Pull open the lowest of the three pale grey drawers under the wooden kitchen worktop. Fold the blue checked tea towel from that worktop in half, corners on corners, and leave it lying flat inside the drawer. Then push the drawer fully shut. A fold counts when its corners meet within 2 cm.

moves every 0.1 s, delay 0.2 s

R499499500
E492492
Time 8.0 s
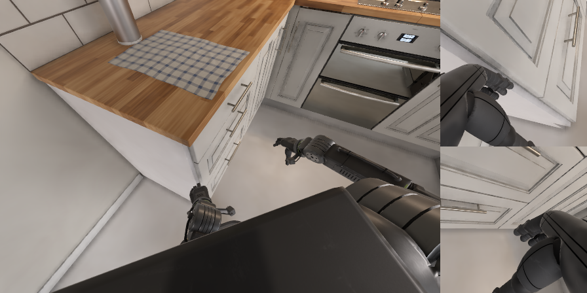C556 R566650338500600500469500595081t513490603i518589604m503590605r489590602l476588586e617586258 L485657291500600500531500405081t513510603i518411604m503411605r489410602l476412586e463624199 E482557

E476474
R500500499 E461459
L499499499 E462460
hold
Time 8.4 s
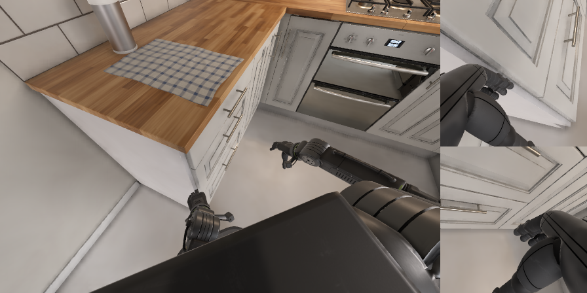C553 R561651341500600500464500593081t513490603i518589604m503590605r489590602l476588586e615587263 L483657289500600500536500407081t513510603i518411604m503411605r489410602l476412586e465625197 E479554

hold
hold
hold
hold
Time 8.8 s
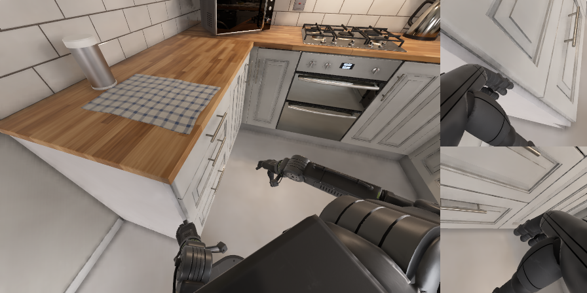C547 R549653346500600500454500589081t513490603i518589604m503590605r489590602l476588586e611589274 L476659286500600500546500411081t513510603i518411604m503411605r489410602l476412586e469627192 E473547

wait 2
R499500500 L500501500
R499504500e500505500 L500505500e500505500
R499510500e500511500 L500511500e500511500
R500517499e500518500 L499518499e500519500
R500524499e500524500 L499524499e500524500
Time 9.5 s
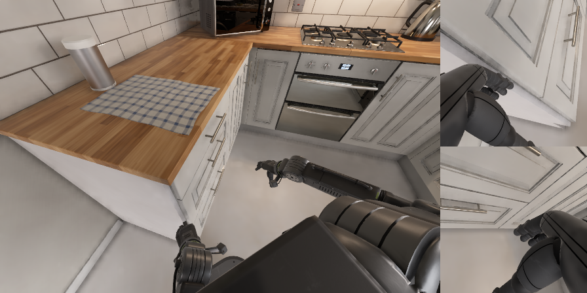C546 R549653346500600500454500589081t513490603i518589604m503590605r489590602l476588586e611589274 L476660286500600500546500411081t513510603i518411604m503411605r489410602l476412586e469627192 E473547

R500530499e499529500 L499530499e499527499
R499533500e499531500 L500533500e499528500
R499531500e499530500 L500532500e500528500
R499529500e499529500 L500530500e500528500
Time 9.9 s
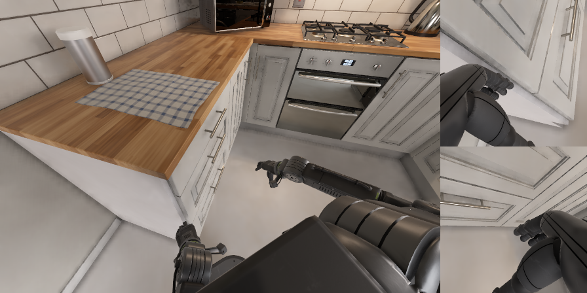C546 R549654346500600500454500589081t513490603i518589604m503590605r489590602l476588586e611589274 L476660286500600500546500411081t513510603i518411604m503411605r489410602l476412586e469626192 E473547

R500527499e500528500 L500527500e500528500
R500527499e500528500 L500528499e500528500
R500528499e500528500 L499528499e500528500
R499527500e500528500 L499528499e500528500
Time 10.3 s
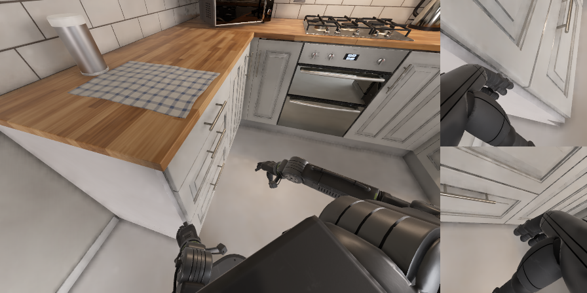C546 R549655346500600500454500589081t513490603i518589604m503590605r489590602l476588586e611590274 L476661286500600500546500411081t513510603i518411604m503411605r489410602l476412586e469627192 E473547

R499528500e500528500 L499528500e500528500
R500527500e500528500 L500527500e501528500
R500528499e500528500 L500528500e501528500
R500526499e501527500 L500527500e501528500
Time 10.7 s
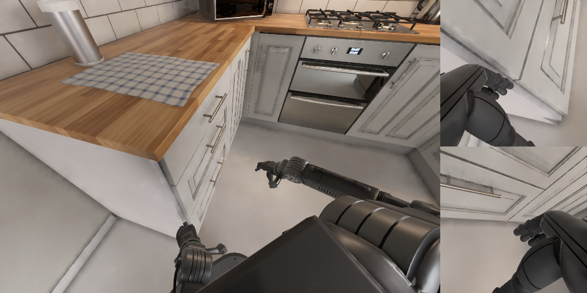C546 R549655346500600500454500589081t513490603i518589604m503590605r489590602l476588586e611589274 L476661286500600500546500411081t513510603i518411604m503411605r489410602l476412586e469626192 E473547

R499526499e500527500 L500527499e500528500
R499526500e500527500 L500526499e500528500
R500527500e500528500 L500527499e500528500
R500528500e500529500 L499528500e500529500
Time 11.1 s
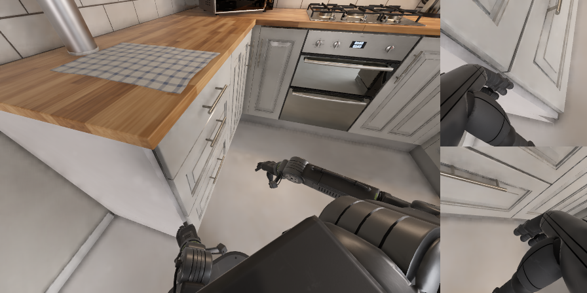C546 R549655346500600500454500589081t513490603i518589604m503590605r489590602l476588586e611589274 L476661286500600500546500411081t513510603i518411604m503411605r489410602l476412586e469626192 E473547

R500528500e500529500 L499529500e500529500
R500528499e500528500 L499528500e500529500
R499525499e501527500 L500526500e501528500
R499520499e502524501 L500521500e502528501
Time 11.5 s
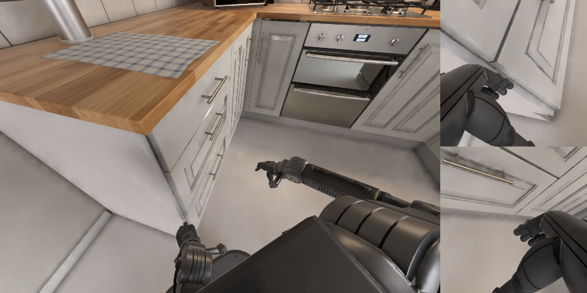C546 R549655346500600500454500589081t513490603i518589604m503590605r489590602l476588586e611589274 L476661286500600500546500411081t513510603i518411604m503411605r489410602l476412586e469626192 E473547

R499514500e502517501 L500514500e501521501
R500507500
hold
hold
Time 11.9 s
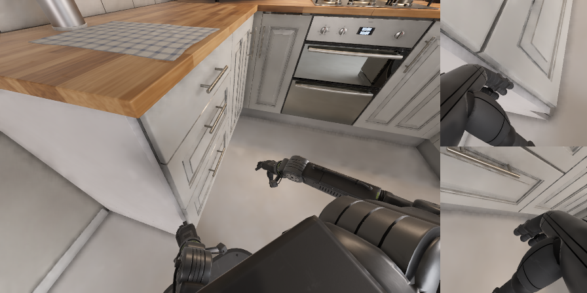C546 R549653346500600500454500589081t513490603i518589604m503590605r489590602l476588586e611589274 L476659286500600500546500411081t513510603i518411604m503411605r489410602l476412586e469626192 E473547

hold
R496500501502499501500t500504501i500496501m500496500r500496500l500497502
R491500503505497502500t500510501i500490501m500490500r500490500l500493504
R483499505509493503500t500510501i500487501m500488500r500488500l500491504
R475499508513490504500t500512500i500488500m500488500r500488500l501490504
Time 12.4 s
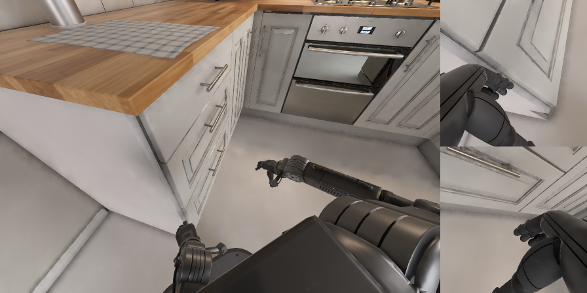C546 R549653346500600500454500589081t513491604i518588605m503589605r489589602l476587586e611589275 L476659286500600500546500411081t513510603i518411604m503411605r489410602l476412586e469627192 E473547

R470499510516488506500t500504500i500499500m500499500r500495500l501495502
R466499511518487507500t501519500i500492500m500496500r500495500l500495501
R465499512520486507500t500503500i500497500m500496500
R464499512520486507500t500501500r500497500
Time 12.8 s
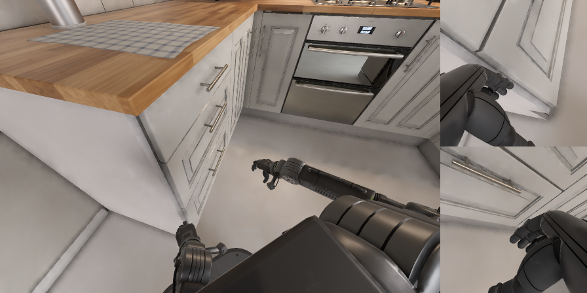C546 R542653348495599511446488584059t513504605i518574606m503576605r490575602l477576591e609593274 L476659286500600500546500411081t513510603i518411604m503411605r489410602l476412586e469627192 E473547

R464499513520486507500m500497500r500498500
R464499513520486508500m500498500
R464499513520486508500
R464499512520485508500
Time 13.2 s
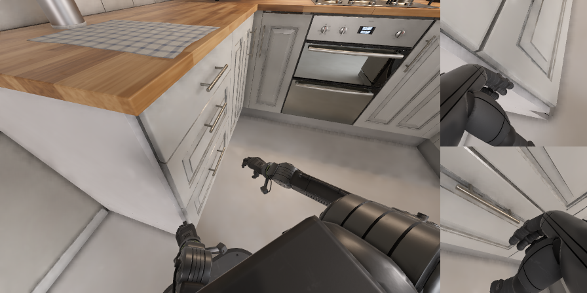C546 R531653353485594530437468570051t513508605i518571606m503572605r490572602l477573591e605600274 L476659286500600500546500411081t513510603i518411604m503411605r489410602l476412586e469627192 E473547

R464499512520485507500
R464500512520485507500
R465500512519486507500
R468500512518487507500
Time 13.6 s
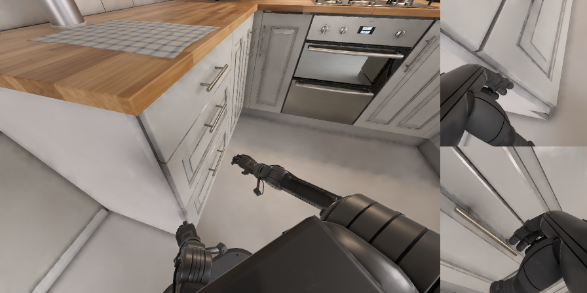C546 R520652358472584546430449551051t513508605i518571606m503571605r490571602l477573591e599606277 L476659286500600500546500411081t513510603i518411604m503411605r489410602l476412586e469627192 E473547

R474499510515489506500
R480499507511492504500 L500500499
R488499504507495503500
hold
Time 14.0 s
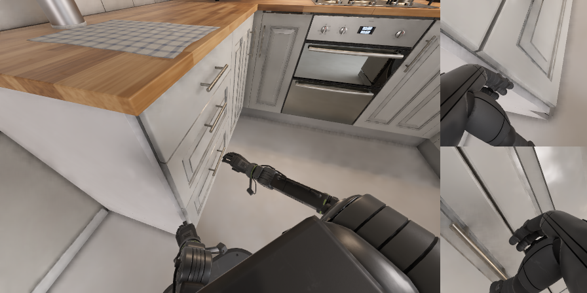C546 R509652362459572556429436529051t513508605i518571606m503571605r490571602l477573591e593610283 L476659286500600500546500411081t513510603i518411604m503411605r489410602l476412586e470627192 E473547

hold
hold
hold
R498502503t500501500i500498500m500497500r500497500l500496500
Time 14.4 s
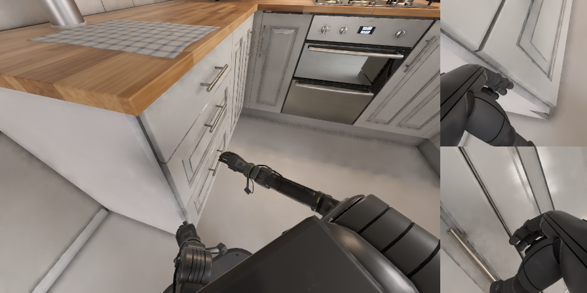C546 R506652363455567559429433522051t513508605i518571606m503571605r490571602l477573591e591611285 L476659286500600500546500411081t513510603i518411604m503411605r489410602l476412586e469627192 E473547

R496506507t500503500i500496500m500495500r500495500l500494500
R493512514m500495500r500495500l500494500
R490517519t500503500i500496500m500495500r500495500l500494500
R488520523500500499500t500504500i500495500m500495500r500495500l500494500
R487521523t500504500i500495500m500495500r500495500l500494500
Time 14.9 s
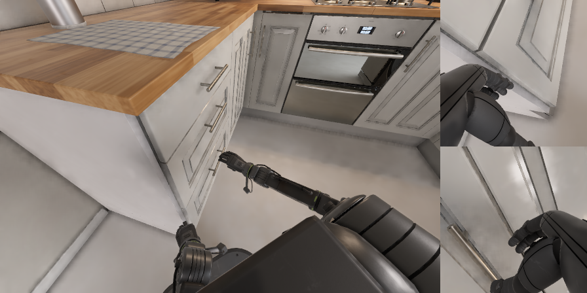C546 R505653365455567559429433522045t513510605i518568606m503566605r490567602l477567591e590611286 L476659286500600500546500411081t513510603i518411604m503411605r489410602l476412586e469627192 E473547

R488519520t500504500i500494500m500495500r500495500l500494500
R490516516t500505500i500494500m500495500r500495500l500495500
R492511511t500505500i500494500m500495500r500495500l500495500
R494508507t500506500i500494500m500495500r500495500l501495500
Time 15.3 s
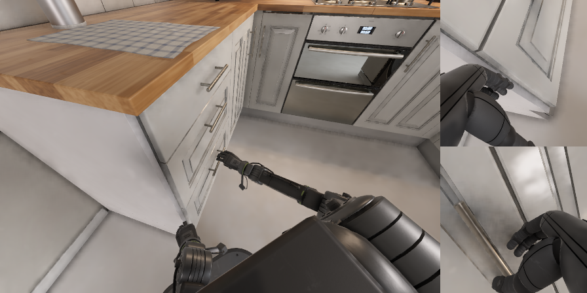C546 R501660372455567559429433522035t513514605i518562606m503560605r490561602l476560591e582614293 L477659286500600500546500411081t513510603i518411604m503411605r489410602l476412586e470627192 E473547

R496504504t500506500i500494500m500495500r500495500l501495500
Rt500506500i500493500m500495500r500495500l500495500
Rt500506500i500493500m500494500r500495500l500496500
Rt500506500i500493500m500496500r500495500l500496500
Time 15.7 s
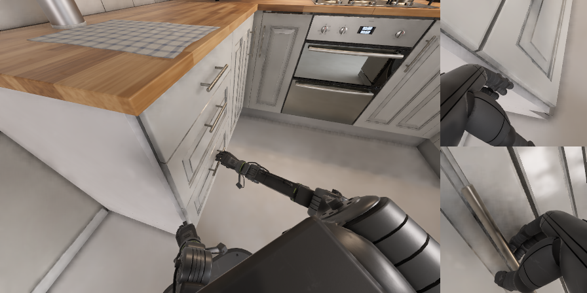C546 R499663375455567559429433522021t513520605i518554606m504554605r490554602l477553592e578615296 L477659286500600500546500411081t513510603i518411604m503411605r489410602l476412586e470627192 E473547

Rt499507499i500493499m500500499l500495500
Rt499507499i500496499r500500499l500495500
Rt500506500i500498499l500496500
R502500499t500504500i500499499
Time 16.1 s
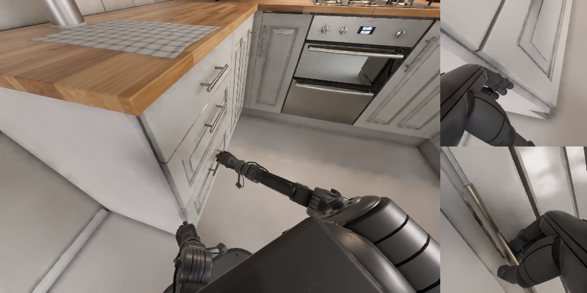C546 R499663376455567559429433522009t513528605i518547606m503551606r489550603l477548592e578615296 L477659286500600500546500411081t513510603i518411604m503411605r489410602l476412586e470627192 E473547

R504500498t500505500
R508499497t501508497i499493498m500498499l500501500
R518499494t503522489i499484493m500492497r500497499
R530499490499500499500t505533478i498475487m500487494r501495498
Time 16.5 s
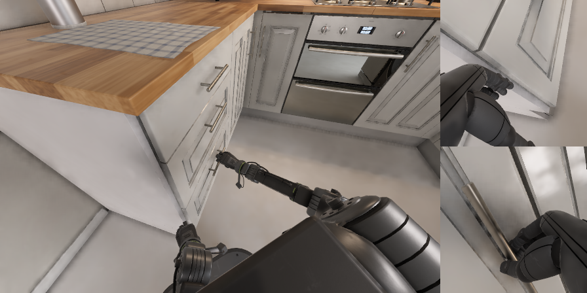C546 R499664376455568559429433522005t513533605i518549606m503553605r489551602l477544592e578615296 L477659286500600500546500411081t513510603i518411604m503411605r489410602l476412586e470627192 E473547

R545498485499500497500t505534476i497472485m501485493r501493498
R556498481499500495500i496474486
R562497479498500494500i497476487r501495498
R566497478498500494500i498478488m500489495
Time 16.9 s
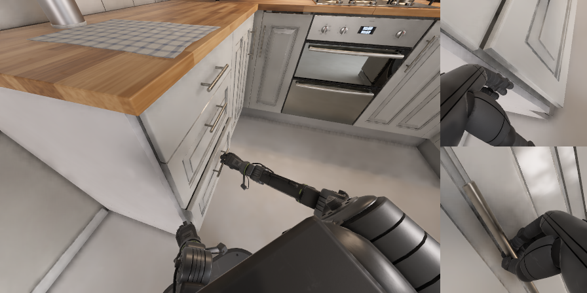C546 R506664373456568558428434523000t514537603i518546605m503552605r490551601l477545592e583613293 L477659285500600500546500411081t513510603i518411604m503411605r489410602l476412586e470627192 E473547

R567497478497500494500
R568497477497500494500
R568497477497500493500r500497499
R568497477498500493500
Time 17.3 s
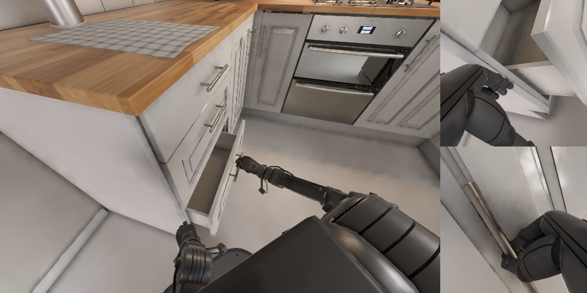C546 R526664367461572557424440524000t514537603i518545605m504551605r490550601l477545592e596604287 L476659285500600500546500411081t513510603i518411604m503411605r489410602l476412586e470627192 E473547

R568497477498500493500
R568497477498500493500
R568496477497500493500
R568496477497500493500
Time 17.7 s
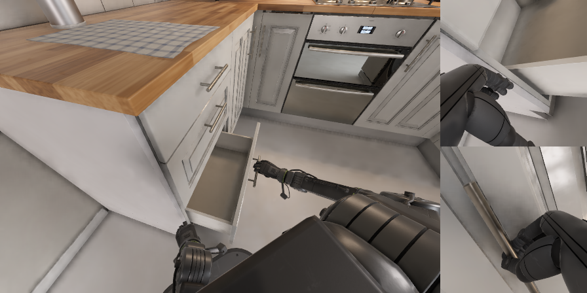C546 R548664360466576556420446526000t514537603i518545605m504551605r489550600l477545592e607593282 L476659285500600500546500411081t513510603i518411604m503411605r489410602l476412586e469627192 E473547

R568496477497500493500
R568496477498500493500
R566496478498500494500
R562496479498500495500t503533478i498479489
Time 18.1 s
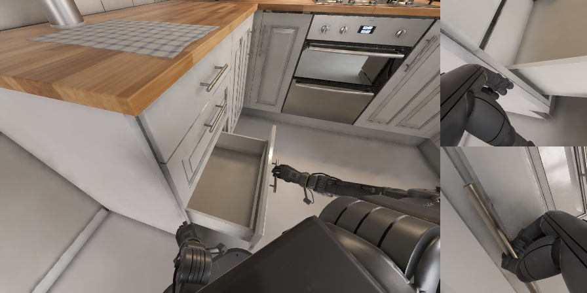C547 R569664353472580554416452527000t514537603i518544605m504550605r489550600l477545592e613582279 L476659285500600500546500411081t513510603i518411604m503411605r489410602l476412586e469627191 E473547

R553496482498500496500
R544496485499500497500
R532496488
R521496492
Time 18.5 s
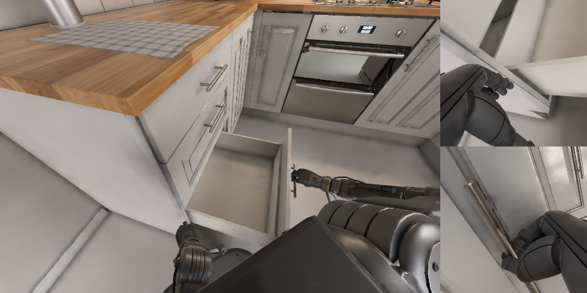C546 R589664347476582552414458527000t513536603i518544605m504550605r489551601l477545592e615576278 L476659285500600500546500411081t513510603i518411604m503411605r489410602l476412586e469627191 E473547

R512496495
hold
hold
hold
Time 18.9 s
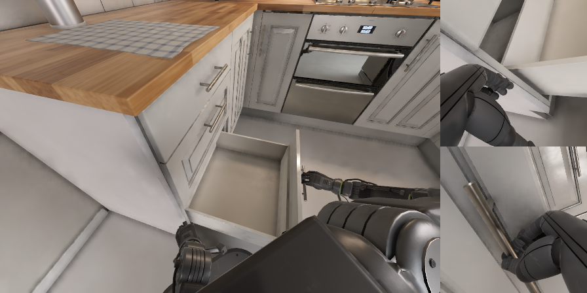C546 R597664344478583551413459527000t513536603i518544605m504549604r489551600l477545592e615576277 L476659285500600500546500411081t513510603i518411604m503411605r489410602l476412586e469627191 E473547

hold
R500496498t501519491i499489495m500495497r500498500
Rt500499500i500499500m500499500r500499500
Ri500501500m500501500r500501500l500501500
Rt500500499i499501500m500502500r500502500l500502500
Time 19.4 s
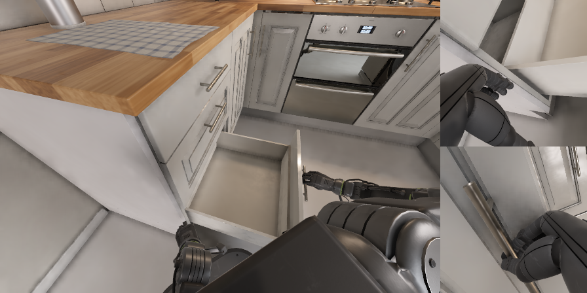C546 R598664344478583552413459528000t513535604i518544605m504550605r489551601l477545592e616576277 L476659285500600500546500411081t513510603i518411604m503411605r489410602l476412586e469627192 E473547

Rt500500499i500501499m500502499r500503500l500503500
Rt500500499i500502499m500502499r500504500l500504500
Rt499491500i500509499m500508500r500509501l500509500
Rt499482500i500517500m500513501r500515501l499514500
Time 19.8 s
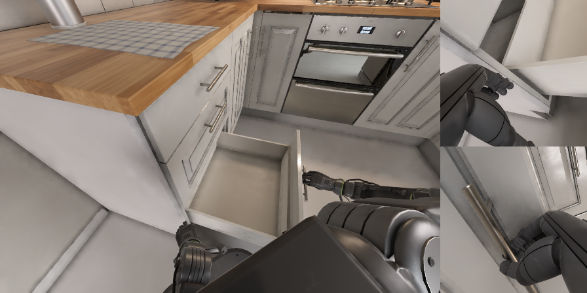C546 R598663344478583552413459528006t514532604i518548605m504553604r489553601l476548592e616575278 L476659286500600500546500411081t513510603i518411604m503411605r489410602l476412586e469627192 E473547

Rt499482500m500512501l500513500
Rt500490500i500508500m499506500r500507500l500510500
Rr500501500l501505500
Rt500500501i499500500r500498500
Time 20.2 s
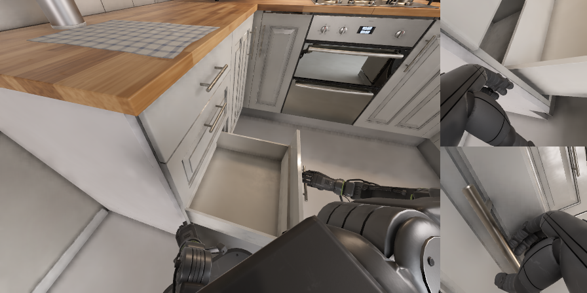C546 R598663344478583551413459528035t512516604i518563605m504563605r489567602l476562592e616575278 L476659286500600500546500411081t513510603i518411604m503411605r489410602l476412586e469627192 E473547

R500497499t500501501r500496500
R501494497m500503501
R500488494m500503501e504492489
R502482490501501502500e506500469
R504478489503503504500m500502500e504510453
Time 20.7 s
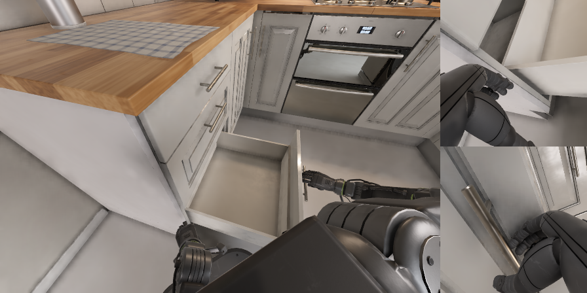C546 R598663343478583552413459528037t513515605i517564605m503564605r489565602l477565592e616575278 L476659286500600500546500411081t513510603i518411604m503411605r489410602l476412586e469627192 E473547

R506478491505506508500e500518450
R505479494508508512500m500498500e495524455
R503482497510510516500m500497500e490530461
R501484499511512518500e488532468
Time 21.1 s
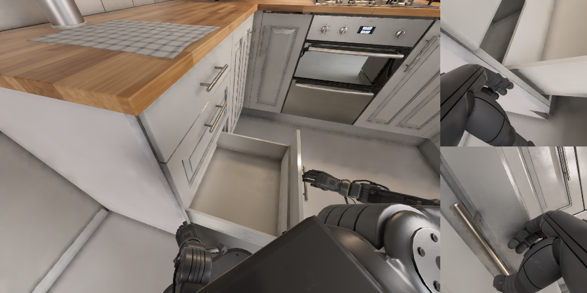C546 R599657341476581554415456529038t513515605i517564605m503567606r489564602l477565592e618576266 L476659286500600500546500411081t513510603i518411604m503411605r489410602l476412586e469627192 E473547

R500485500512512519500e486532473
R499486500512512519500
R499486501512512519500
R499487501512512519500
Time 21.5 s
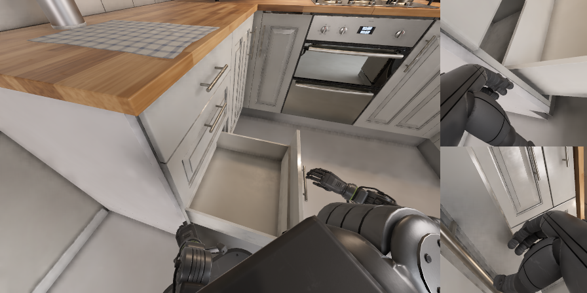C546 R600652341470570565428438532036t513515605i517564605m503564606r489564602l477565592e615585256 L476659286500600500546500411081t513510603i518411604m503411605r489410602l476412586e469627192 E473547

R499486501512513519500
R499486501512512519500
R499487500511512519500
R499488501510510516500
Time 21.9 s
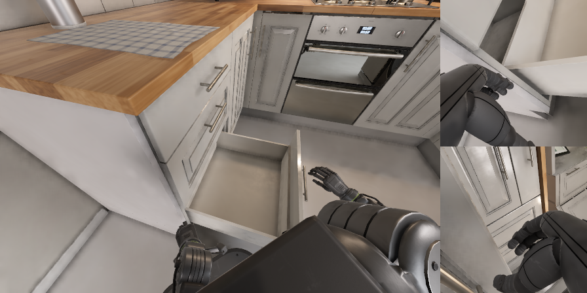C546 R599647341466554577447421532036t513515605i517564605m503564606r489564602l477565592e610593250 L476659286500600500546500411081t513510603i518411604m503411605r489410602l476412586e469627192 E473547

R499491501508508513500
R499493500506506509500
hold
R499498500
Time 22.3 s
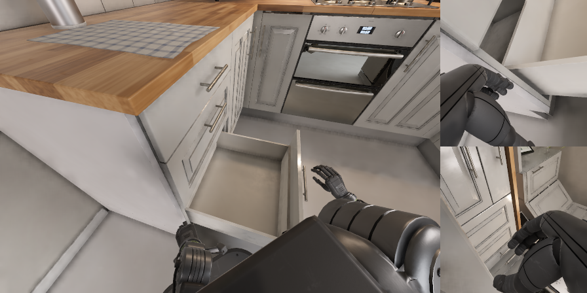C546 R599643342467540586464411528036t513515605i517564605m503564606r489564602l477565592e605600246 L476659286500600500546500411081t513510603i518411604m503411605r489410602l476412586e469627192 E473547

hold
hold
hold
R499498500 L499499500
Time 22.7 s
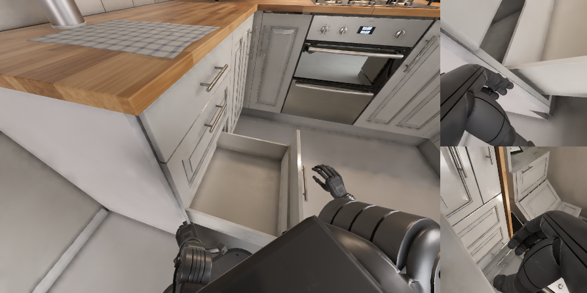C546 R599642342468535588471408526036t513515605i517564605m503564606r489564602l477565592e603602245 L476659286500600500546500411081t513510603i518411604m503411605r489410602l476412586e469627192 E473547

R499496500e501495501 L499497500e500496500
R500492500e501491501 L500492500e500492500
R500487500e500487501 L500487500e500487500
R500482499e500482500 L500483500e500482500
R499477499e500478500 L499478500e500477500
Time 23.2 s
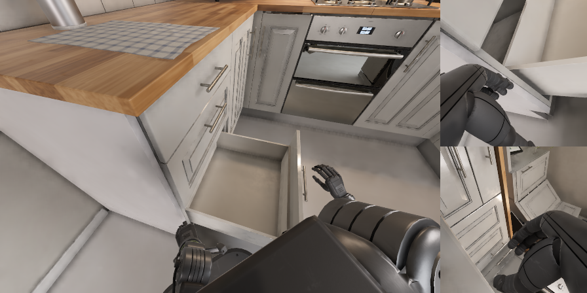C546 R599642342468535588471408526036t513515605i517564605m503564606r489564602l477565592e603601245 L476659286500600500546500411081t513510603i518411604m503411605r489410602l476412586e469627192 E473547

R499472499e500473500 L499473500e501473500
R499468500e501470499 L500469500e501471500
R500464500e502468498 L500465500e502470501
R500464500e502468498 L500465500e502470501
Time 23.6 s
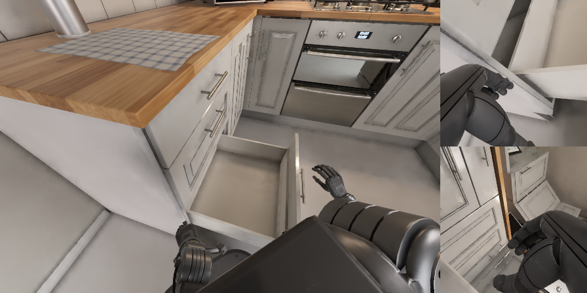C546 R599641342468535588471408526036t513515605i517564605m503564606r489564602l477565592e603601245 L476659286500600500546500411081t513510603i518411604m503411605r489410602l476412586e469627192 E473547

R500467500e501469499 L499467500e501470500
R499470500e500471500 L499470500e500470500
R499471500e500471501 L499471500e500471500
R499470500e500471500 L500471500e500471500
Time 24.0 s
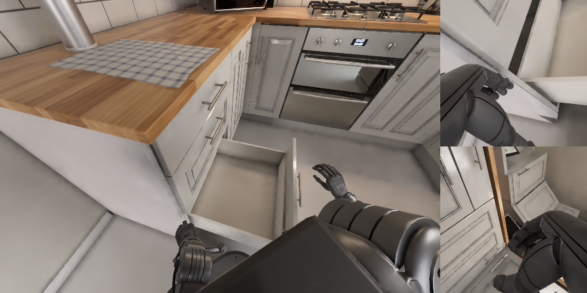C546 R599640342468535588471408526036t513515605i517564605m503564606r489564602l477565592e604601244 L476658286500600500546500411081t513510603i518411604m503411605r489410602l476412586e470627192 E473547

R500469500e500471500 L500470500e500471500
R500470500e500471500 L500471500e500471500
R500470500e500471500 L499470500e500471500
R499471500e500471501 L499471500e500471500
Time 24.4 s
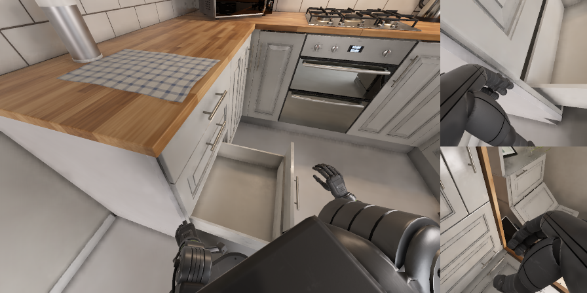C546 R599640342468535588471408526036t513515605i517564605m503564606r489564602l477565592e604599244 L476658286500600500546500411081t513510603i518411604m503411605r489410602l476412586e470626192 E473547

R499471500e500471501 L499472500e500471500
R499470499e500471500 L499471499e500471500
R499470500e500471500 L500471499e500471500
R499471500e500472500 L500471499e500471500
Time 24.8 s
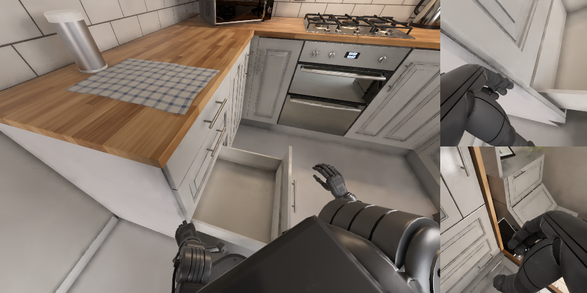C546 R599640342468535588471408526036t513515605i517564605m503564606r489564602l477565592e604601244 L476658286500600500546500411081t513510603i518411604m503411605r489410602l476412586e470627192 E473547

R500472500e500472501 L500472500e500471500
R500471500e500472500 L499471500e501471500
R500471500e500472500 L499471500e501471500
R499471500e500472500 L499472500e500471500
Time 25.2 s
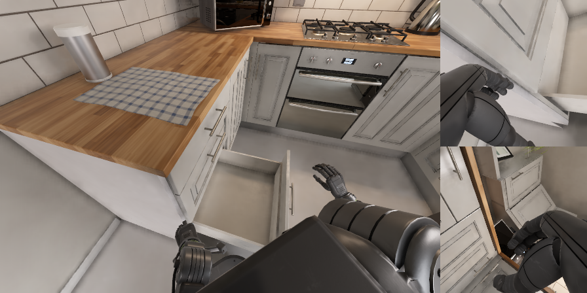C546 R599640342468535588471408526036t513515605i517564605m503564606r489564602l477565592e604601244 L476658286500600500546500411081t513510603i518411604m503411605r489410602l476412586e470627192 E473547

R499470499e500471500 L499471500e500471500
R499470499e500470500 L499471500e500471500
R499471499e500471501 L500471500e500471500
R499471500e500472501 L500472500e500471500
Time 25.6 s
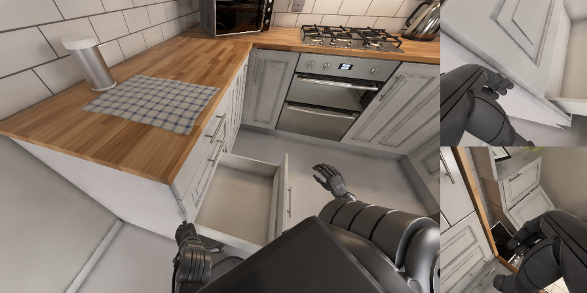C546 R599640342468535588471408526036t513515605i517564605m503564606r489564602l477565592e604601244 L476658286500600500546500411081t513510603i518411604m503411605r489410602l476412586e470627192 E473547

R499471500e500472501 L500472500e500471500
R499470500e500471500 L499471500e500471500
R499470500e500471501 L499471500e500471500
R500469500e500471500 L499470500e500471500
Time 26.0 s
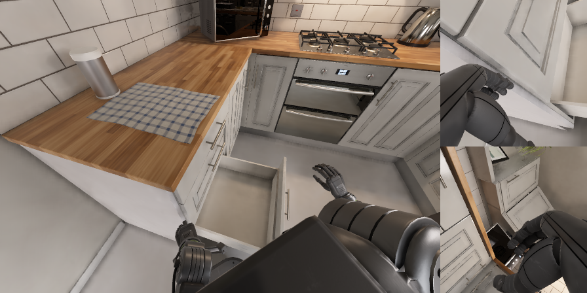C546 R599640342468535588471408526036t513515605i517564605m503564606r489564602l477565592e604601244 L476658286500600500546500411081t513510603i518411604m503411605r489410602l476412586e470627192 E473547

R500470500e500471501 L499471500e500471500
R500471500e500472501 L499471500e500471500
R499471500e500472501 L499472500e500471500
R499472500e500472501 L500472499e500471500
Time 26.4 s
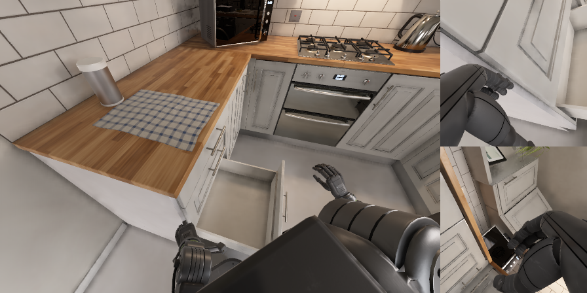C546 R599640342468535588471408526036t513515605i517564605m503564606r489564602l477565592e604601244 L476658286500600500546500411081t513510603i518411604m503411605r489410602l476412586e470627192 E473547

R499473500e499473502 L500474499e500471499
R499477499e498475503 L500477499e499471499
R499481499e498480503 L499482500e499477500
R499487499e499486502 L499487500e499484500
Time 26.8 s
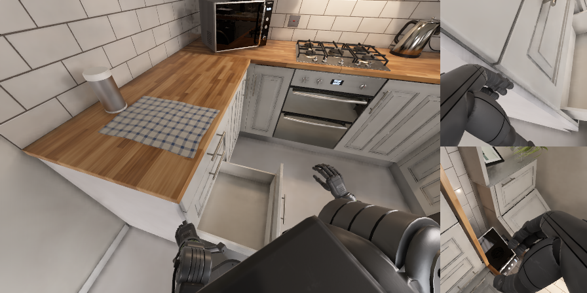C546 R599640342468535588471408526036t513515605i517564605m503564606r489564602l477565592e603601245 L476658286500600500546500411081t513510603i518411604m503411605r489410602l476412586e470627192 E473547

R499492500e500492501
Re500496500
hold
hold
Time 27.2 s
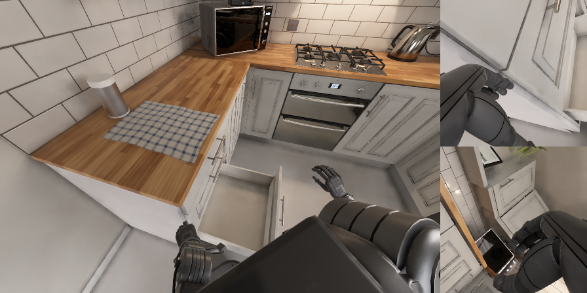C546 R599642342468534588471408526036t513515605i517564605m503564606r489564602l477565592e603602245 L476660286500600500546500411081t513510603i518411604m503411605r489410602l476412586e469627192 E473547

hold
R493496504500499499500t500495500i500504501m500504500r500504500l500505500 L492497501502500500500t500496501i500504501m500504500r500505500l500503502
R485493510499498499500t500490500i500510501m500510500r500510500l500510500 L483495502505501499500t500490501i500510501m500510500r500510500l500507504
R471488519499497498500 L468492503509502499500t500490501i500513501m500512500r500512500l500509504
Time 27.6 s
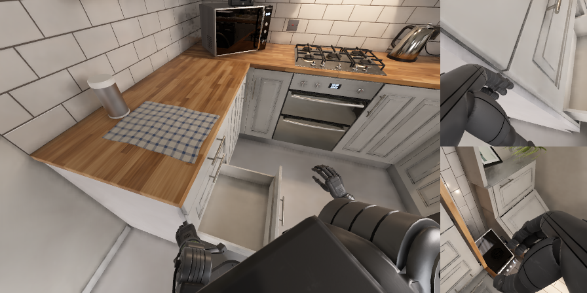C546 R599642342468535588471408526036t513515605i517564605m503564606r489564602l477566592e603602245 L476660286500600500546500411081t513510603i518411604m503411605r489410602l476412586e469627192 E473547

R458484527498495498500 L455489504513503498500t500488500i500512500m500512500r500512500l501510504
R448480533498494497500 L444486506516503498500t500491500i500506500r500507500l501508502e445501484
R443478537497494497500 L438484507518503497500t500488500i500504500m500503500r500505500e436498483
R440476538497494497500 L435483507519504497500t500498500i500501500m500502500r500502500l500504500e432494482
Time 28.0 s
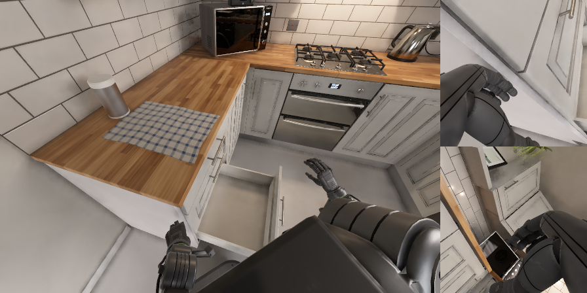C546 R590639348466536587468409526055t513506605i517574606m503573606r489574602l477575592e603601246 L467657287501600509544508411059t513497605i518426606m503425605r490425602l477423591e463628189 E473547

R439476539497493497500 L434482507519504497500t500494500i500503500m500502500r500503500e433488481
R439475538498493496500 L434480507519505496500t501479496i500512499m500508499
R439475538498493496500 L435479507519505496500t500499500i500500499m500501500r500502500
R439474538497494495500 L435478506519505495500t500506500i500498500m500501500
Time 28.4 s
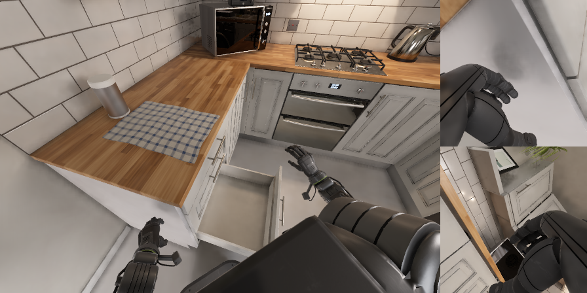C546 R572632360461540583464411526056t513505605i517574606m503574606r489574602l477575592e604602252 L447652290506596528541524412048t513489605i518430606m503428605r490429602l477429591e443626184 E473547

R438473537497494495500 L436477506519506494500t499512501
R438472536497494494500 L436475506518506493500
R437471535497494494500 L437473507518507492500
R437470534496495493500 L438468508517508491500t500501500
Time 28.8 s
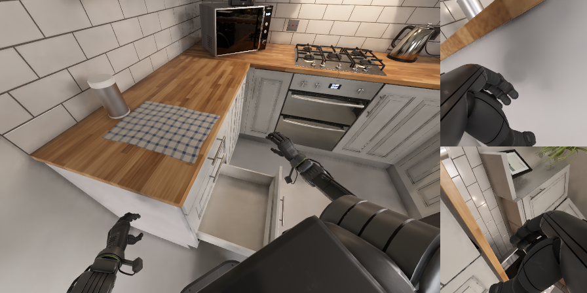C546 R553625372458544579458413526056t513505605i517574606m503574606r489574602l477575592e604603264 L428646293513588546537539416047t513490604i518430605m503430605r490430602l477429591e423619179 E473547

R438469532496495492500 L440463510516510490500
R438467529495496491500 L443457513514511489500
R440466525494497490500 L448452516512511488500
R445467520494498489500 L455449519509510487500
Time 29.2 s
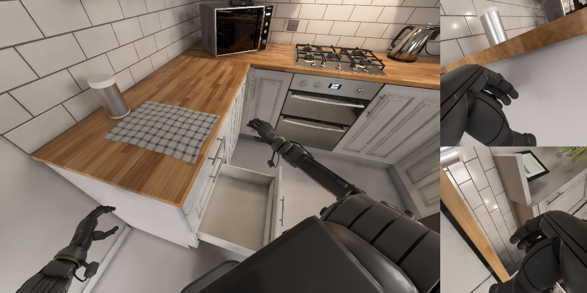C546 R533616383457551575450418527056t513505605i517574606m503574606r489574602l477575592e601603279 L410636296527576559534550420048t512491604i518430605m503430605r490430602l477429591e403605178 E473547

R451469515493499489500 L463449522506508487500
R456472511493499489500 L469451525503506488500
R459474508492499489500 L475453530500504489500
R460476507491499488500 L479454536497501490500
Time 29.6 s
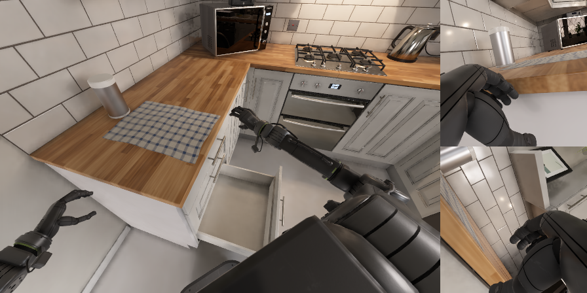C546 R516607389462560570441426531056t513505605i517574606m503574606r489574602l477575592e598598295 L397620303544566562532553421048t512491604i518430605m503430605r490430602l477429591e384583186 E473547

R457478508489499488500 L483456545494498491500
R454480509488498487500 L487459554492494492500
R449482510487496487500 L491463562489490493500
R445485511487495487500 L495468565488486495500
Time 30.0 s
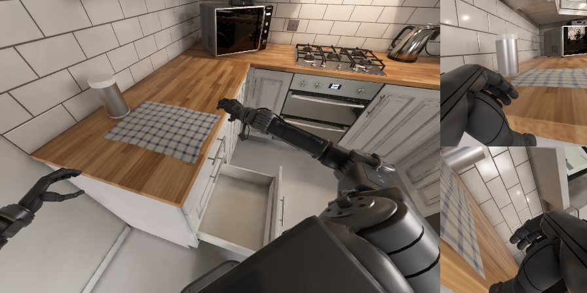C546 R503601392469571563432437538056t513505605i517574606m503574606r489574602l477575592e593589309 L391607315552562559536546419048t512491604i518430605m503430605r490430602l477429591e377571198 E473547

R443488510487494488500 L501474564486483498500
R443491509488493488500 L507481561485480500500
R444494507489493489500 L514488555484479501500e514457570
R447497506490493489500 L520494550484479502500e520462568
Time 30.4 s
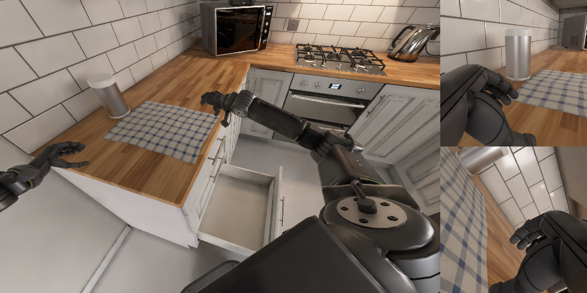C546 R487597395477583551423453542056t513505605i517574606m503574606r489574602l477575592e580583322 L390598335548566557550533420048t512491604i518430605m503430605r490430602l477429591e374558217 E473547

R449500504491493490500 L527498544484480503500e526465567
R452503502492494490500 L533501538483480504500
R455505499493494490500 L539504533482480505500
R458506498494495490500 L544507528482481505500
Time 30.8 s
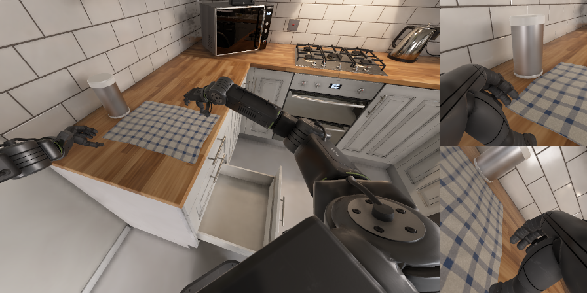C547 R470597397484590540415467541056t513505605i517574606m503574606r489574602l477575592e561580331 L395597350535576554567520428048t512491604i518430605m503430605r490430602l477429591e379546237 E473547

R460508496494495491500 L549509525481482505500e548484563
R462509494495495491500 L552511521481483505500e553489561
R463510493495496491500 L555512518481483506500
R465510492495496491500 L557512516481483506500
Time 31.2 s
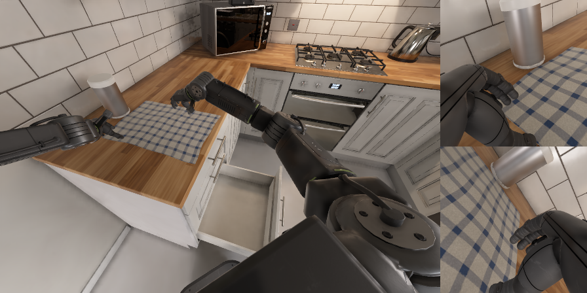C547 R457600397492594532410479538056t513505605i517574606m503574606r489574602l477575592e545577334 L407599359521587545580511440048t512491604i518430605m503430605r490430602l477429591e390539256 E473547

R466510491495496491500 L557512514481484506500
R470509491496496491500 L554512511482485505500
R476508492497497493500 L546510508486488504500
R483506493498498495500 L534507504490491503500
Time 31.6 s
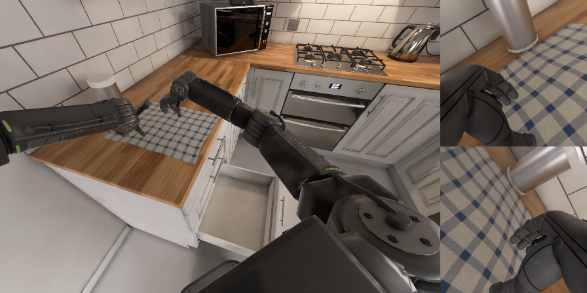C547 R448603395499596527407489535056t513505605i517574606m503574606r489574602l477575592e530573333 L420602364510595531588506453048t512491604i518430605m503430605r490430602l477429591e408537273 E473547

R490503495 L521504502494495502500
R495500496
hold
hold
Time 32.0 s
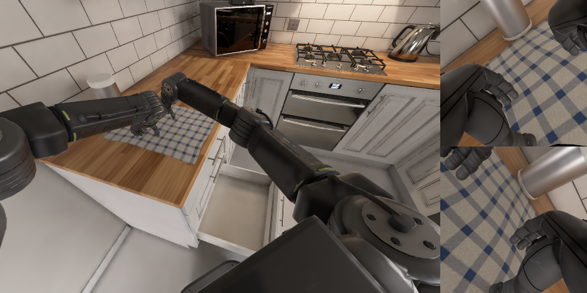C547 R441606393505597524405497532056t513505605i517574606m503574606r489574602l477575592e520570331 L433605366503598518593504462048t512491604i518430605m503430605r490430602l477429591e422541281 E473547

hold
R500499498 L500499498
hold
hold
R500499497
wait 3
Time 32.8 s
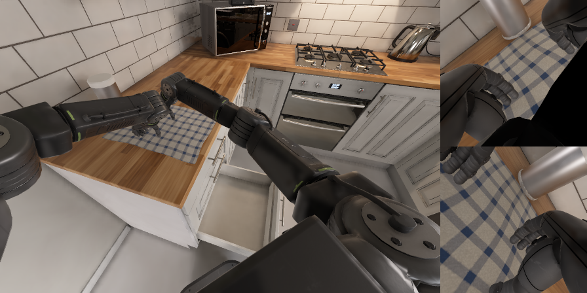C547 R441606393505597524405497532056t513505605i517574606m503574606r489574602l477575592e520570331 L433606366503598518593504463048t512491604i518430605m503430605r490430602l477429591e424542282 E473547

R502499498 Lm500499500l500499500
R505499501 L499499497t500504500i500496500m500496500r500496500l500496500
R511499506 L499500496l500496500
R519498513 L498500493
R526498518 L497502490
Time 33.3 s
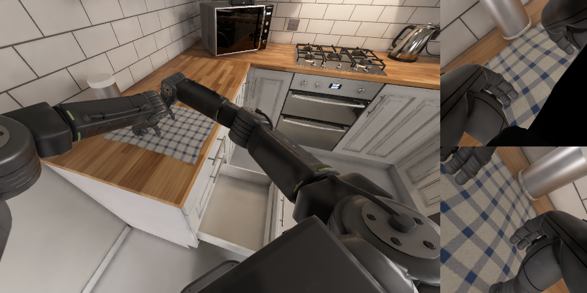C547 R441606393505597524405497532056t513505605i517574606m503574606r489574602l477575592e520571331 L433606366503598518593504463050t512492604i518429605m503429605r490429602l477427591e424542282 E473547

R527499517 L497506490
R522499514 L497510491
R515499508 L499515493
L499517496
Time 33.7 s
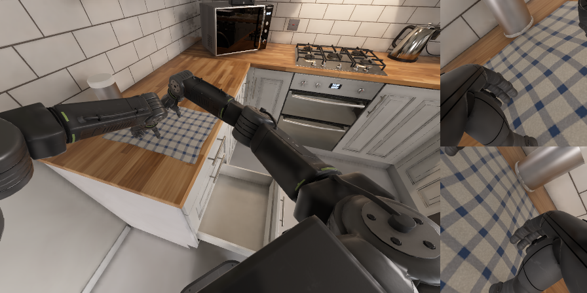C547 R447606398505597524405497532056t513505605i517574606m503574606r489574602l477575592e523570332 L432606364503598518593504463056t512495604i518426605m503426605r490426602l477424591e422541281 E473547

R503499500 L500516497
L500512497
L499507494
L497505489
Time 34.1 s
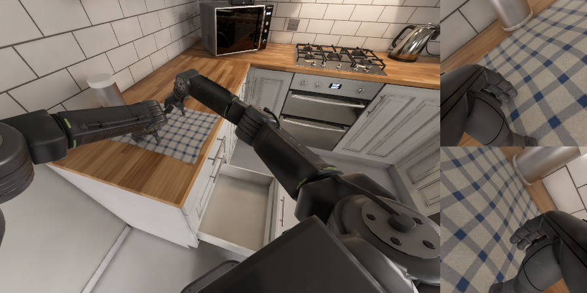C547 R451606400505597524405497532056t513505605i517574606m503574606r489574602l477575592e525570332 L432611363503598518593504463056t512495604i518426605m503426605r490426602l477424591e421544281 E473547

L494505482
L491504474
L489504466t494502500e478488486
L488504462t493501500
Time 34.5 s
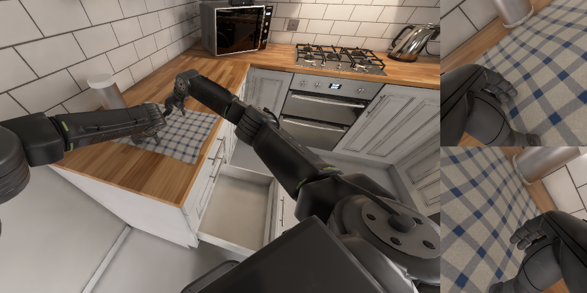C547 R451606400505597524405497532056t513505605i517574606m503574606r489574602l477575592e524570333 L431612361503598518593504463055t517494604i518426605m504426605r490426602l477424591e418543280 E473547

L488504462t492501500
L489504463t491501500
L490504469t491501500m499499501
L492505476t490501500
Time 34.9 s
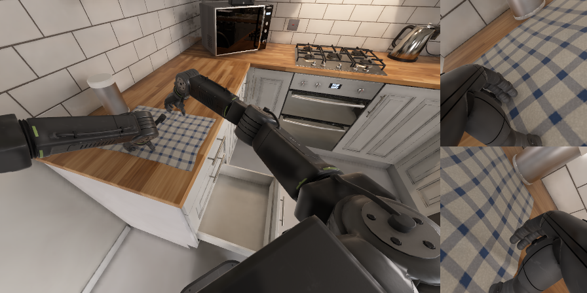C547 R451606400505597524405497532056t513505605i517574606m503574606r489574602l477575592e524570333 L428612351503598519593504463056t517495604i518426605m504427605r490426602l477424591e411539275 E473547

L495505485
L497505491t491500499
Lt494501499m499500500r500502500l500501500
Lt498500500r500506500l500506500
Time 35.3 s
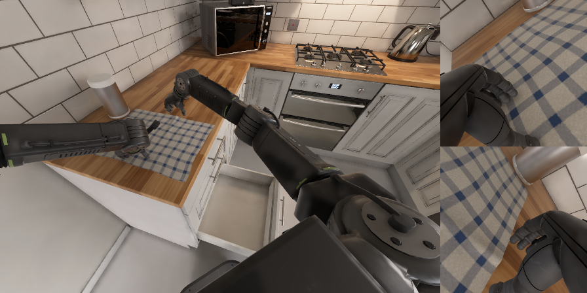C546 R451605400505597524405497532056t513505605i517574606m503574606r489574602l477575592e524570333 L425612343504598519593504463056t514495605i518426605m503427605r490426602l477424591e405537271 E473547

Lt499499500i500501500m500501500r500507500l500506500
Lt499499500m500501500
hold
Li500501500l500501500
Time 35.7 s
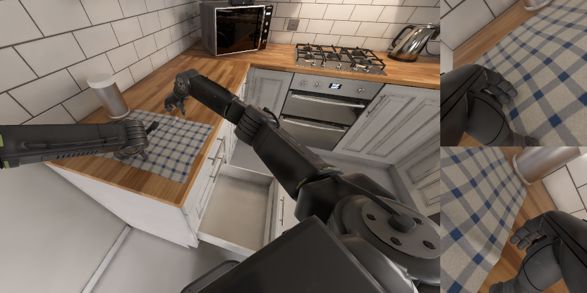C546 R451606401505597524405497532056t513505605i517574606m503574606r489574602l477575592e524570333 L425612343504598518593504463056t514496605i518426605m503428605r490431602l477430591e405536271 E473547

R497500497 Lm500501500
R493500493
R486501488500499500500 Lt498498500r500501500
R480502483
R478506482500498500500 Ll500501500
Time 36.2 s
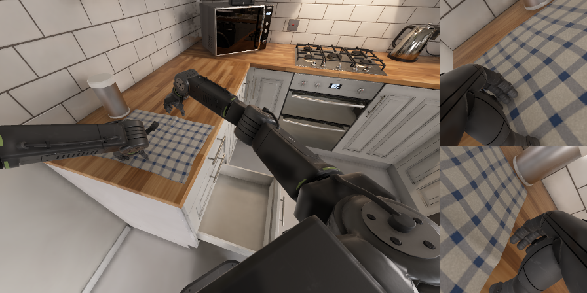C546 R450606400505597524405497532056t513505605i517574606m503574606r489574602l477575592e524570333 L425612343504598518593503463056t515496604i518428605m504428605r490433602l477432591e405536271 E473547

R480510483 Li500501500m500502500
R485514488 Lr500501500
R491517492
R496516496
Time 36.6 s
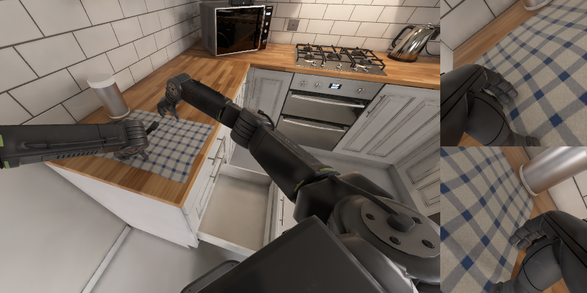C546 R443608395504597524405497531056t513505605i517574606m503574606r489574602l477575592e521572332 L425612343503598518593504463055t515496604i518428605m504429605r490433602l477432591e405536271 E473547

R499512498 Lr500501500
R499507498
Ri500502500r500498500l500499500 L500505500
Rt501501500r500496500l500496500 Lr500501500l500501500
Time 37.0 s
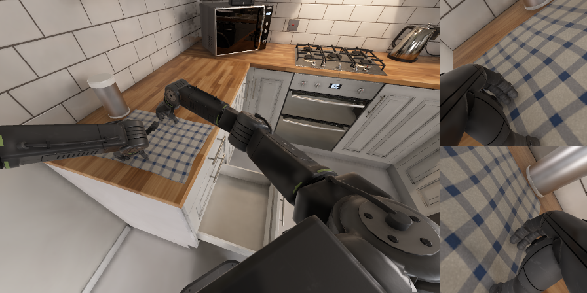C546 R442612394504597524405497531057t512505605i517574606m503574606r489574602l477575592e520574331 L425612343503598518593504463055t515496604i518428605m504429605r490434602l477432591e405536271 E473547

R501504500 Li500501500
hold
hold
Rt502505501i500498500m500498500 Lt498493501i500503500m500502501r500501500
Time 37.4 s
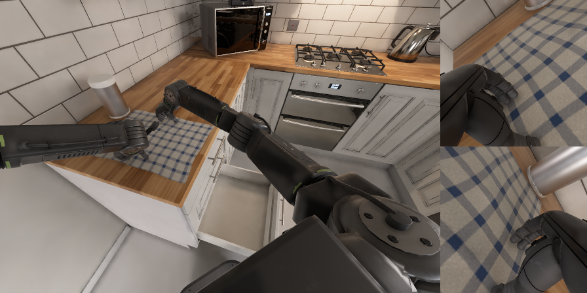C546 R441612394504597524405497531057t510505604i517575606m503574606r489570602l477571592e519574331 L425612343503598518593504463054t515496604i518429605m504430605r490434602l477433591e405537272 E473547

Rt503509500i500496500 Lt498488500i500505500m500503500
Rm500498500
Rt503509500m500498500r500499500l500499500 L500505500t498488500i500503500m500503500r500501500l500501500
Rt502509500i500496500m500497500r500497500l500498500 Lt498489499i500503499m500504500r500503500l500503500
Rt502509500l500498500 Lt499489499i500503499m500504500
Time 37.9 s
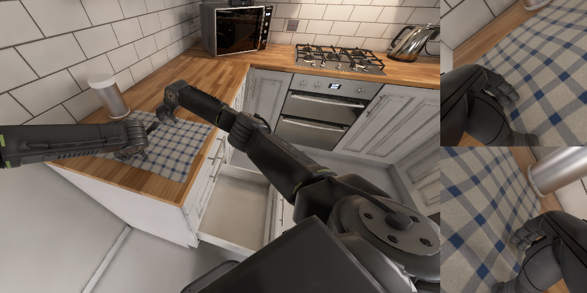C546 R441612394505597524405497531052t511507604i517573606m503572606r489570602l477571592e519574331 L425612343504598518593503463047t515492604i518434605m504432605r490435602l477433591e405537272 E473547

Rt502510499i501496499m500497499r500497500l500498500 Lt499490499i500503500m500504500r500504500l500503500
Ri501496499m500497499r500497500l500498500 Lt499492499i500503500m500505500r500504500l500504500
Rt503509500i500495500m500497500r500497500l500497500 Lt499494500i500504500r500504500
Rt503509500i500495500m500496500r500496500l500496500 Lt499495500m499505500r500504500l500503500
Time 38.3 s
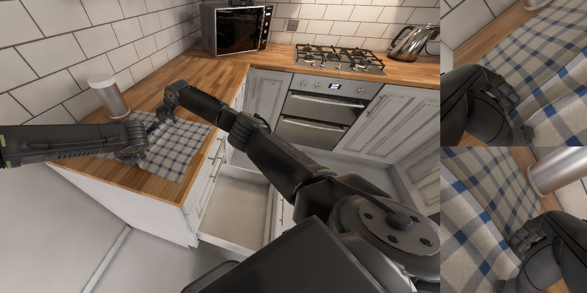C546 R442612394504597524405497531045t510512604i517570605m503568605r489567602l477569592e519574331 L425612343503598518593504463034t514483604i517437605m504435605r490438602l477437591e405537272 E473547

Ri500495500 Lt499496500i500503500m499505500r499504500l500503500
R500504500t503509499i500495500m500497500r500497500l500497500 Lt499496499i500503500m500504500r499504500l500503500
Rt503509499i500496500m500497500r500497500l500497500 Lt499496499i500503499m500504500r500504500l500504500
Ri500496500m500497500r500497500l500497500 Lt499496499i500503499m500504500
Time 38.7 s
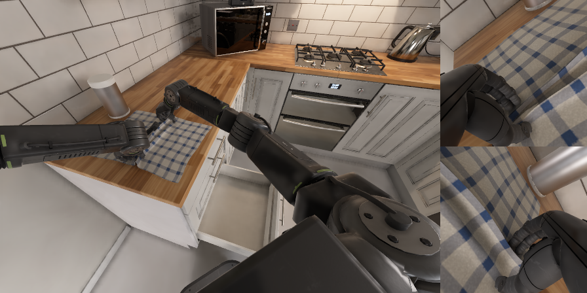C546 R442612394504597524405497531038t510515604i517566605m503565605r489563602l477565592e519574331 L425612343503598518593504463025t514478604i517441605m503440604r490442602l477440591e405537272 E473547

Rt502506499i500495500m500496500r500496500l500496500 Lr500503501l500503500
Li500502500
Rt501504500i500495500m500497500r500497500l500497500 Lr500502501
R502504500500500499500t501503500m500498500r500497500l500497500 Lt500498500i500502500m500502500r500502500l500501500
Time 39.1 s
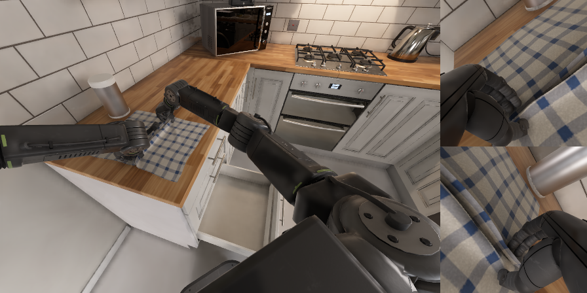C546 R441612394504597524405496530025t512524603i517563605m503560605r489558602l476560592e520574331 L425612343502598518593505463017t513473602i517445604m503444604r490446602l477445591e406537272 E473547

Rt500503500i501495500m500498500 Lr500503500l500501500
Rt500503499i501494499m500497499r500497500l501497500 Lm500502500l500502500
Rt500503499 Lt500498500i500501500m500502500
Ri500493499m500498500 Li500501500r500502501
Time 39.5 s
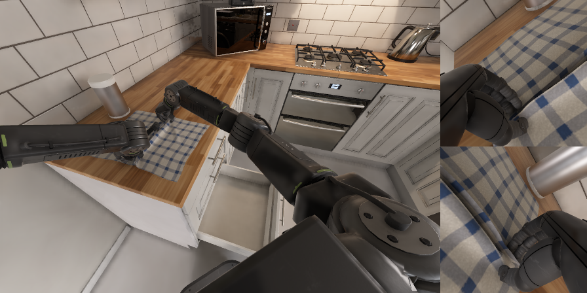C546 R441612394503597525405496530021t513527603i517562605m503558605r489555602l476557592e520574331 L425612343502598518593505463014t513472602i517447604m504445604r490447602l477446591e406537272 E473547

Rl500499500 Li500502500m500502501l500501500
hold
Rt500501500m500499500r500499500l500499500 Lt500499500m500502500r499501501l500501500
Lt500498500i500501500m500502500r499502500l500502500
Rt500502500i501495500m500499500r500499500l500499500 Li500501500
Rr500499500 Li500502500m500502500
Rm500499500l500499500 Lr500501501l500501500
Rt500501500i500495499m500499500r500498500l500499500 Lt500499500
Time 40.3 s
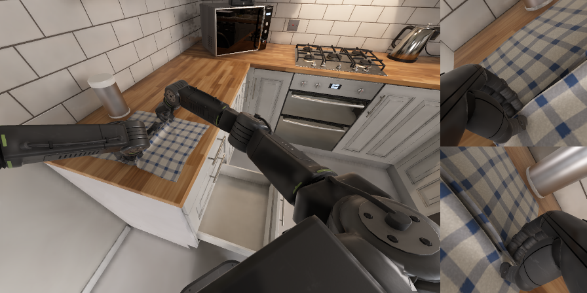C546 R441612394503597525405496530013t513531602i517558605m503554605r489552602l477554592e520574331 L425612343502598518593505463007t514469603i517450604m504448604r489452601l477450591e406537272 E473547

Rt500501500i500494499m500498500l500498500 Lt500498500i500501500m500501501r500501501l500501500
Lm500501501
Rt500501500 Li500501500l500502500
Rt500501500m500499500r500499500l500499500 Lt500498499i500502500m500502500r500501501
hold
Rt500501500i500496500
Rt500501500m500499500r500499500 Ll500501500
Ri500495499l500499500
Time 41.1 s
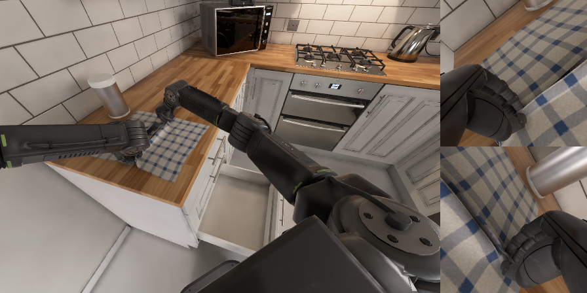C546 R441612394503597525405496530008t514533602i517555605m503551605r489550602l477551592e520574331 L425612343502598518593505463002t514466602i517452604m504452604r490455601l476452591e406537271 E473547

Rt500502500m500499500r500499500
Rm500499500r500499500l500499500 Lm500501501
Rl500499500 Li500501500
Ri500496500m500499500r500499500 Lt500498500
Rl500499500 Li500502500r500500501
Rt500501500m500499500r500499500
Rr500498500l500499500 Lt500497499m500501500l501501500
Rt500502499i501496499m500498499l500499500 Li500502499r499500501
Rl500499500
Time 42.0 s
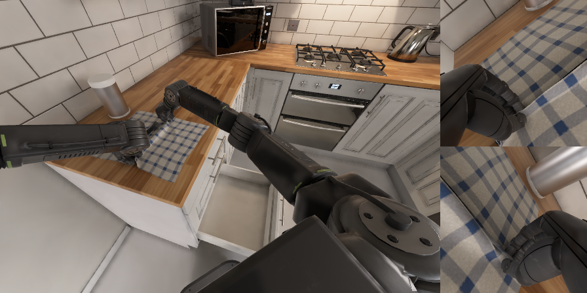C546 R441612394504597525405496530002t514536602i517552605m503549605r489547602l477549592e520574331 L425612343502598518593505463001t514466603i517453605m504453604r490457601l477454591e406537272 E473547

Rm500499500l500499500
hold
hold
Lr500499501
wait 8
R502500499 L501500500
R502495499 L501495500e502495500
R502487498 L501487500e505486499
R501477498t500501500 L501478501m500501500e508477498
R501470496t499499501i499500500 L502471500t499500500i500501500m500501500e507476496
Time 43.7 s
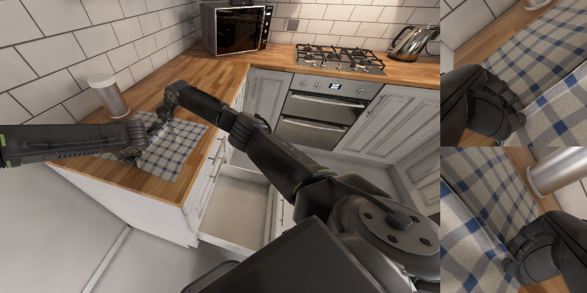C546 R442612394504597524405496530000t514536602i518550604m503548605r489546602l477547592e520574331 L425612343503598518593504463001t514466602i518453604m504453604r490458601l477454591e406536271 E473547

R501468496t499497501 L501468499t499502501i500500501e505479495
R501473497 L501473499
R500480498r500499500l500499500 L500480500i500501500l500501500
R500488498 L500488500t500499500
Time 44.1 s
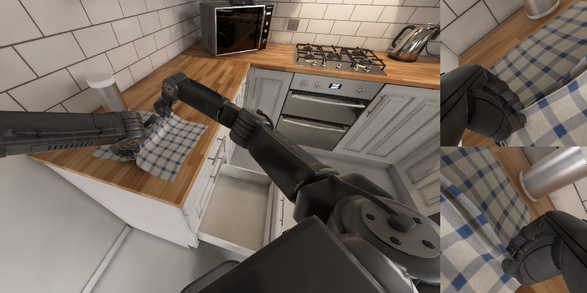C547 R442604393504597524405497530002t513535603i517549604m503548605r489546602l477547592e521571331 L425604343503598518593504463002t513467603i518453605m504453604r490457602l477454591e408529269 E473547

Rt500501500 Ll500502500
Rt500498502i501501501m500499501r500499500l500498500 Lt500498499i500501499m500501500
Rt500500502i501499501m500496501r500497500l500497500 Lt500499501i500504500m500503501r500505500l500504500
Rt500502501i500498501 Li500503501r500501500l500500501
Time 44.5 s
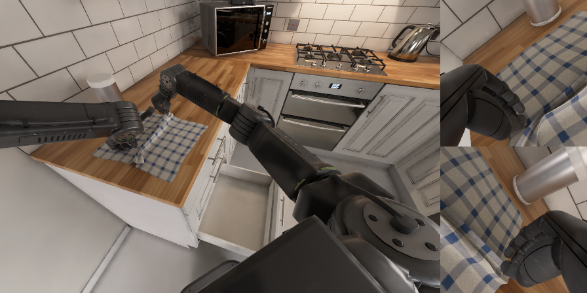C547 R442599393504597524405497530003t513533603i517549604m503548605r489545602l476547592e521568332 L426599343503598518593504463001t513467603i518454605m504454604r490457602l477455591e408526268 E473547

Rt500505500i500496500m500495500 Li500503501m500504501l500499500
Ri500495500 Lt500497501i500503500
Ri500495500 Lt500498499m500501499
Lt501492498i500506498m500502499
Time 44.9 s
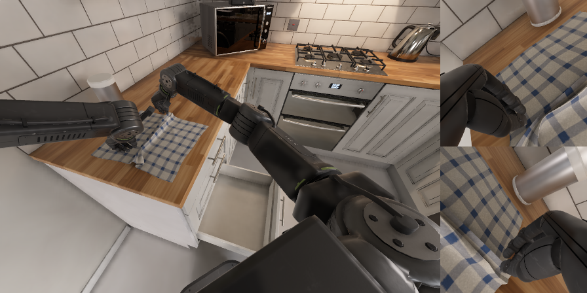C547 R442599393504597524405497530000t513534605i518548605m503544606r489542602l476544592e521568332 L426599343503598518593504463000t513467604i518456606m504457605r490459602l477457592e408526268 E473547

Rt500507498i500497499m500498499 Lt501492497
Rt501510497i500496498m500497499 Lt500494499i499503499
Rt500505499i500499499m500499499 Lt500495499i499503499
Rm500499499 Lt500496499
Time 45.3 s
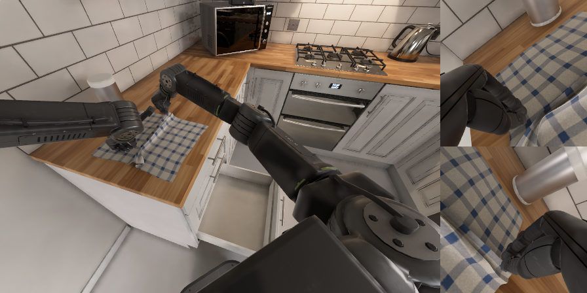C547 R442599393504597524405497530000t513536605i518544606m503542606r489542602l476544592e521568332 L426599343503598518593504463000t513465604i518458605m504459605r490458602l477456591e408526268 E473547

Lt501497499i500502499m500501500
Rt501504498
Ri499497499
hold
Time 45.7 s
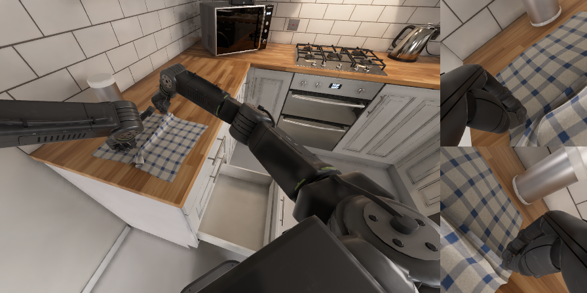C547 R442599393504597524405497530000t512537605i518546606m503542605r489542602l476544592e521568332 L426599343503598518593504463000t512466605i518458605m504459605r490458602l477456591e408526268 E473547

Rt500504499
Ri500497499m500498499 Lt500496499
hold
hold
Li500499500m500500499
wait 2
Lt501496498i501500500
Li501500500
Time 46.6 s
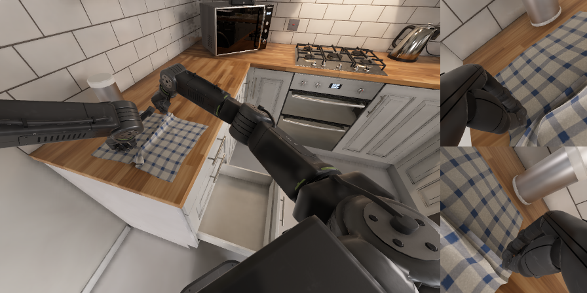C547 R442599393504597524405497530000t512537605i518545606m503542605r489542602l476544592e521568332 L426599343503598518593504463000t512466605i518459605m504459605r490458602l477456591e408526268 E473547

Lt501496498i500501500
Lt500495499m500501500
Lt500494499
hold
Lt501496498
Lt500497499
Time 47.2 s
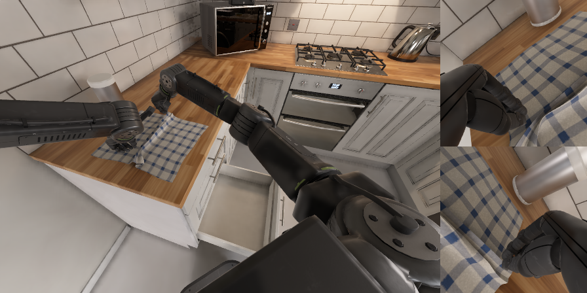C547 R442599393504597524405497530000t512537605i518545606m503542605r489542602l476544592e521568332 L426599343503598518593504463000t512465605i518458606m504459605r490458602l477456591e408526268 E473547

hold
Lt500495499
Lt501496499
hold
hold
Lt500497499
hold
hold
Lt501496499
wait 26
Rt501502499i500499499m501500500r500502501l500502500 Lt500498499i499501500m500499500r500498500l500499501
Rt500492501i500508501m500510501r499510502l498510502 L500500499t500508501i500491502m499490502r499490501l498490502
R500501498t500477501i500518501m499523502r500519501l499522502 L500501500t500521500i501478501m500480501r499476501l498478502
R500502499t500471500i500520500m500523500r500527499l501526500 L499502500t501526500i500475500m500473500r500475500l500475500
R500503499500501500500i500518499l502518498 L499502500t500520499i499479498m500481499
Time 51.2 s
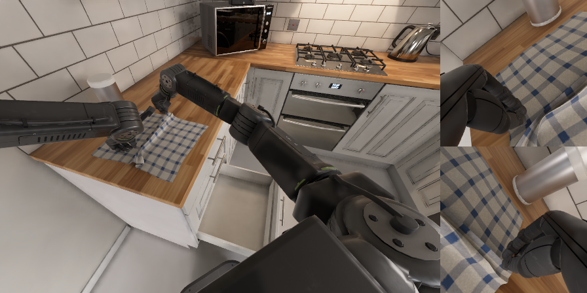C547 R442599393504597524405497530000t513536605i518547605m503545606r489545603l476547592e521568332 L426599343503598518593504463000t512466605i518456606m503456606r489455602l476453593e408526268 E473547

R500503499m501510499r500511499l502509498 L499503500t500511499m500489499r501491499l502491498
R500503498m500506499 L499503501m500496499
R500503498 L499503501
R500502498500501500500l500501500 L499503501r500499500
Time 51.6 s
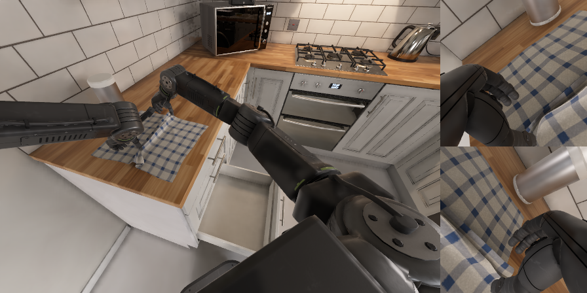C547 R441600393505597524405497531048t513509605i518570606m503568606r489571602l476572592e520569331 L425600343503598518593504463049t512491605i517430606m503430606r489430602l476428593e408527268 E473547

R500502499 L499503500l500499500
R500503499 L499503500
R500503499 L499503500
R500504499 L499504500
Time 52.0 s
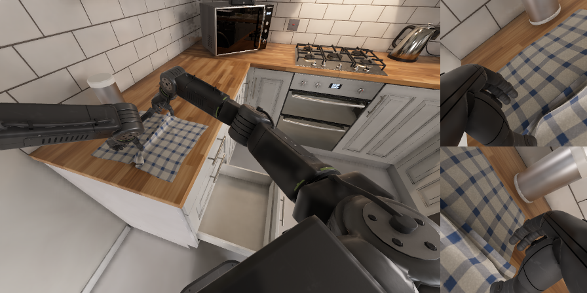C547 R441601393505597524405497532052t513507605i518571605m503572605r489571602l477574592e520569331 L425601344503598518593504463052t512493604i517428606m503429605r490428602l477426592e408528269 E473547

R500506498500501501500 L499506500
R500510498 L500510500
R500513498 L500513500
R501516499 L500516500
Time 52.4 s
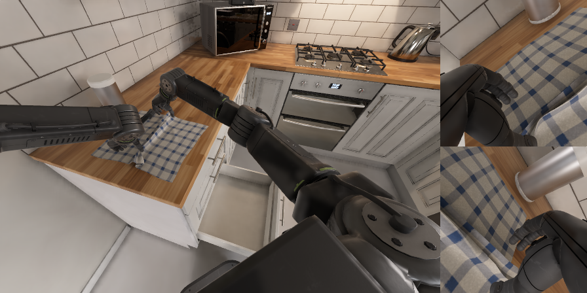C547 R441603393505597524405497532052t513507605i518571605m503572605r489571602l477574592e520570331 L424603344503598518593504463052t512493604i517428606m503429605r490428602l477426592e408529269 E473547

R501516499 L500516499
R501514499 L500514499
R500510498 L500510499
R501506498
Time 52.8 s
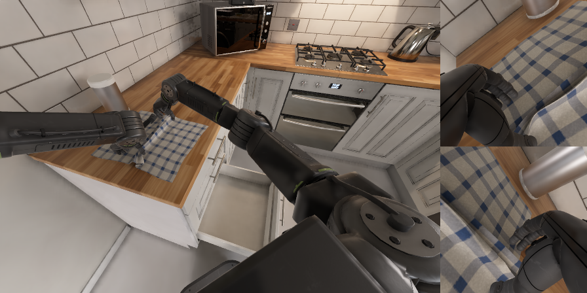C547 R441607393504597524406496533052t513507605i518571605m503572605r489571602l477574592e520572331 L424607345503598518593504463052t512493604i517428606m503429605r490428602l477426592e408532270 E473547

hold
hold
L501500499
R500499498
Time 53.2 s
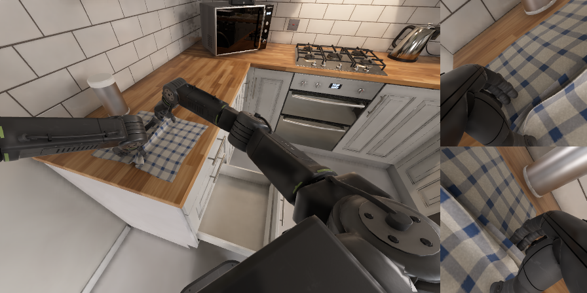C547 R441610393504597524406496533052t513507605i518571605m503572605r489571602l477574592e520573330 L424610345503598518593504463052t512493604i517428606m503429605r490428602l477426592e408533271 E473547

hold
hold
hold
L500499498
L500498497
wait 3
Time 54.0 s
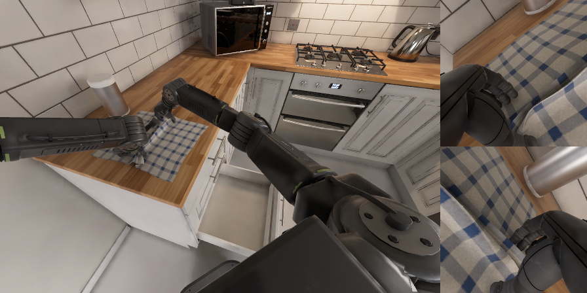C547 R441610393504597524406496533052t513507605i518571605m503572605r489571602l477574592e520573330 L424610345503598518593504463052t512493604i517428606m503429605r490428602l477426592e408533271 E473547

hold
Rt500505500i500495500m500495500r500495500l500496500 Lt500494500i500504500m500505500r500505500l500504500
hold
Rt500505500i500495500m500495500r500495500l500496500 Li500504500m500505500r500505500
Rt500504500i500495500m500495500r500495500l500497500 Lt500496500i500505500m500505500r500505500l500503499
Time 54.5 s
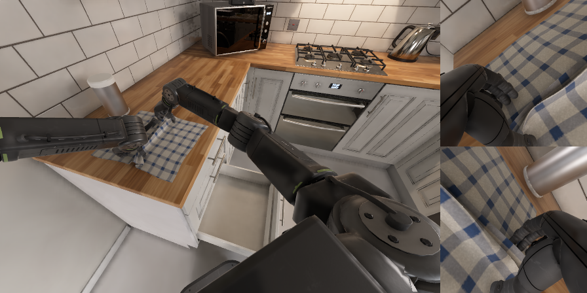C547 R441610393504597524406496533047t513509605i518569605m503569605r489569602l477571592e520573330 L424610344503598518593504463047t513490604i517430606m503431605r490431602l477429592e408533271 E473547

Rt500504500i500495500m500495500r500495500l500496500 Lt500496500i500505500m500505500r500505500l500504500
Rt500504500i500495500m500495500r500495500 Lt500496500i500505500m500505500r500505500l500504500
Rt500504500i500495500m500495500r500495500l500497500 Lt500496500i500506500m500505500r500505500l500505500
Rt500504500i500495500m500495500r500495500l500496500 Lt500496500i500506500m500505500r500505500
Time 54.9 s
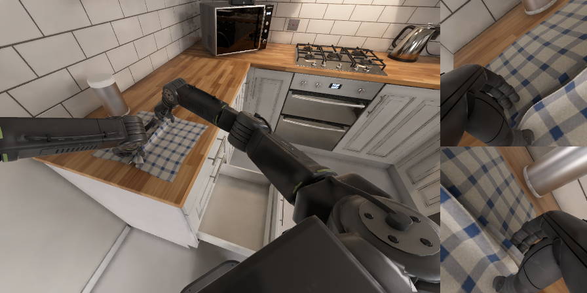C547 R441610393504597524406496533036t513514605i518563605m503563605r489563602l477567592e520573330 L424610344503598518593504463036t513485604i517436606m503437605r490437602l477433592e408533271 E473547

Rt500504500i500495500m500495500r500495500 Lt500496500i500506500m500505500r500505500l500505500
Rt500505500i500495500m500495500r500495500l500496500 Lt500496500i500506500m500505500r500505500l500505500
Rt500505500i500495500m500495500r500495500l500496500 Lt500496500i500506500m500505500r500505500l500505500
Rt500505500i500494500m500495500r500495500l500496500 Lt500496500i500507500m500505500r500505500l500505500
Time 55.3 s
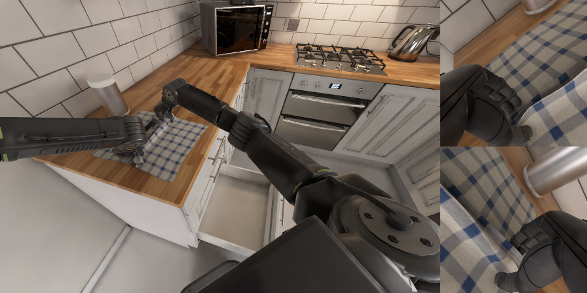C547 R441610393504597524406496533025t513519605i518556605m503557605r489557602l477562592e520573330 L424610344503598518593504463025t513481604i517443606m503444605r490443602l477439592e408533271 E473547

Rt500505500i500494500m500495500r500495500l500495500 Lt500496500i500507500m500505500r500505500l500505500
Rt500505500i500494500m500495500r500495500l500495500 Lt500496500i500507500m500505500r500505500l500505500
Rt500505500i500494500m500495500r500495500l500494500 Lt500495500i500507500m500505500r500505500l500505500
Rt500505500i500494500m500495500r500494500l500494500 Lt500495500i500507499m500505500r500506500l500505500
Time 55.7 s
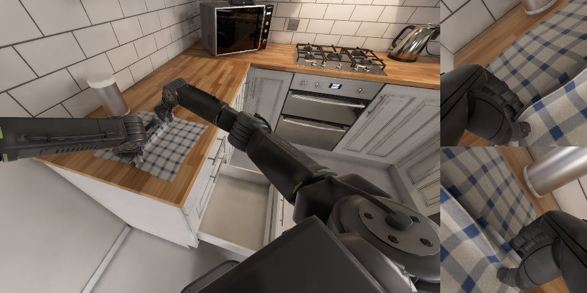C547 R441610393504597524406496533012t513525605i518549606m503550605r489550602l476557592e520573330 L424610344503598518593504463013t513476605i517451606m503450605r490449602l477445592e408533271 E473547

Rt500505500i500494499m500495500r500494500l500494500 Lt500495500i500507498m500505500r500506500l500505500
Rt500505500i500493498m500495500r500494500l501494500 Lt500495500i500506498m500505500r500506500l500506500
Rt499506500m500495500r500494500l501494500 Lt500494500m500506500r500506500l500506500
Rt500507500m500494500l500494500 Lt500493500m500506500l501506500
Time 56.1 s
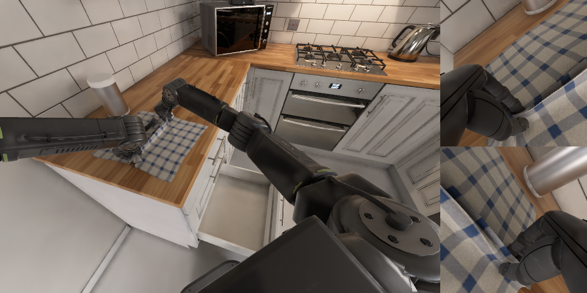C547 R441610393504597524406496533001t513530605i518543606m503544605r489543602l476549592e520573330 L424610344503598518593504463002t513472605i517459605m503456606r490456603l476452592e408533271 E473547

Rt500508499l500494499 Lt500492499l501506500
Rt501510497m500497499l500495499 Lt500491497m500503498
Rt501515495i499493497m501496497 Lt501486495i499508497m501505497
Rt501516495i498492497m501495497 Lt501485495
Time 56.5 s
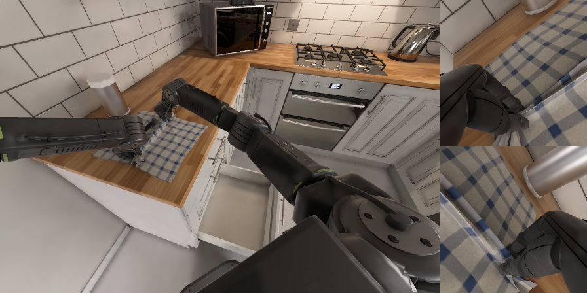C547 R441610393504597524406496533000t513531606i519543606m503541607r489538603l476542592e520573330 L424610344503598518593504463000t513470606i518458606m503460607r490461603l477459592e408533271 E473547

Rt501515495 L501500499
R501500499
L500501499
L500501499
R501501498i500492497 L500502499
R501503498 L500503499
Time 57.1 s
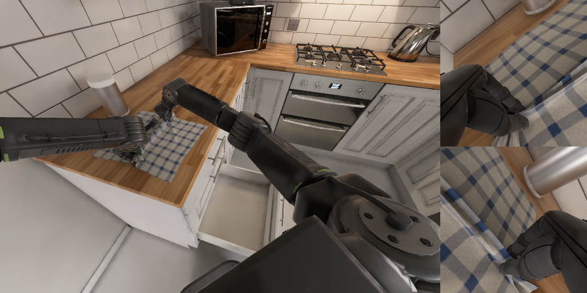C547 R441611393504597524406496533000t512531606i517543606m503541606r489538602l477540591e520573330 L424610344503598518593504463000t513470606i518458605m504460606r490461603l477461592e408533271 E473547

R501505498 L500504499
R501506499 L501506499e503502503
R501505499 L501506499
R501505499
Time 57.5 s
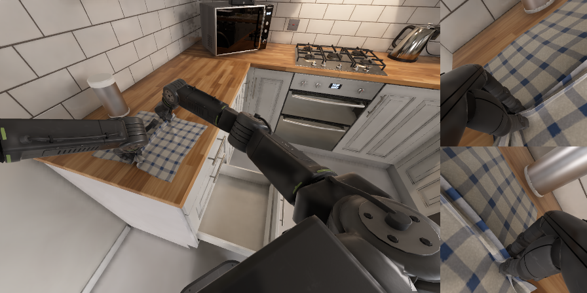C547 R441611393504597524406496533000t513531606i518543606m503541606r489538602l477540591e520574330 L424611345503598518593504463000t513470606i518458605m504460606r490461603l477461592e408534271 E473547

R501505499500500499500
hold
hold
hold
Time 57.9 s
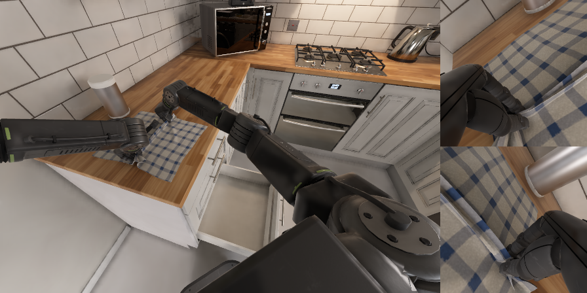C546 R441612393504597524406496533000t512532606i518543606m503541606r489538602l477540591e519574331 L424612345502598518593505463000t513470606i518458605m504460606r490461603l477461592e408534273 E473547

hold
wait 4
R501504499 L501504499
R501502499 L501502499
R501499499 L501500499
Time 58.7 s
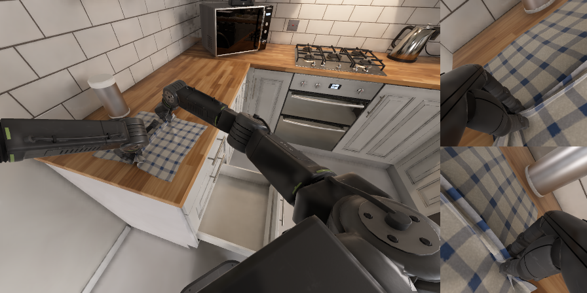C546 R441612393505597525406496533000t512532606i518543606m503541606r489538602l477540591e519574331 L424612345502598518593505463000t513470606i518458605m504460605r490461603l477461592e408534273 E473547

R501496499 L501496499
R501492499 L500492499
R501487499 L500487499
R501481498t501512496i499494498m500496498 L501481498t500488496i500507497m500504498
R500477497t501510497m500497498 L501477498t500490497i500506498m500503498
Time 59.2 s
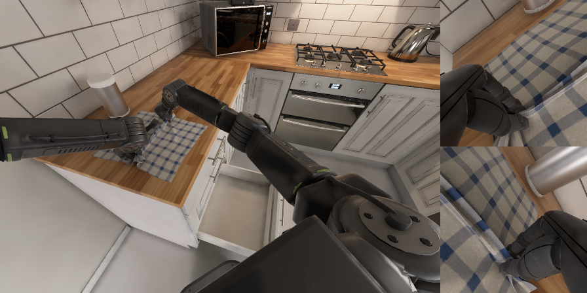C547 R441611393505597524406497533000t512532606i518543606m503541606r489538602l477540591e520574330 L424611345503598518593504463000t513470606i518458605m504460606r490461603l477461592e408533271 E473547

R500474497 L501475499
R500474497i499495498 L501474500
R500477498 L501478500m500503499
R501483498 L500483500e503491498
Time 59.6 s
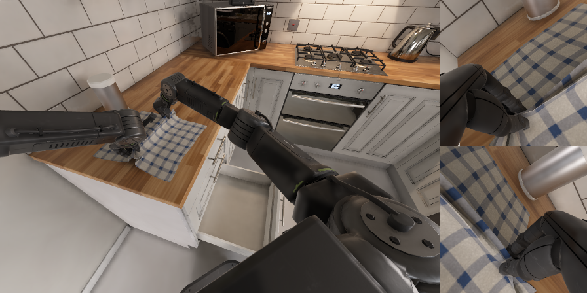C547 R441605393505597524406497533000t512531606i518542606m503541606r489538602l477540591e520571331 L424605345503598518593504463000t513471606i519459605m503460606r490461603l477461592e408530270 E473547

R501490498
R501494498 L500495499
hold
hold
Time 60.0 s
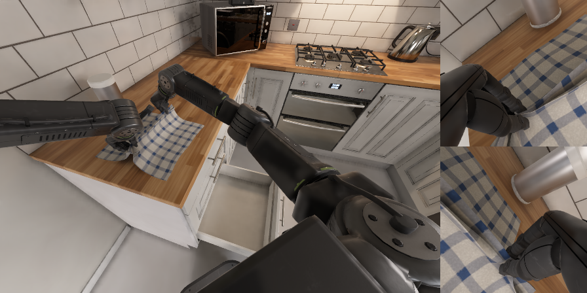C547 R441599392505597524406497533000t512531606i518542605m503541606r489538602l477540591e520568331 L424599345503598518593504463000t513471606i519459605m503460606r490461603l477461592e408527269 E473547

L501499499
hold
L501498499
R501494498501500501500 L500493499501501499500
R501486498501501502500 L500486499501501497500
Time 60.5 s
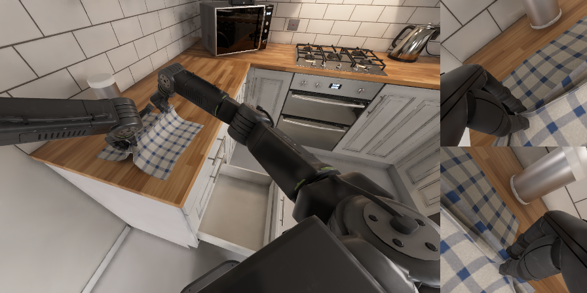C547 R441598392505597524406497533000t512531606i518542605m503541606r489538602l477540591e520568331 L425598345503598518593504463000t513471606i519459605m503460606r490461603l477461592e408526268 E473547

R501474498503502505500 L499475498502502493500
R501463498504503506500 L499464498503503490500
R502454498505503508500 L498454498505504487500
R502449497505503508500e510484505 L499449498505504486500e483487475
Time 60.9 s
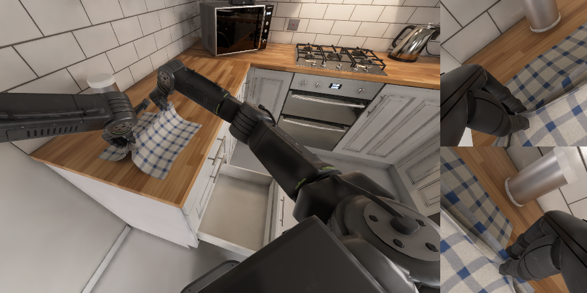C547 R441594392502597526406493534000t512531606i518542605m503541606r489538602l477540591e521568332 L425594345507598519592501461000t513471606i519459605m503460606r490461603l477461592e407525266 E473547

R502446497505503509500 L498447498505504485500e484488475
R503447497505504509500 L500447498506505485500e486490477
R508452497505503508500 L505452498506506484500e486494479
R515459496505502506500 L512459497507507483500
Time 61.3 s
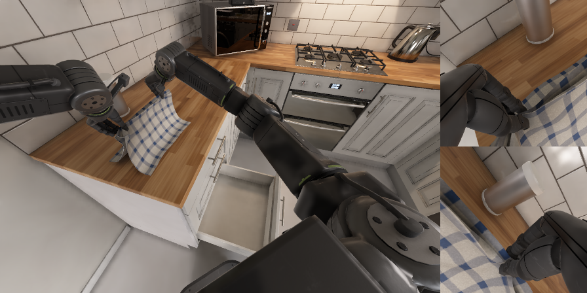C547 R441578392495595531408483536000t512531606i518542605m503541606r489538602l477540591e525564334 L424578345522595523590489457000t513471606i519459605m503460606r490461603l477461592e401521259 E473547

R526470494505501504500 L523470495509509482500
R536480493504500501500 L534480494510511481500
R543488492504500499500t501511497 L542488493511512481500t500489497
R547491492503499498500t501512496i499495498 L546493493512513480500t500488497
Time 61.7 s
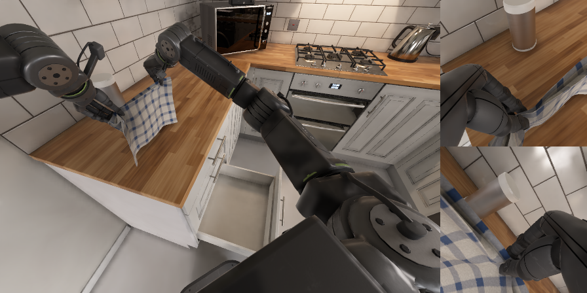C547 R446566391490593536411475537000t512531606i518542605m503541606r489538602l477540591e530560335 L429566344541587528583477449000t513471606i519459605m503461606r490461603l477461592e397519252 E473547

R549493492503499497500t501513496i499494498m501496498 L547495492512513480500t500487496i498506498m501503498
R549494491503498497500t501514496 L548496492512513480500t500486496e490516497
R549495491t501515495 L548496492512514480500t500485495i499507497m500504498e492516500
R549495491503499497500t501515495i499493497 L549496492512514480500
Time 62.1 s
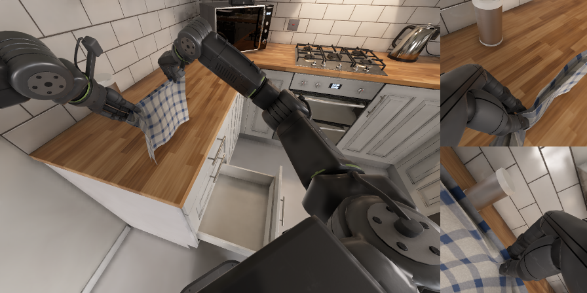C547 R460563389491591540410475536000t512531606i518542605m503541606r489538602l477540591e543562336 L444563343561573531570469435000t513471606i518459605m504461606r490461603l477461592e392523250 E473547

R550495491502499497500 L549497492512514479500i499508497
R550494491503499497500e543498492 L549497493512513479500
R549494491503498497500e545492490 L549497493512513479500
R549495491503498497500e547490487 L549498493512514480500
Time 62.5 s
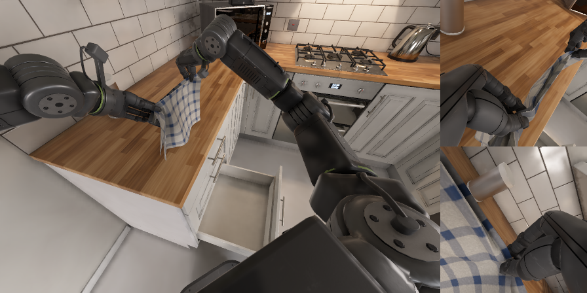C547 R475561387493590543409476534000t512532606i518543606m503541606r489538602l477540591e557563335 L459561341579554529552465422000t513470606i518458606m502461606r490461603l477461592e390528250 E473547

R550496491502499496500e545491485 L550499492512513480500
R551499490501499496500e543494483 L552502491510512480500
R554506489498500495500e543497480 L555509489507510481500
R558514488496501494500e545498476 L559518487503507482500
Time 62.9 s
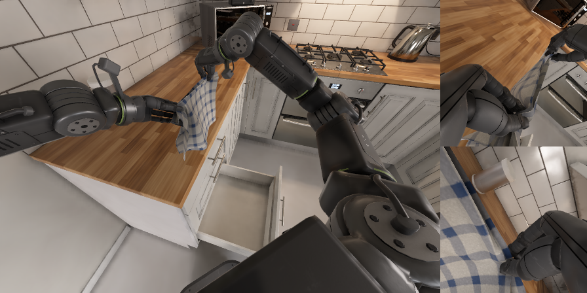C547 R490560384495588546408478532000t512532606i518543606m503541606r489538602l477540591e572561331 L474560339592532523534466412000t513470606i518458605m502461606r490461603l477461592e389535254 E473547

R562522486493502493500 L563527484499503484500
R565529484491502492500 L566532482496501484500
R566533483489503491500 L568534480494499485500e542597527
R566535483488503490500 L567535480494498485500e553606518
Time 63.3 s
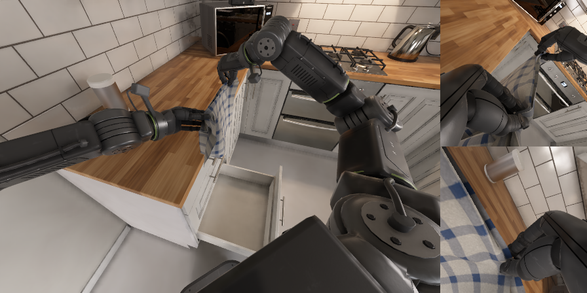C547 R508564381500590543407485533000t512532606i518543606m503541606r489538602l477540591e586560324 L493565335598515516521464409000t513470606i518458605m503461606r490461603l477461592e393551262 E473547

R566535483488503490500 L567536480493498485500e563605509
R566535483488503490500 L566536481493497485500e567592501
R567535482488503491500 L567537481492497485500e570580494
R567535482489503491500 L568536480492498485500e573571486
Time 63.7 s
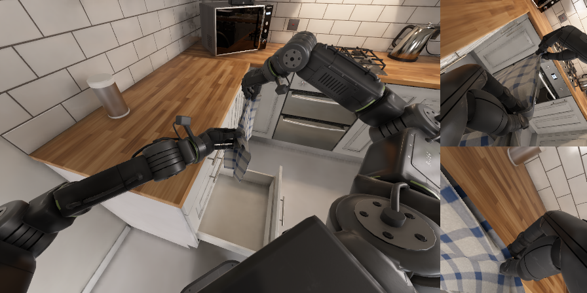C547 R529575376510594532407498537000t512532606i518543606m503541606r489538602l477540591e600558313 L514576330599501517515455412000t513470606i518458605m503461606r490461603l477461592e407580270 E473547

R565534483489503491500 L567536480493498486500e568557485
R561532484490503491500 L563533480493498487500e561543485
R550526487491503493500 L552528483495498489500e550530486
R537519490494502494500 L539521487496499492500e538521487
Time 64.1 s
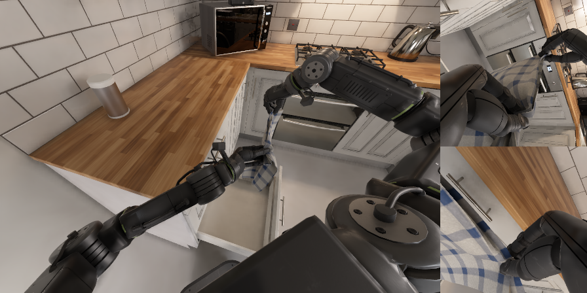C546 R549586370520596520409511540000t512532606i518543606m503541606r489538602l477540591e609553300 L534587325597488519510446416000t513470606i518458605m503461606r490461603l477461592e428603267 E473547

R521511493 L524512491
R510504496498501498500t501512497i499493498
Rt501510497i499494498m500497498 L504502497499500499500t500487496i499507497
R501500498m500497499 Lt500490497i499506498m501502499
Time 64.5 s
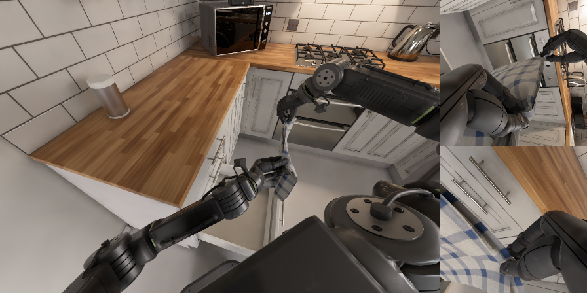C546 R561593367526596514410519540000t512532606i518543606m503541606r489538602l477540591e612549293 L546593322596480521506442419000t513470606i518458605m503461606r490461603l477461592e441612263 E473547

hold
hold
Ri500495498
hold
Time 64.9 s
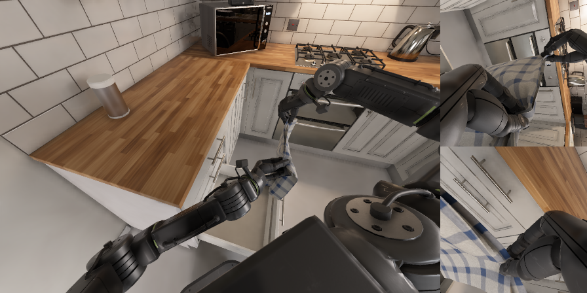C546 R561593367526596512411519541000t512531606i517542606m503541606r489538602l477540591e613549293 L546593321596480521505441419000t513470606i517458605m503461606r490461603l477461592e442612263 E473547

hold
hold
hold
hold
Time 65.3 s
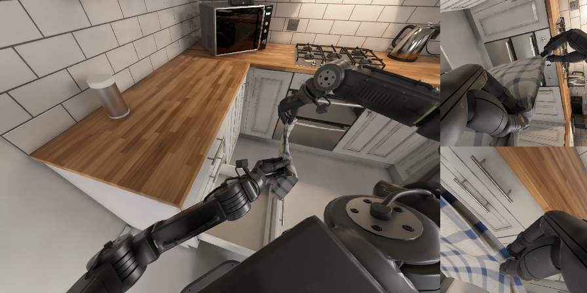C546 R561593367526596512411519541000t512532606i518543606m503541606r489538602l477540591e613549293 L546593321596480521505441419000t513470606i517458605m503461606r490461603l477461592e442612263 E473547

hold
hold
hold
hold
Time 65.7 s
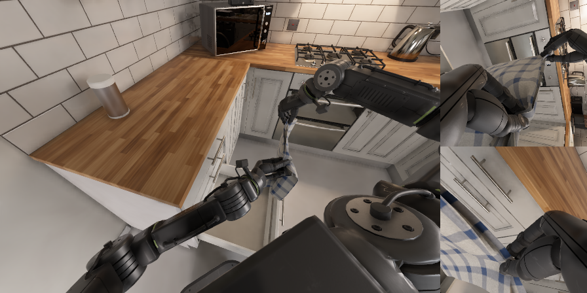C546 R561593367526596512411519541000t512532606i518543606m503541606r489538602l477540591e613549293 L546593321596480521505441419000t513470606i517458605m503461606r490461603l477461592e442612263 E473547

hold
hold
hold
hold
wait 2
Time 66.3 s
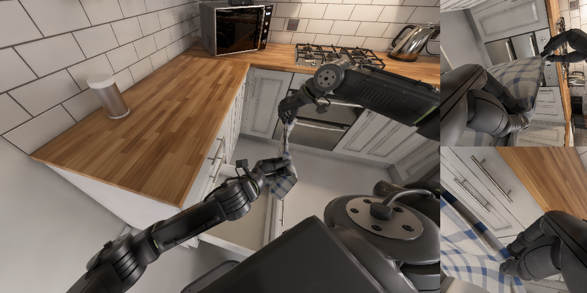C546 R561593367526596512411519541000t512532606i518543606m503541606r489538602l477540591e613549293 L546593321596480521505441419000t513470606i517458605m503461606r490461603l477461592e442612263 E473547

hold
hold
hold
hold
hold
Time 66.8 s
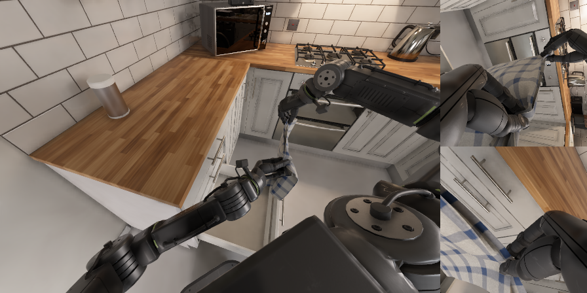C546 R561593367526596512411519541000t512532606i518543606m503541606r489538602l477540591e613549293 L546593321596480521505441419000t513470606i517458605m503461606r490461603l477461592e442612263 E473547

R500500499 L499501498
R500503499e500505501 L499504498e501505500
R500509499e500510501 L500509498e501510500
R499515499e500517501 L500515499e501517501
R499521499e500523501 L500521499e501522501
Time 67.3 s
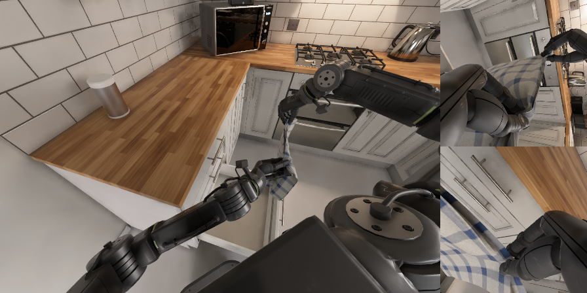C546 R562593367526596512411519541000t512532606i518543606m503541606r489538602l477540591e613549293 L546594321596480521505441419000t513470606i517458605m503461606r490461603l477461592e442612263 E473547

R499527499e500526501 L499527499e501527500
R499531499e500528500 L499532498e501530498
R500532498e500528500 L499533498e501531498
R500532498e500529500 L500533498e501530499
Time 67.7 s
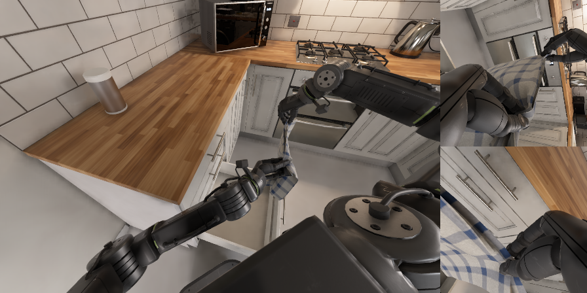C546 R561593367526596512411519541000t512532606i518543606m503541606r489538602l477540591e613548293 L546594321596480521505441419000t513470606i517458605m503461606r490461603l477461592e442611263 E473547

R500530498e500530500 L500530499e501529500
R499527499e500530501 L499528499e501528501
R499527499e500529501 L499527499e501528501
R499528499e500529501 L499528499e501529500
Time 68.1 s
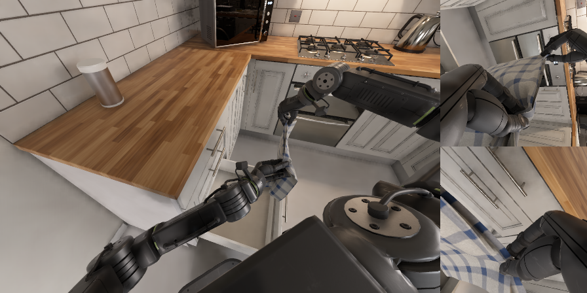C546 R562595367526596512411519541000t512532606i518543606m503541606r489538602l477540591e613548293 L547595321596480521505441419000t513470606i517458605m503461606r490461603l477461592e442612262 E473547

R500528499e500529501 L499528499e501528501
R500528499e500529501 L500529499e501529500
R500527499e500529501 L500528498e501528501
R500527499e500529501 L500527498e501528501
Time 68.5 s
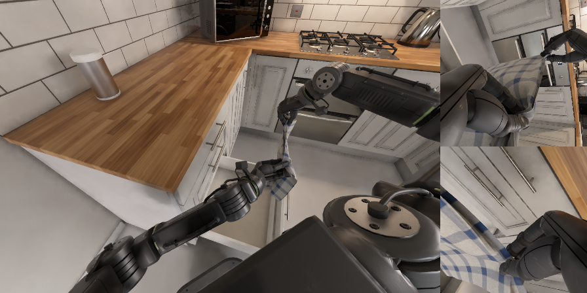C546 R561595367526596512411519541000t512532606i518543606m503541606r489538602l477540591e613548293 L546595321596480521505441419000t513470606i517458605m503461606r490461603l477461592e442612262 E473547

R500527499e500529501 L499527498e500528501
R499527499e500529501 L499527499e500528501
R499527499e500529501 L499528499e501528501
R499528498e500529500 L500528499e501529500
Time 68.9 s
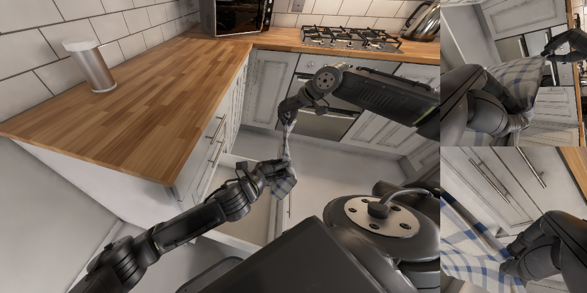C546 R562594367526596512411519541000t512532606i518543606m503541606r489538602l477540591e613548293 L547595321596480521505441419000t513470606i517458605m503461606r490461603l477461592e442612262 E473547

R500528498e500529500 L500528499e501529500
R500528499e500529500 L500528499e501529501
R500528499e500530501 L500528499e500529501
R500528499e500531501 L499528499e500529501
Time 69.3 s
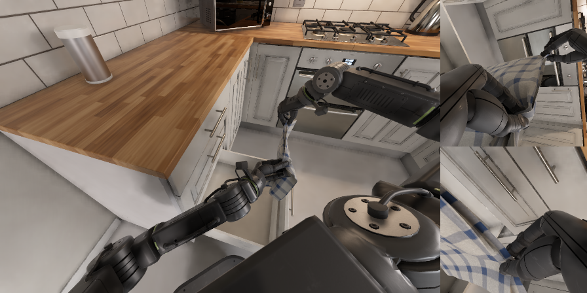C546 R562595367526596512411519541000t512532606i518543606m503541606r489538602l477540591e613548293 L547595321596480521505441419000t513470606i517458605m503461606r490461603l477461592e442612262 E473547

R499528499e500531501 L499529499e500529500
R499527499e500530501 L499528498e500528500
R499527499e500528501 L500527498e501528500
R500525499e500528500 L500525498e501527502
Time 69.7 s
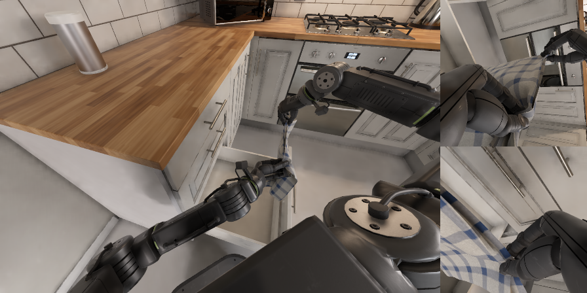C546 R562594367526596512411519541000t512532606i518543606m503541606r489538602l477540591e613548293 L546595321596480521505441419000t513470606i517458605m503461606r490461603l477461592e442612262 E473547

R500522499e500529501 L500521499e501526504
R500516499e500524501 L500516499e500520504
R500510499e500516501 L500510499e500513503
hold
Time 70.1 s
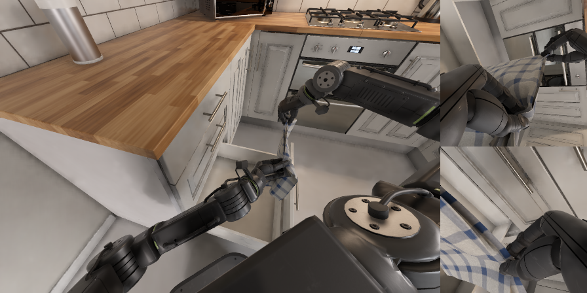C546 R562593367526596512411519541000t512532606i518543606m503541606r489538602l477540591e613548293 L547594321596480521506441419000t513470606i517458605m503461606r490461603l477461592e442612262 E473547

hold
hold
hold
L499500499
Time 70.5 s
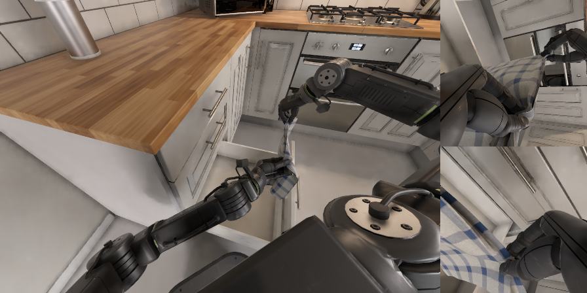C546 R562592367526596512411519541000t512532606i518543606m503541606r489538602l477540591e613549293 L547593321596480521505441419000t513470606i517458605m503461606r490461603l477461592e442612263 E473547

R499500499 L499501499
R499503499e500504501 L499504499e500504500
R499508499e500509501 L500508499e501509500
R500514499e500516501 L500514499e501515500
R500520499e500521500 L500520499e501521500
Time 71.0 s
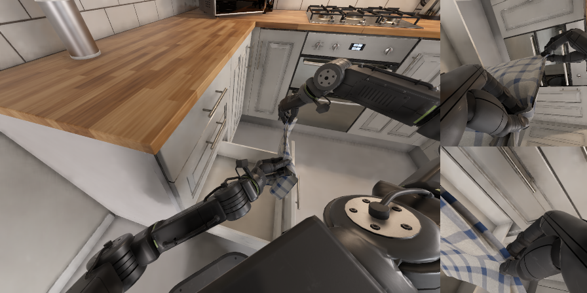C546 R562593367526596512411519541000t512532606i518543606m503541606r489538602l477540591e613549293 L547593321596480521505441419000t513470606i517458605m503461606r490461603l477461592e442612263 E473547

R500526499e500525500 L499526499e501526499
R500532499e500528500 L499532499e500530498
R499534499e500529500 L499534499e500531497
R499532499e500529500 L500532499e501530498
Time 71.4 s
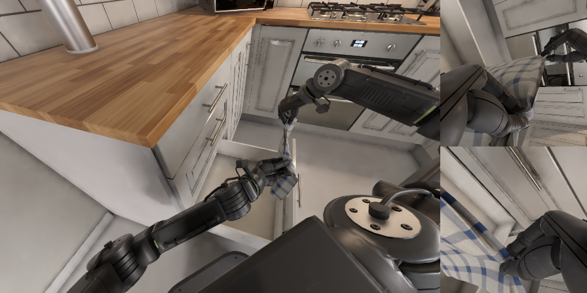C546 R562593367526596512411519541000t512532606i518543606m503541606r489538602l477540591e613549293 L547594321596480521505441419000t513470606i517458605m503461606r490461603l477461592e442612263 E473547

R499528499e500528501 L500528499e501528500
R500526499e500528501 L500527499e501528501
R500527499e500529500 L499527499e500528501
R500528499e500529500 L499529499e500529500
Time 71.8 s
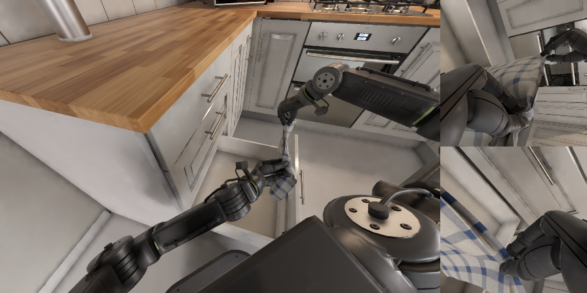C546 R561595367526596513411519541000t512532606i518543606m503541606r489538602l477540591e613549293 L547595321596480521505441419000t513470606i517458605m503461606r490461603l477461592e442613262 E473547

R500528499e500529501 L499528499e500529500
R500528499e500529501 L500529499e501529500
R500527499e500529501 L500528499e501529500
R500528499e500530501 L500529499e501529500
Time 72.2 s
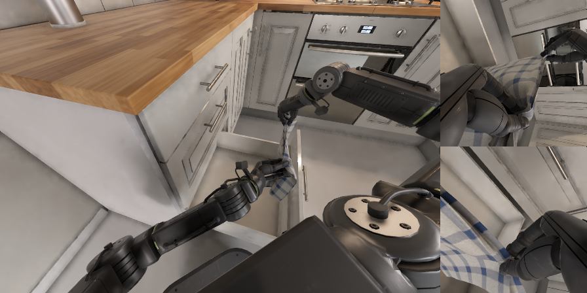C546 R562594367526596512411519541000t512532606i518543606m503541606r489538602l477540591e613549293 L546595321596480521505441419000t513470606i517458605m503461606r490461603l477461592e442613262 E473547

R499528499e500530501 L500528499e500528501
R499529499e500529501 L500528499e500529500
R499527499e500529501 L499527499e500528501
R500527500e500529501 L499528499e500529500
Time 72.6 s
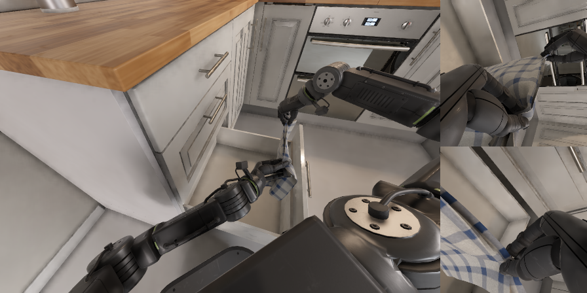C546 R562594367526596512411519541000t512532606i518543606m503541606r489538602l477540591e613549293 L547595321596480521505441419000t513470606i517458605m503461606r490461603l477461592e443613262 E473547

R500527500e500529501 L499528499e500529500
R500528500e500529501 L500528499e501529500
R500527499e500529500 L500527499e501528501
R500527499e500529500 L500527499e501528501
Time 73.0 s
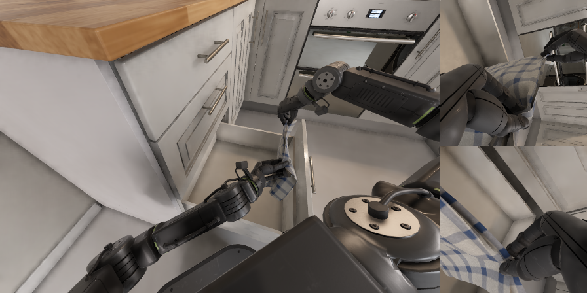C546 R562594367526596512411519541000t512532606i518543606m503541606r489538602l477540591e613549293 L546595321596480521505441419000t513470606i517458605m503461606r490461603l477461592e442613262 E473547

R500528499e500529500 L500528499e500528501
R500528499e500529500 L500528499e500529500
R500529499e500529500 L500529499e500529500
R500527499e500529501 L500527499e500528501
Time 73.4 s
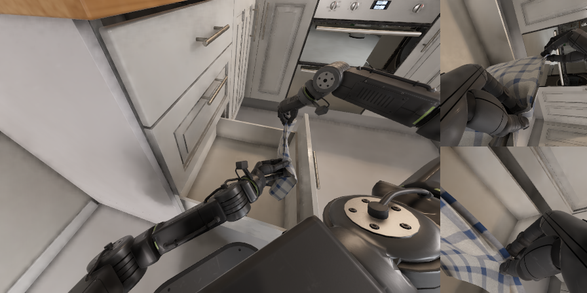C546 R562594367526596512411519541000t512532606i518543606m503541606r489538602l477540591e613549293 L547595321596480521505441419000t513470606i517458605m503461606r490461603l477461592e443613262 E473547

R499523499e500529501 L499523499e500527503
R499517500e500526501 L499517500e500522503
R499511500e500518501 L499511500e500515503
L500505499
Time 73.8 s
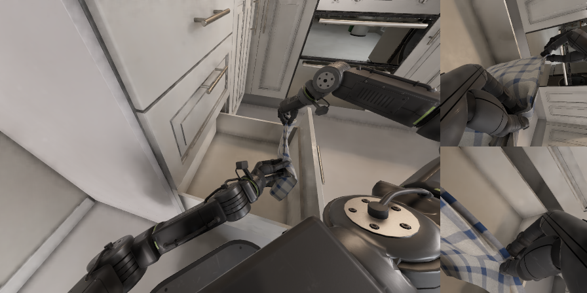C546 R562594367526596512411519541000t512532606i518543606m503541606r489538602l477540591e613549293 L547595321596480521505441419000t513470606i517458605m503461606r490461603l477461592e442613262 E473547

R500502499
hold
hold
hold
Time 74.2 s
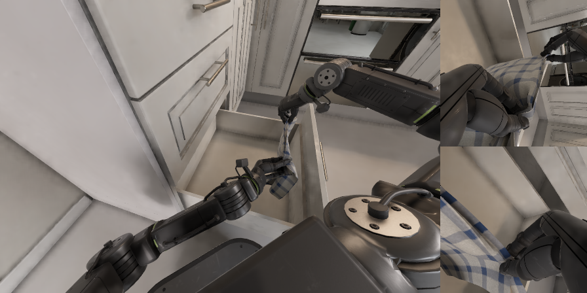C546 R561592367526596512411519541000t512532606i518543606m503541606r489538602l477540591e613549294 L547593321596480521505441419000t513470606i517458605m503461606r490461603l477461592e442612263 E473547

hold
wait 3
Le497495505
Le493490510
R501500499 L500501499e491486513
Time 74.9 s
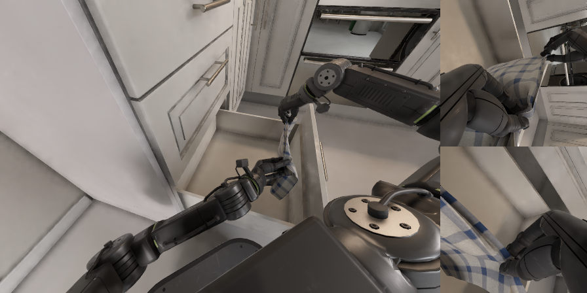C546 R562593367526596512411519541000t512532606i518543606m503541606r489538602l477540591e613549293 L547593321596480521505441419000t513470606i517458605m503461606r490461603l477461592e442612263 E473547

R503505499499500498500 L503505499499501502500e495488511
R507512498497499497500 L506512498496503504500e500492508
R512523497494499494500 L513522496492505508500e507496505
R518532496491499492500 L518531495489508511500e511493508
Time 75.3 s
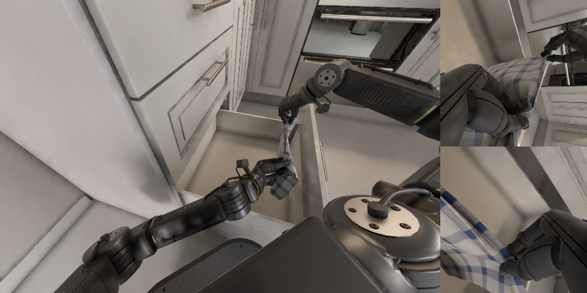C546 R562593367527595512411520541000t512532606i518543606m503541606r489538602l477540591e613549293 L547594321596481521506441420000t513470606i517458605m503461606r490461603l477461592e440609266 E473547

R522539495489499490500 L523537493486510513500e512483517
R524544494488498490500 L524542493485510515500t500489497i500506498e513475523
R522546495488498491500 L522543494484509516500t500488497e514472524
R518546496489498493500 L516544496484507516500t500487496i499507497m500503498e515475520
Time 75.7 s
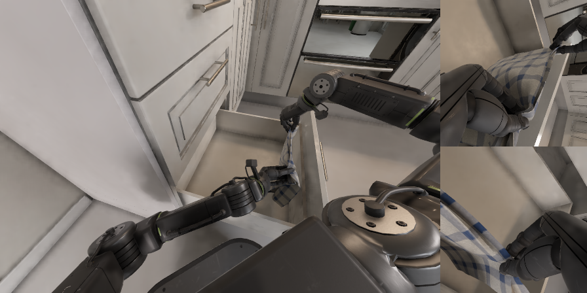C546 R568603366535594503413531537000t512532606i518543606m503541606r489538602l477540591e612550295 L553604320599493514506432427000t513470606i517458605m503461606r490461603l477461592e443607269 E473547

R507543500491498498500t501512497i499494498m501496498 L505542499485503515500t500486496e512483513
R495542504492499502500t501513496i499493498 L493540502486498515500i499508497m501504498e507490507
R483540508493499505500 L482538504488494516500t500486495e501494504
R476539510494500505500t501515495i499492497 L475538506489491517500e498496502
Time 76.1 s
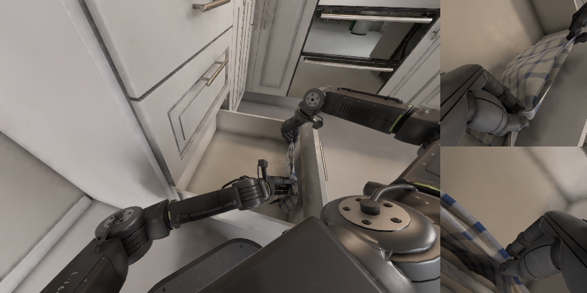C546 R573618365540591493414540531000t512532606i518543606m503541606r489538602l477540591e610553299 L557618318599511508514422439000t513469606i518457606m502460606r490461603l477461592e447600275 E473547

R471539511494501502500m500495498 L471537508491491518500e498495503
R469539512493501498500 L470537509491491520500
R468539512493501496500t501516495 L470536509492492520500
R468537511494501494500 L470534509492492520500
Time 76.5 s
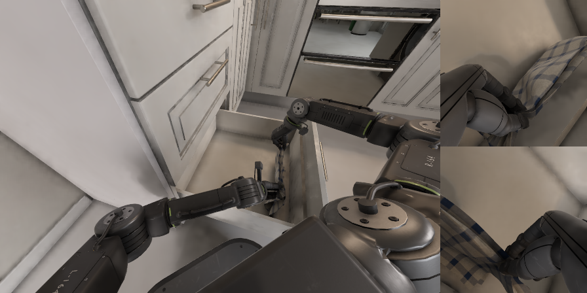C546 R566631368536592486412539528000t512531606i519542605m503540606r489538602l477540591e605561306 L550631321594530513532420450000t514470606i519458605m504460606r490461603l477461592e447598276 E473547

R468534510496500493500 L470531509493493519500
R468530510499499492500i498492497 L471528509494494518500
R468527510500499492500 L472525509496496517500e504493505
R469526509501498492500 L472524509497496517500e504493505
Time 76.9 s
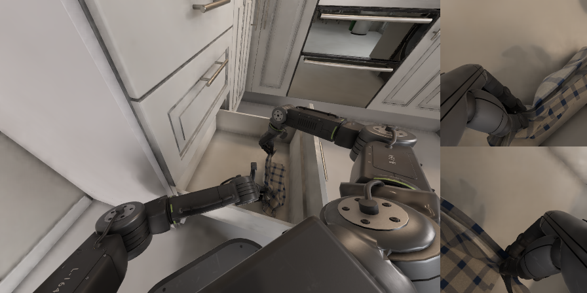C547 R556642371542588479415546526000t512531606i519542605m502540606r489538602l477540591e596572315 L540643324585550517552425460000t514470606i519458605m504460606r490461603l477461592e448597276 E473547

R469525509502498492500 L472523509497496516500t500487496e504494504
R469524509502498492500 L472523509497496516500t500490497i499506498m500503498e505495503
R469524509502498492500 L472522509497497516500
R470524509502498491500 L472523509497497516500
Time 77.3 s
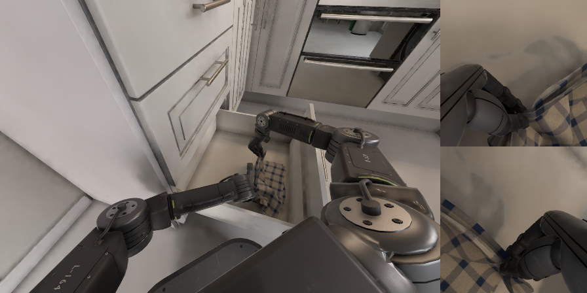C547 R547651374549585480419553524000t512531606i518542605m502540606r489538602l477540591e585579321 L531651327574565519567434465000t514470606i519458605m504460606r490461603l477461592e449595278 E473547

R471523509502498492500 L473522508497497515500
R473521508502498492500 L475520507498497514500
R477517506502498494500 L480516506498497511500
R483513504502499495500 L485512505499498508500
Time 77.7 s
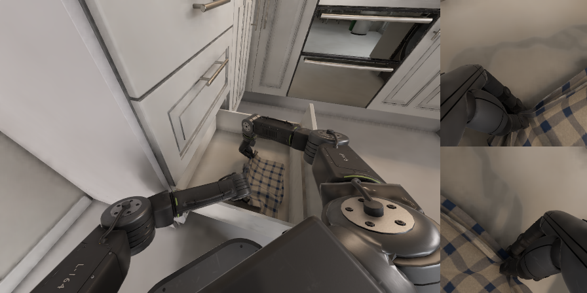C547 R539657377556581481423559524000t512531606i518542605m502540606r489538602l477540591e573584325 L523658329563575518577444469000t514470606i519458605m503460606r490461603l477461592e450594278 E473547

L491507503
Rt501513496i500493497 L495503501500499503500
R498500500t501511497i500494498m501497498
hold
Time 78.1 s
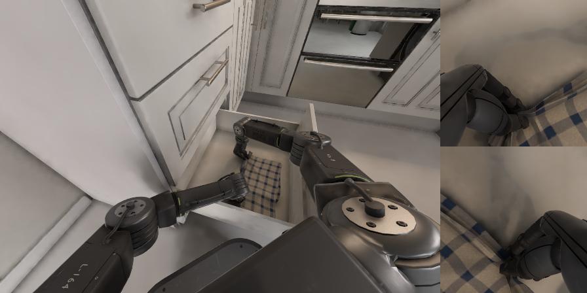C547 R533662379561577483426563523000t512531606i518542605m502540606r489538602l477540591e565587327 L518662331555582518583451472000t514470606i519458605m503460606r490461603l477461592e452594278 E473547

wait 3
R500499500
R500499501
hold
hold
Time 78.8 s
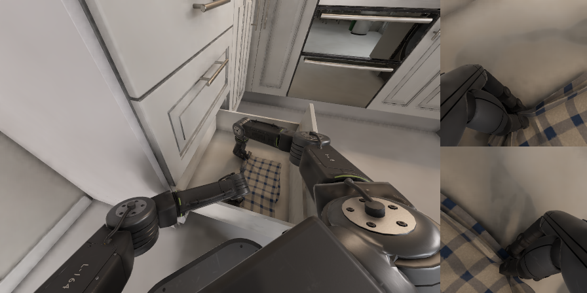C547 R533663379561577484426563524000t512531606i519542605m502540606r489538602l477540591e564587327 L517663331553583519583452472000t514470606i519458605m503460606r490461603l477461592e453594278 E473547

hold
L501499499
R503496498 L503496498500500498500
R507492497 L507493497500499496500
R514486495501500501500 L513487495500497492500e497509494
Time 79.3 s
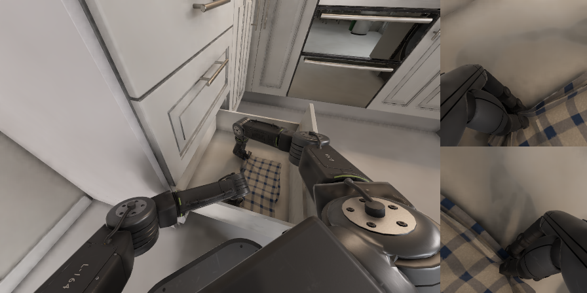C547 R533663379561577484426563524000t512531606i519542605m502540606r489538602l477540591e564587327 L517663331553582519583452472000t514470606i519458605m503460606r490461603l477461592e453594278 E473547

R520481493502500502500 L519482493500495488500e498515491
R525476491503500502500 L523478491500494485500e498518488
R528474489503500502500t501512497 L526476490500494484500e499515490
R529473489503500502500t501513496m501496498 L527475489499494483500t500489497
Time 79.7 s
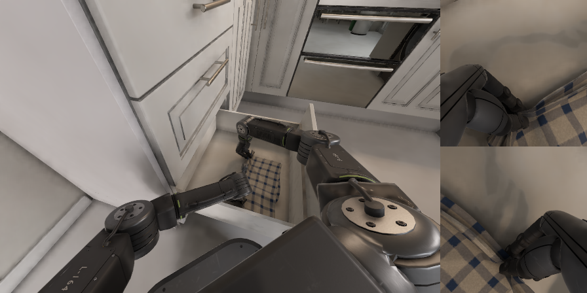C547 R537659378561578485426562525000t512531606i519542605m502540606r489538602l477540591e569586326 L522659330560578520580445475000t514470606i519458605m503460606r490461603l477461592e452596277 E473547

R530472488t501514496i498493497 L528474489499494483500t500490497
R530472489502500502500t501515496m501495498e535477486 L528474489499494482500
R530471489502501502500i498492497 L528473490499494481500
R528471490502501503500t501515495 L526473491498496480500
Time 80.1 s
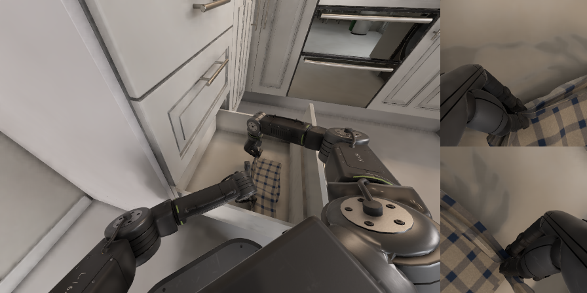C547 R546651375559580488424560526000t512532606i518543606m503541606r489538602l477540591e582580322 L531651327571566524570432481000t514470606i519458605m503460606r490461603l477461592e452600274 E473547

R526470491502501504500 L524473491497498479500e495504497
R524469491501500505500 L522473492496500478500e492504498
R523468492501500506500i499491497 L520472493496501477500e491505497
R522468492501500507500 L520471493496502476500t500489497e493508494
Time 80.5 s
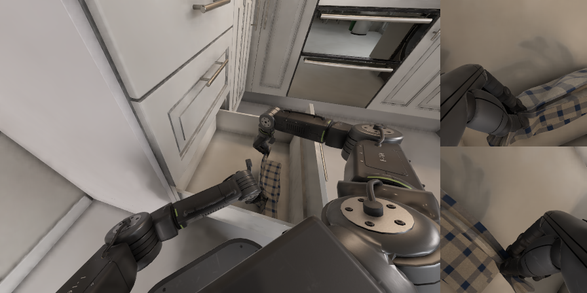C547 R554642372556582490422556529000t512532606i518543606m503540607r489538602l477540591e592573317 L539642324582551526555418485000t514470606i519458605m503460606r490461603l477461592e452603272 E473547

R522468492501500507500 L520471493496503475500t500488497m500504499e495508493
R522468492501500507500 L519471493496503476500t500487496i498507497m500504498e495505495
R522467492501500506500 L519470493496503477500t500486496e495500499
R523465492502501505500 L520467493496502480500t500485495i498508497m501505498e499498502
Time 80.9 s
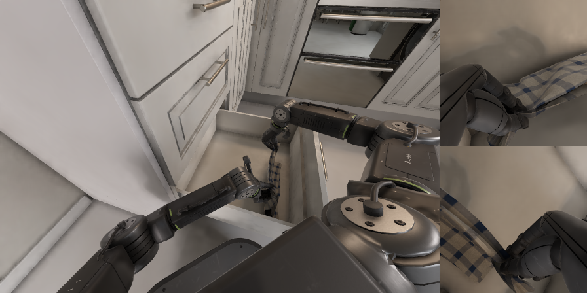C547 R561632370550586491418550529000t512532606i518543606m503540607r489538602l477540591e600566312 L546633322593529522532406489000t514470606i519458605m503460606r490461603l477461592e450604271 E473547

R523463492503502503500 L522464493497502483500e502493506
R523461491504502502500 L522462492498502487500e506491508
R522462492504502501500 L522463492499502490500t500488496i500508497m501504498e507486511
R519467493 L518469494499501493500t500490497i500506498m500503498e505485511
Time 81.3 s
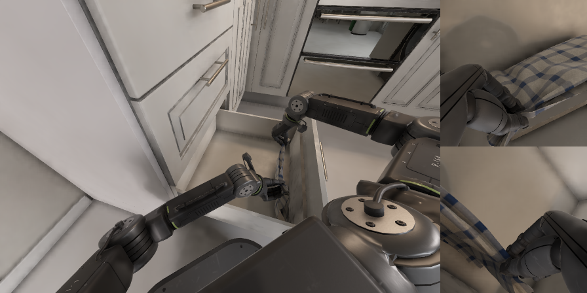C547 R568622367545589493416545531000t512532606i518543606m503540607r489538602l477540591e606559305 L553622320598510519512401492000t513469606i517458606m503461606r490461603l477461592e449604271 E473547

R514475495502502500500 L513476495499501495500e504485511
R508485496t501514496i499492497 L508485496
R504492498t501511497i499494498m501496498
hold
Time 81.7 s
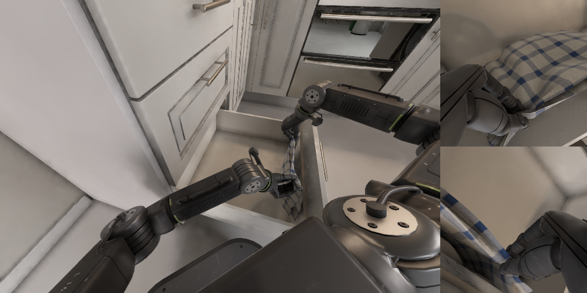C546 R574612366544589495417543534000t512532606i518543606m503540607r489538602l477540591e610553299 L558613318598503518504400494000t513470606i518458605m502461606r490461603l477461592e451599275 E473547

hold
hold
hold
hold
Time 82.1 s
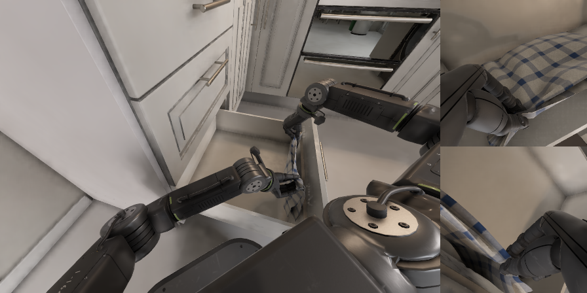C547 R574611365545589495417543535000t512532606i517543606m503540607r489538602l477540591e611553298 L559611317598502518503400494000t513470606i518458605m502461606r490461603l477461592e451598276 E473547

hold
hold
hold
hold
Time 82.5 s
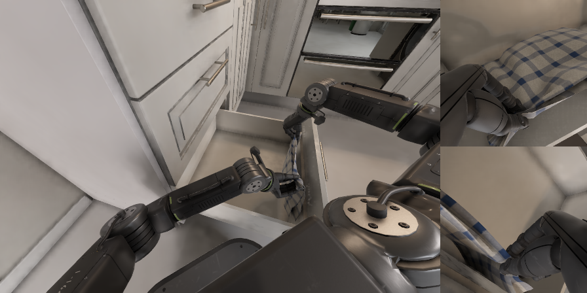C547 R574611365545589495417543535000t512532606i517543606m503540607r489538602l477540591e611553298 L559611317598502518503400494000t513470606i518458605m502461606r490461603l477461592e451598276 E473547

hold
hold
hold
hold
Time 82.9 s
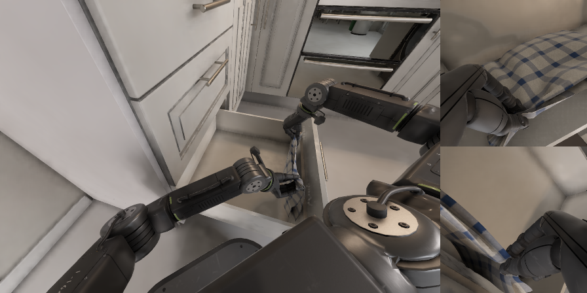C547 R574611365545589495417543535000t512532606i517543606m503540607r489538602l477540591e611553298 L559611317598502518503400494000t513470606i518458605m502461606r490461603l477461592e451598276 E473547

L500499500
hold
hold
hold
hold
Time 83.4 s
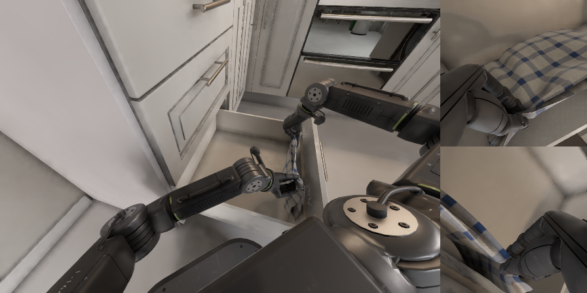C547 R574611365545589495417543535000t512532606i517543606m503540607r489538602l477540591e611553298 L559611317598502518503400494000t513470606i518458605m502461606r490461603l477461592e451598276 E473547

hold
R498503500 L498503500
R496508500 L496508501501500501500
R491516501 L491516502501499503500
R487523503500499500500 L487523504501499504500
R483528505499499500500 L483528505501499507500
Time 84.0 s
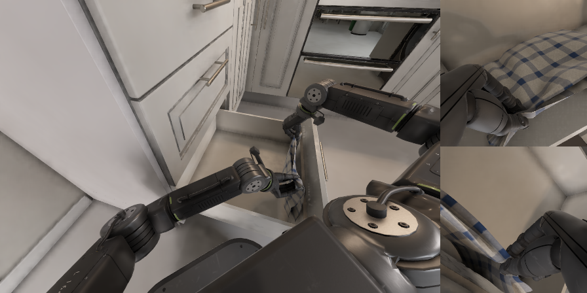C546 R574612365545589495417543535000t512532606i517543606m503540607r489538602l477540591e611553298 L559612318598502518503400494000t513470606i518458605m502461606r490461603l477461592e451599276 E473547

R481530506498498500500 L481530506502499509500
R478531507497498500500 L478530507503499512500e491497502
R476531507497498499500 L477529507503499514500e491496502
R476530507497498497500 L477527507504498517500e495497502
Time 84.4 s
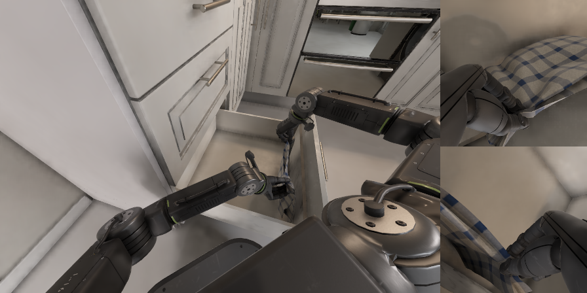C547 R570620367545589494417544533000t512532606i517543606m503540607r489538602l477540591e608557302 L554620319598508519509401493000t513470606i518458605m502461606r490461603l477461592e448600274 E473547

R477528507498499496500 L478526506505498519500
R478527507498499494500t501512496i500493497 L480525506507497521500
R479526507499500493500t501513496i500492497 L481524505508497522500t500489497i499506498
R478526506499500493500t501514496 L481524505508497522500t500488496i499507497
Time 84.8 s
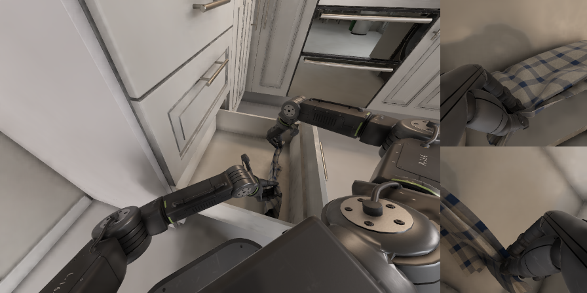C547 R563630369547588492417547530000t512532606i517543606m503540607r489538602l477540591e603563309 L547630322595523521526404489000t513470606i518458605m502461606r490461603l477461592e446599275 E473547

R479526506499500492500t501515495m500495497 L481523505508497523500t500487496m501504498
R478526506499499493500t501514496 L480523506507497522500t500486496i499508497
R477526507499499494500t501515495 L480523506505498521500t500485496
R476525507499499495500 L478523507502498518500
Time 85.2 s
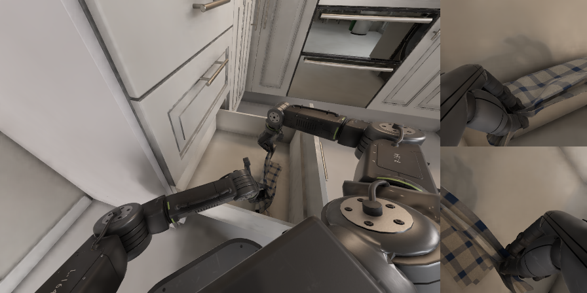C547 R556638371553584490421553529000t513532606i519543606m503541607r489538602l477540591e596570315 L541638324587543526548414482000t513469606i519458606m502461606r490461603l477461592e447597276 E473547

R475525508498500496500i498491497 L477524508499499516500t500485495e505494503
R474525508498500497500t501515495 L475524508497499514500t500486496e504495503
R473525509498500498500 L475524508496499513500t500489496i498507497m501503498e504496502
R473525508498500498500 L474524508496499513500t499490497e504497502
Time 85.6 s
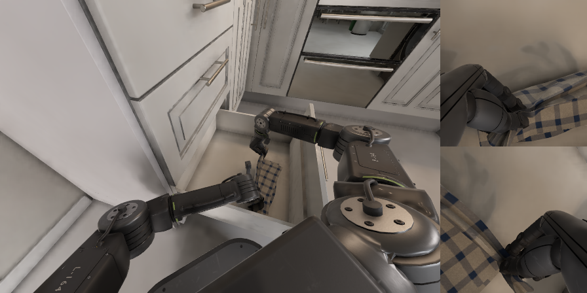C547 R549646374558581489424559527000t513532606i519543606m502540606r489538602l477540591e587576320 L534647326576558530565426480000t514469606i519458606m502460606r490461603l477461592e449596277 E473547

R473525508497500498500 L474524508496499513500
R474524508 L475523508496499512500t500489497
R475523507498499499500 L477521507496499512500
R480519506499499499500 L481517506497499510500
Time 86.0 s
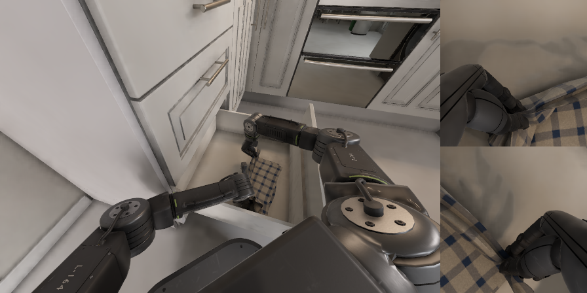C547 R541655376560579486425561526000t513532606i519542605m502540606r489538602l477540591e577582324 L526655328566570527575435484000t513470606i518459605m503460606r490461603l477461592e450595278 E473547

R484514504499499499500 L486513505498499507500
L491508503
R495503501t501514496i498493497 L496504501499500502500
Rt501511497i498494498m501496498 L498501500500500501500
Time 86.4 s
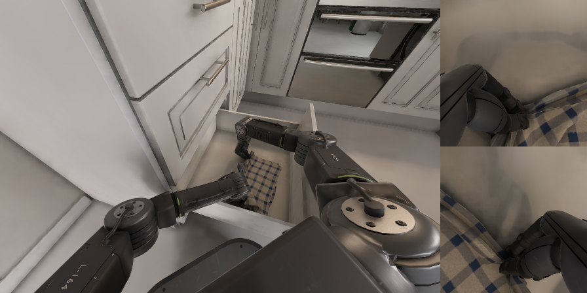C547 R535661378561578484426563524000t512532606i519542605m502540606r489538602l477540591e567587326 L519661331558577525581443487000t513470606i518459605m503460606r490461603l477461592e452595278 E473547

hold
Rt501511497
hold
hold
hold
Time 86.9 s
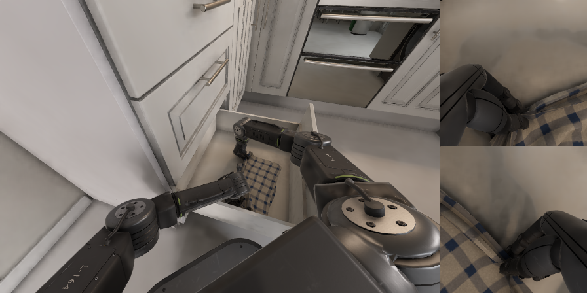C547 R533662379561577484426563523000t512532606i518542606m502540606r489538602l477540591e565587327 L518662331557579525582445487000t513470606i518459605m503460606r490461603l477461592e453595278 E473547

hold
L500499500
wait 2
R499499501 L499499501501501501500
R497499503 L497499503503501502500
R494498506501500501500 L494498506506503504500e500505497
R492498509 L492497509508504506500e499509494
R490498511501501502500 L490497510510505507500e499511493
R488498512501501502500 L488497512511505508500e498511493
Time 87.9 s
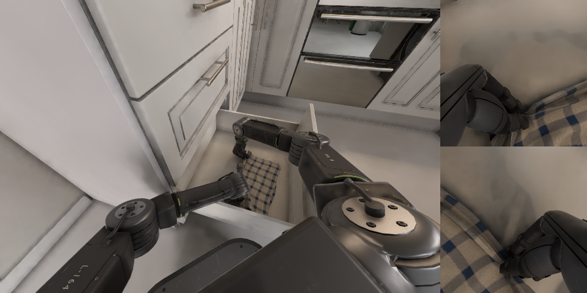C547 R532663380561578484426563523000t512532606i518542606m502540606r489538602l477540591e564588327 L517662332555579527583447484000t513470606i518459605m503460606r490461603l477461592e453595278 E473547

R488498513502501502500 L488497512512505509500t500488497e498511493
R488499513 L487498513512505509500t500487496m501504498e498511493
R489499513502500501500 L488497512512505509500t500486495i499507497e499511492
R489498511502500501500 L489498512511504508500t501485495e499511491
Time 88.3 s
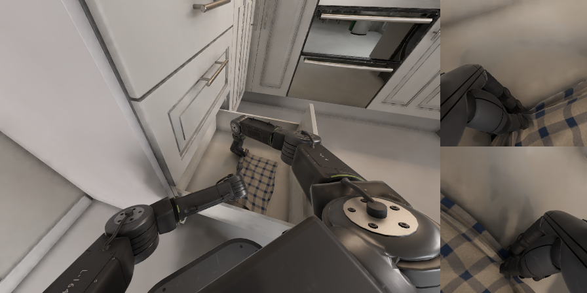C547 R529662383559579484425561525000t512532606i518542606m502540606r489538602l477540591e558588328 L514662336551580531586456475000t513470606i518459605m503460606r490461603l477461592e452599275 E473547

R491498509 L491498509509504506500t501484495i499508497e499510492
R493498507501500501500 L493499507507503505500e499508494
L495498504e499505496
Lt500487496i498506497
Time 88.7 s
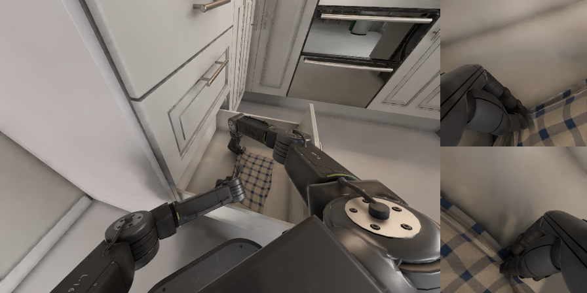C547 R526662388558580486424560526000t512532606i518542606m502540606r489538602l477540591e552588329 L510661340545580539588468465000t513470606i519459605m503461606r490461603l477461592e451602273 E473547

R499499500 Lt499489497i498506498m500503499
L500499500501500500500
hold
hold
Ri499494498m501497498 Lt500489497i499505498l500499500
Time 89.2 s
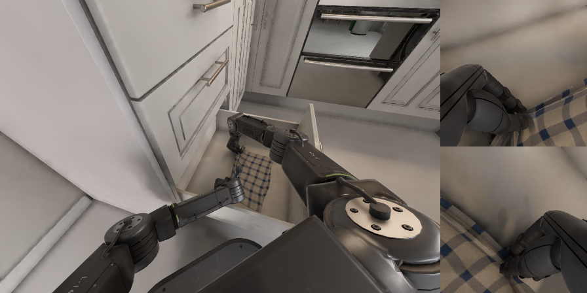C547 R525662389558580486424559526000t512532606i518542606m502540606r489538602l477540591e550587330 L509661341544580541588471463000t513470606i518459605m503461606r490461603l477461592e451603272 E473547

Rt501504499i500501500m501503500r500506501l498506502 Lt500495498i499499500m500496499r499494501l498494501
Rt501492499i500512501m500512500r498517501l498515502 Lt499506499i500486502m500486500r499486501l497484501e501504497
Rt501484499i500519501m500519500r499524501l500524500 Lt500514499i500480501m500480500r500480500l500476500
Rt500483498i500519499m501520499r500515499 Lt500515499i500479499m500480500r500480500
Rt500489499m501513499r502508498l502510499 Li499488498r501489499l502490499
Ri500505499r502505499l501504499 Lt500504499r501494499l501496499
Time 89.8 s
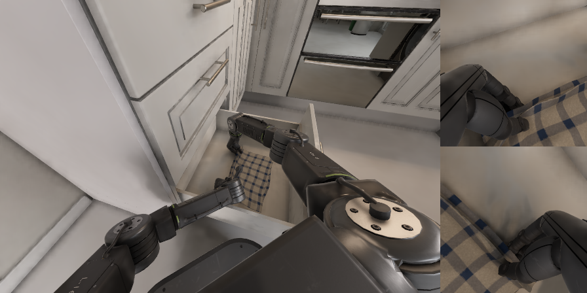C547 R525662389558580486424559526013t513526605i518552607m503551606r488554604l475554593e550587330 L509661341544580541588471463014t513475605i518449608m503448606r489449603l475446593e451604271 E473547

Rr501504500 Lt500501500i500498500
Ri500502500
hold
Ri500502500
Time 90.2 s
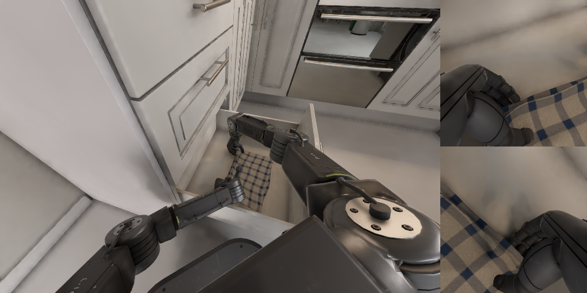C547 R525662389558580486424559526035t513515604i518562605m503563605r490564602l476565592e550587330 L509661341544580541588471463036t513485604i517437606m503436606r490436602l477435592e451604271 E473547

Ri500503500 L500499499
R500498499 L500498499e502504497
Ri499503500
R500497499
L500498500
R500497500 L500497500
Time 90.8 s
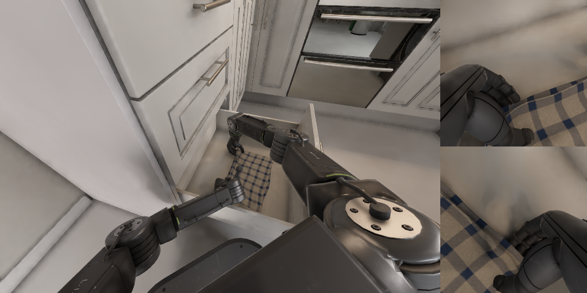C547 R525662389558580486424559526037t513515604i517564605m503564605r490564602l476565592e550587330 L509661341544580541588471463036t513485605i518436606m503436606r490436602l477434592e451605271 E473547

R500497500i501499500
R500497500 L500497500
R500495499501500501500 L500495499501499499500
R501491499501500502500 L501492499502498498500
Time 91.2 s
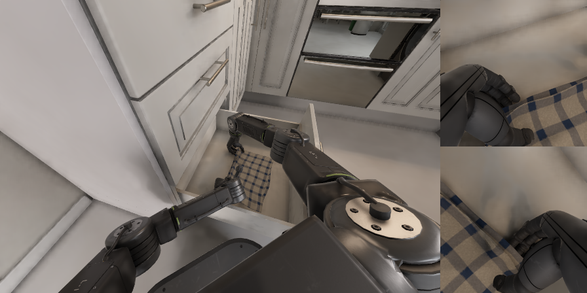C547 R525661389558580486424559526037t513515604i517565605m503564605r490564602l476565592e551587330 L509660341544580541588471463036t513485605i518436606m503436606r490436602l477434592e451605271 E473547

R501483499502499505500 L502486498504496495500
R501474499503498508500e529489500 L503479497506495492500
R504466498504497510500 L504473495508494489500
R509459497504497511500 L506468494509495488500
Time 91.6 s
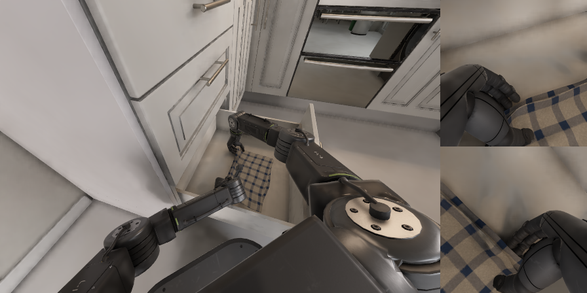C547 R525659389556582487422557526037t513515604i518564605m503564605r490564602l476565592e554586330 L510657341545578544588469464036t513485605i518436606m503436606r490436602l477434592e451605270 E473547

R519454495504498512500 L507466492509499488500
R529449494504499512500 L507465489509504489500e478501497
R539445492504499512500 L506464487508509490500e474499498
R545443491504500512500 L506464485508512491500e472497498
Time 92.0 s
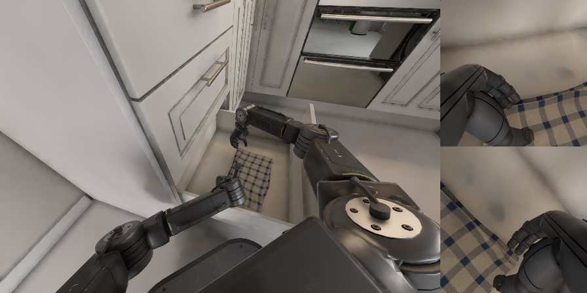C547 R527649388547588492416547526037t513515604i518564605m503564605r490564602l476565592e567582329 L511649340551569552586462466036t513485605i518436606m503436606r490436602l477434592e446607269 E473547

R549441490504500512500 L506464484508514491500e472497498
R550441490504500512500 L506464484508515491500
R551441490504500513500 L506464484507515491500
R551441491504500513500 L506464484507515491500
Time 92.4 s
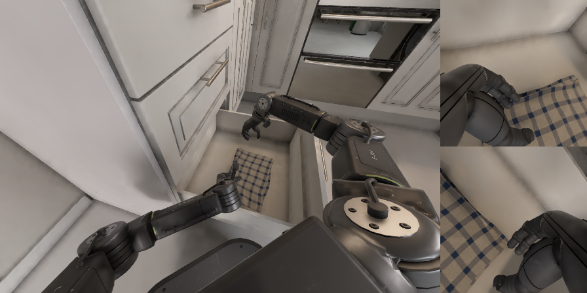C547 R541630386534594498410533528037t513515604i518564605m503564605r490564602l476565592e585574322 L514636335565557550576457452036t513485605i518436606m503436606r490436602l477434592e438606268 E473547

R551441491504500512500 L507464484507515491500e477493498
R550441490505500512500 L506464484508515492500e478491499
R551443490505500512500 L506464484508515492500
R552446490505500512500 L504463483507515492500
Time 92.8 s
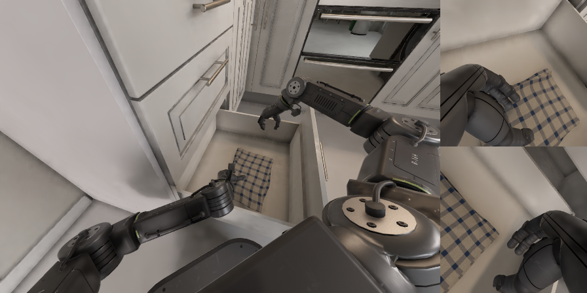C547 R556612383521598502406519529037t513515604i518564605m503564605r490564602l476565592e600564312 L516625330577547543563454437036t513485605i518436606m503436606r490436602l477434592e430605267 E473547

R556457491505502511500 L500463479506516492500
R561470491506503510500 L494462476506517493500e468486495
R566485491507505509500 L487461471506517494500e462482492
R571496491507507509500 L482461467506518494500e458478490
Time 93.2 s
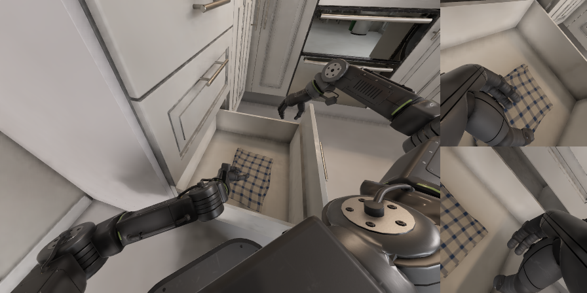C546 R570598381510599507405507530037t513515604i518564605m503564605r490564602l476565592e608555302 L518615325586539534550455426036t513485605i518436606m503436606r490436602l477434592e423602267 E473547

R574503491508508508500 L479461465505518495500
R575507491508508508500 L478461464505519495500
R573508491508508507500 L479462465505518495500
R568508491507508506500 L480464467504517496500
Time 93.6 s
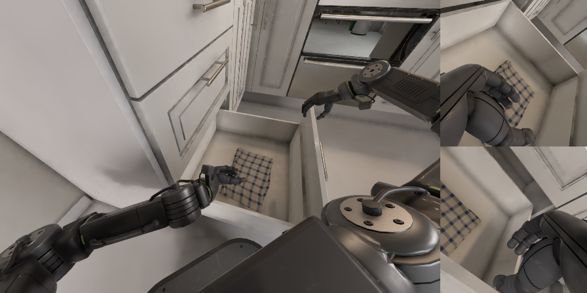C546 R593595378499599515407493537037t513515604i518564605m503564605r490564602l476565592e613548293 L513601314593531518530458415036t513485605i518436606m503436606r490436602l477434592e411596264 E473547

R556506492506507505500 L483470473503514496500
R542505494505505503500 L487478479503511497500e475475489
R525502496503503502500 L492486487502507498500e484483493
hold
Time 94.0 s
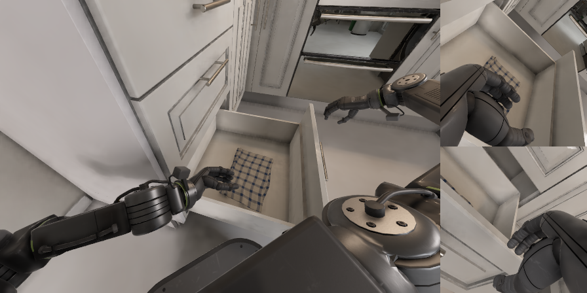C546 R614597376493597523411483543037t513515604i518564605m503564605r490564602l476565592e615548290 L507590304596526503514460409036t513485605i518436606m503436606r490436602l477434592e399588259 E473547

hold
L499499499
hold
hold
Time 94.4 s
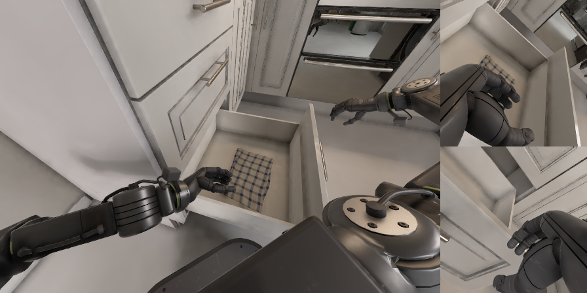C546 R618598375492596525412481544037t513515604i518564605m503564605r490564602l476565592e615548290 L505588301597525499509462408036t513485605i518436606m503436606r490436602l477434592e395584257 E473547

R498506500
R495513500
R489525501
R484532502
R478531504
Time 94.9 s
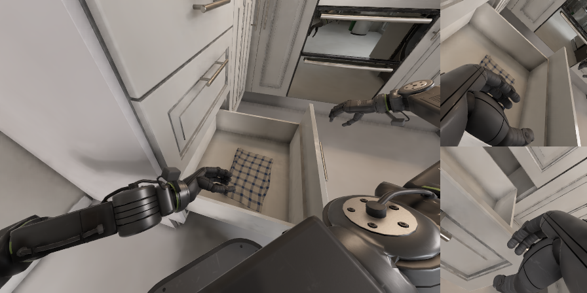C546 R617601376492597525412482544037t513515604i518564605m503564605r490564602l476565592e615549290 L505588301597525499509461408036t513485605i518436606m503436606r490436602l477434592e395584257 E473547

R473525506
R468515508
R464507510
R456502513502499502500
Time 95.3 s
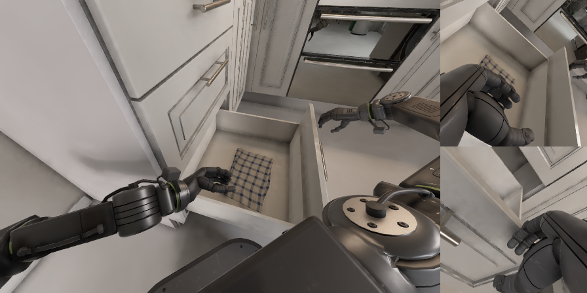C546 R611610377492597525412482545037t513515604i518564605m503564605r490564602l476565592e614550291 L505588301597525499509461408036t513485605i518436606m503436606r490436602l477434592e395584257 E473547

R448502516503498504500
R441502518504497506500m500504501
R435502520504497508500m500505501
R431502522505497509500
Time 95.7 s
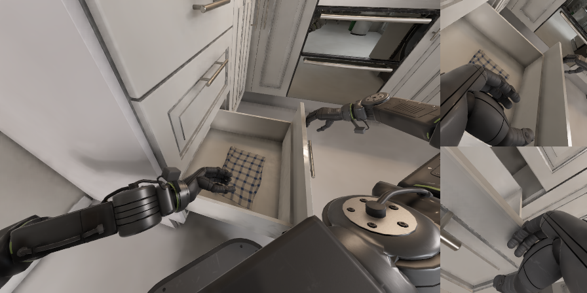C546 R598611382490596527413479544035t513515604i518564605m503561605r490564602l476565592e614551292 L505588301597525499509461408036t513485605i518436606m503436606r490436602l477434592e395584257 E473547

R429502522505497509500m501506501
R429502522506496509500
R429501522506496509500m501506501
R429501522506496509500
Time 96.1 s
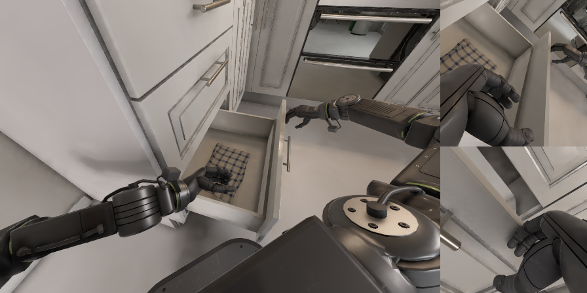C546 R577612388481593531414469540036t513515604i518564605m503562605r490564602l476565592e611554297 L505588301597525499509461408036t513485605i518436606m503436606r490436602l477434592e395584257 E473547

R429500522506496509500m500506500
R428500522506496509500m500506500
R428500522506497510500
R428500522507497510500e470532527
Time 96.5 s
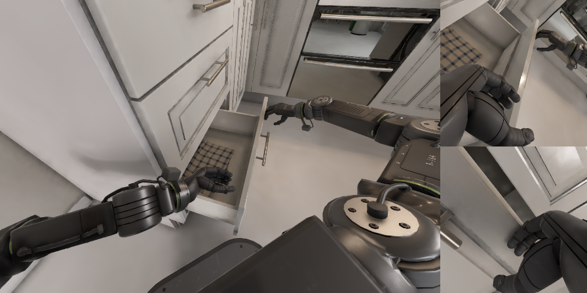C546 R555613396471589535416458535036t513515604i518564605m503562605r490564602l476565592e606560305 L505588301597525499509461408036t513485605i518436606m503436606r490436602l477434592e395584257 E473547

R429500521507497510500m500508501e466539526
R433501520506497509500e464540523
R439501518505497508500e462538521
R449501515504498506500m501507501e466531516
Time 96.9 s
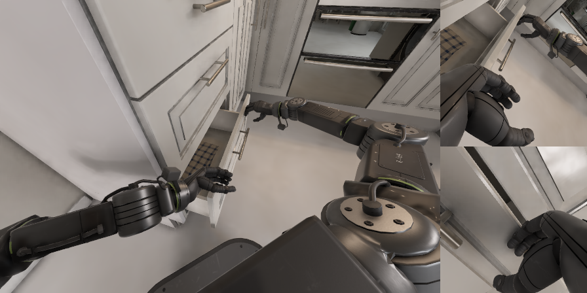C547 R533614403461583540419448529036t513515604i518564605m503562605r490564602l476565592e598569314 L505588301597525499509461408036t513485605i518436606m503436606r490436602l477434592e395584257 E473547

R459499512e470524513
R468499509e475518511
R474498508501500501500m500504501
R477499507
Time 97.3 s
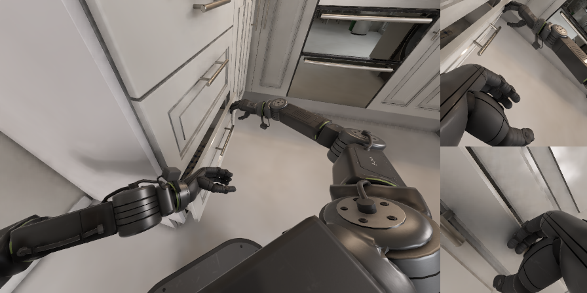C547 R518614408455579541422442525038t513515604i518564605m504566605r490564602l476565592e587579319 L505588301597525499509461408036t513485605i518436606m503436606r490436602l477434592e395584257 E473547

R479498506m500503501
R483498505m500502500
R488499503m500498499
Rm500497499
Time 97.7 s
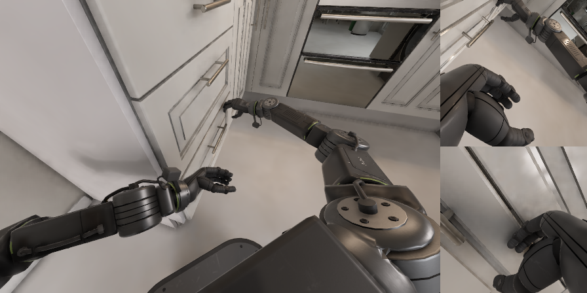C547 R511614410454578542423442525039t513515604i518564605m504568606r490564602l476565592e581582322 L505588301597525499509461408036t513485605i518436606m503436606r490436602l477434592e395584257 E473547

hold
hold
R498500500
R498500500
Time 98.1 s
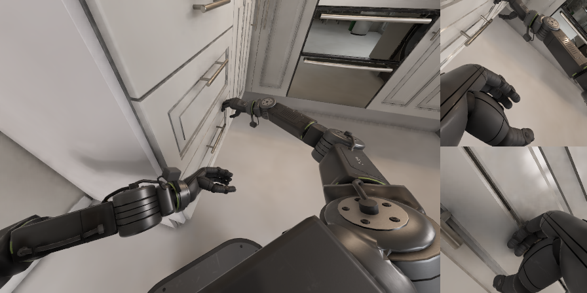C546 R509614411454578542423441525035t513515604i518564605m504561604r490564602l476565592e579582323 L505588301597525499509461408036t513485605i518436606m503436606r490436602l477434592e395584257 E473547

Rm500505501
R499500500m499505502
R504498498m499506502
R511495496i499500501
R524490492m500506501
R536486488m500502500
R544484485i500500499m501498499
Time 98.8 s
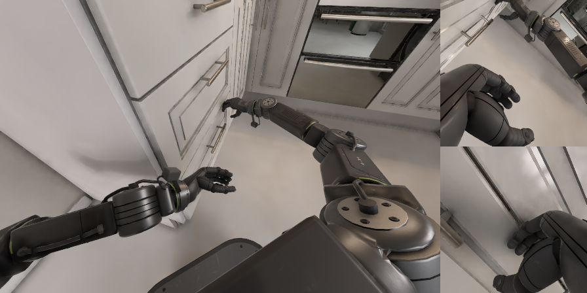C547 R510613410454578542423441524037t513515604i517564606m503566606r490564602l476565592e580582322 L505588301597525499509461408036t513485605i518436606m503436606r490436602l477434592e395584257 E473547

R546483484 L500500499
R540485487e526492482
R531488490m500499500e518497486
R518492494
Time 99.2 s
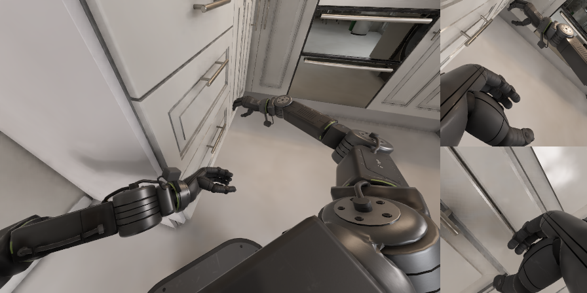C547 R523609406454578542423441525037t513515604i517564605m504565605r490564602l476565592e590579317 L505588301597525499509461408036t513485605i518436606m503436606r490436602l477434592e395584257 E473547

hold
R503497498
hold
hold
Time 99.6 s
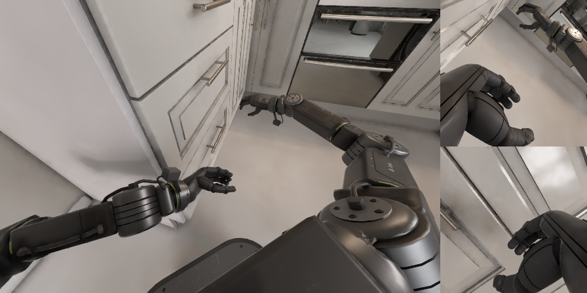C546 R530606404454578542423442525037t513515604i517564605m504564605r490564602l476565592e595577314 L505588301597525499509461408036t513485605i518436606m503436606r490436602l477434592e395584257 E473547

hold
hold
hold
hold
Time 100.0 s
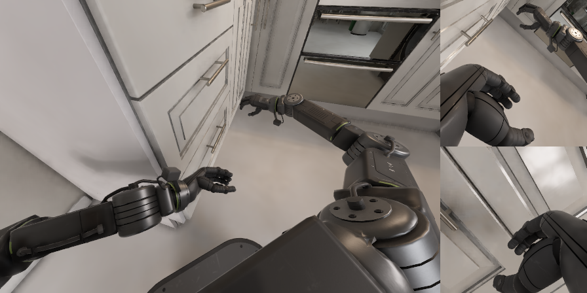C546 R530606404454578542423442525037t513515604i517564605m504564605r490564602l476565592e595577314 L505588301597525499509461408036t513485605i518436606m503436606r490436602l477434592e395584257 E473547

hold
hold
hold
hold
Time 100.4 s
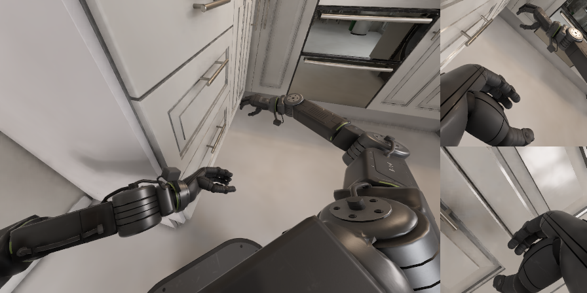C546 R530606404454578542423442525037t513515604i517564605m504564605r490564602l476565592e595577314 L505588301597525499509461408036t513485605i518436606m503436606r490436602l477434592e395584257 E473547

done
